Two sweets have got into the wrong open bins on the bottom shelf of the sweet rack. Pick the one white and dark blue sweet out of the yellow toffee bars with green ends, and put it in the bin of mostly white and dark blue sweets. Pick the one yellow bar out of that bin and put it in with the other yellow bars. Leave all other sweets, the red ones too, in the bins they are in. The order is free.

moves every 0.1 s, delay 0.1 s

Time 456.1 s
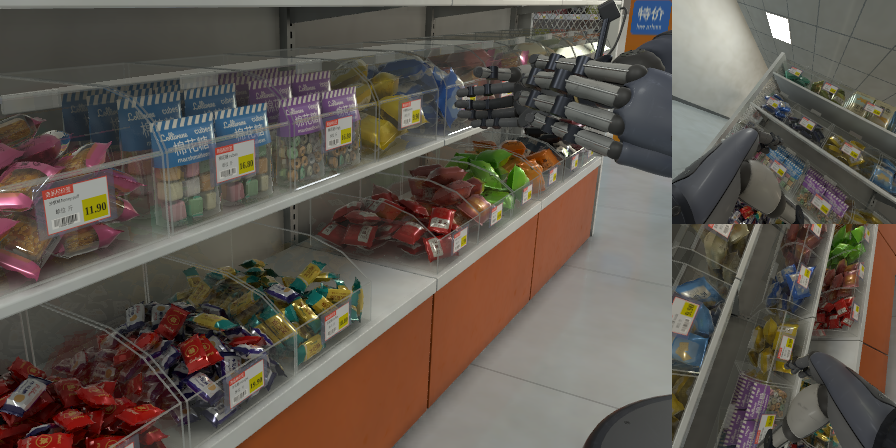C518 R548530502400496499497541591096t515488623i521606624m504606625r487607622l472604602e657502522 L555520403459504591584541536096t515512623i521394624m504394625r487393622l472396602e666526336

hold
Rm500498500
Ri498500500m500481499r500489501l500498501
Ri496500500m500456485r500458494l502476507
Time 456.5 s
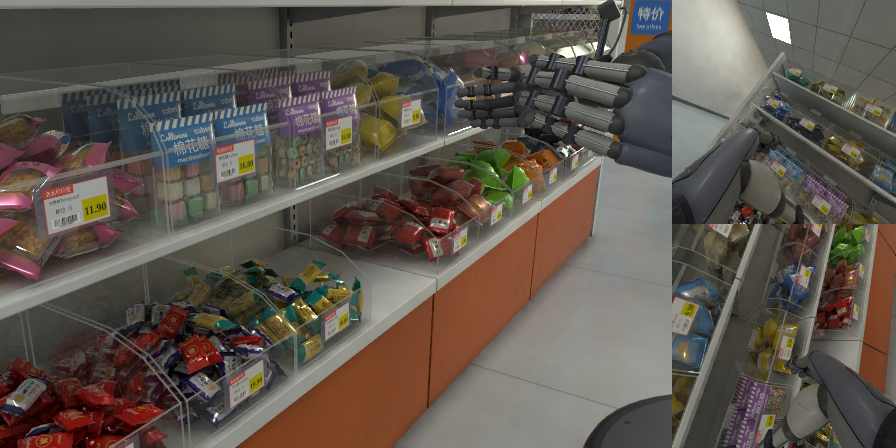C518 R548530502400496499497541591096t515488623i521606624m504604625r487606622l472604602e657502522 L555520403459504591584541536096t515512623i521394624m504394625r487393622l472396602e666526336

Ri495500500m502446462r502437467l506446496
Rm502461457r503451448l507440468
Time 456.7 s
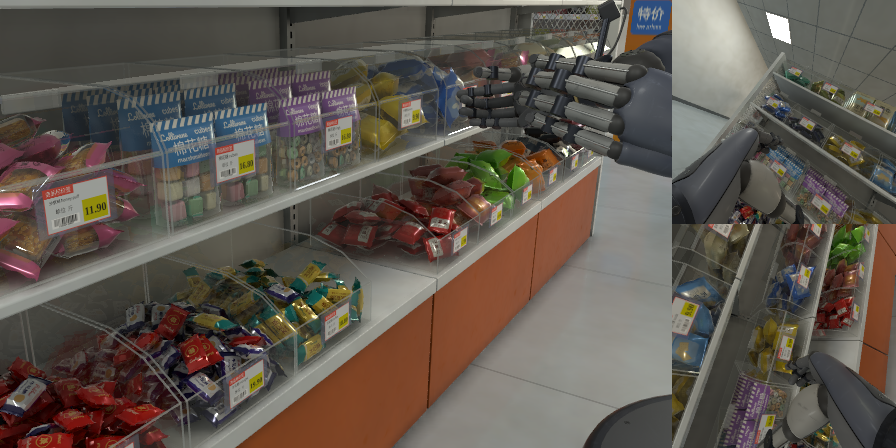C518 R548530502400496499497541591085t515488623i518605624m504571616r487575619l473588608e657502522 L555520403459504591584541536096t515512623i521394624m504394625r487393622l472396602e666526336

Ri498500500m502484470l505463455
Rl501490466
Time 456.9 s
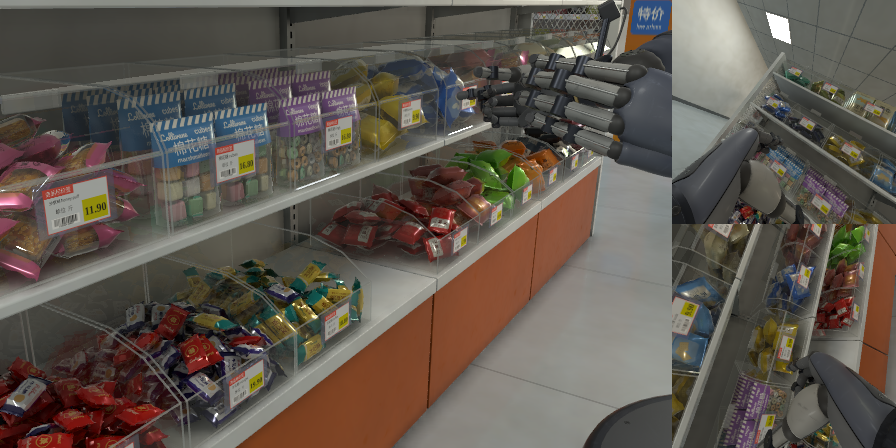C518 R548530502400496499497541591072t515488623i516604624m506545585r490540580l478541585e657502522 L555520403459504591584541536096t515512623i521394624m504394625r487393622l472396602e666526336

Rm500499494l500500486
Rm500500496r500500498l500502495
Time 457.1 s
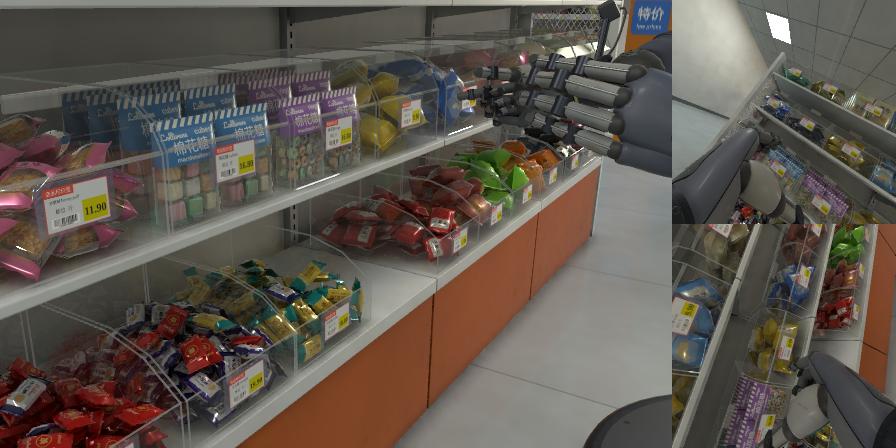C518 R548530502400496499497541591072t515488623i515605624m506544578r490539571l479538564e657502522 L555520403459504591584541536096t515512623i521394624m504394625r487393622l472396602e666526336

R500502500m500500497r500501496l500501497 L500502500
R500506500e500506500 L500506500e500506500
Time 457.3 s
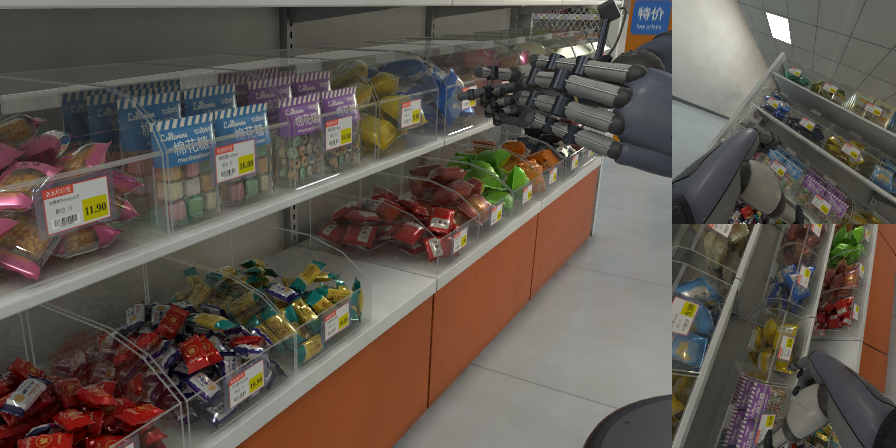C518 R548530502400496499497541591072t515488623i515606624m506544575r490540569l479539561e657502522 L555520403459504591584541536096t515512623i521394624m504394625r487393622l472396602e666526336

R500512500r500500498e500513500 L500512500e500513500
R500517500r500500499e500518500 L500517500e500519499
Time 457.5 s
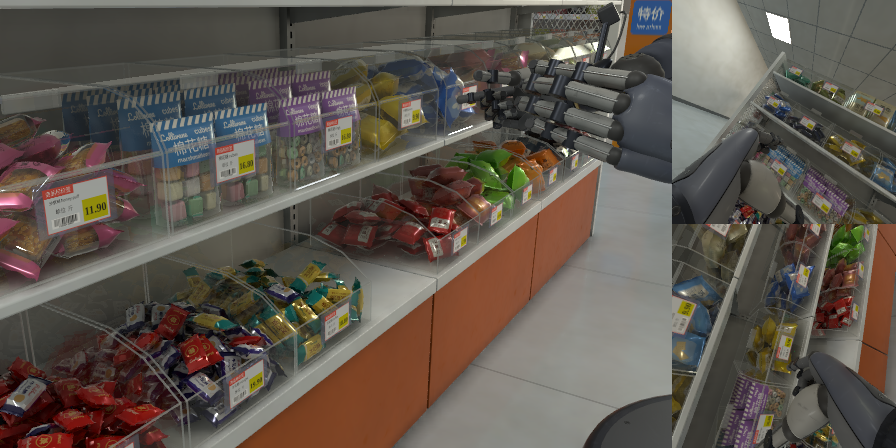C518 R548532502400496499497541591072t515488623i515606624m506544574r490540567l478539560e657503522 L555522403459504591584541536096t515512623i521394624m504394625r487393622l472396602e666527336

R500522500e500521500 L500522500e500521500
R500526500e500523499 L500527500e500522502
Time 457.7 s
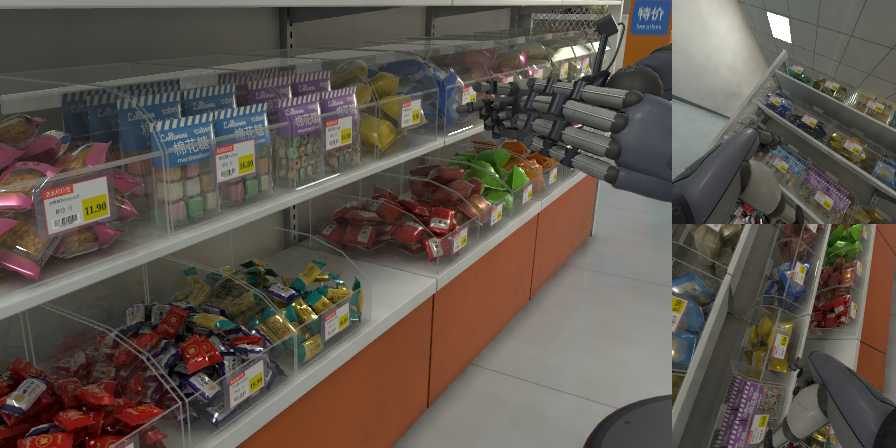C518 R548536502400496499497541591072t515488623i515606624m506544574r490540566l478539560e657507522 L555527403459504591584541536096t515512623i521394624m504394625r487393622l472396602e666531336

R500526500e500523499 L500526500e500522502
R500522500e500522500 L500522500e500521500
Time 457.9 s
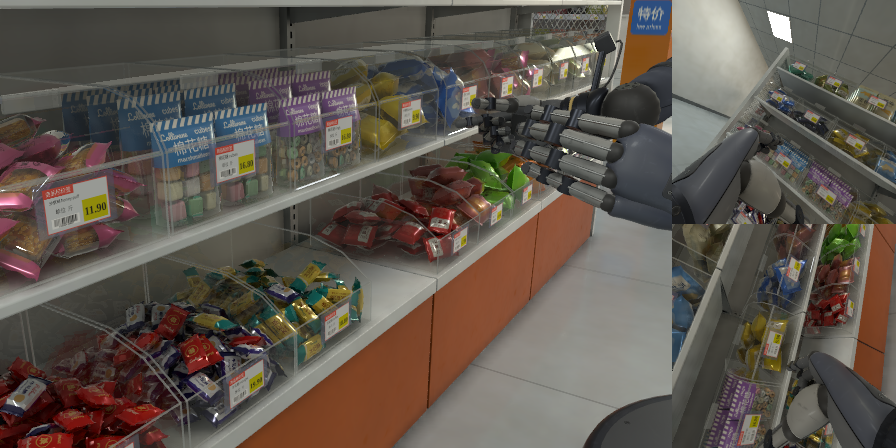C518 R548543502400496499497541591072t515488623i515606624m506544574r490540566l478539560e657512522 L555533403459504591584541536096t515512623i521394624m504394625r487393622l472396602e666535337

R500520500e500521500 L500520500e500521500
R500520500e500521500 L500520500e500521500
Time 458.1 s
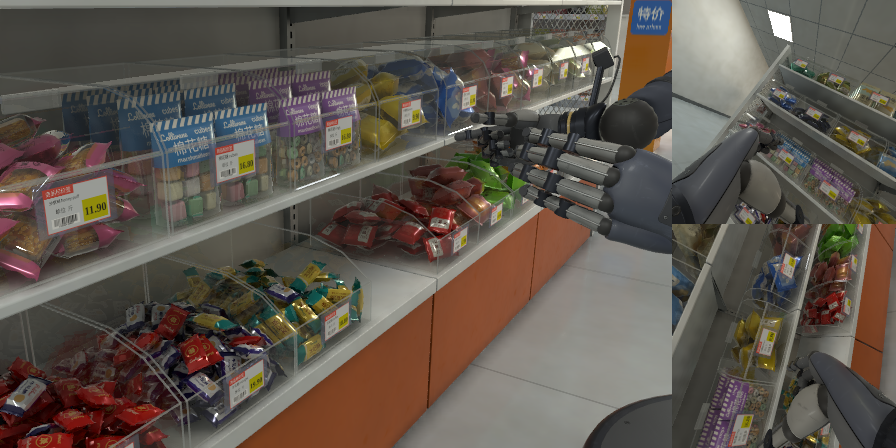C518 R548547502400496499497541591072t515488623i515606624m506544574r490540566l478539560e657516521 L555538403459504591584541536096t515512623i521394624m504394625r487393622l472396602e666540337

R500521500e500521500 L500520500e500521500
R500521500e500521500 L500521500e500521500
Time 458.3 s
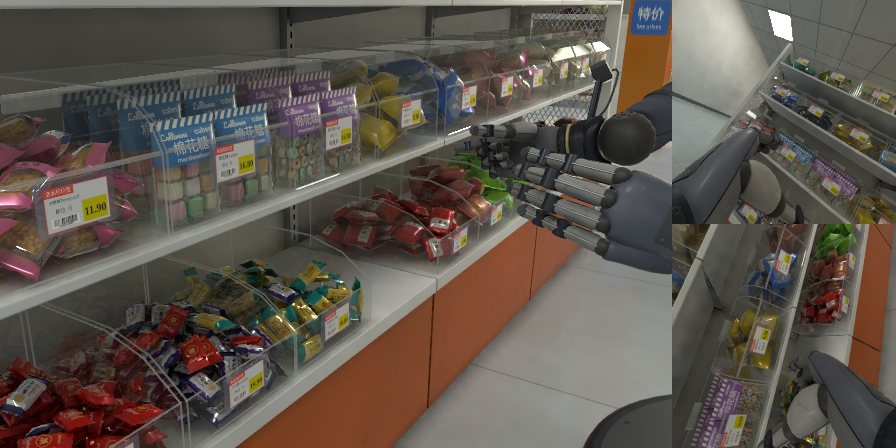C518 R548552502400496499497541591072t515488623i515606624m506544574r490540566l478539560e657521521 L555542403459504591584541536096t515512623i521394624m504394625r487393622l472396602e666545337

R500521500e500521500 L500521500e500521500
R500520500e500521500 L500520500e500521500
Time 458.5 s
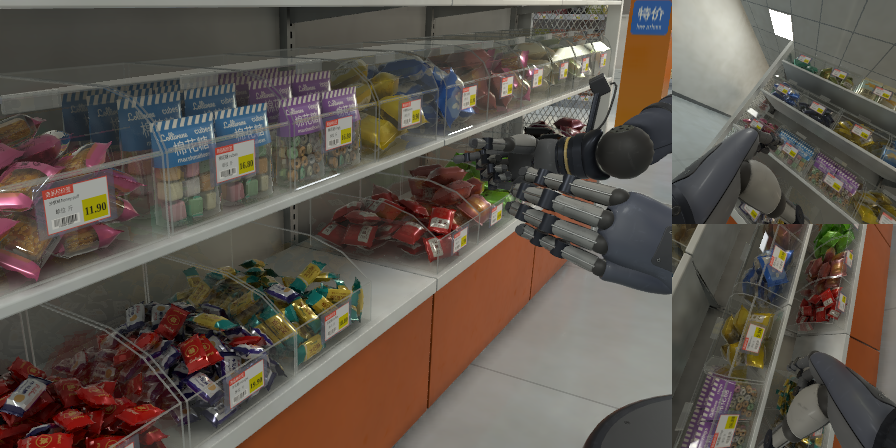C518 R548557502400496499497541591072t515488623i515606624m506544574r490540566l478539560e657526521 L555547403459504591584541536096t515512623i521394624m504394625r487393622l472396602e666549337

R500521500e500521500 L500521500e500521500
R500520500e500520500 L500520500e500521499
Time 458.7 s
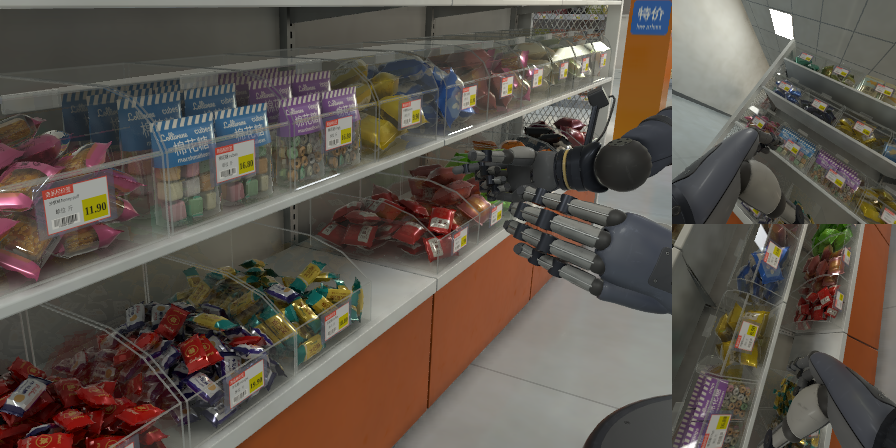C518 R548561502400496499497541591072t515488623i515606624m506544574r490540566l478539560e657530521 L555551403459504591584541536096t515512623i521394624m504394625r487393622l472396602e666554337

R500520500e500520500 L500520500e500521499
R500519500e500520500 L500520500e500521499
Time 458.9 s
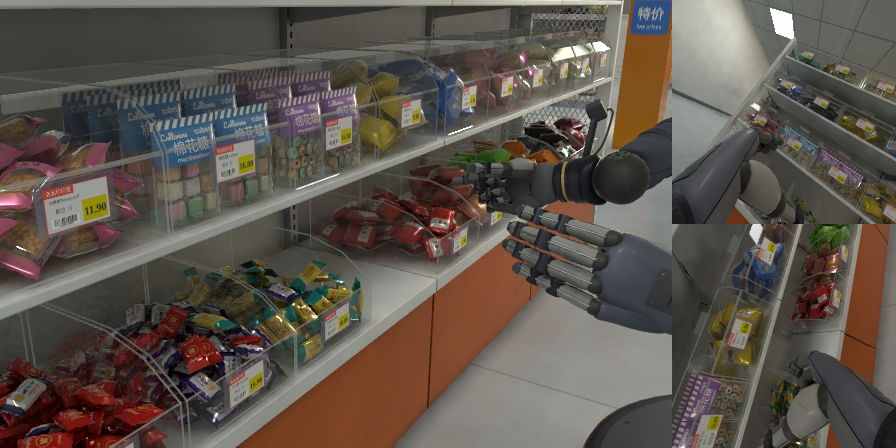C518 R548566502400496499497541591072t515488623i515606624m506544574r490540566l478539560e657535521 L555556403459504591584541536096t515512623i521394624m504394625r487393622l472396602e666558337

R500520500e500520501 L500520500e500521500
R500517500e500519501 L500517500e500520499
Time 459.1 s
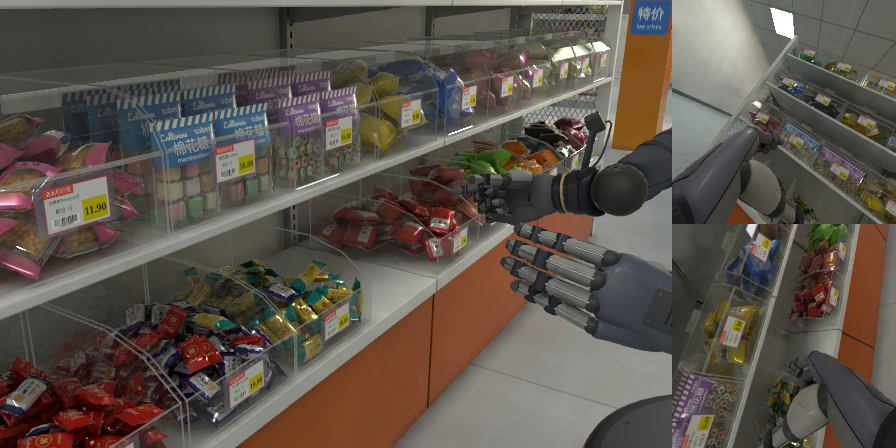C518 R548570502400496499497541591072t515488623i515606624m506544574r490540566l478539560e657539521 L555560403459504591584541536096t515512623i521394624m504394625r487393622l472396602e666563337

R500512500e500516502 L500512500e500517498
R500506500e500509501 L500506500e500510498
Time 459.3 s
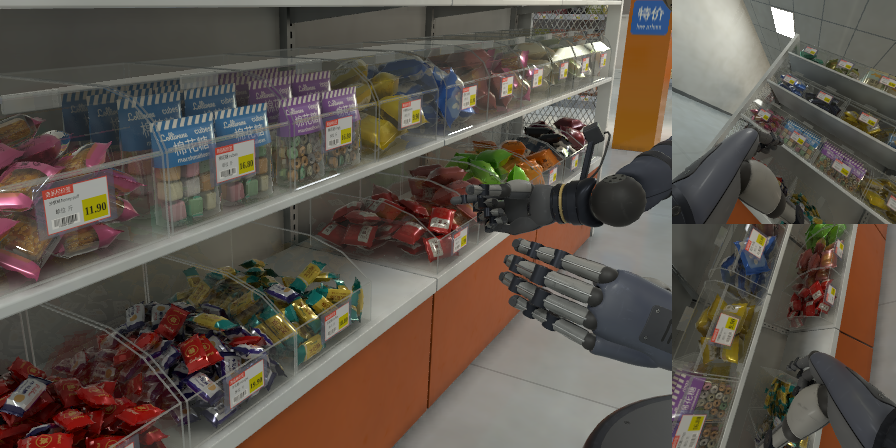C518 R548573502400496499497541591072t515488623i515606624m506544574r490540566l478539560e657544522 L555564403459504591584541536096t515512623i521394624m504394625r487393622l472396602e666567337

hold
hold
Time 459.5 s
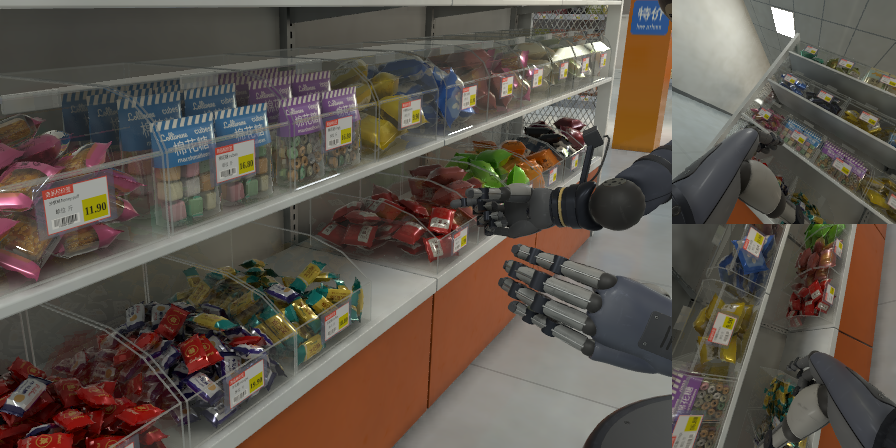C518 R548574502400496499497541591072t515488623i515606624m506544574r490540566l478539560e657546522 L555564403459504591584541536096t515512623i521394624m504394625r487393622l472396602e666570336

hold
hold
R495502497506499496500t500505501i500495501
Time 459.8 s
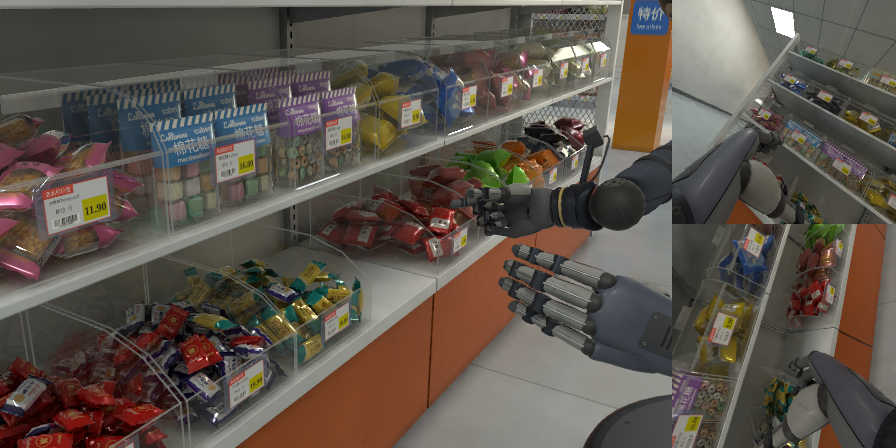C518 R548574502400496499497541591072t515488623i515606624m506544574r490540566l478539560e657546522 L555564403459504591584541536096t515512623i521394624m504394625r487393622l472396602e666570336

R489504493513498492500t500512501i500489501
R483506489520497488500t500513501i500488501
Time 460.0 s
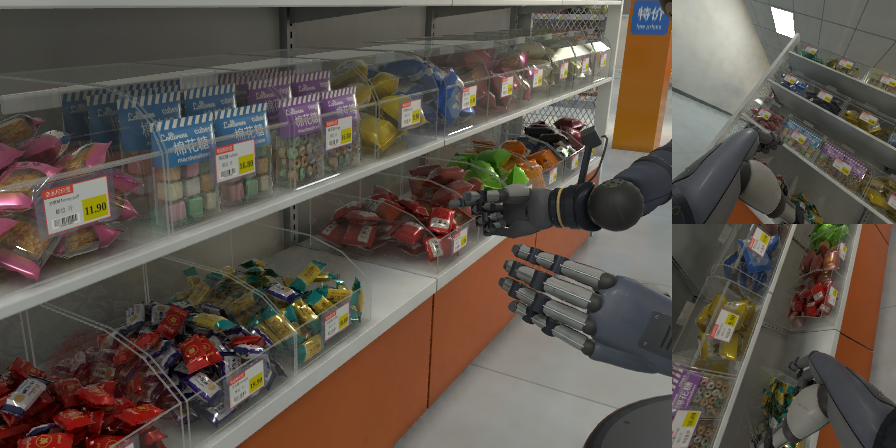C518 R547575501400500497498536593067t515491624i515602625m506544574r490540566l478539560e656546522 L555564403459504591584541536096t515512623i521394624m504394625r487393622l472396602e666570336

R479508487525497486500t500513500i500486500
R477509485528496485500t500512500i500487500
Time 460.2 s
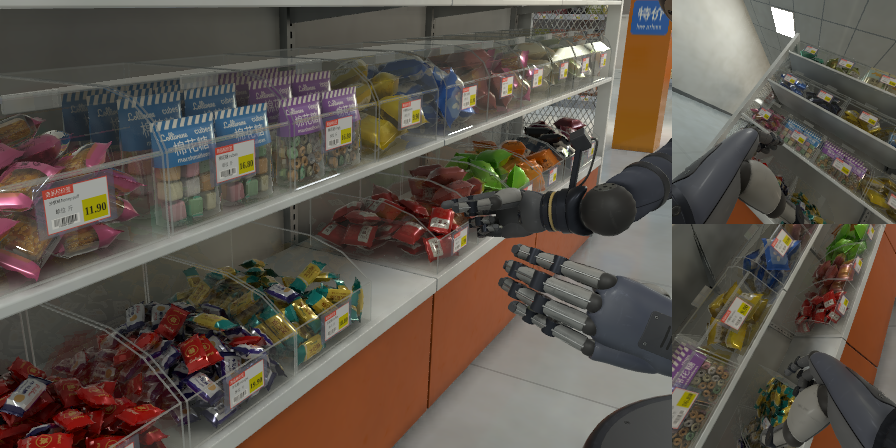C518 R543577499401510496498520598053t515500624i515593625m506544574r490540566l478539560e652550521 L555564403459504591584541536096t515512623i521394624m504394625r487393622l472396602e666570336

R477509484528494484500t500513500i500487500
R477509483528492485500t500507500i500497500
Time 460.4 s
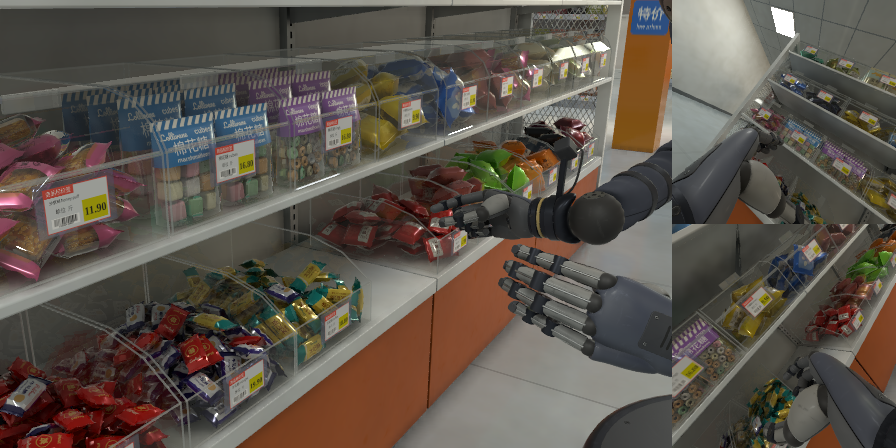C518 R538579495403522496496499600041t515508624i515584625m506544574r490540566l478539560e647555520 L555564403459504591584541536096t515512623i521394624m504394625r487393622l472396602e666570336

R477508483529491486500t500511499i500489499m500500499r500500499l501500499
R476508483529489486500t500501500i500497500m500499500r499500500l501500500
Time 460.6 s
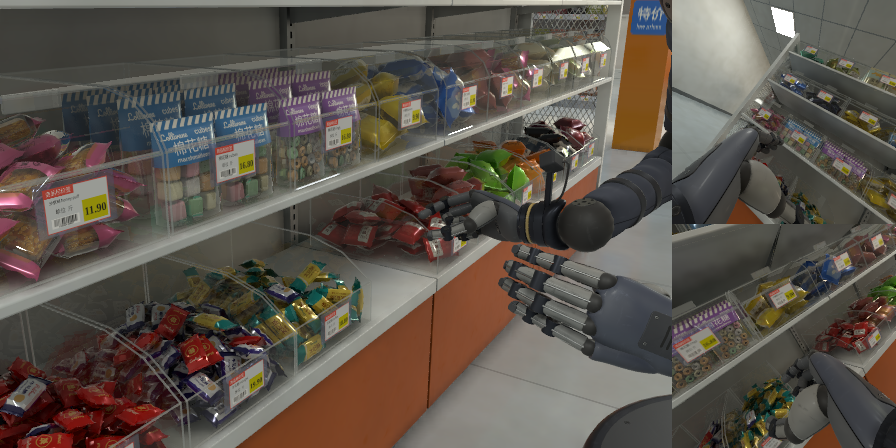C518 R533581492406533496489479597034t515513624i515580625m506544574r490540566l478539560e641558519 L555564403459504591584541536096t515512623i521394624m504394625r487393622l472396602e666570336

R476508482528488487500t500502500i500497500r499500500e471503507
R477508481528487488500t501509499i501490499m500500499r500500499l500500499
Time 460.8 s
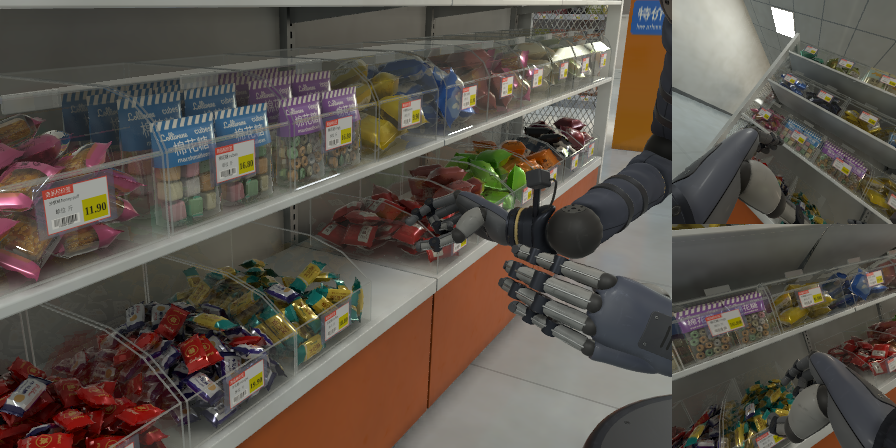C518 R528584488410543497478460589028t515516624i515576625m506543574r490540566l479539560e636560519 L555564403459504591584541536096t515512623i521394624m504394625r487393622l472396602e666570336

R477507481528486488500t502525495i503476494m500500497r500500497l500500497
R477507480527485489500t500504500i500497500m500501500r501500500l500500499
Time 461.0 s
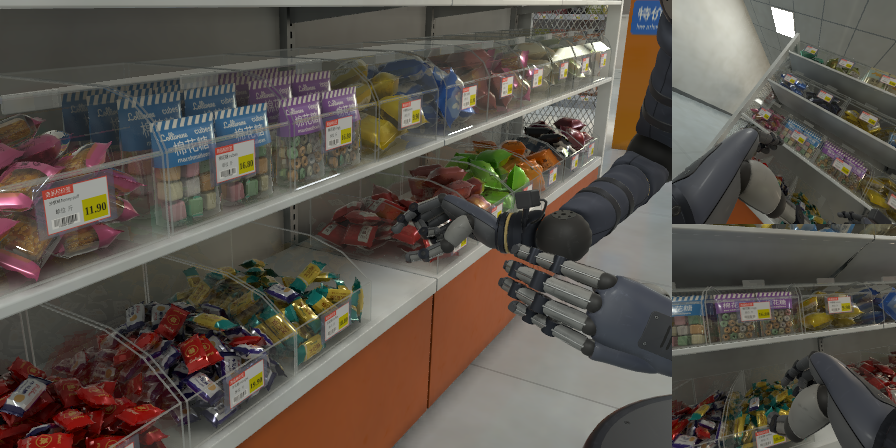C518 R523586484414551499466445576019t516522624i516569624m506543573r490540565l479539559e629560521 L555564403459504591584541536096t515512623i521394624m504394625r487393622l472396602e666570336

R476507479527485490500t499491501i498511502r500500501l500500501
R476507479527484490500m500500502r500500502
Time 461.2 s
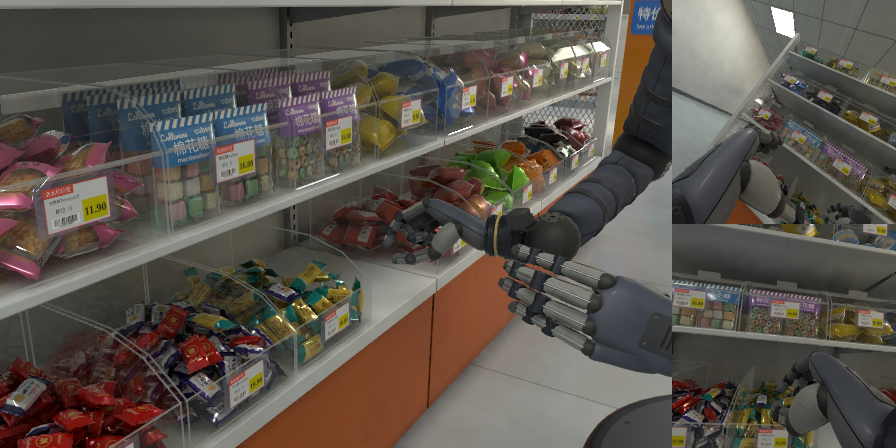C518 R518587479419558500453434559010t516529623i517564624m506544573r490540565l479539558e624560522 L555564403459504591584541536096t515512623i521394624m504394625r487393622l472396602e666570336

R476506479527483490500
R475506478527482491500
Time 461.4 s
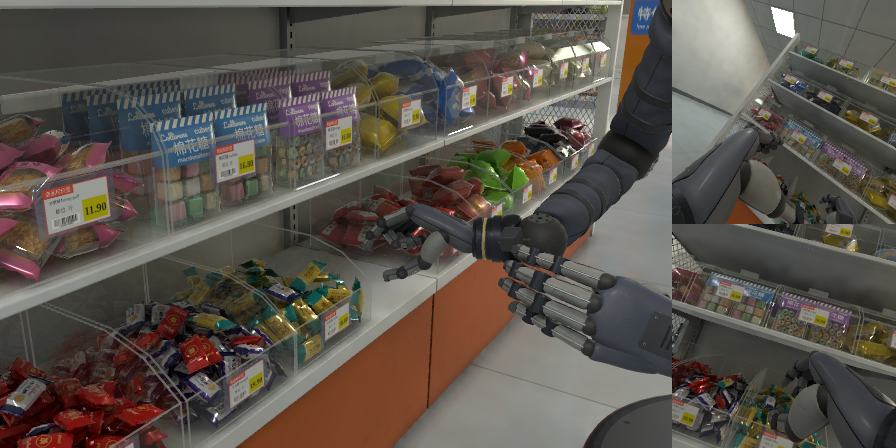C518 R513589475423563504443428539025t515519624i515574625m506544574r490540566l478539559e618560523 L555564403459504591584541536096t515512623i521394624m504394625r487393622l472396602e666570336

R474505478527482492500
R474504478527482493500
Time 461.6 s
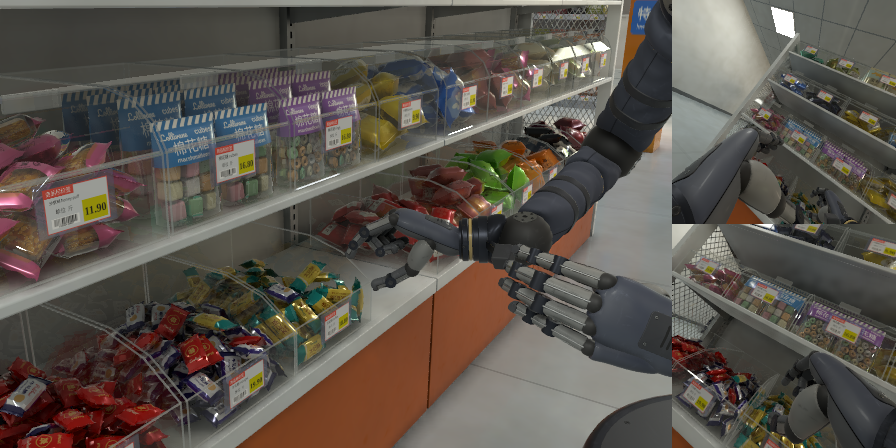C518 R507591470426567507434426515026t515518624i515575625m506543574r490540566l478539559e611559524 L555564403459504591584541536096t515512623i521394624m504394625r487393622l472396602e666570336

R474504477527482494500
R473503476527482494500
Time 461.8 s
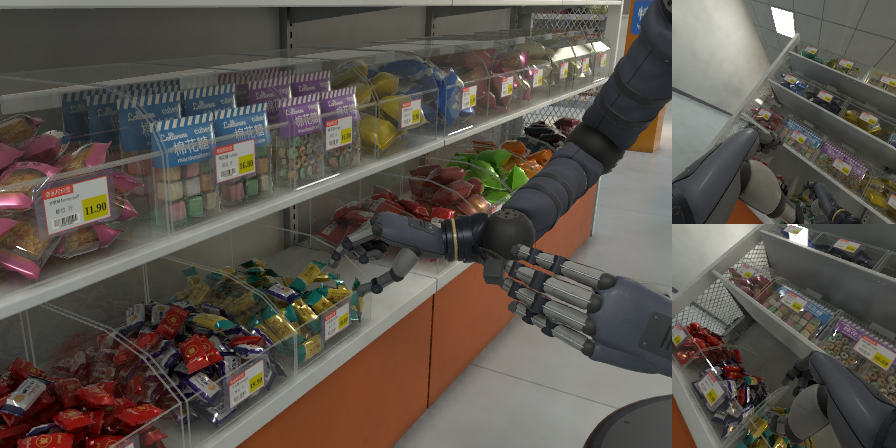C518 R502591465428568512431429491026t515518624i515575625m506543574r490540566l478539559e604558524 L555564403459504591584541536096t515512623i521394624m504394625r487393622l472396602e666570336

R472503477528483495500
R472502478528485496500
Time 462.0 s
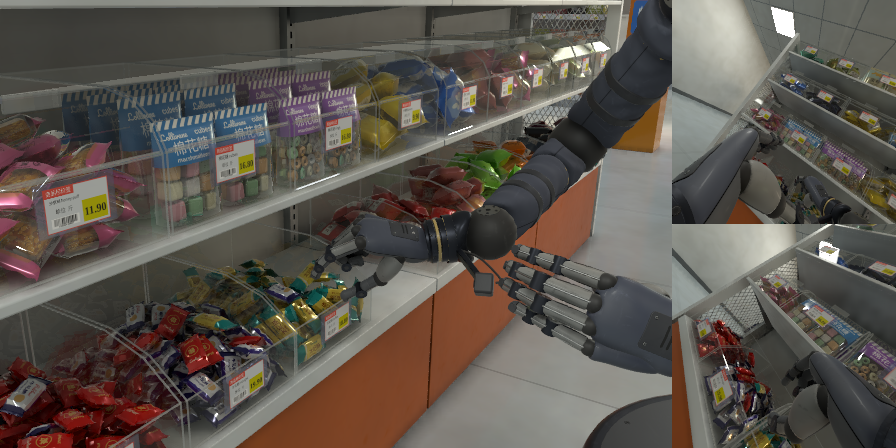C518 R496592460429568516431436468026t515518624i515575625m506543574r490540566l478539559e597557524 L555564403459504591584541536096t515512623i521394624m504394625r487393622l472396602e666570336

R471501479529486496500
R467502484529486495500
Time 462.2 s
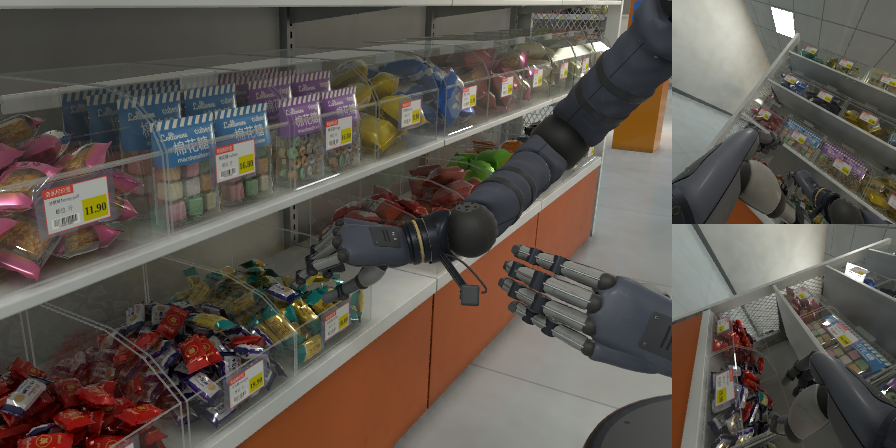C518 R490593456429566523434447448026t515518624i515575625m506543574r490540566l478539559e589555522 L555564403459504591584541536096t515512623i521394624m504394625r487393622l472396602e666570336

R464505492527487494500
R463510505520490493500
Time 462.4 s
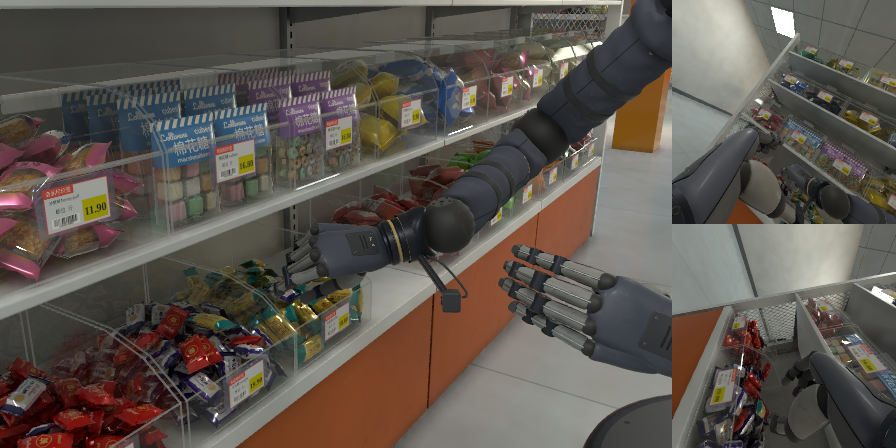C518 R482593453428563530438462431026t515518624i515575625m506543574r490540566l478539559e580553519 L555564403459504591584541536096t515512623i521394624m504394625r487393622l472396602e666570336

R464512516512492493500e471478499
R471510518507494494500e476477502
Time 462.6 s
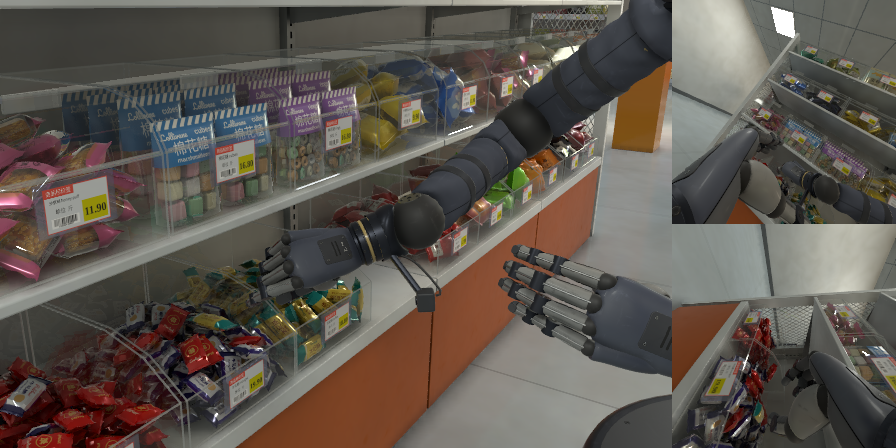C518 R474596455429562534441475423026t515518624i515575625m506543574r490540566l478539559e572549517 L555565403459504591584541536096t515512623i521394624m504394625r487393622l472396602e666570336

R480507514504496496500e481480501
R490504507502498497500
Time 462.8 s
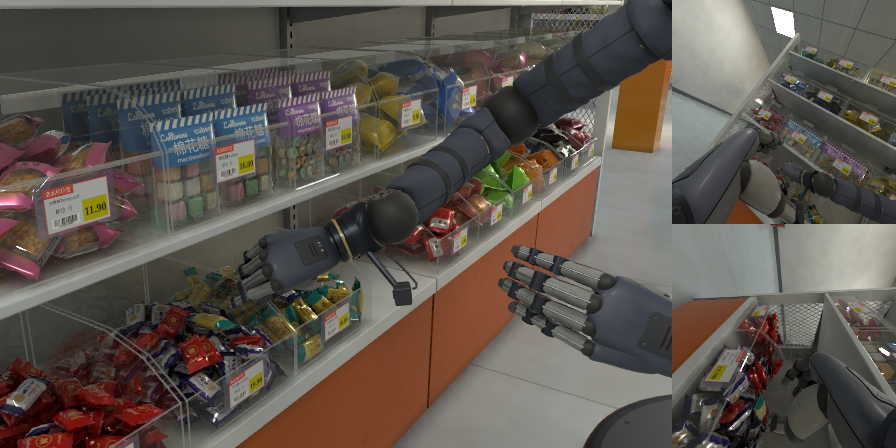C518 R468598459430563534444481420026t515518624i515575625m506543574r490540566l478539559e567544517 L555565403459504591584541536096t515512623i521394624m504394625r487393622l472396602e666570336

hold
hold
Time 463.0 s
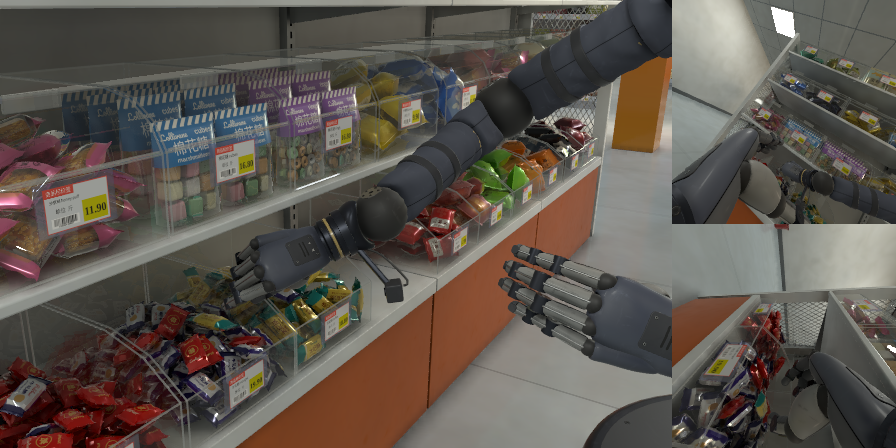C518 R466598460431564534444483419026t515518624i515575625m506543574r490540566l478539559e564541517 L555564403459504591584541536096t515512623i521394624m504394625r487393622l472396602e666570336

hold
R496503502e497499498
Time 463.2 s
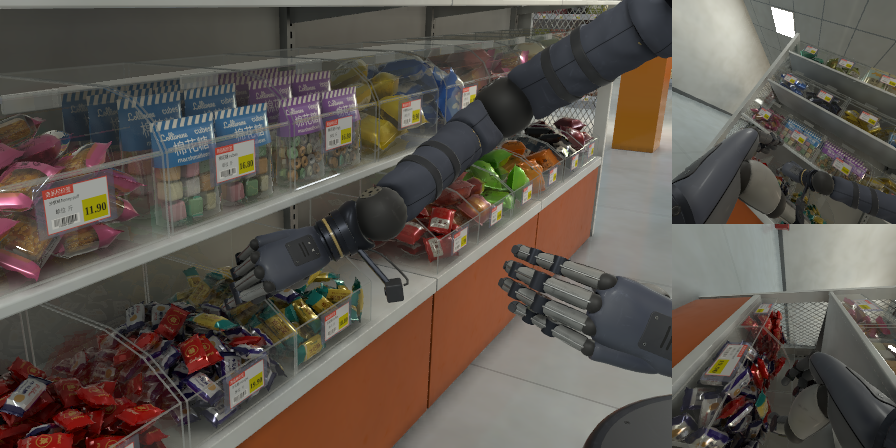C518 R467599460431564534444483419026t515518624i515575625m506543574r490540566l478539559e564541517 L555565403459504591584541536096t515512623i521394624m504394625r487393622l472396602e666570336

R491506505e494497496
R485509508e493499493
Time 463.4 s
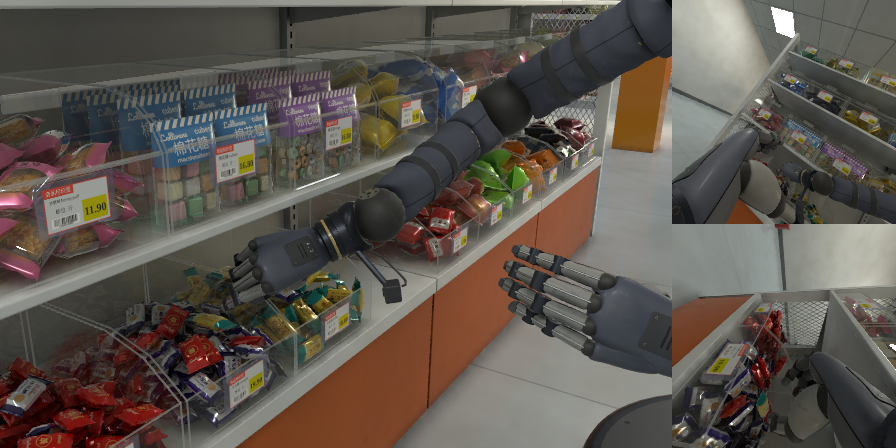C518 R465599460431564534444483419026t515518624i515575625m506543574r490540566l478539559e564540517 L555565403459504591584541536096t515512623i521394624m504394625r487393622l472396602e666570336

R482512511e494503491
R481512511e495506488
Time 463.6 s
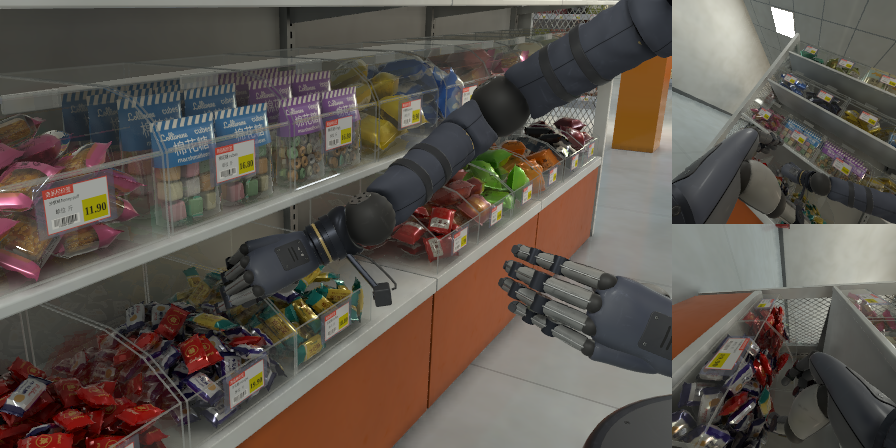C518 R462602462431564534444483419026t515518624i515575625m506543574r490540566l478539559e562540516 L555565403459504591584541536096t515512623i521394624m504394625r487393622l472396602e666570336

R482512510e496507487
R487514508e497508487
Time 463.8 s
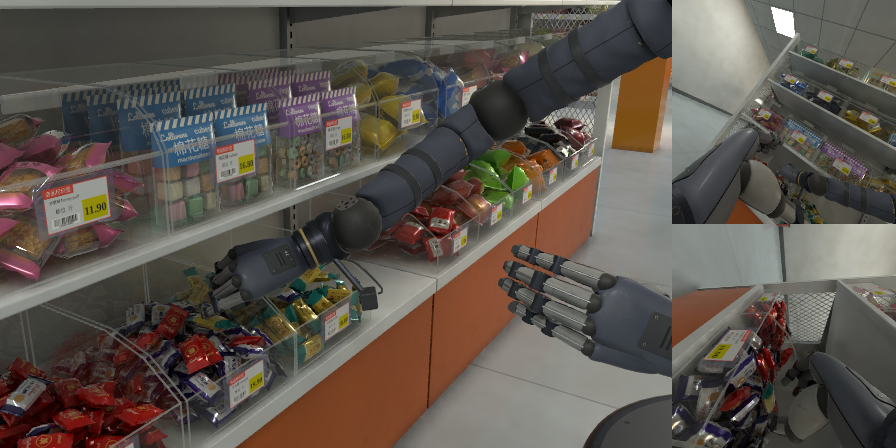C518 R458604465431564534444483419026t515518624i515575625m506543574r490540566l478539559e561541513 L555564403459504591584541536096t515512623i521394624m504394625r487393622l472396602e666570336

R491514506
R495511503
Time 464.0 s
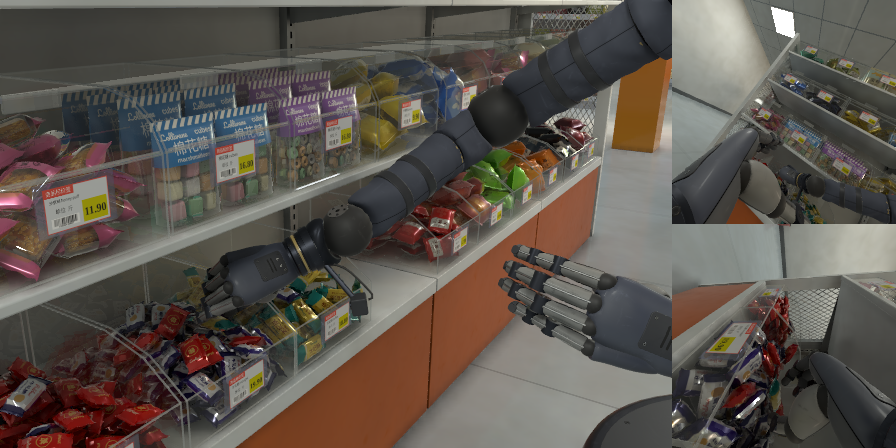C518 R455607466431564534444483419026t515518624i515575625m506543574r490540566l478539559e560543510 L555565403459504591584541536096t515512623i521394624m504394625r487393622l472396602e666570336

R498507502
R499504501
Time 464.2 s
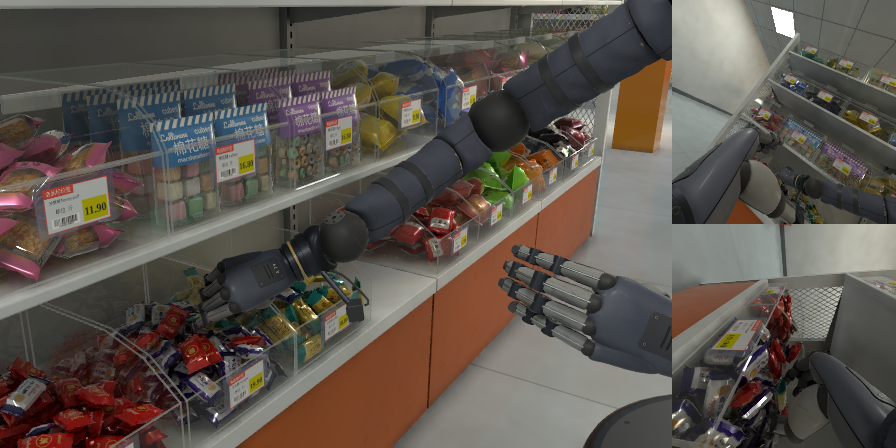C518 R454610467431564534444483419026t515518624i515575625m506543574r490540566l478539559e560544508 L555565403459504591584541536096t515512623i521394624m504394625r487393622l472396602e666570336

hold
hold
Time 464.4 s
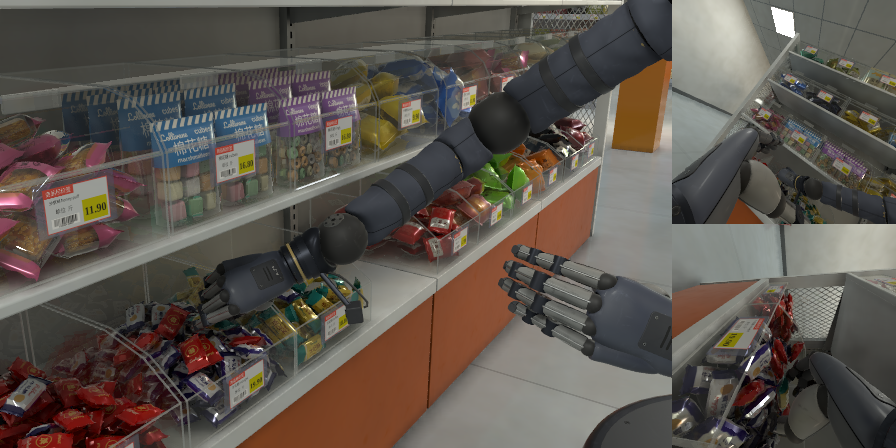C518 R454610467431564534444483419026t515518624i515575625m506543574r490540566l478539559e560545508 L555565403459504591584541536096t515512623i521394624m504394625r487393622l472396602e666570336

Rt500504500i500496500
Rt500505500i500495500
Ri500495500
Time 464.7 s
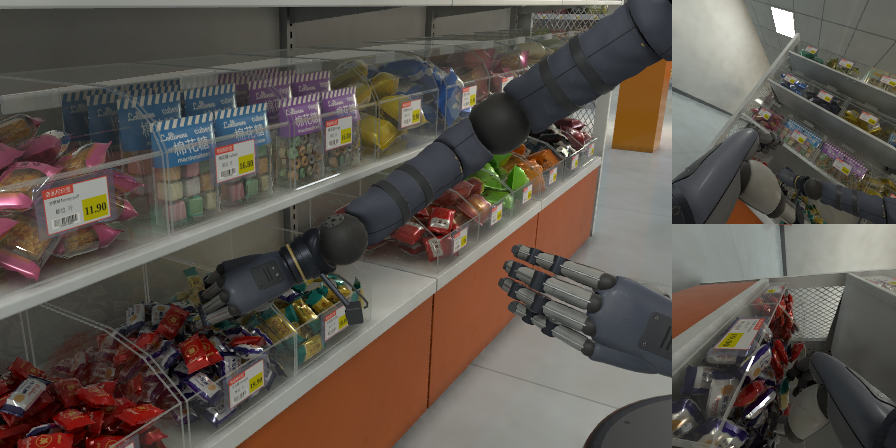C518 R454610467431564534444483419025t515519624i515574625m506543574r490540566l478539559e560545507 L555565403459504591584541536096t515512623i521394624m504394625r487393622l472396602e666570336

Rt500503500i500495500
Rt500503500i500495500
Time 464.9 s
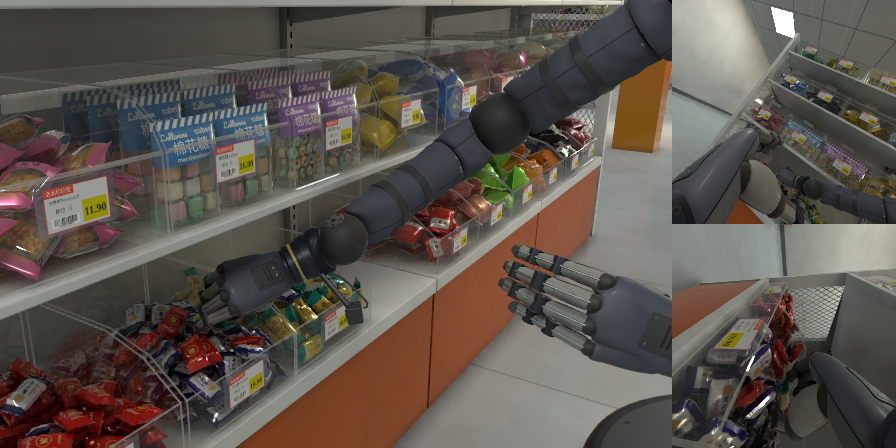C518 R454610467431564534444483419020t515522624i515571625m506543574r490540566l478539559e560545507 L555565403459504591584541536096t515512623i521394624m504394625r487393622l472396602e666570336

Ri500495500
Rt500503500i500495500
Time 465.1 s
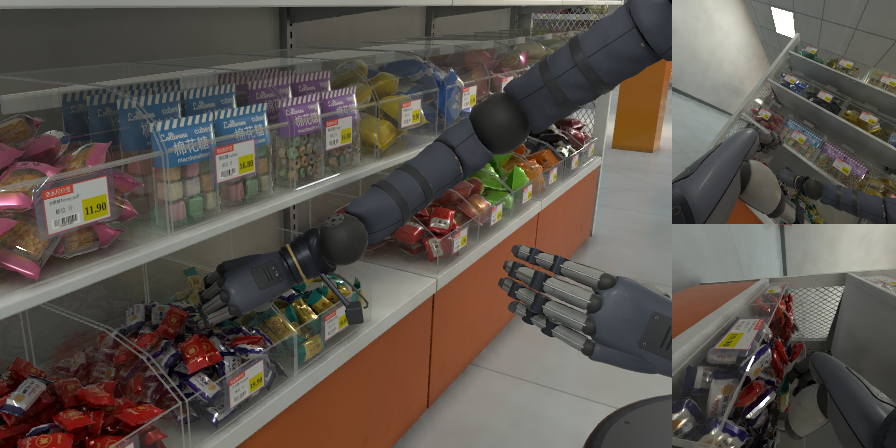C518 R454610467431564534444483419017t515524624i515568625m506543574r490540566l478539559e560545507 L555565403459504591584541536096t515512623i521394624m504394625r487393622l472396602e666570336

Rt500503500i500495500
Rt500503500i500495500
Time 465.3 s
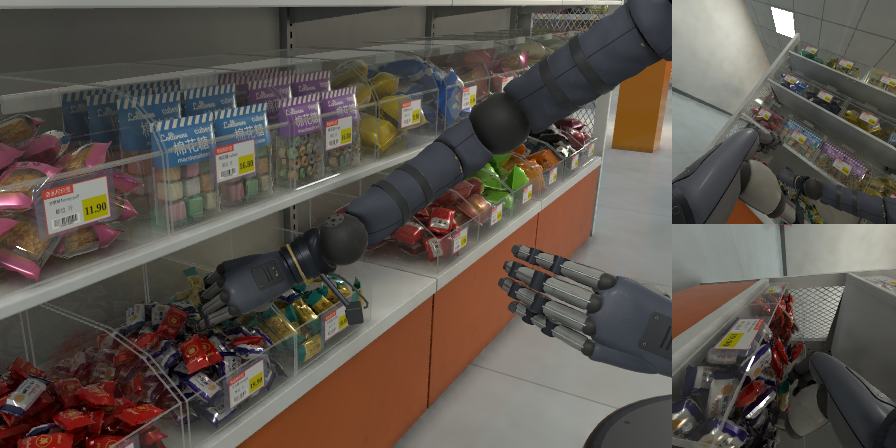C518 R454610467431564534444483419014t515525624i515565626m506543574r490540566l478539559e560545507 L555565403459504591584541536096t515512623i521394624m504394625r487393622l472396602e666570336

Rt500503500i501494500
Rt500504500i501494500
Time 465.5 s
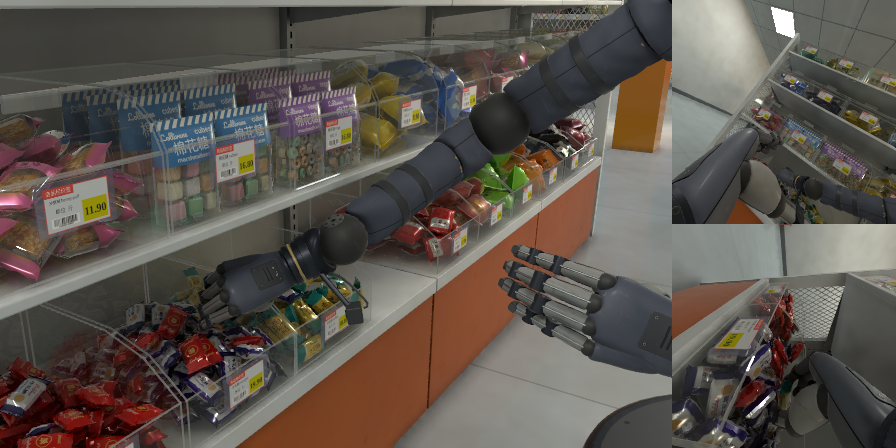C518 R454610467431564534444483419011t515527624i515562626m506543574r490540566l478539559e560545507 L555565403459504591584541536096t515512623i521394624m504394625r487393622l472396602e666570336

Ri501494500
Rt500504500i500497500
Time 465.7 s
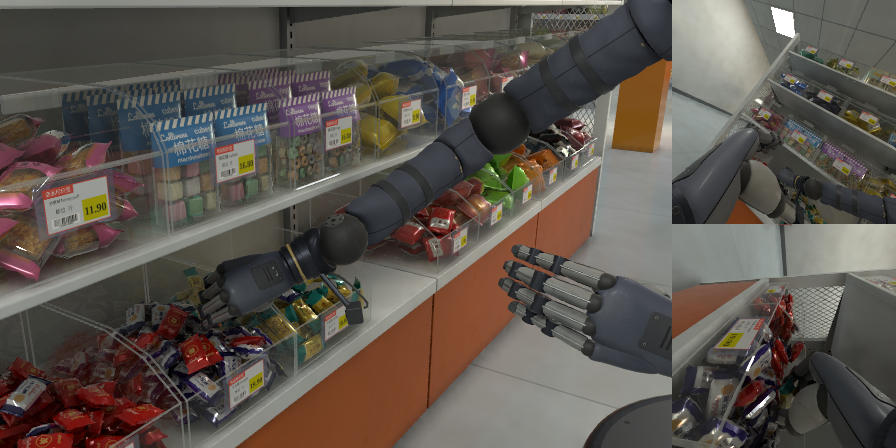C518 R454610467431564534444483419008t515528624i516559626m506543574r490540566l478539559e560545507 L555565403459504591584541536096t515512623i521394624m504394625r487393622l472396602e666570336

Rt500503499i500496498r500500499
Rt500507498i501493497m500500497r500500497l501500498
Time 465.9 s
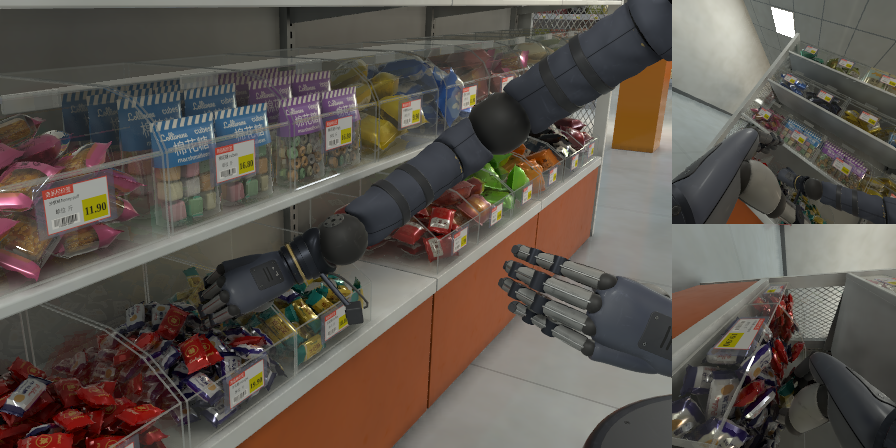C518 R454610467431564534444483419006t515529624i516557626m506543574r490540566l478539559e560545507 L555565403459504591584541536096t515512623i521394624m504394625r487393622l472396602e666570336

hold
Rt500507499i501495499m500500497r500500497l501500497
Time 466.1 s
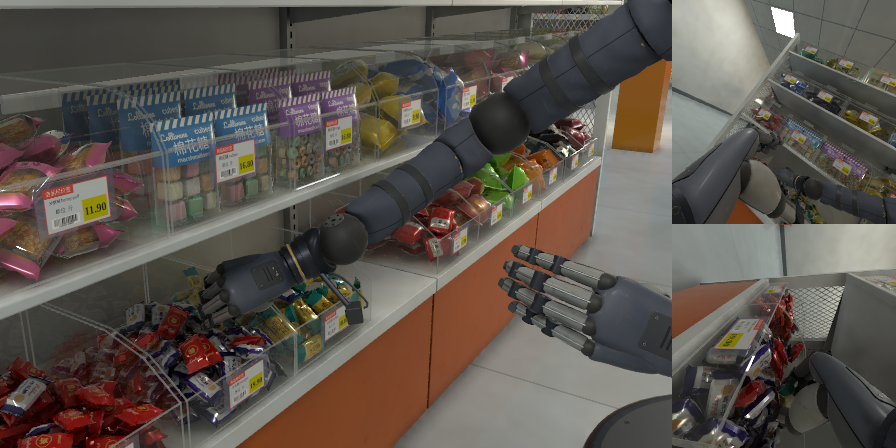C518 R454610467431564534444483419004t516530624i516555625m506543573r490540565l479539559e560545507 L555565403459504591584541536096t515512623i521394624m504394625r487393622l472396602e666570336

R500499500t500505499m500500497r500500497
R500498500m500500497r500500497l500500498
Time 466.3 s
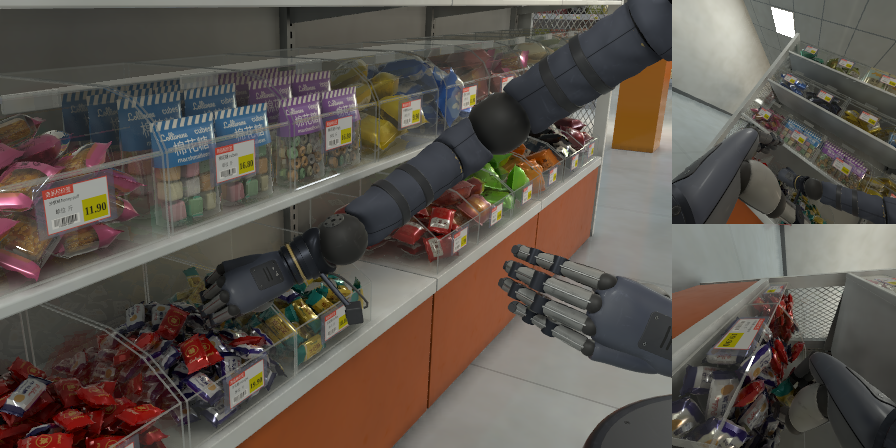C518 R454610467431564534444483419000t515532623i517552624m506543571r490540563l479539557e560545507 L555565403459504591584541536096t515512623i521394624m504394625r487393622l472396602e666570336

R502493499m500500497r500500497l500500498
R505488497t500503499i500499500m500500497r500501498l500501498
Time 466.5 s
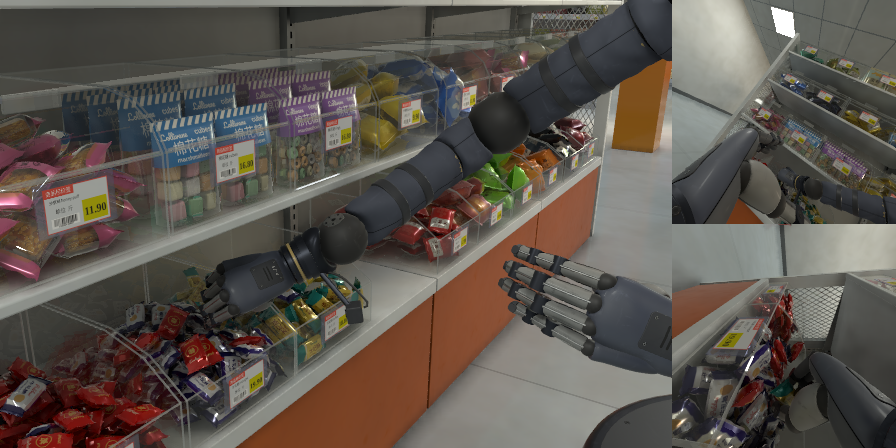C518 R454610467431564534444483419000t515533624i517552624m506544569r490540561l479539556e560545508 L555565403459504591584541536096t515512623i521394624m504394625r487393622l472396602e666570336

R511483492m500500499
R518481488r500502499
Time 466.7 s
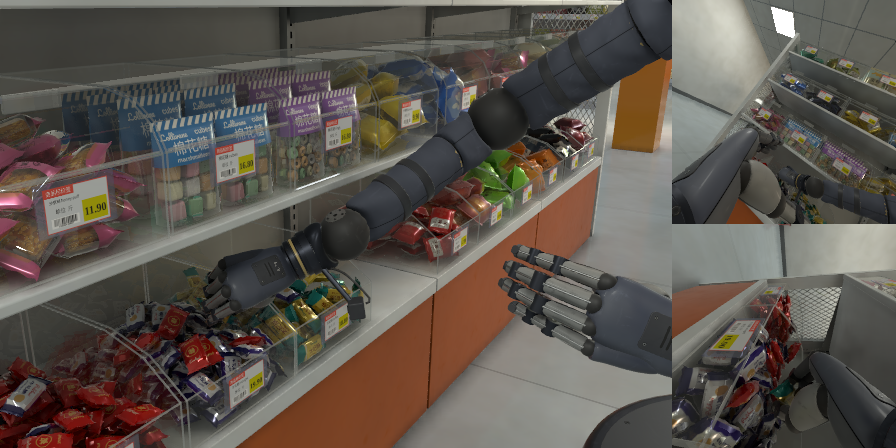C518 R455608467431564534444483419000t515534623i517551624m506544567r490540560l479540554e560543510 L555565403459504591584541536096t515512623i521394624m504394625r487393622l472396602e666570336

R522483487
R521487487r500501500
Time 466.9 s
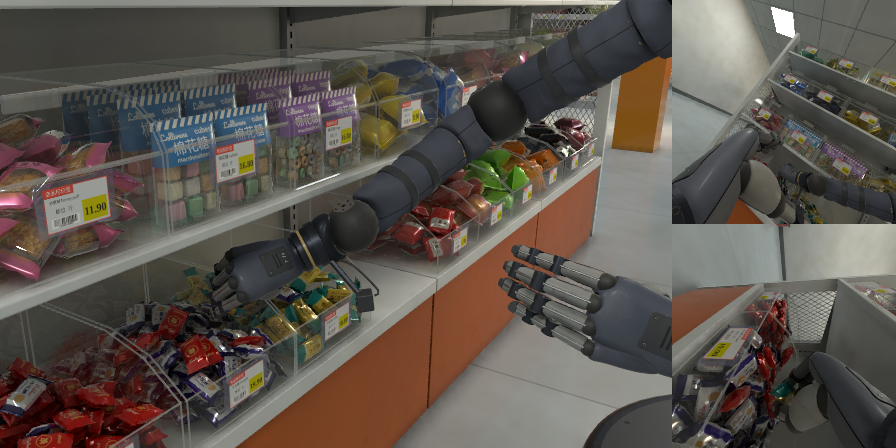C518 R459603464431564534444483419000t515533623i517552625m506544566r490541559l479540554e560541513 L555565403459504591584541536096t515512623i521394624m504394625r487393622l472396602e666570336

R517491488
R512494492t501503500
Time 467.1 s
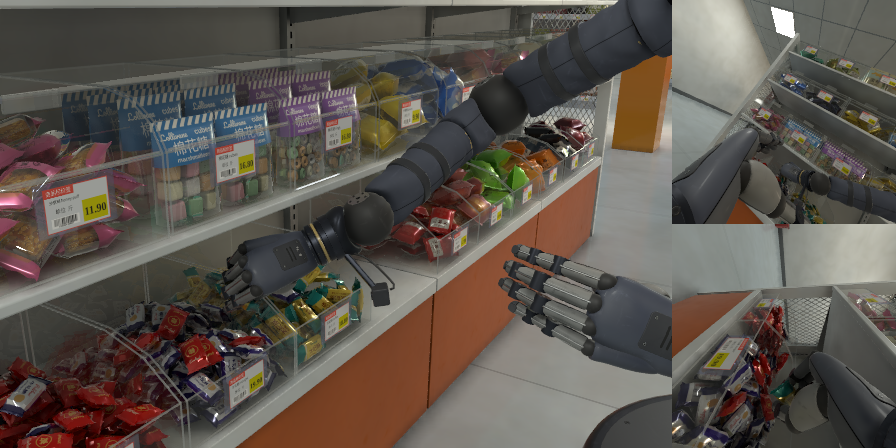C518 R463600461431564534444483419000t515533623i517552625m506544566r490542559l479540554e561539516 L555565403459504591584541536096t515512623i521394624m504394625r487393622l472396602e666570336

R507497496
hold
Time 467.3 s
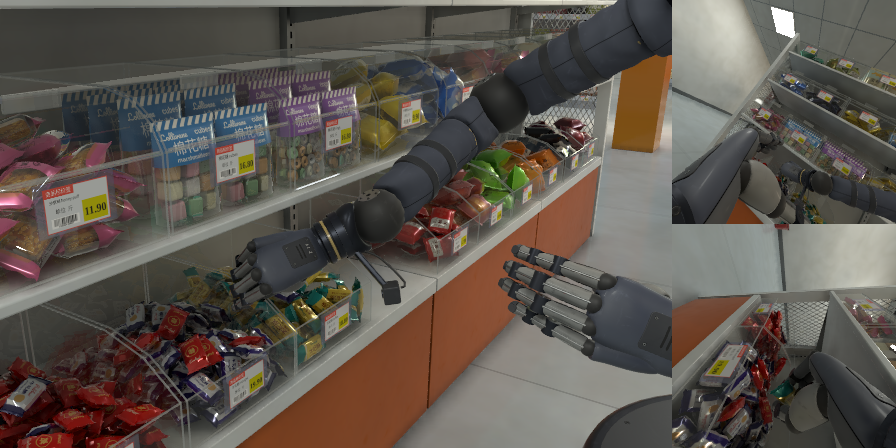C518 R466599459431564534444483419000t516533623i517552625m506544566r490542559l479540554e562539517 L555565403459504591584541536096t515512623i521394624m504394625r487393622l472396602e666570336

Rt500504499i500498500
hold
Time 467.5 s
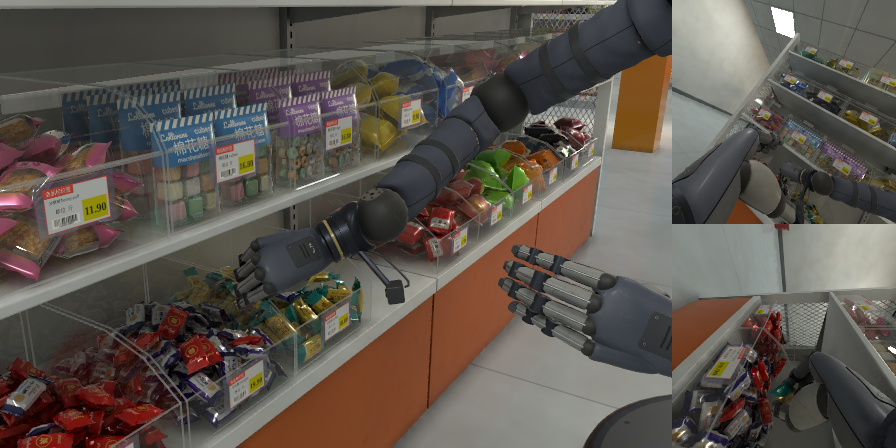C518 R467599459431564534444483419000t516534624i517552625m506544566r490542559l479540554e562539517 L555565403459504591584541536096t515512623i521394624m504394625r487393622l472396602e666570336

R500500501i500497499
R505500508i500496499
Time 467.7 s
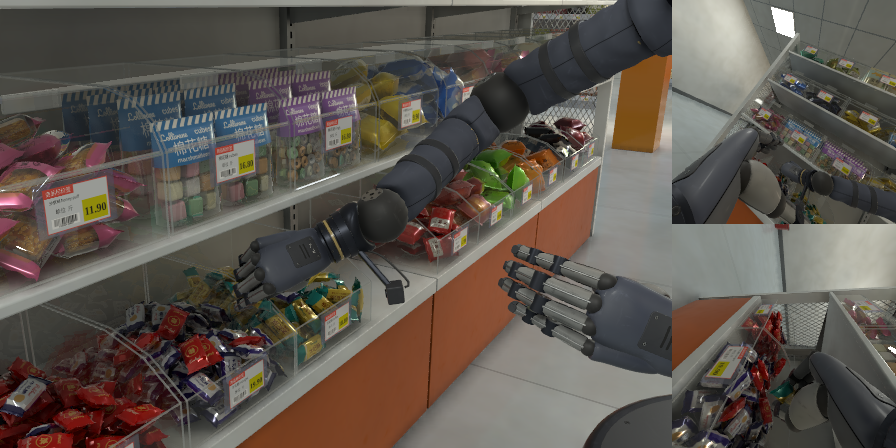C518 R467599459431564534444483419000t516534624i517552625m506544566r490542559l479540554e562539517 L555565403459504591584541536096t515512623i521394624m504394625r487393622l472396602e666570336

R511499517501499499500
R518499528502499498500
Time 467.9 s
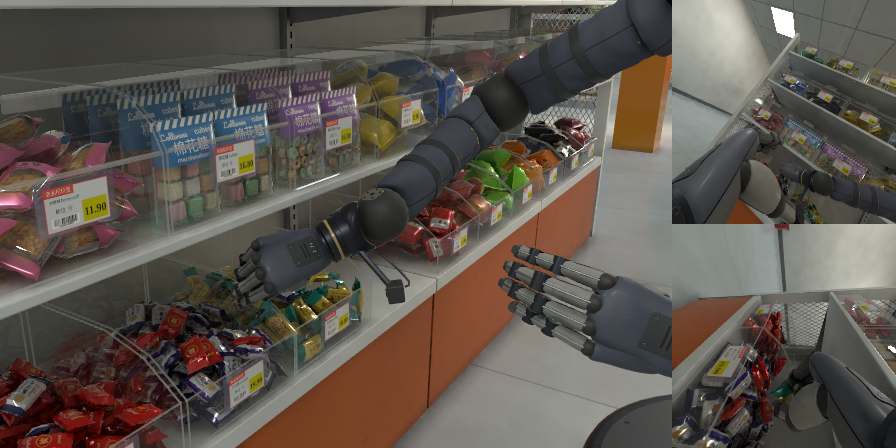C518 R468599460431564534444483419000t516534624i517552625m506544566r490542559l479540554e563538518 L554565403459504591584541536096t515512623i521394624m504394625r487393622l472396602e666570336

R524499536503499497500
R528500541503499496500
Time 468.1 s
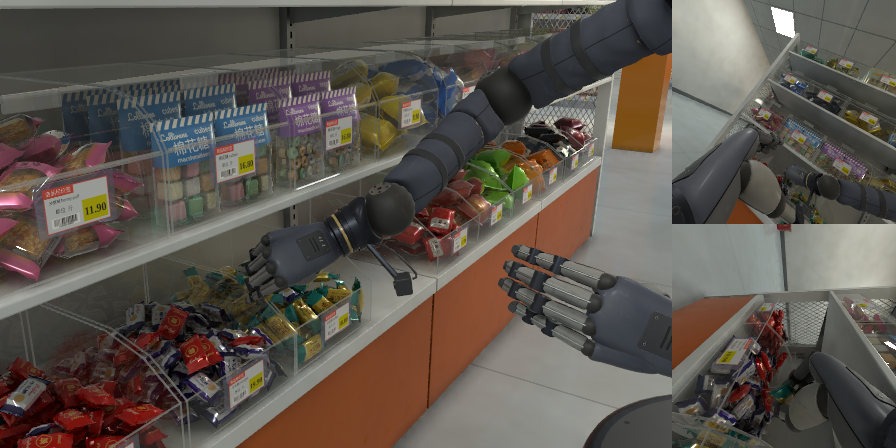C518 R471599466432564534444485418000t516533624i517552625m506544566r490542559l479540554e566536523 L555565403459504591584541536096t515512623i521394624m504394625r487393622l472396602e666570336

R529499543503499496500
R529499544503499496500
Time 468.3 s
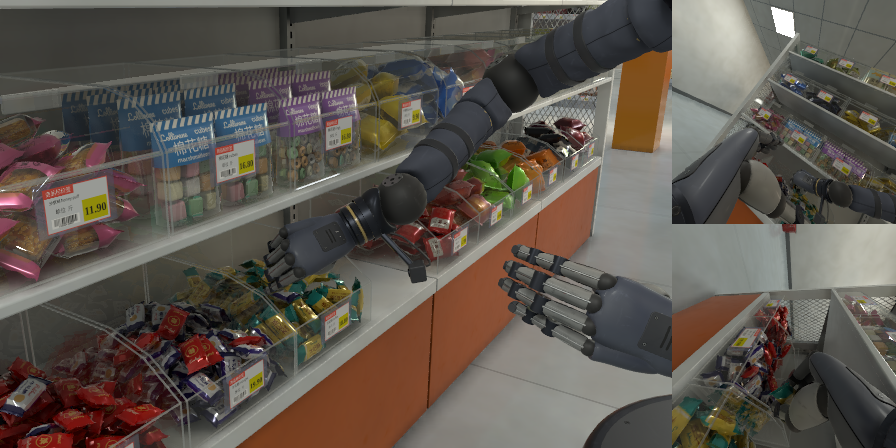C518 R477599475433566535445489417000t516533624i517552625m506544566r490542559l479540554e570531530 L555565403459504591584541536096t515512623i521394624m504394625r487393622l472396602e666570336

R530500544503499496500t500505499i500497499
R530499544503499496500
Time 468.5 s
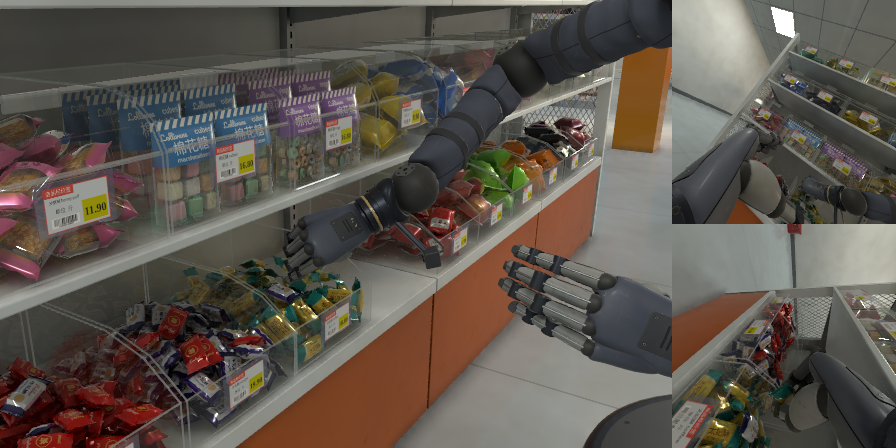C518 R484599485435567536445492417000t516533624i517552625m506544566r490542559l479540554e576526537 L555565403459504591584541536096t515512623i521394624m504394625r487393622l472396602e666570336

R527500544503499496500
R518508541503499497500
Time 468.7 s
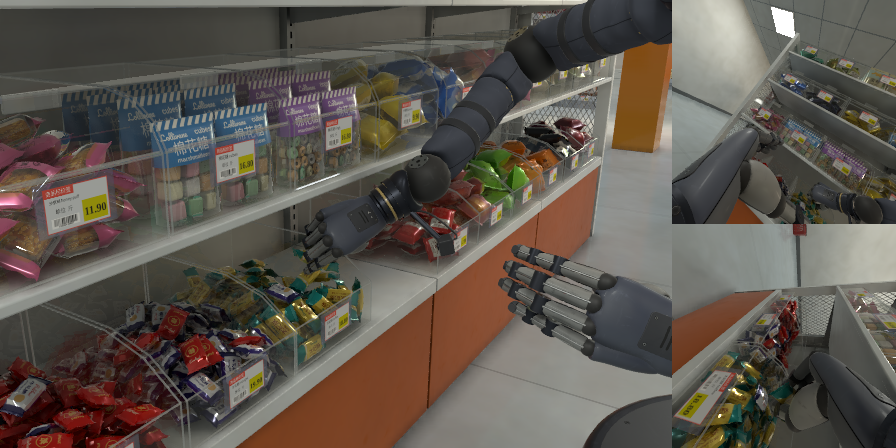C518 R490598494437568537446495416000t516533624i517552625m506544566r490542559l479540554e581520542 L555565403459504591584541536096t515512623i521394624m504394625r487393622l472396602e666570336

R507517537502499497500
R497523528501500498500
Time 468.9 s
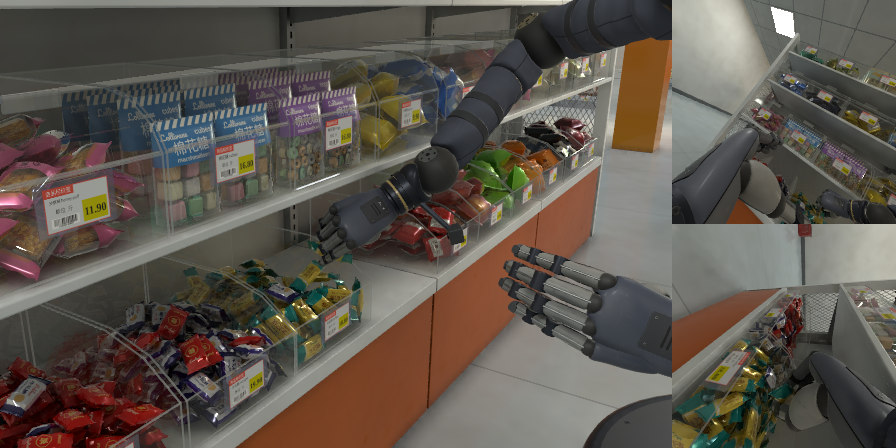C518 R495600503438568538446498416000t516533624i517552625m506544566r490542559l479540554e585516545 L555564403459504591584541536096t515512623i521394624m504394625r487393622l472396602e666570336

R491523518
R492520509
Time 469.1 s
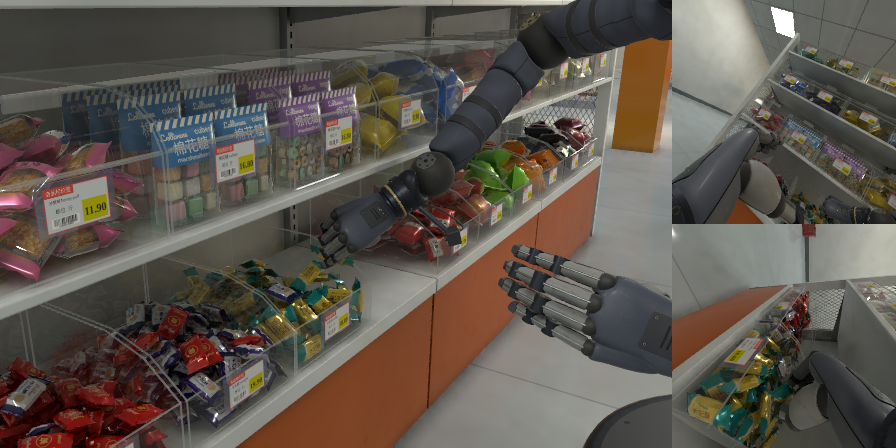C518 R494604510439569539447500415000t516534624i517551625m506544566r490542559l479540554e586517545 L555564403459504591584541536096t515512623i521394624m504394625r487393622l472396602e666570336

R495514505e501516495
R498507501
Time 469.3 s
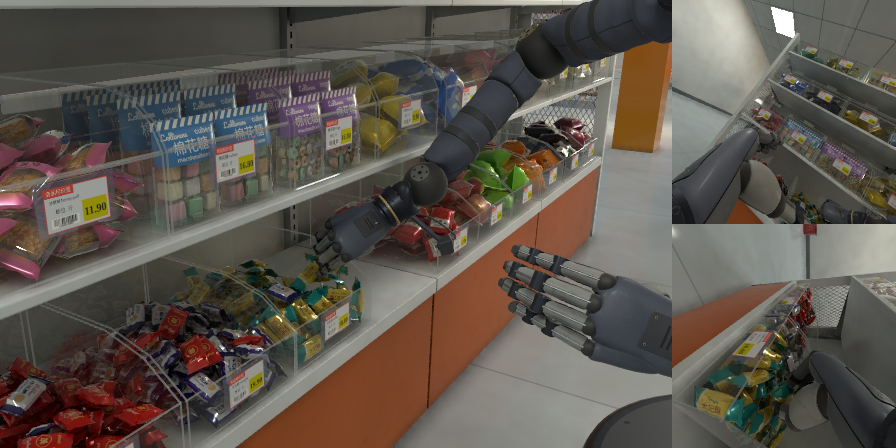C518 R492609512439569539446500416000t516534624i517551625m506544566r490542559l479540554e585521544 L554565403459504591584541536096t515512623i521394624m504394625r487393622l472396602e666570336

hold
hold
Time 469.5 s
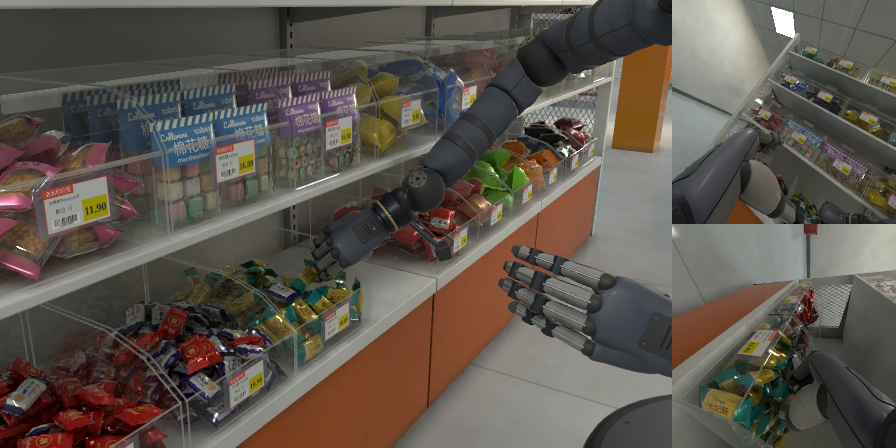C518 R492611513439569539446500416000t516534624i517551625m506544566r490542559l479540554e586524543 L555565403459504591584541536096t515512623i521394624m504394625r487393622l472396602e666570336

hold
Rt500504499i500498499
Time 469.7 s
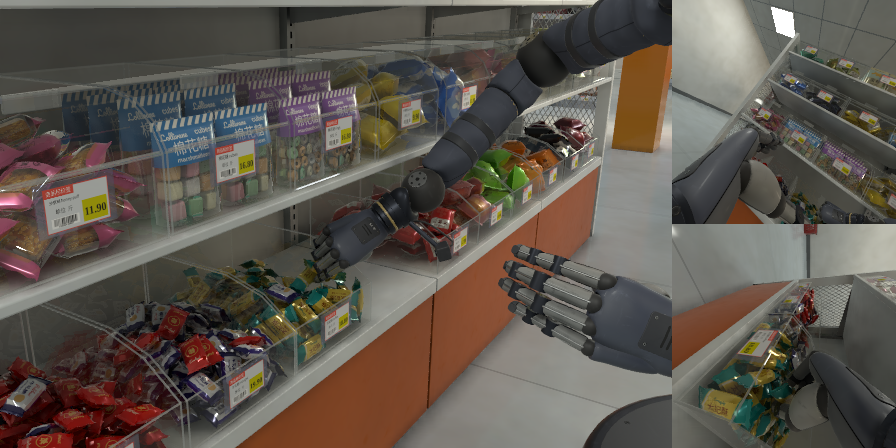C518 R492611513439569539446500416000t516534624i517551625m506544566r490542559l479540554e586524543 L555565403459504591584541536096t515512623i521394624m504394625r487393622l472396602e666570336

Rt500501500i500499500
Rt500499500i500501500
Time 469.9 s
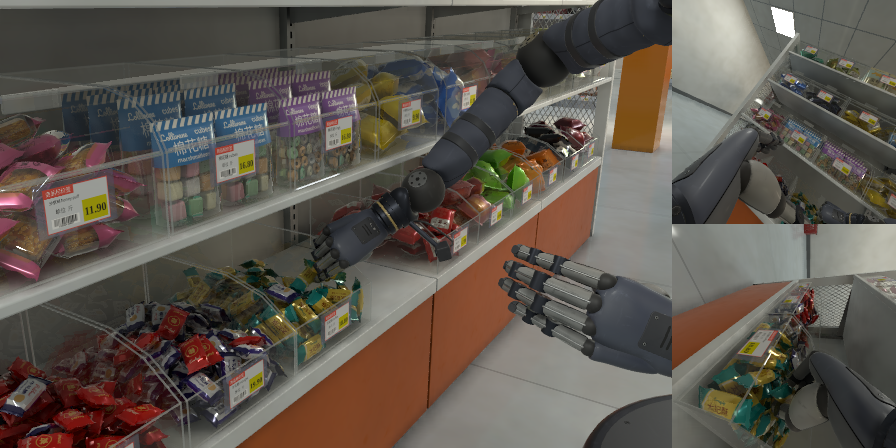C518 R492611513439569539446500416000t516534624i517551625m506544566r490542559l479540554e586524543 L555565403459504591584541536096t515512623i521394624m504394625r487393622l472396602e666570336

Rt500498500i500502500
Rt500497500i500503500
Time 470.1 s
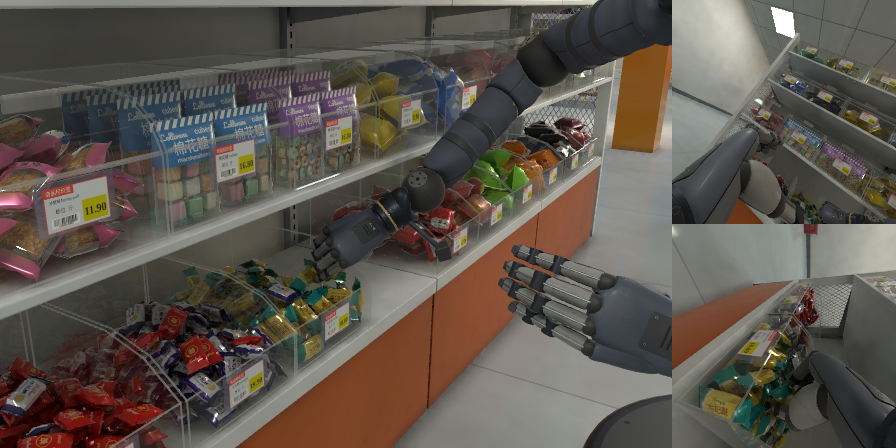C518 R492611513439569539446500416000t516533624i516552626m506544566r490542559l479540554e586524543 L555565403459504591584541536096t515512623i521394624m504394625r487393622l472396602e666570336

Rt500496500i499505500
Rt500489500i499516500m500500502r500499503l500500502
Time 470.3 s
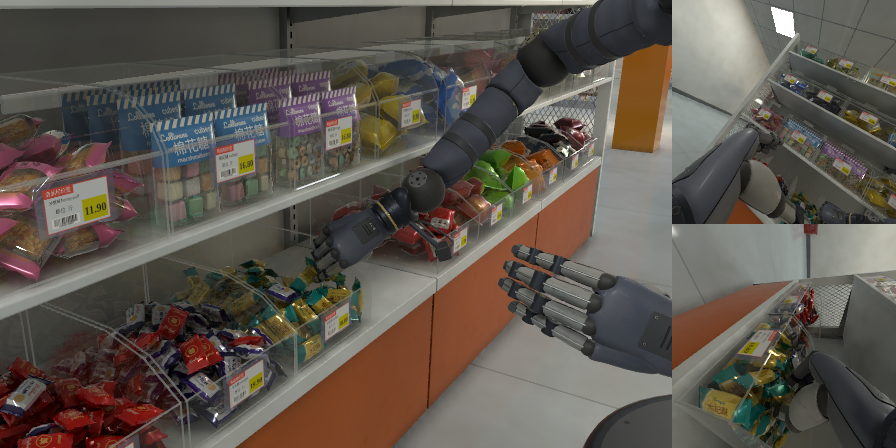C518 R492611513439569539446500416002t516531624i517553625m506544567r490542559l479540554e586524543 L555565403459504591584541536096t515512623i521394624m504394625r487393622l472396602e666570336

Rt500484500i499518500m500500505r500499505l500499504
Rt499487500i499514500m500500505l500499504
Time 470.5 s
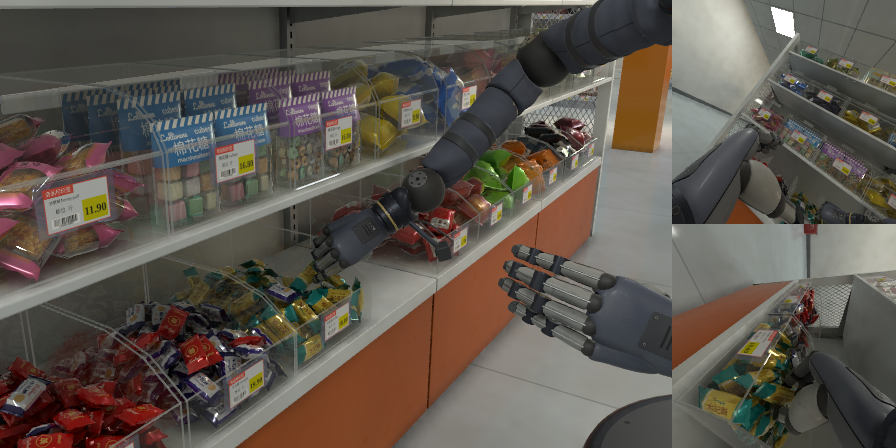C518 R492611512439569539446500416009t516527624i516559625m506544567r490541560l479540554e586524543 L555565403459504591584541536096t515512623i521394624m504394625r487393622l472396602e666570336

Rt499497500m500500505r500499503
Rt500503500m500500502r500500502l500500502
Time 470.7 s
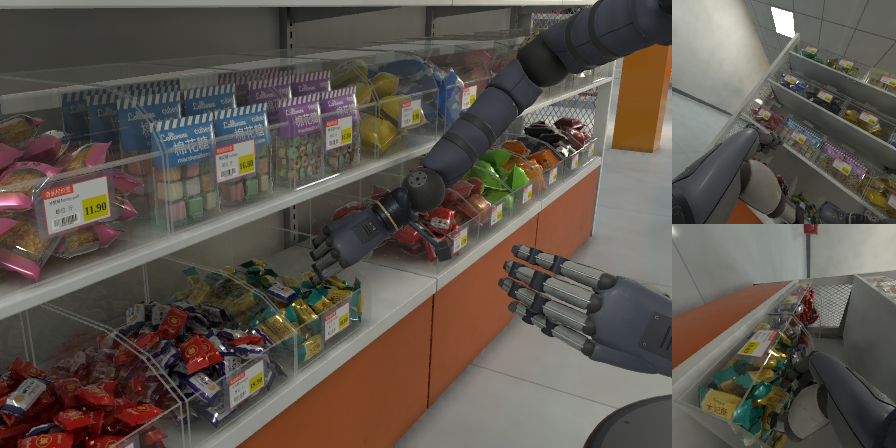C518 R492611513439569539446500416025t516517624i515571625m506544571r490541563l478539557e586524543 L555565403459504591584541536096t515512623i521394624m504394625r487393622l472396602e666570336

Rt500504500m500500502
R500499500t500499500i500504500
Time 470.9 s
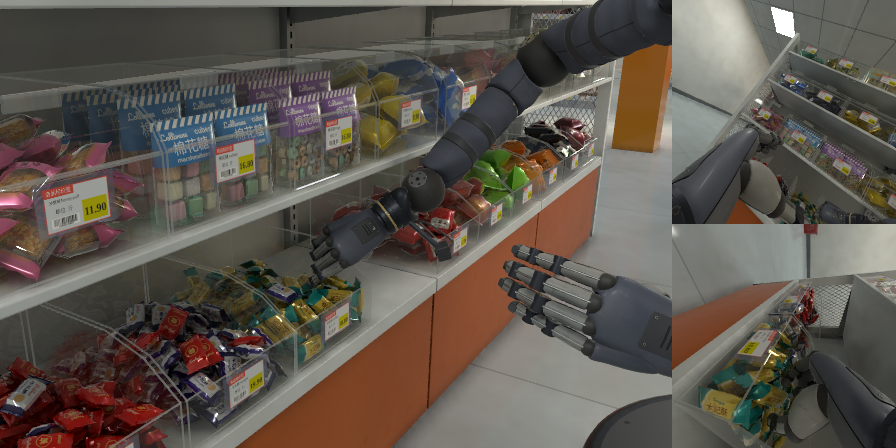C518 R492611513439569539446500416025t515518624i515573625m506543573r491540565l478539558e586524543 L555565403459504591584541536096t515512623i521394624m504394625r487393622l472396602e666570336

R503494499
R504488496
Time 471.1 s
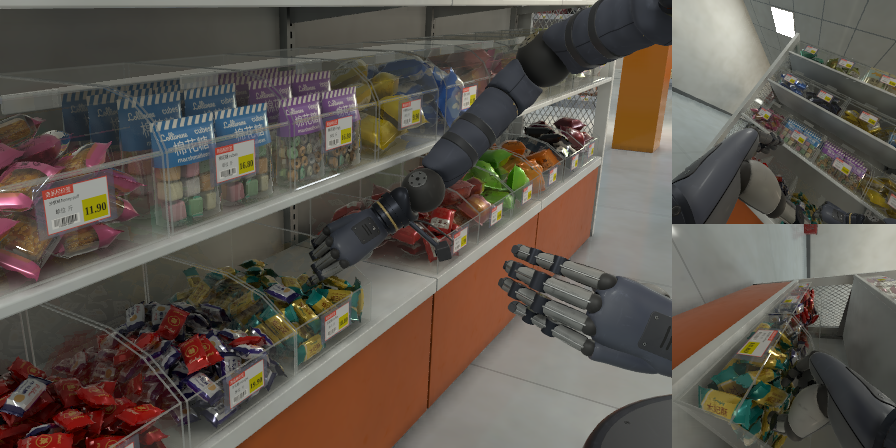C518 R492611513439569539446500416025t515519624i515574625m506543574r490541565l478539559e586523543 L555565403459504591584541536096t515512623i521394624m504394625r487393622l472396602e666570336

R503483487
R501481477501501500500
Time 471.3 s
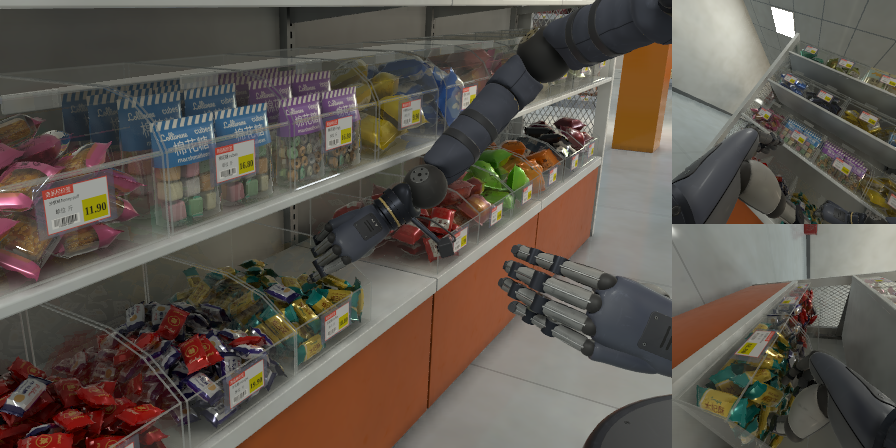C518 R493608512439569539446500416028t515517624i515577625m506543574r490541565l478539559e586521544 L555564403459504591584541536096t515512623i521394624m504394625r487393622l472396602e666570336

R495485469
R490491464502502500500
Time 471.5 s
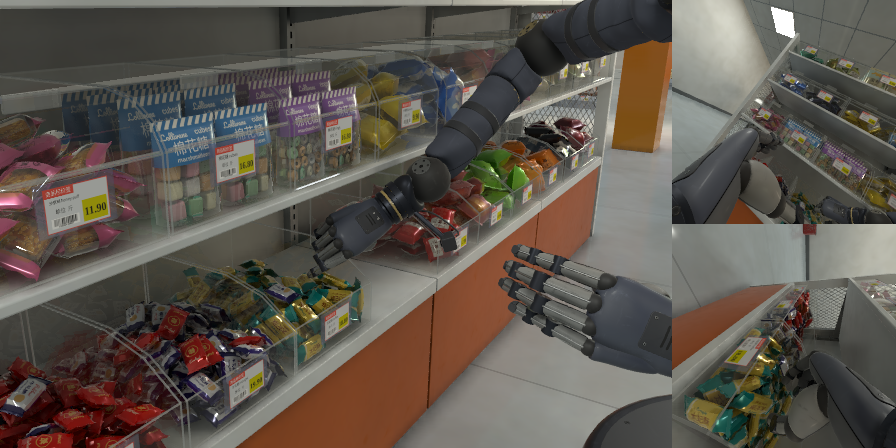C518 R493604507439568540446500416028t515517624i515577625m506543574r490541565l478539559e585519544 L555565403459504591584541536096t515512623i521394624m504394625r487393622l472396602e666570336

R489495465e476504487
R490496470501501500500e471493487
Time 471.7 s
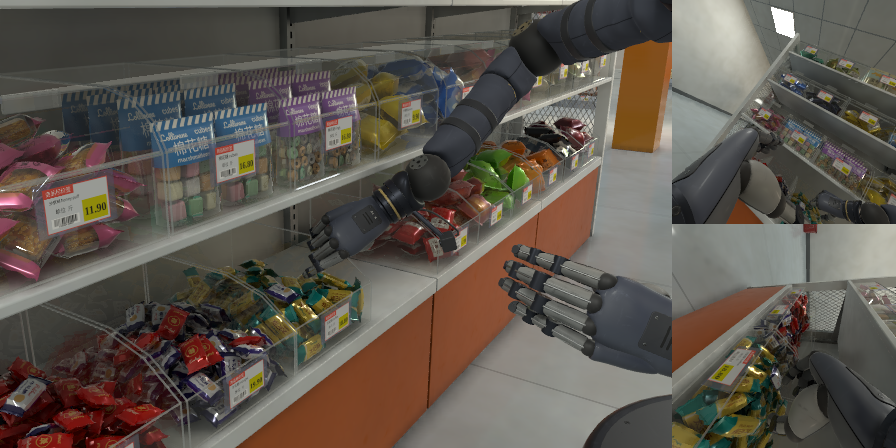C518 R491602500439568541445501417028t515517624i515577625m506544574r490541565l478539559e581520542 L555565403459504591584541536096t515512623i521394624m504394625r487393622l472396602e666570336

R492496479501501501500e473489488
R495497486e478488490
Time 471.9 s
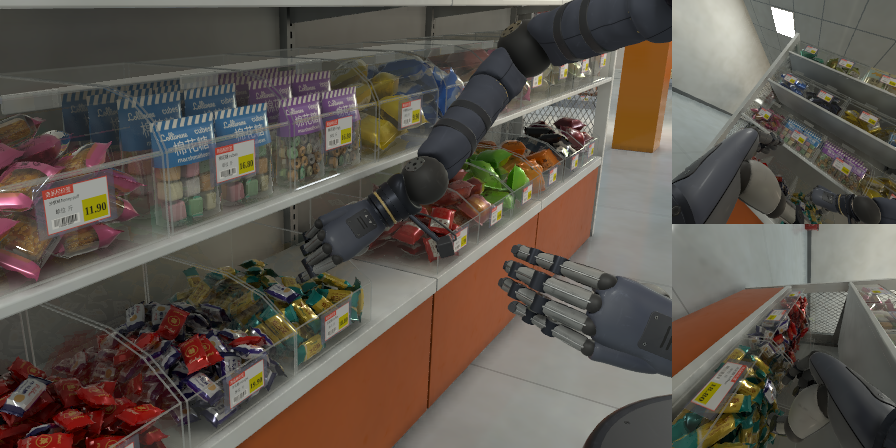C518 R489601493440568542444502417028t515517624i515577625m506544574r490541565l478539559e575519539 L555565403459504591584541536096t515512623i521394624m504394625r487393622l472396602e666570336

R498498493e487491494
hold
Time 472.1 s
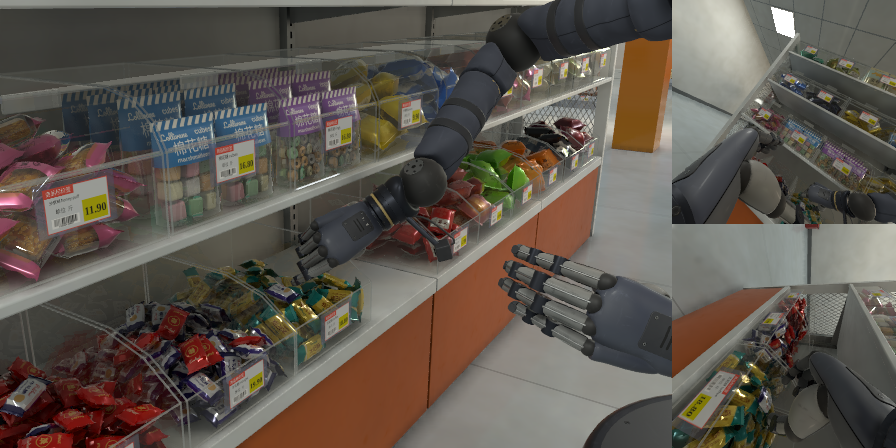C518 R488601490439567543444502417028t515517624i515577625m506544574r490541565l478539559e570516537 L555565403459504591584541536096t515512623i521394624m504394625r487393622l472396602e666570336

hold
hold
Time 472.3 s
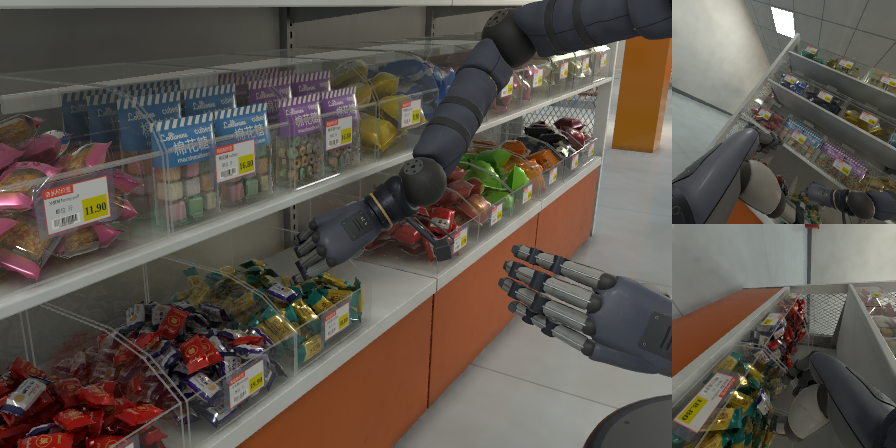C518 R487600489439567543444502417028t515517624i515577625m506544574r490541565l478539559e569515536 L555564403459504591584541536096t515512623i521394624m504394625r487393622l472396602e666570336

R494504504
R488509508
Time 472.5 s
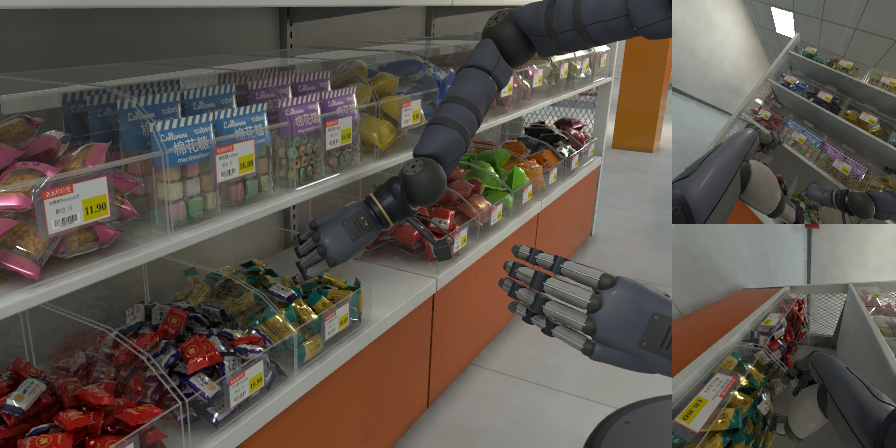C518 R488600489439567543444502417028t515517624i515577625m506544574r490541565l478539559e569515536 L555565403459504591584541536096t515512623i521394624m504394625r487393622l472396602e666570336

R483514511
R480516512
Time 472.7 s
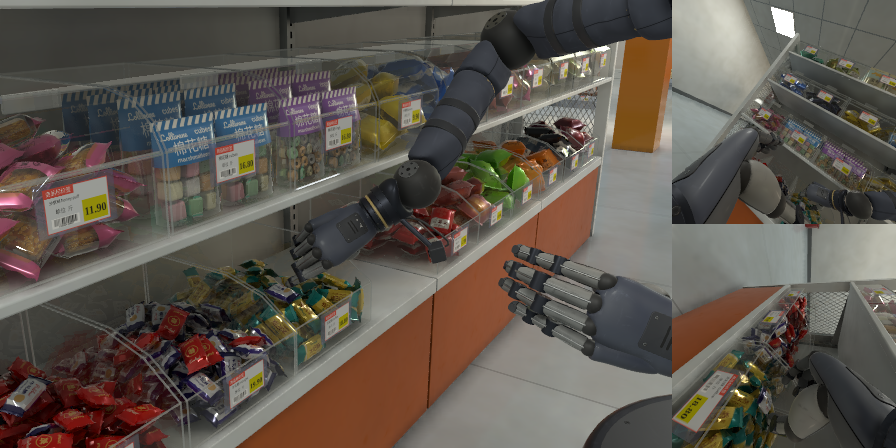C518 R485602491440567543444502417028t515517624i515577625m506544574r490541565l478539559e568516536 L555565403459504591584541536096t515512623i521394624m504394625r487393622l472396602e666570336

R482517511
R487516509
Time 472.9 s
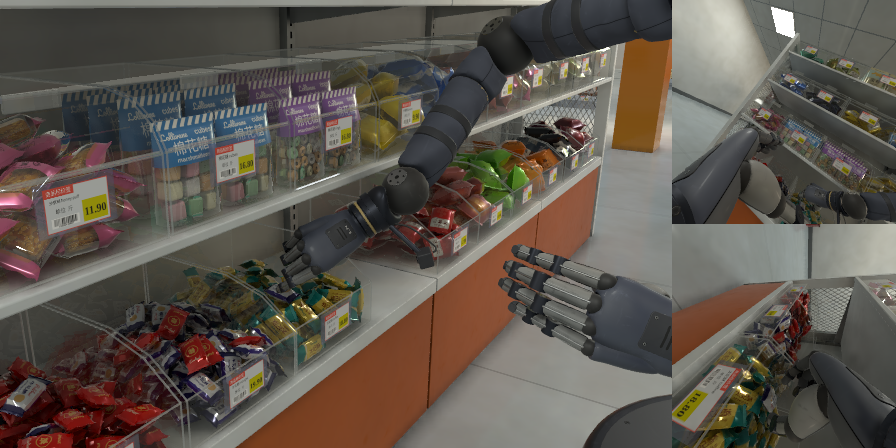C518 R481606493439567543444502417028t515517624i515577625m506544574r490541565l478539559e567518534 L555564403459504591584541536096t515512623i521394624m504394625r487393622l472396602e666570336

R493514505
R496510502
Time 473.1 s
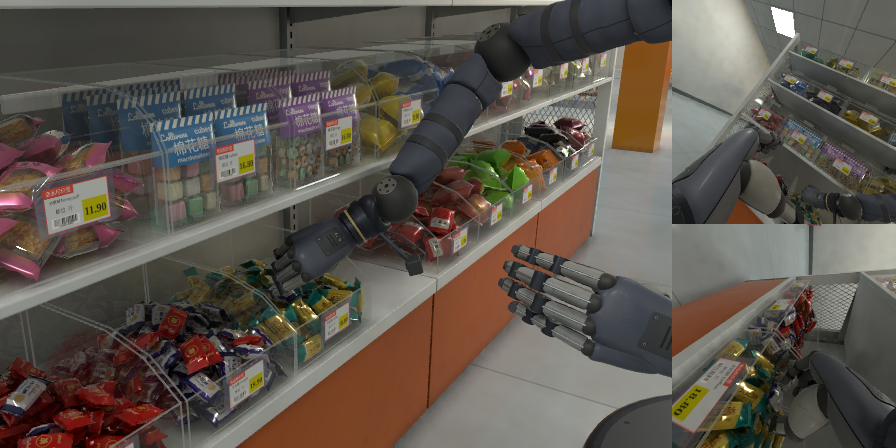C518 R478609496440567543444502417028t515517624i515577625m506544574r490541565l478539559e565521532 L555565403459504591584541536096t515512623i521394624m504394625r487393622l472396602e666570336

R499505501
hold
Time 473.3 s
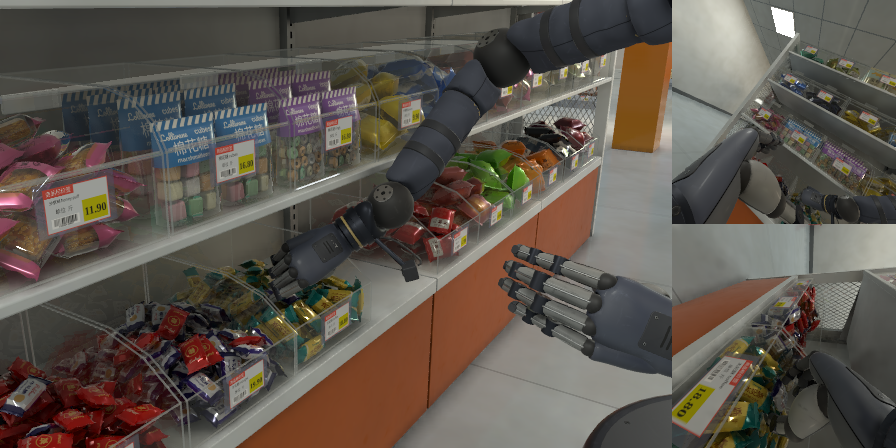C518 R477612496440567543444502417028t515517624i515577625m506544574r490541565l478539559e565523531 L555565403459504591584541536096t515512623i521394624m504394625r487393622l472396602e666570336

hold
R500500500t500505500i500496500
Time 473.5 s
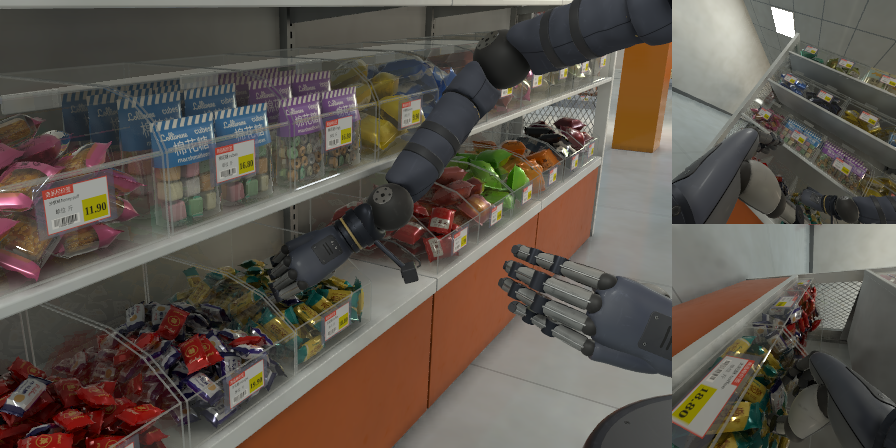C518 R477612496440567543444502417028t515517624i515577625m506544574r490541565l478539559e565523530 L555565403459504591584541536096t515512623i521394624m504394625r487393622l472396602e666570336

Rt500506500i500495500
Ri500495500
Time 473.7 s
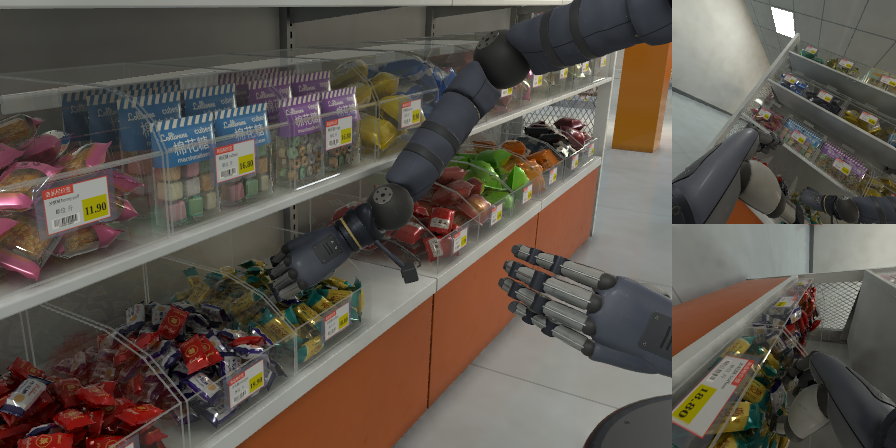C518 R477612496440567543444502417027t515518624i515576625m506544574r490541565l478539559e565523530 L555565403459504591584541536096t515512623i521394624m504394625r487393622l472396602e666570336

Rt500505500i500495500
Rt500504500i500495500
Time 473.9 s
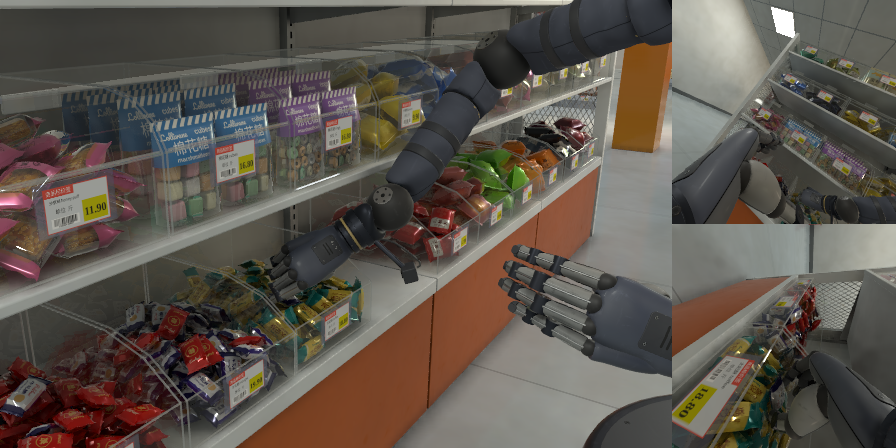C518 R477612496439567543444502417021t515522624i515572625m506543574r490541565l478539559e565523530 L555565403459504591584541536096t515512623i521394624m504394625r487393622l472396602e666570336

Rt500504500i500495500
Rt500505500i500495500
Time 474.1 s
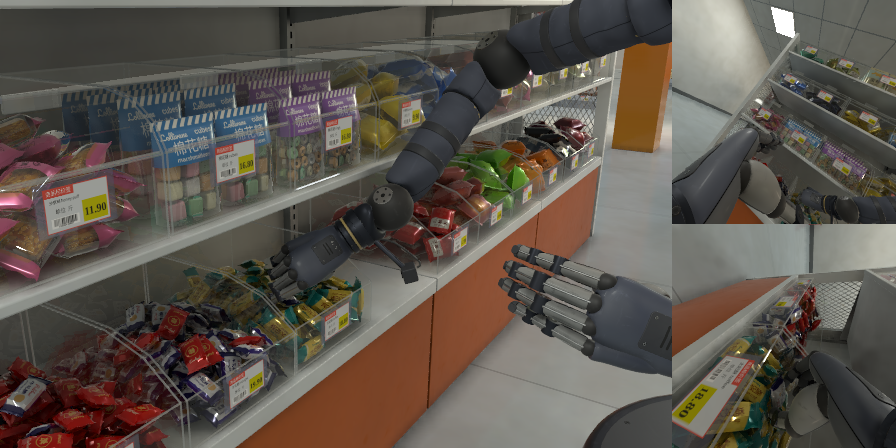C518 R477612496439567543444502417017t515525625i515570626m506543574r490541565l478539559e565523530 L555565403459504591584541536096t515512623i521394624m504394625r487393622l472396602e666570336

Rt500505500i500495500
Rt500505500i500494500
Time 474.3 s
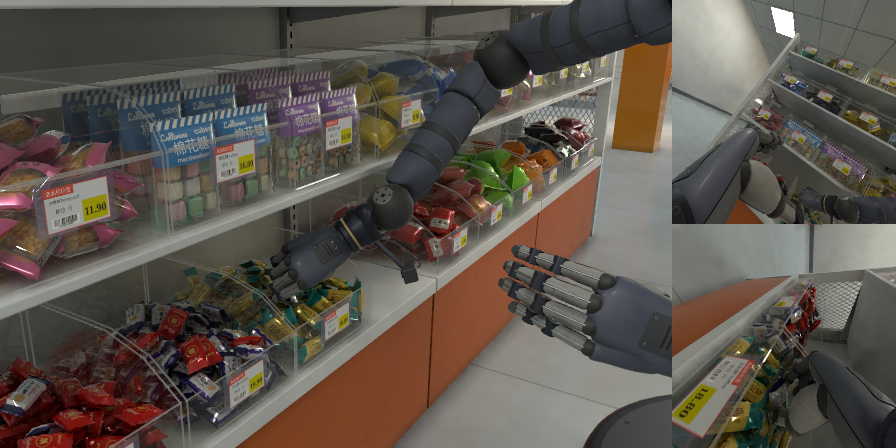C518 R477612496439567543444502417014t515527625i515567626m506544574r490541565l478539559e565523530 L555565403459504591584541536096t515512623i521394624m504394625r487393622l472396602e666570336

Rt499505500i500494500
Rt500503499i500496499
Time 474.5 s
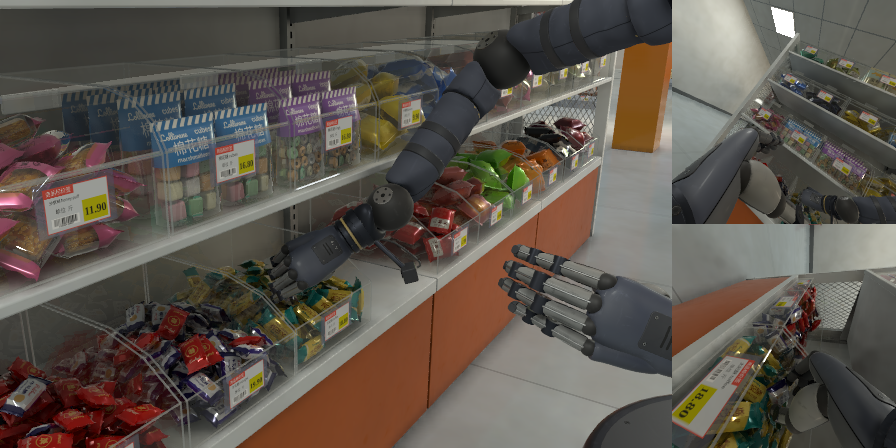C518 R477612496439567543444502417010t515529625i515565626m506544574r490541565l478539559e565523530 L555565403459504591584541536096t515512623i521394624m504394625r487393622l472396602e666570336

Rt500508497i501493497m500500497r500500498l501500498
Rt501508497r500500497
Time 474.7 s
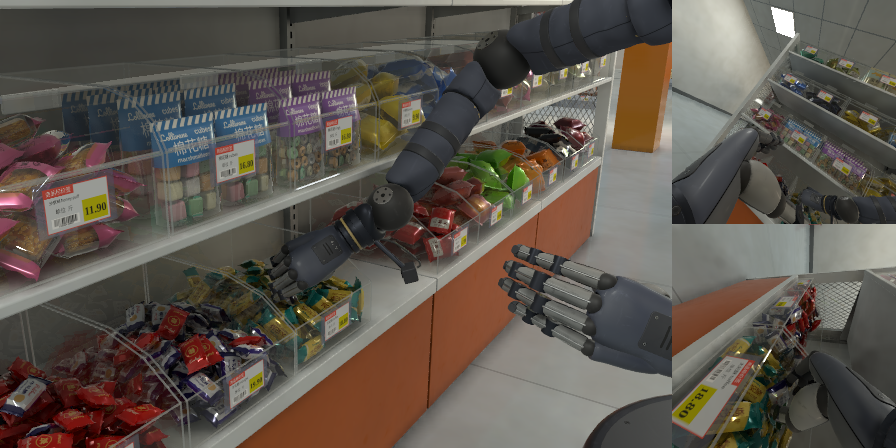C518 R477612496439567543444502417009t515529625i515563626m506544574r490541565l478539559e565523530 L555565403459504591584541536096t515512623i521394624m504394625r487393622l472396602e666570336

R500499500t501510498i501492498m500500497l501500497
R500498500i501494499m500500497r499500497
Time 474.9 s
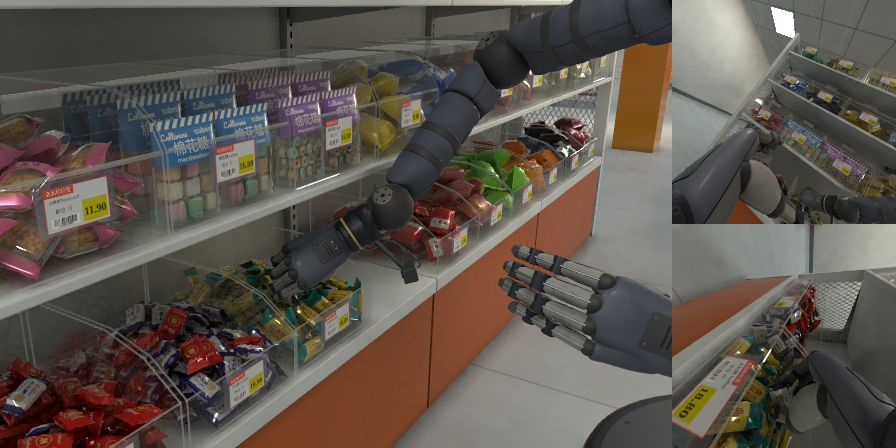C518 R477612496439567543444502417004t515533624i516560624m506544572r491541564l479539558e565523530 L555565403459504591584541536096t515512623i521394624m504394625r487393622l472396602e666570336

R501494499t500504499i501495499m500500497r499500497l500500498
R504489498t500502499i501497499m500500497r500500497l500500498
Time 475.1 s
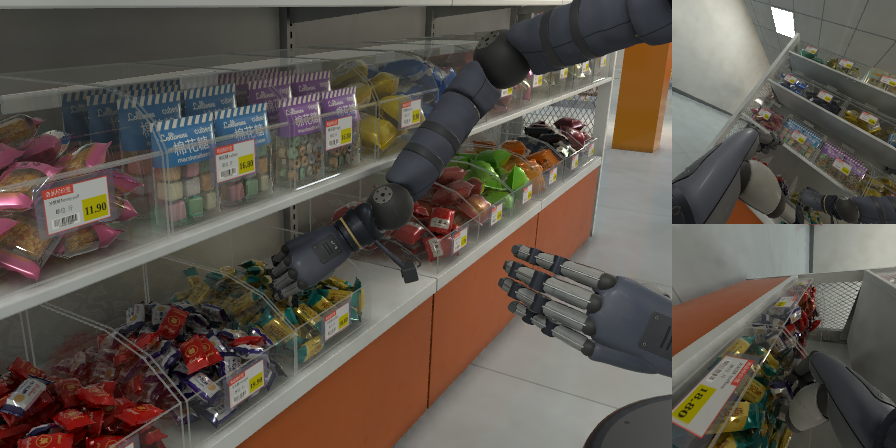C518 R477612496439567543444502417004t515533624i516560625m506544571r490541562l479539556e565523531 L555565403459504591584541536096t515512623i521394624m504394625r487393622l472396602e666570336

R509483495i500497499r500501498l500501498
R514479492l500501499
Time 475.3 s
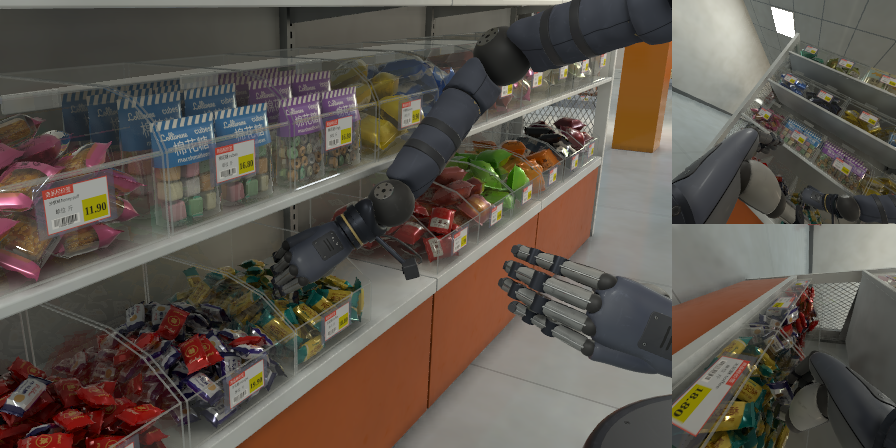C518 R477610496439567543444502417004t515533624i516560625m506544569r490541560l479539555e565521532 L555565403459504591584541536096t515512623i521394624m504394625r487393622l472396602e666570336

R515479489r500501500
R516483489
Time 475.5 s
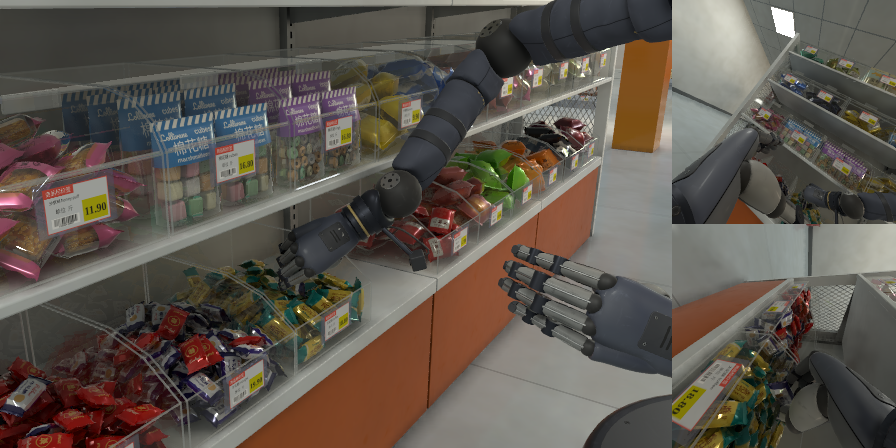C518 R480605494439567543444502417004t515532624i516560625m507544568r490541559l479540554e567518534 L555565403459504591584541536096t515512623i521394624m504394625r487393622l472396602e666570336

R513488491e501489504
R509491494e497488501
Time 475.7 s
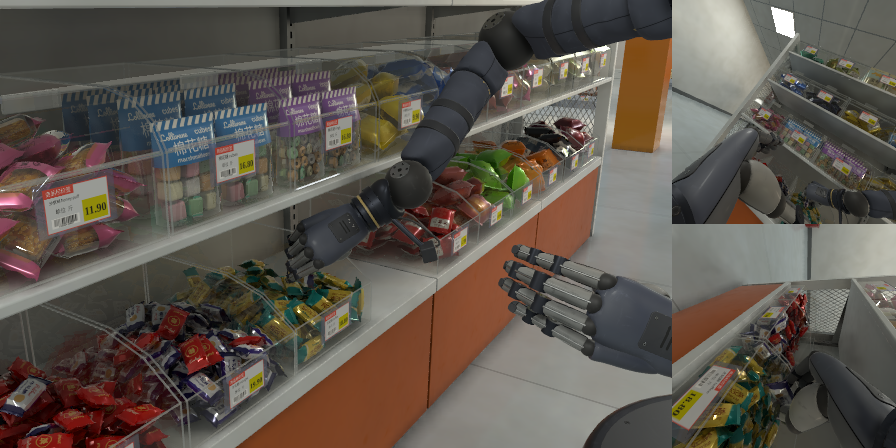C518 R484601492439567543444502417004t515532624i516560625m507544568r490541560l478540554e568515536 L555565403459504591584541536096t515512623i521394624m504394625r487393622l472396602e666570336

R504495497e497492500
hold
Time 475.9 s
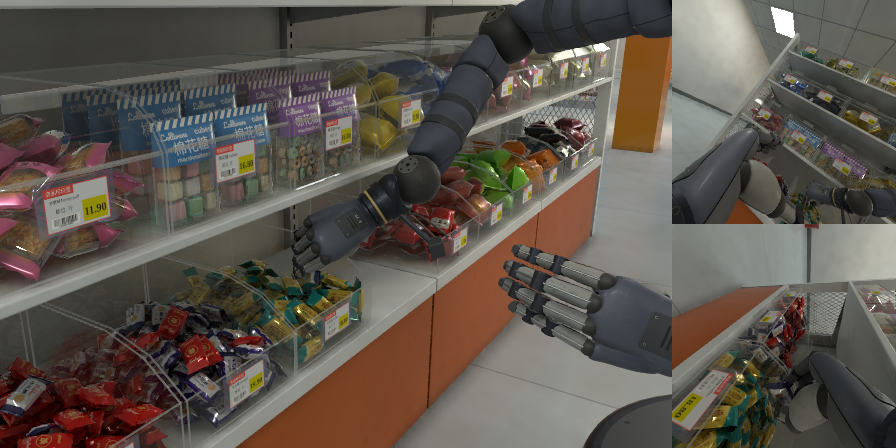C518 R486599490439567543444502417004t515532624i516560625m507544568r490542560l478540554e567513536 L555564403459504591584541536096t515512623i521394624m504394625r487393622l472396602e666570336

R500500500
hold
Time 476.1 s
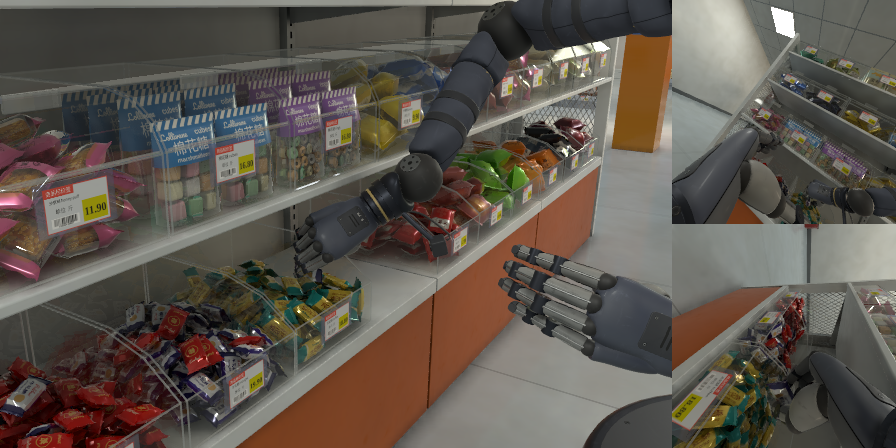C518 R486599490439567543444502417004t515532624i516560625m507544568r490542560l478540554e567512536 L555565403459504591584541536096t515512623i521394624m504394625r487393622l472396602e666570336

R499500499
R496500493499500501500
R492499486498500502500
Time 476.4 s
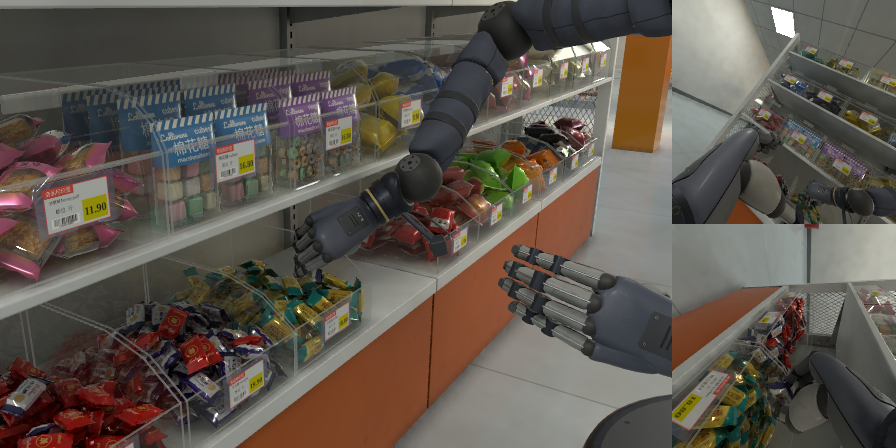C518 R486599490439567543444502417004t515532624i516560625m507544568r490542560l478540554e567512536 L555564403459504591584541536096t515512623i521394624m504394625r487393622l472396602e666570336

R487498477497500504500
R482498469496499505500
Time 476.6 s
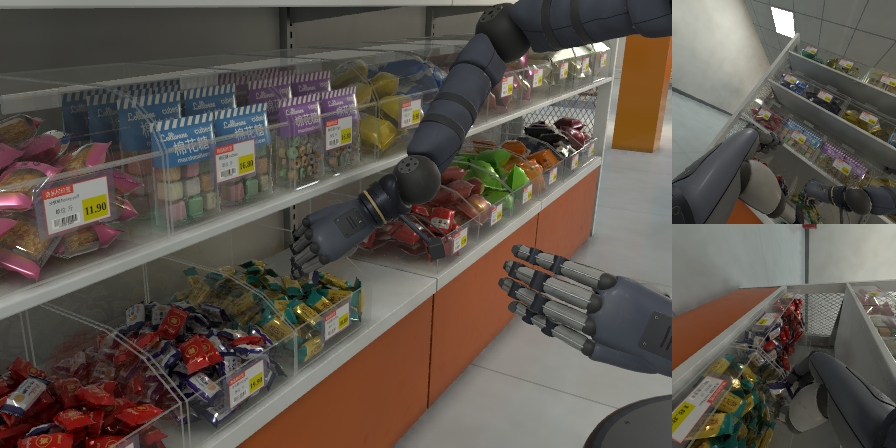C518 R484599487439567542444500417004t515532624i516560625m507544568r490542560l478540554e565513534 L555565403459504591584541536096t515512623i521394624m504394625r487393622l472396602e666570336

R479498464495499506500
R477498461495498506500
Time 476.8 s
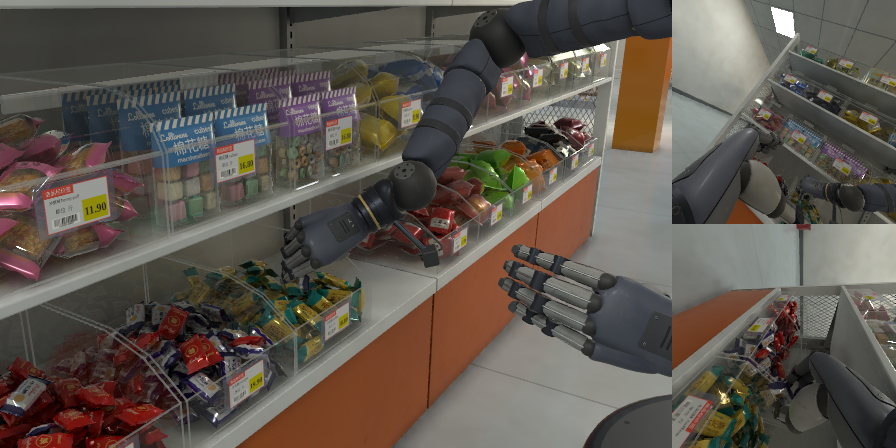C518 R480598480436566540444496417004t515532624i516560625m507544568r490542560l478540554e562516531 L555565403459504591584541536096t515512623i521394624m504394625r487393622l472396602e666570336

R474500463495498506500
R470502470495499506500
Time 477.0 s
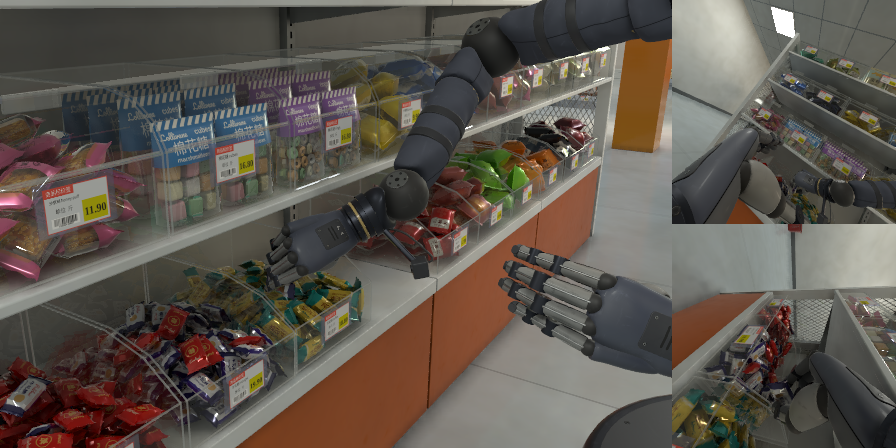C518 R475598472433564536446490417004t515532624i516560625m507544568r490542560l479540554e558519526 L555565403459504591584541536096t515512623i521394624m504394625r487393622l472396602e666570336

R468508486496499504500
R468512501
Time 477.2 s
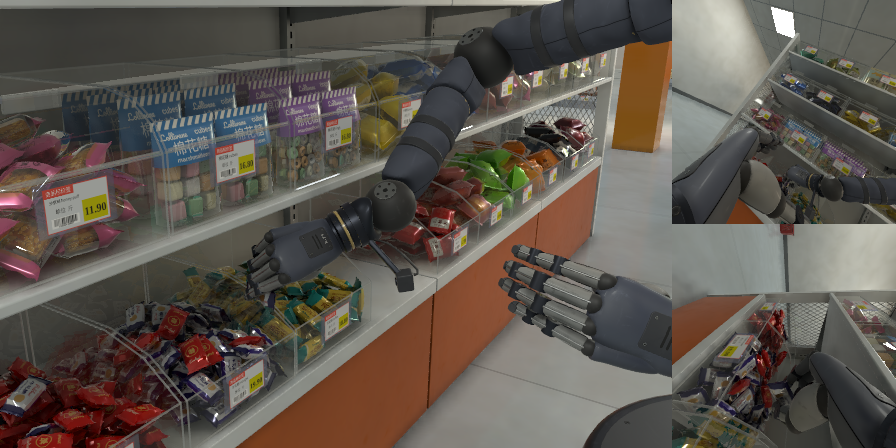C518 R471598466430563534447486417004t515532624i516560625m507544568r490542560l479540554e555523520 L555565403459504591584541536096t515512623i521394624m504394625r487393622l472396602e666570336

R473514508t501504499l500500501
R481515507t501505499i501496499
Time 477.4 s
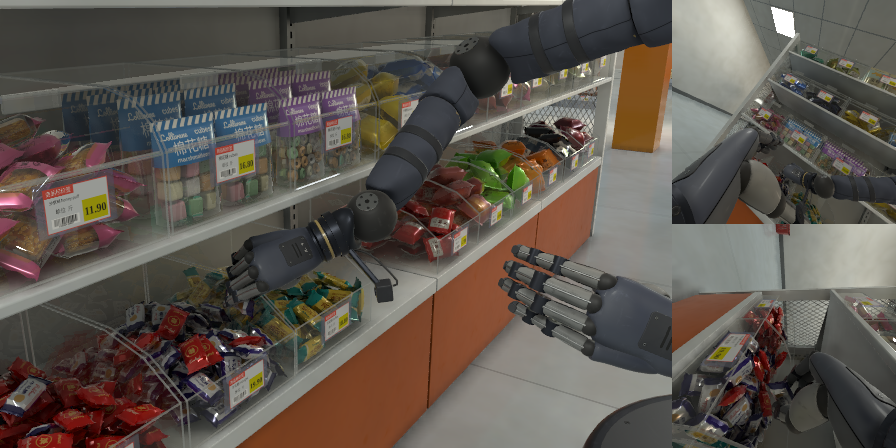C518 R462601465429562532447483417004t515532624i516560625m507544568r490542560l479540554e553526516 L555565403459504591584541536096t515512623i521394624m504394625r487393622l472396602e666570336

R489513505i501495499m500500499r500500499l500500499
R495510503t500503500i500497500l501500499
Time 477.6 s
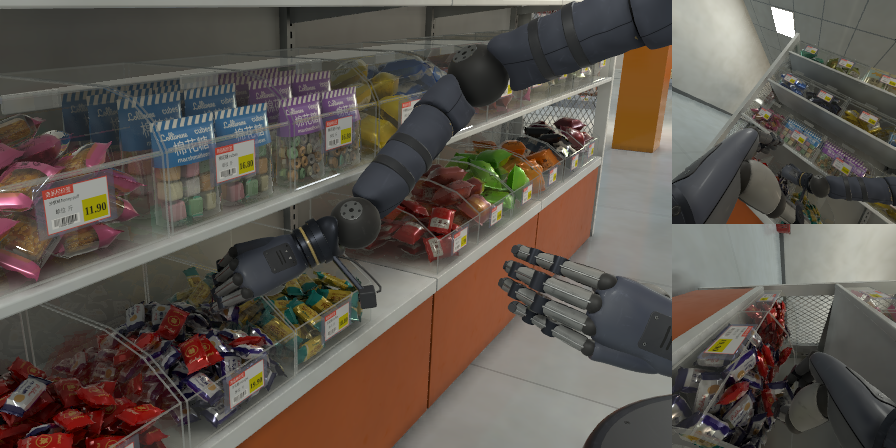C518 R457604466429562532447483417004t515533624i516560625m507544568r490542560l478540555e552528512 L555565403459504591584541536096t515512623i521394624m504394625r487393622l472396602e666570336

R499506502r499500500l501500500
Ri500497499m500500501r500500501
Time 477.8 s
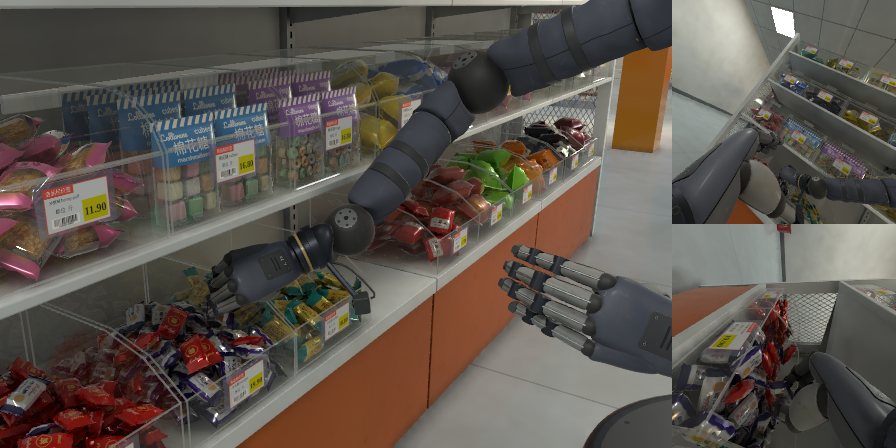C518 R456606467429562532447483417004t515533624i516560625m507544567r490542559l478540554e552530511 L555565403459504591584541536096t515512623i521394624m504394625r487393622l472396602e666570336

Rt501505499i501496499
hold
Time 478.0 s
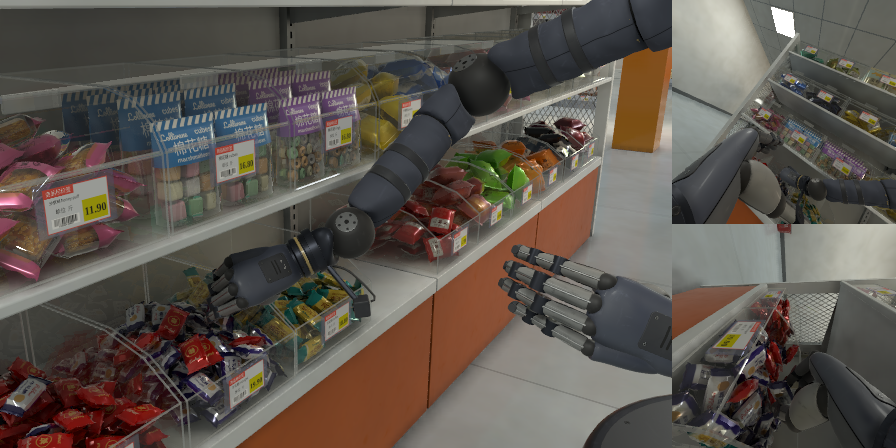C518 R456607467428562532448483417005t515532624i516560625m507544567r490541560l479540554e552531511 L555565403459504591584541536096t515512623i521394624m504394625r487393622l472396602e666570336

Rt500504499i500497499
Rt500501500i500499500
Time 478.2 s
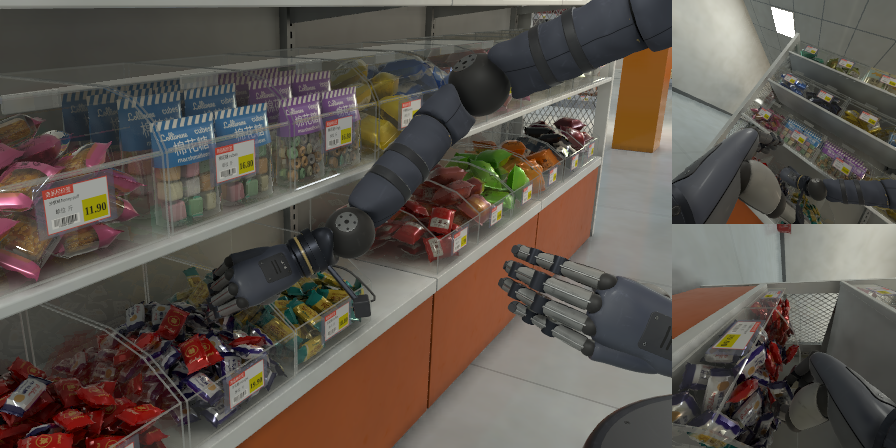C518 R456607467428562532448483417004t516533624i516560625m507544568r490542560l479540554e552531511 L555565403459504591584541536096t515512623i521394624m504394625r487393622l472396602e666570336

Rt500499500i500501500
Rt500497500i500502500
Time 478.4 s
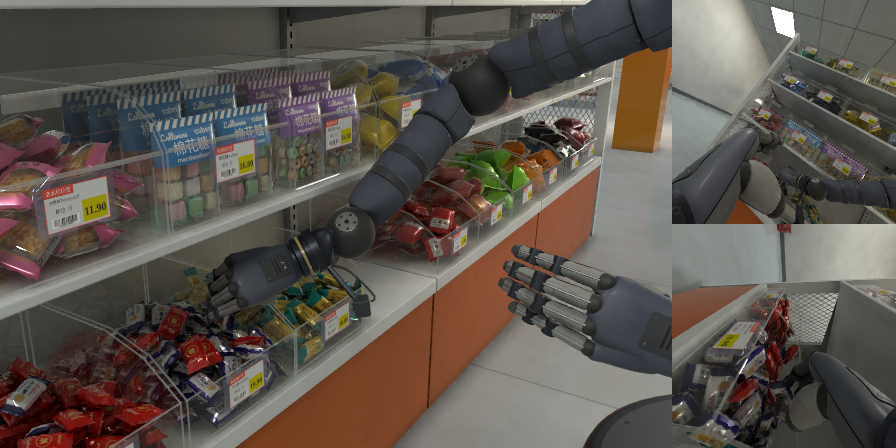C518 R456607467428562532448483417004t515533624i516560625m507544568r490542560l479540554e552531511 L555565403459504591584541536096t515512623i521394624m504394625r487393622l472396602e666570336

Rt500496500i499503500
Rt500495500i499504500
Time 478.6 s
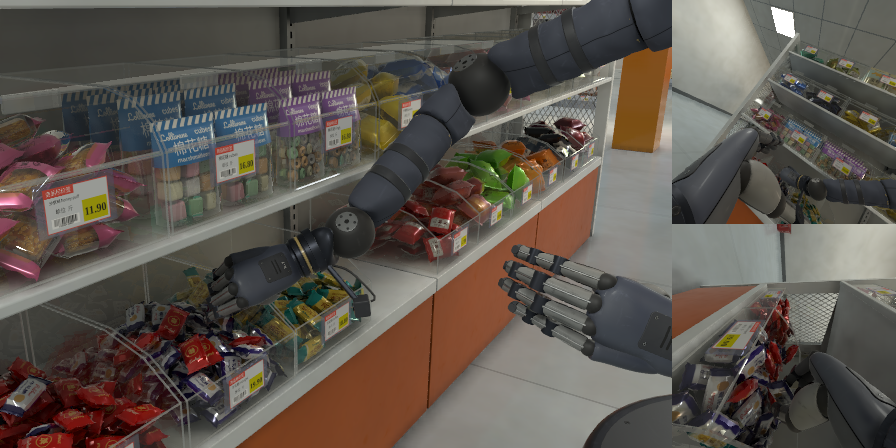C518 R456607467428562532448483417006t515531624i516561626m507544568r490542560l479540554e552531511 L555565403459504591584541536096t515512623i521394624m504394625r487393622l472396602e666570336

Rt500490500i500510500m500500502r500500502l500500502
Rt500492500i500509500
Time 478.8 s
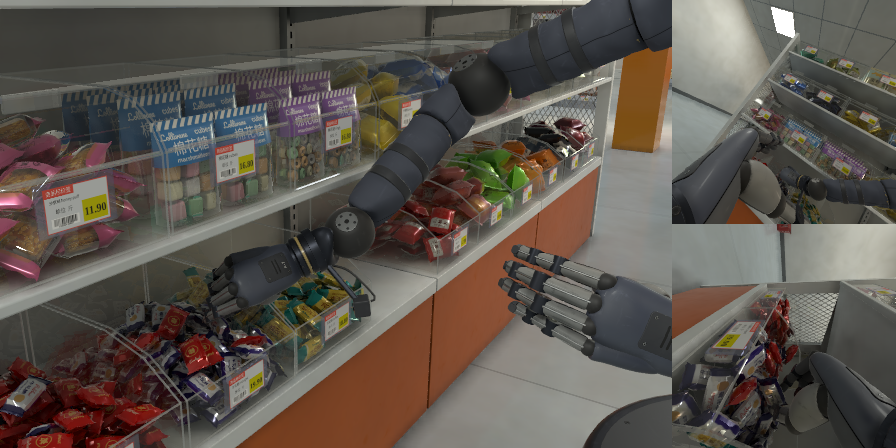C518 R456607467428562532448483417010t515528624i515564626m507544568r490542560l479540554e552531511 L555565403459504591584541536096t515512623i521394624m504394625r487393622l472396602e666570336

Rm500500502
Rm500500502r500500502l500500502
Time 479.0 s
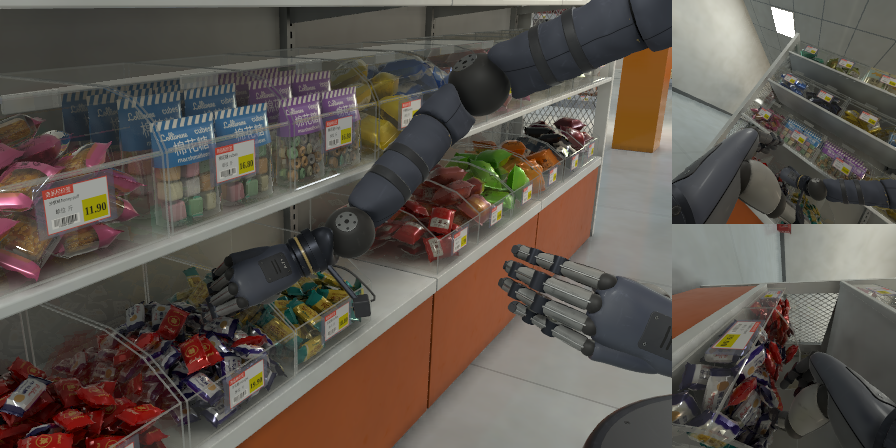C518 R456607467428562532448483417020t515522624i515570626m507544570r490541562l479540556e552531511 L555565403459504591584541536096t515512623i521394624m504394625r487393622l472396602e666570336

Ri500501500m500500504
Rr500500502l500500502
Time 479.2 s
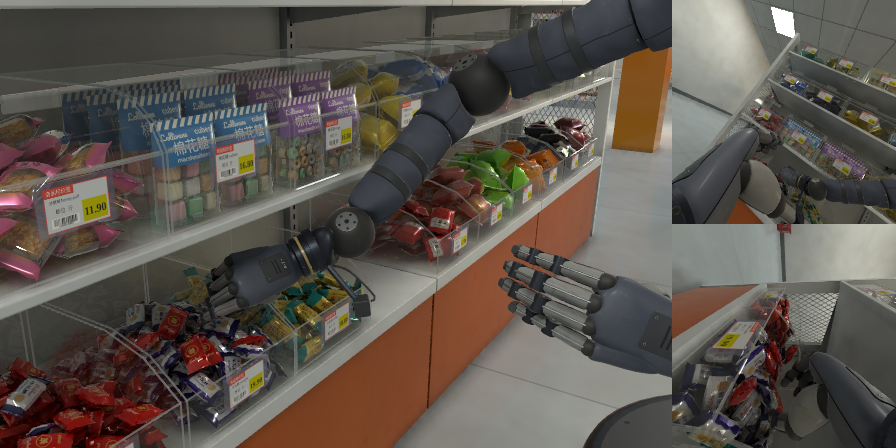C518 R456607467428562532448483417022t515521624i515572626m507544571r490541562l478540557e552531511 L555565403459504591584541536096t515512623i521394624m504394625r487393622l472396602e666570336

R500498499t500497500i500503500r500500502
R503492498i500503500l500499501
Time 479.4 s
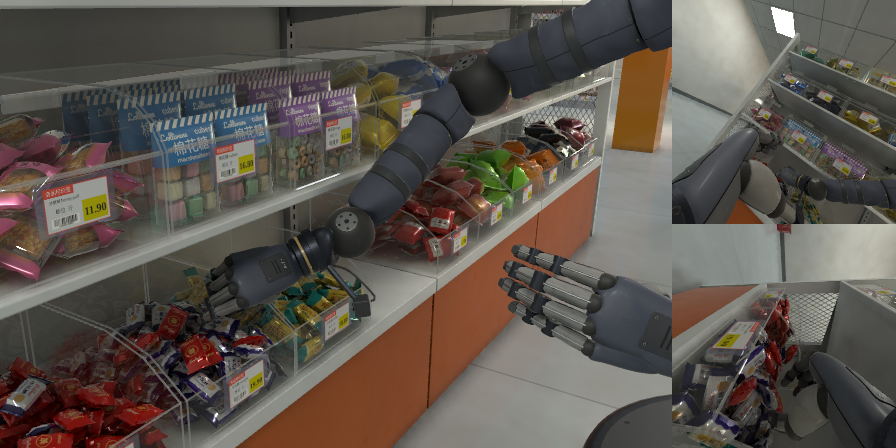C518 R456607467428562532448483417023t515521624i515573626m507544573r490541564l478540558e552531511 L555565403459504591584541536096t515512623i521394624m504394625r487393622l472396602e666570336

R508485495t500497500i500503500r500499501
R519480488t500490500i500510500
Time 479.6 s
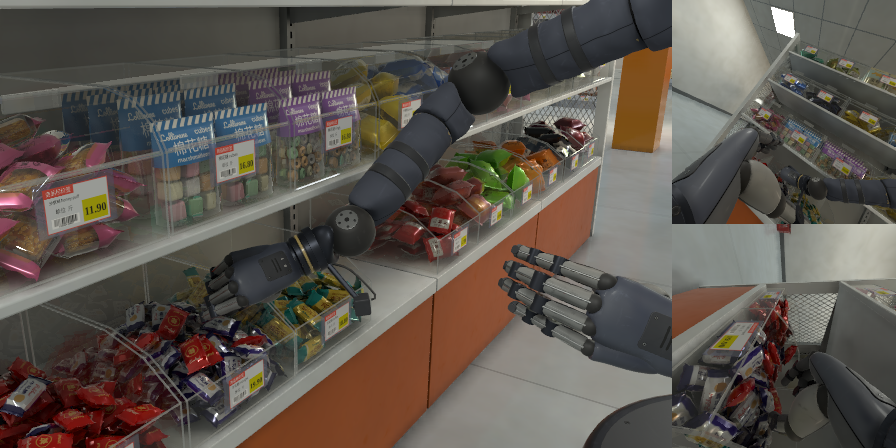C518 R456606466428562532448483417026t515519624i515575626m507544574r490541565l478540559e552530512 L554565403459504591584541536096t515512623i521394624m504394625r487393622l472396602e666570336

R529479481t500482500i500518500r500499501l501500501
R538482477t500482500i500517500
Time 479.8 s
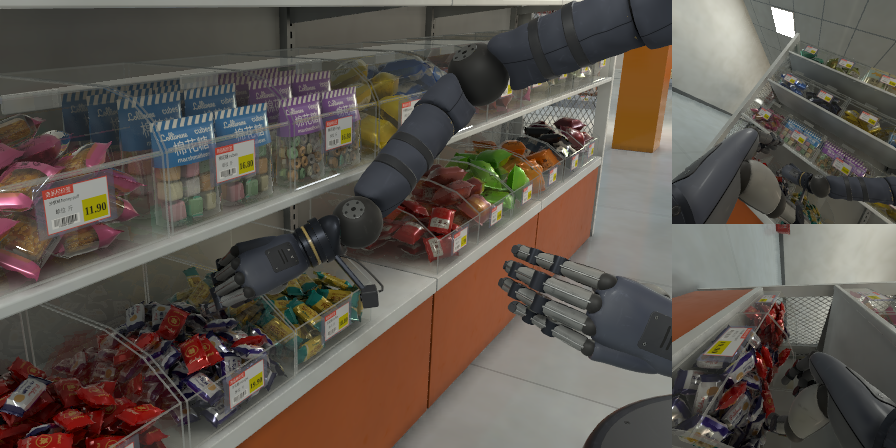C518 R460601464428562532448482417031t515516625i515578626m507544574r490541565l478539559e552527514 L555565403459504591584541536096t515512623i521394624m504394625r487393622l472396602e666570336

R541486476
R538490481502500498500
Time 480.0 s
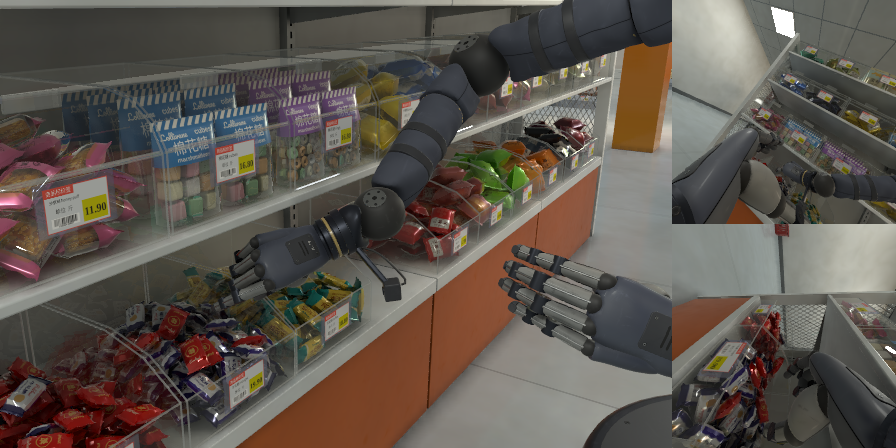C518 R468597459428562532448482417051t515502625i515592626m507544574r490540566l479539560e553524518 L555565403459504591584541536096t515512623i521394624m504394625r487393622l472396602e666570336

R532491486503500497500
R530492489503500496500e493483500
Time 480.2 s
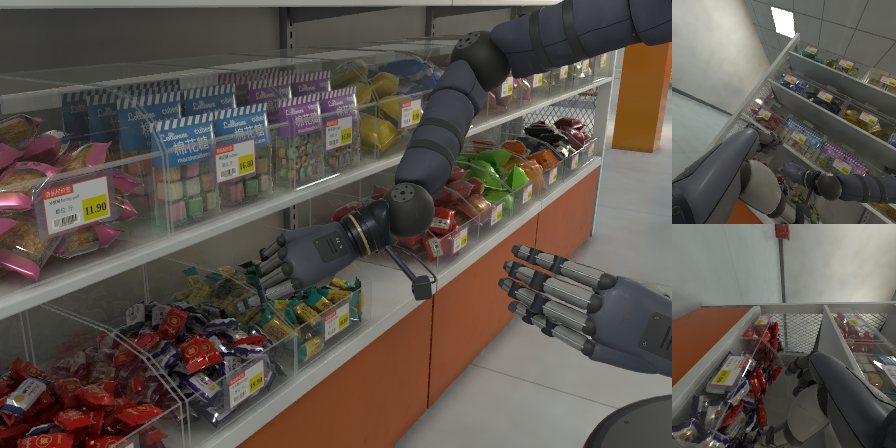C518 R477595455429562533448484416057t515498625i515595626m507544574r490540566l479539560e554523519 L555565403459504591584541536096t515512623i521394624m504394625r487393622l472396602e666570336

R529494492502500497500e497489502
R517496496e502498504
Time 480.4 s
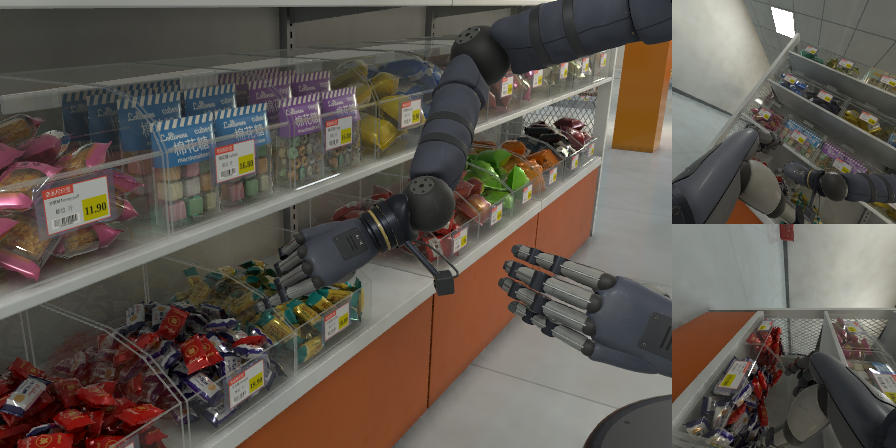C518 R484593453431564534447487416057t515498624i515595626m507544574r490540566l479539560e553520520 L555565403459504591584541536096t515512623i521394624m504394625r487393622l472396602e666570336

Re502502502
hold
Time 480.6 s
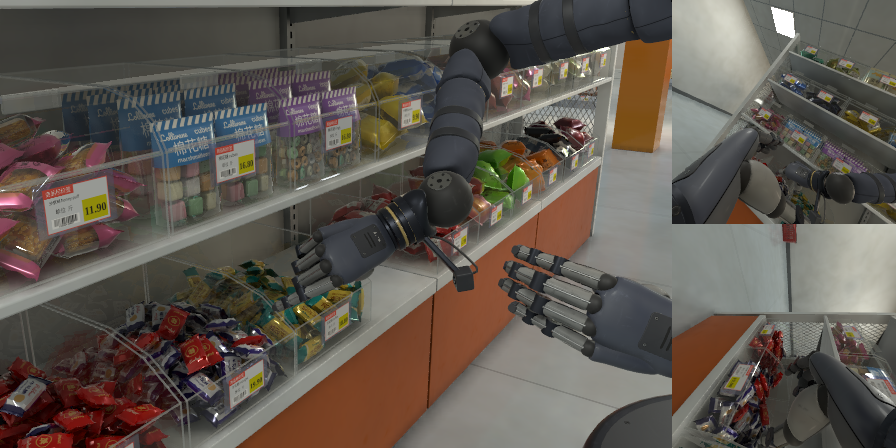C518 R488592452431564534447488416057t515497624i515595626m507544574r490540566l479539560e554519520 L555565403459504591584541536096t515512623i521394624m504394625r487393622l472396602e666570336

hold
hold
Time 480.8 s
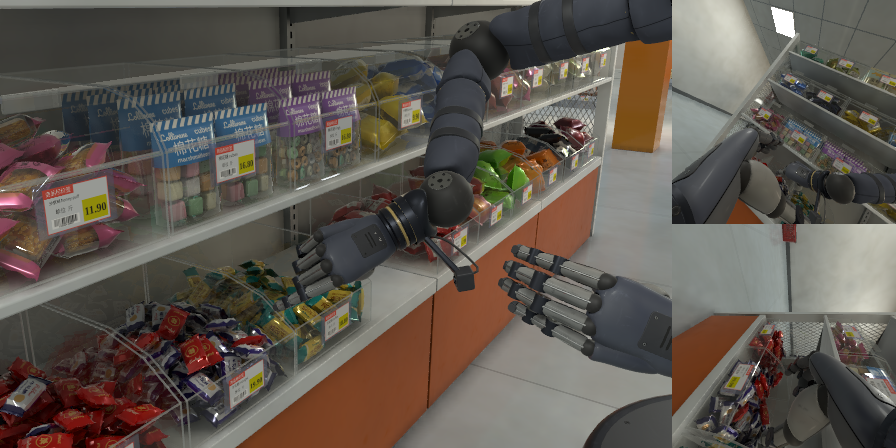C518 R488592452431564535447488416057t515497624i515595626m507544574r490540566l479539560e554519521 L555565403459504591584541536096t515512623i521394624m504394625r487393622l472396602e666570336

hold
hold
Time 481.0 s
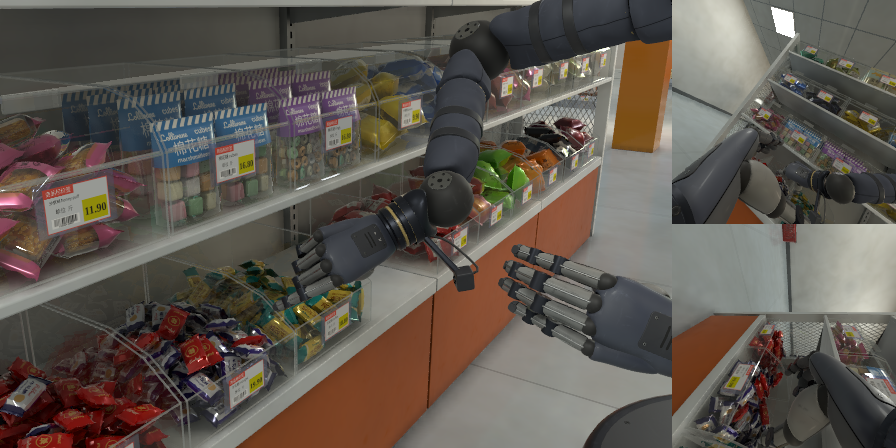C518 R488592452431564534447488416057t515497624i515595626m507544574r490540566l479539560e554519520 L555564403459504591584541536096t515512623i521394624m504394625r487393622l472396602e666570336

hold
hold
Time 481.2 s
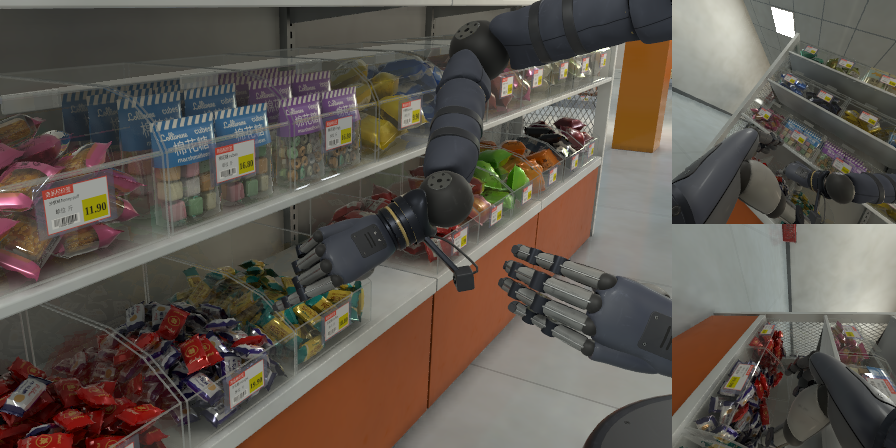C518 R488592452431564534447488416057t515497624i515595626m507544574r490540566l479539560e554519520 L555565403459504591584541536096t515512623i521394624m504394625r487393622l472396602e666570336

hold
hold
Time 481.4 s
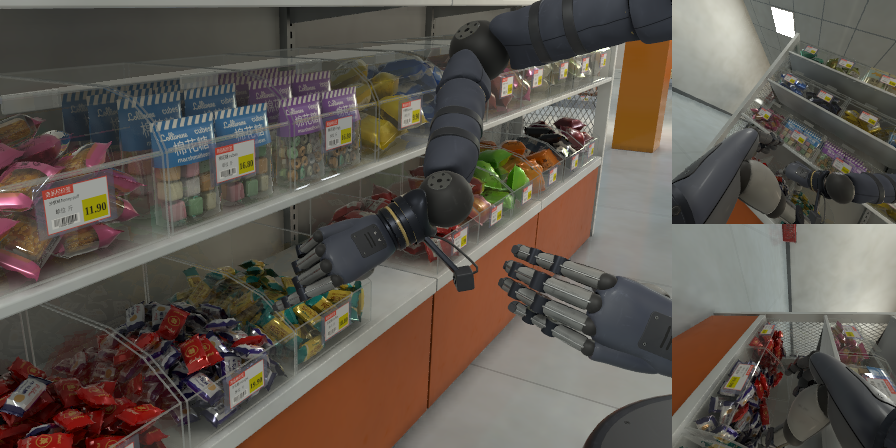C518 R488592452431564534447488416057t515497624i515595626m507544574r490540566l479539560e554519520 L555565403459504591584541536096t515512623i521394624m504394625r487393622l472396602e666570336

done
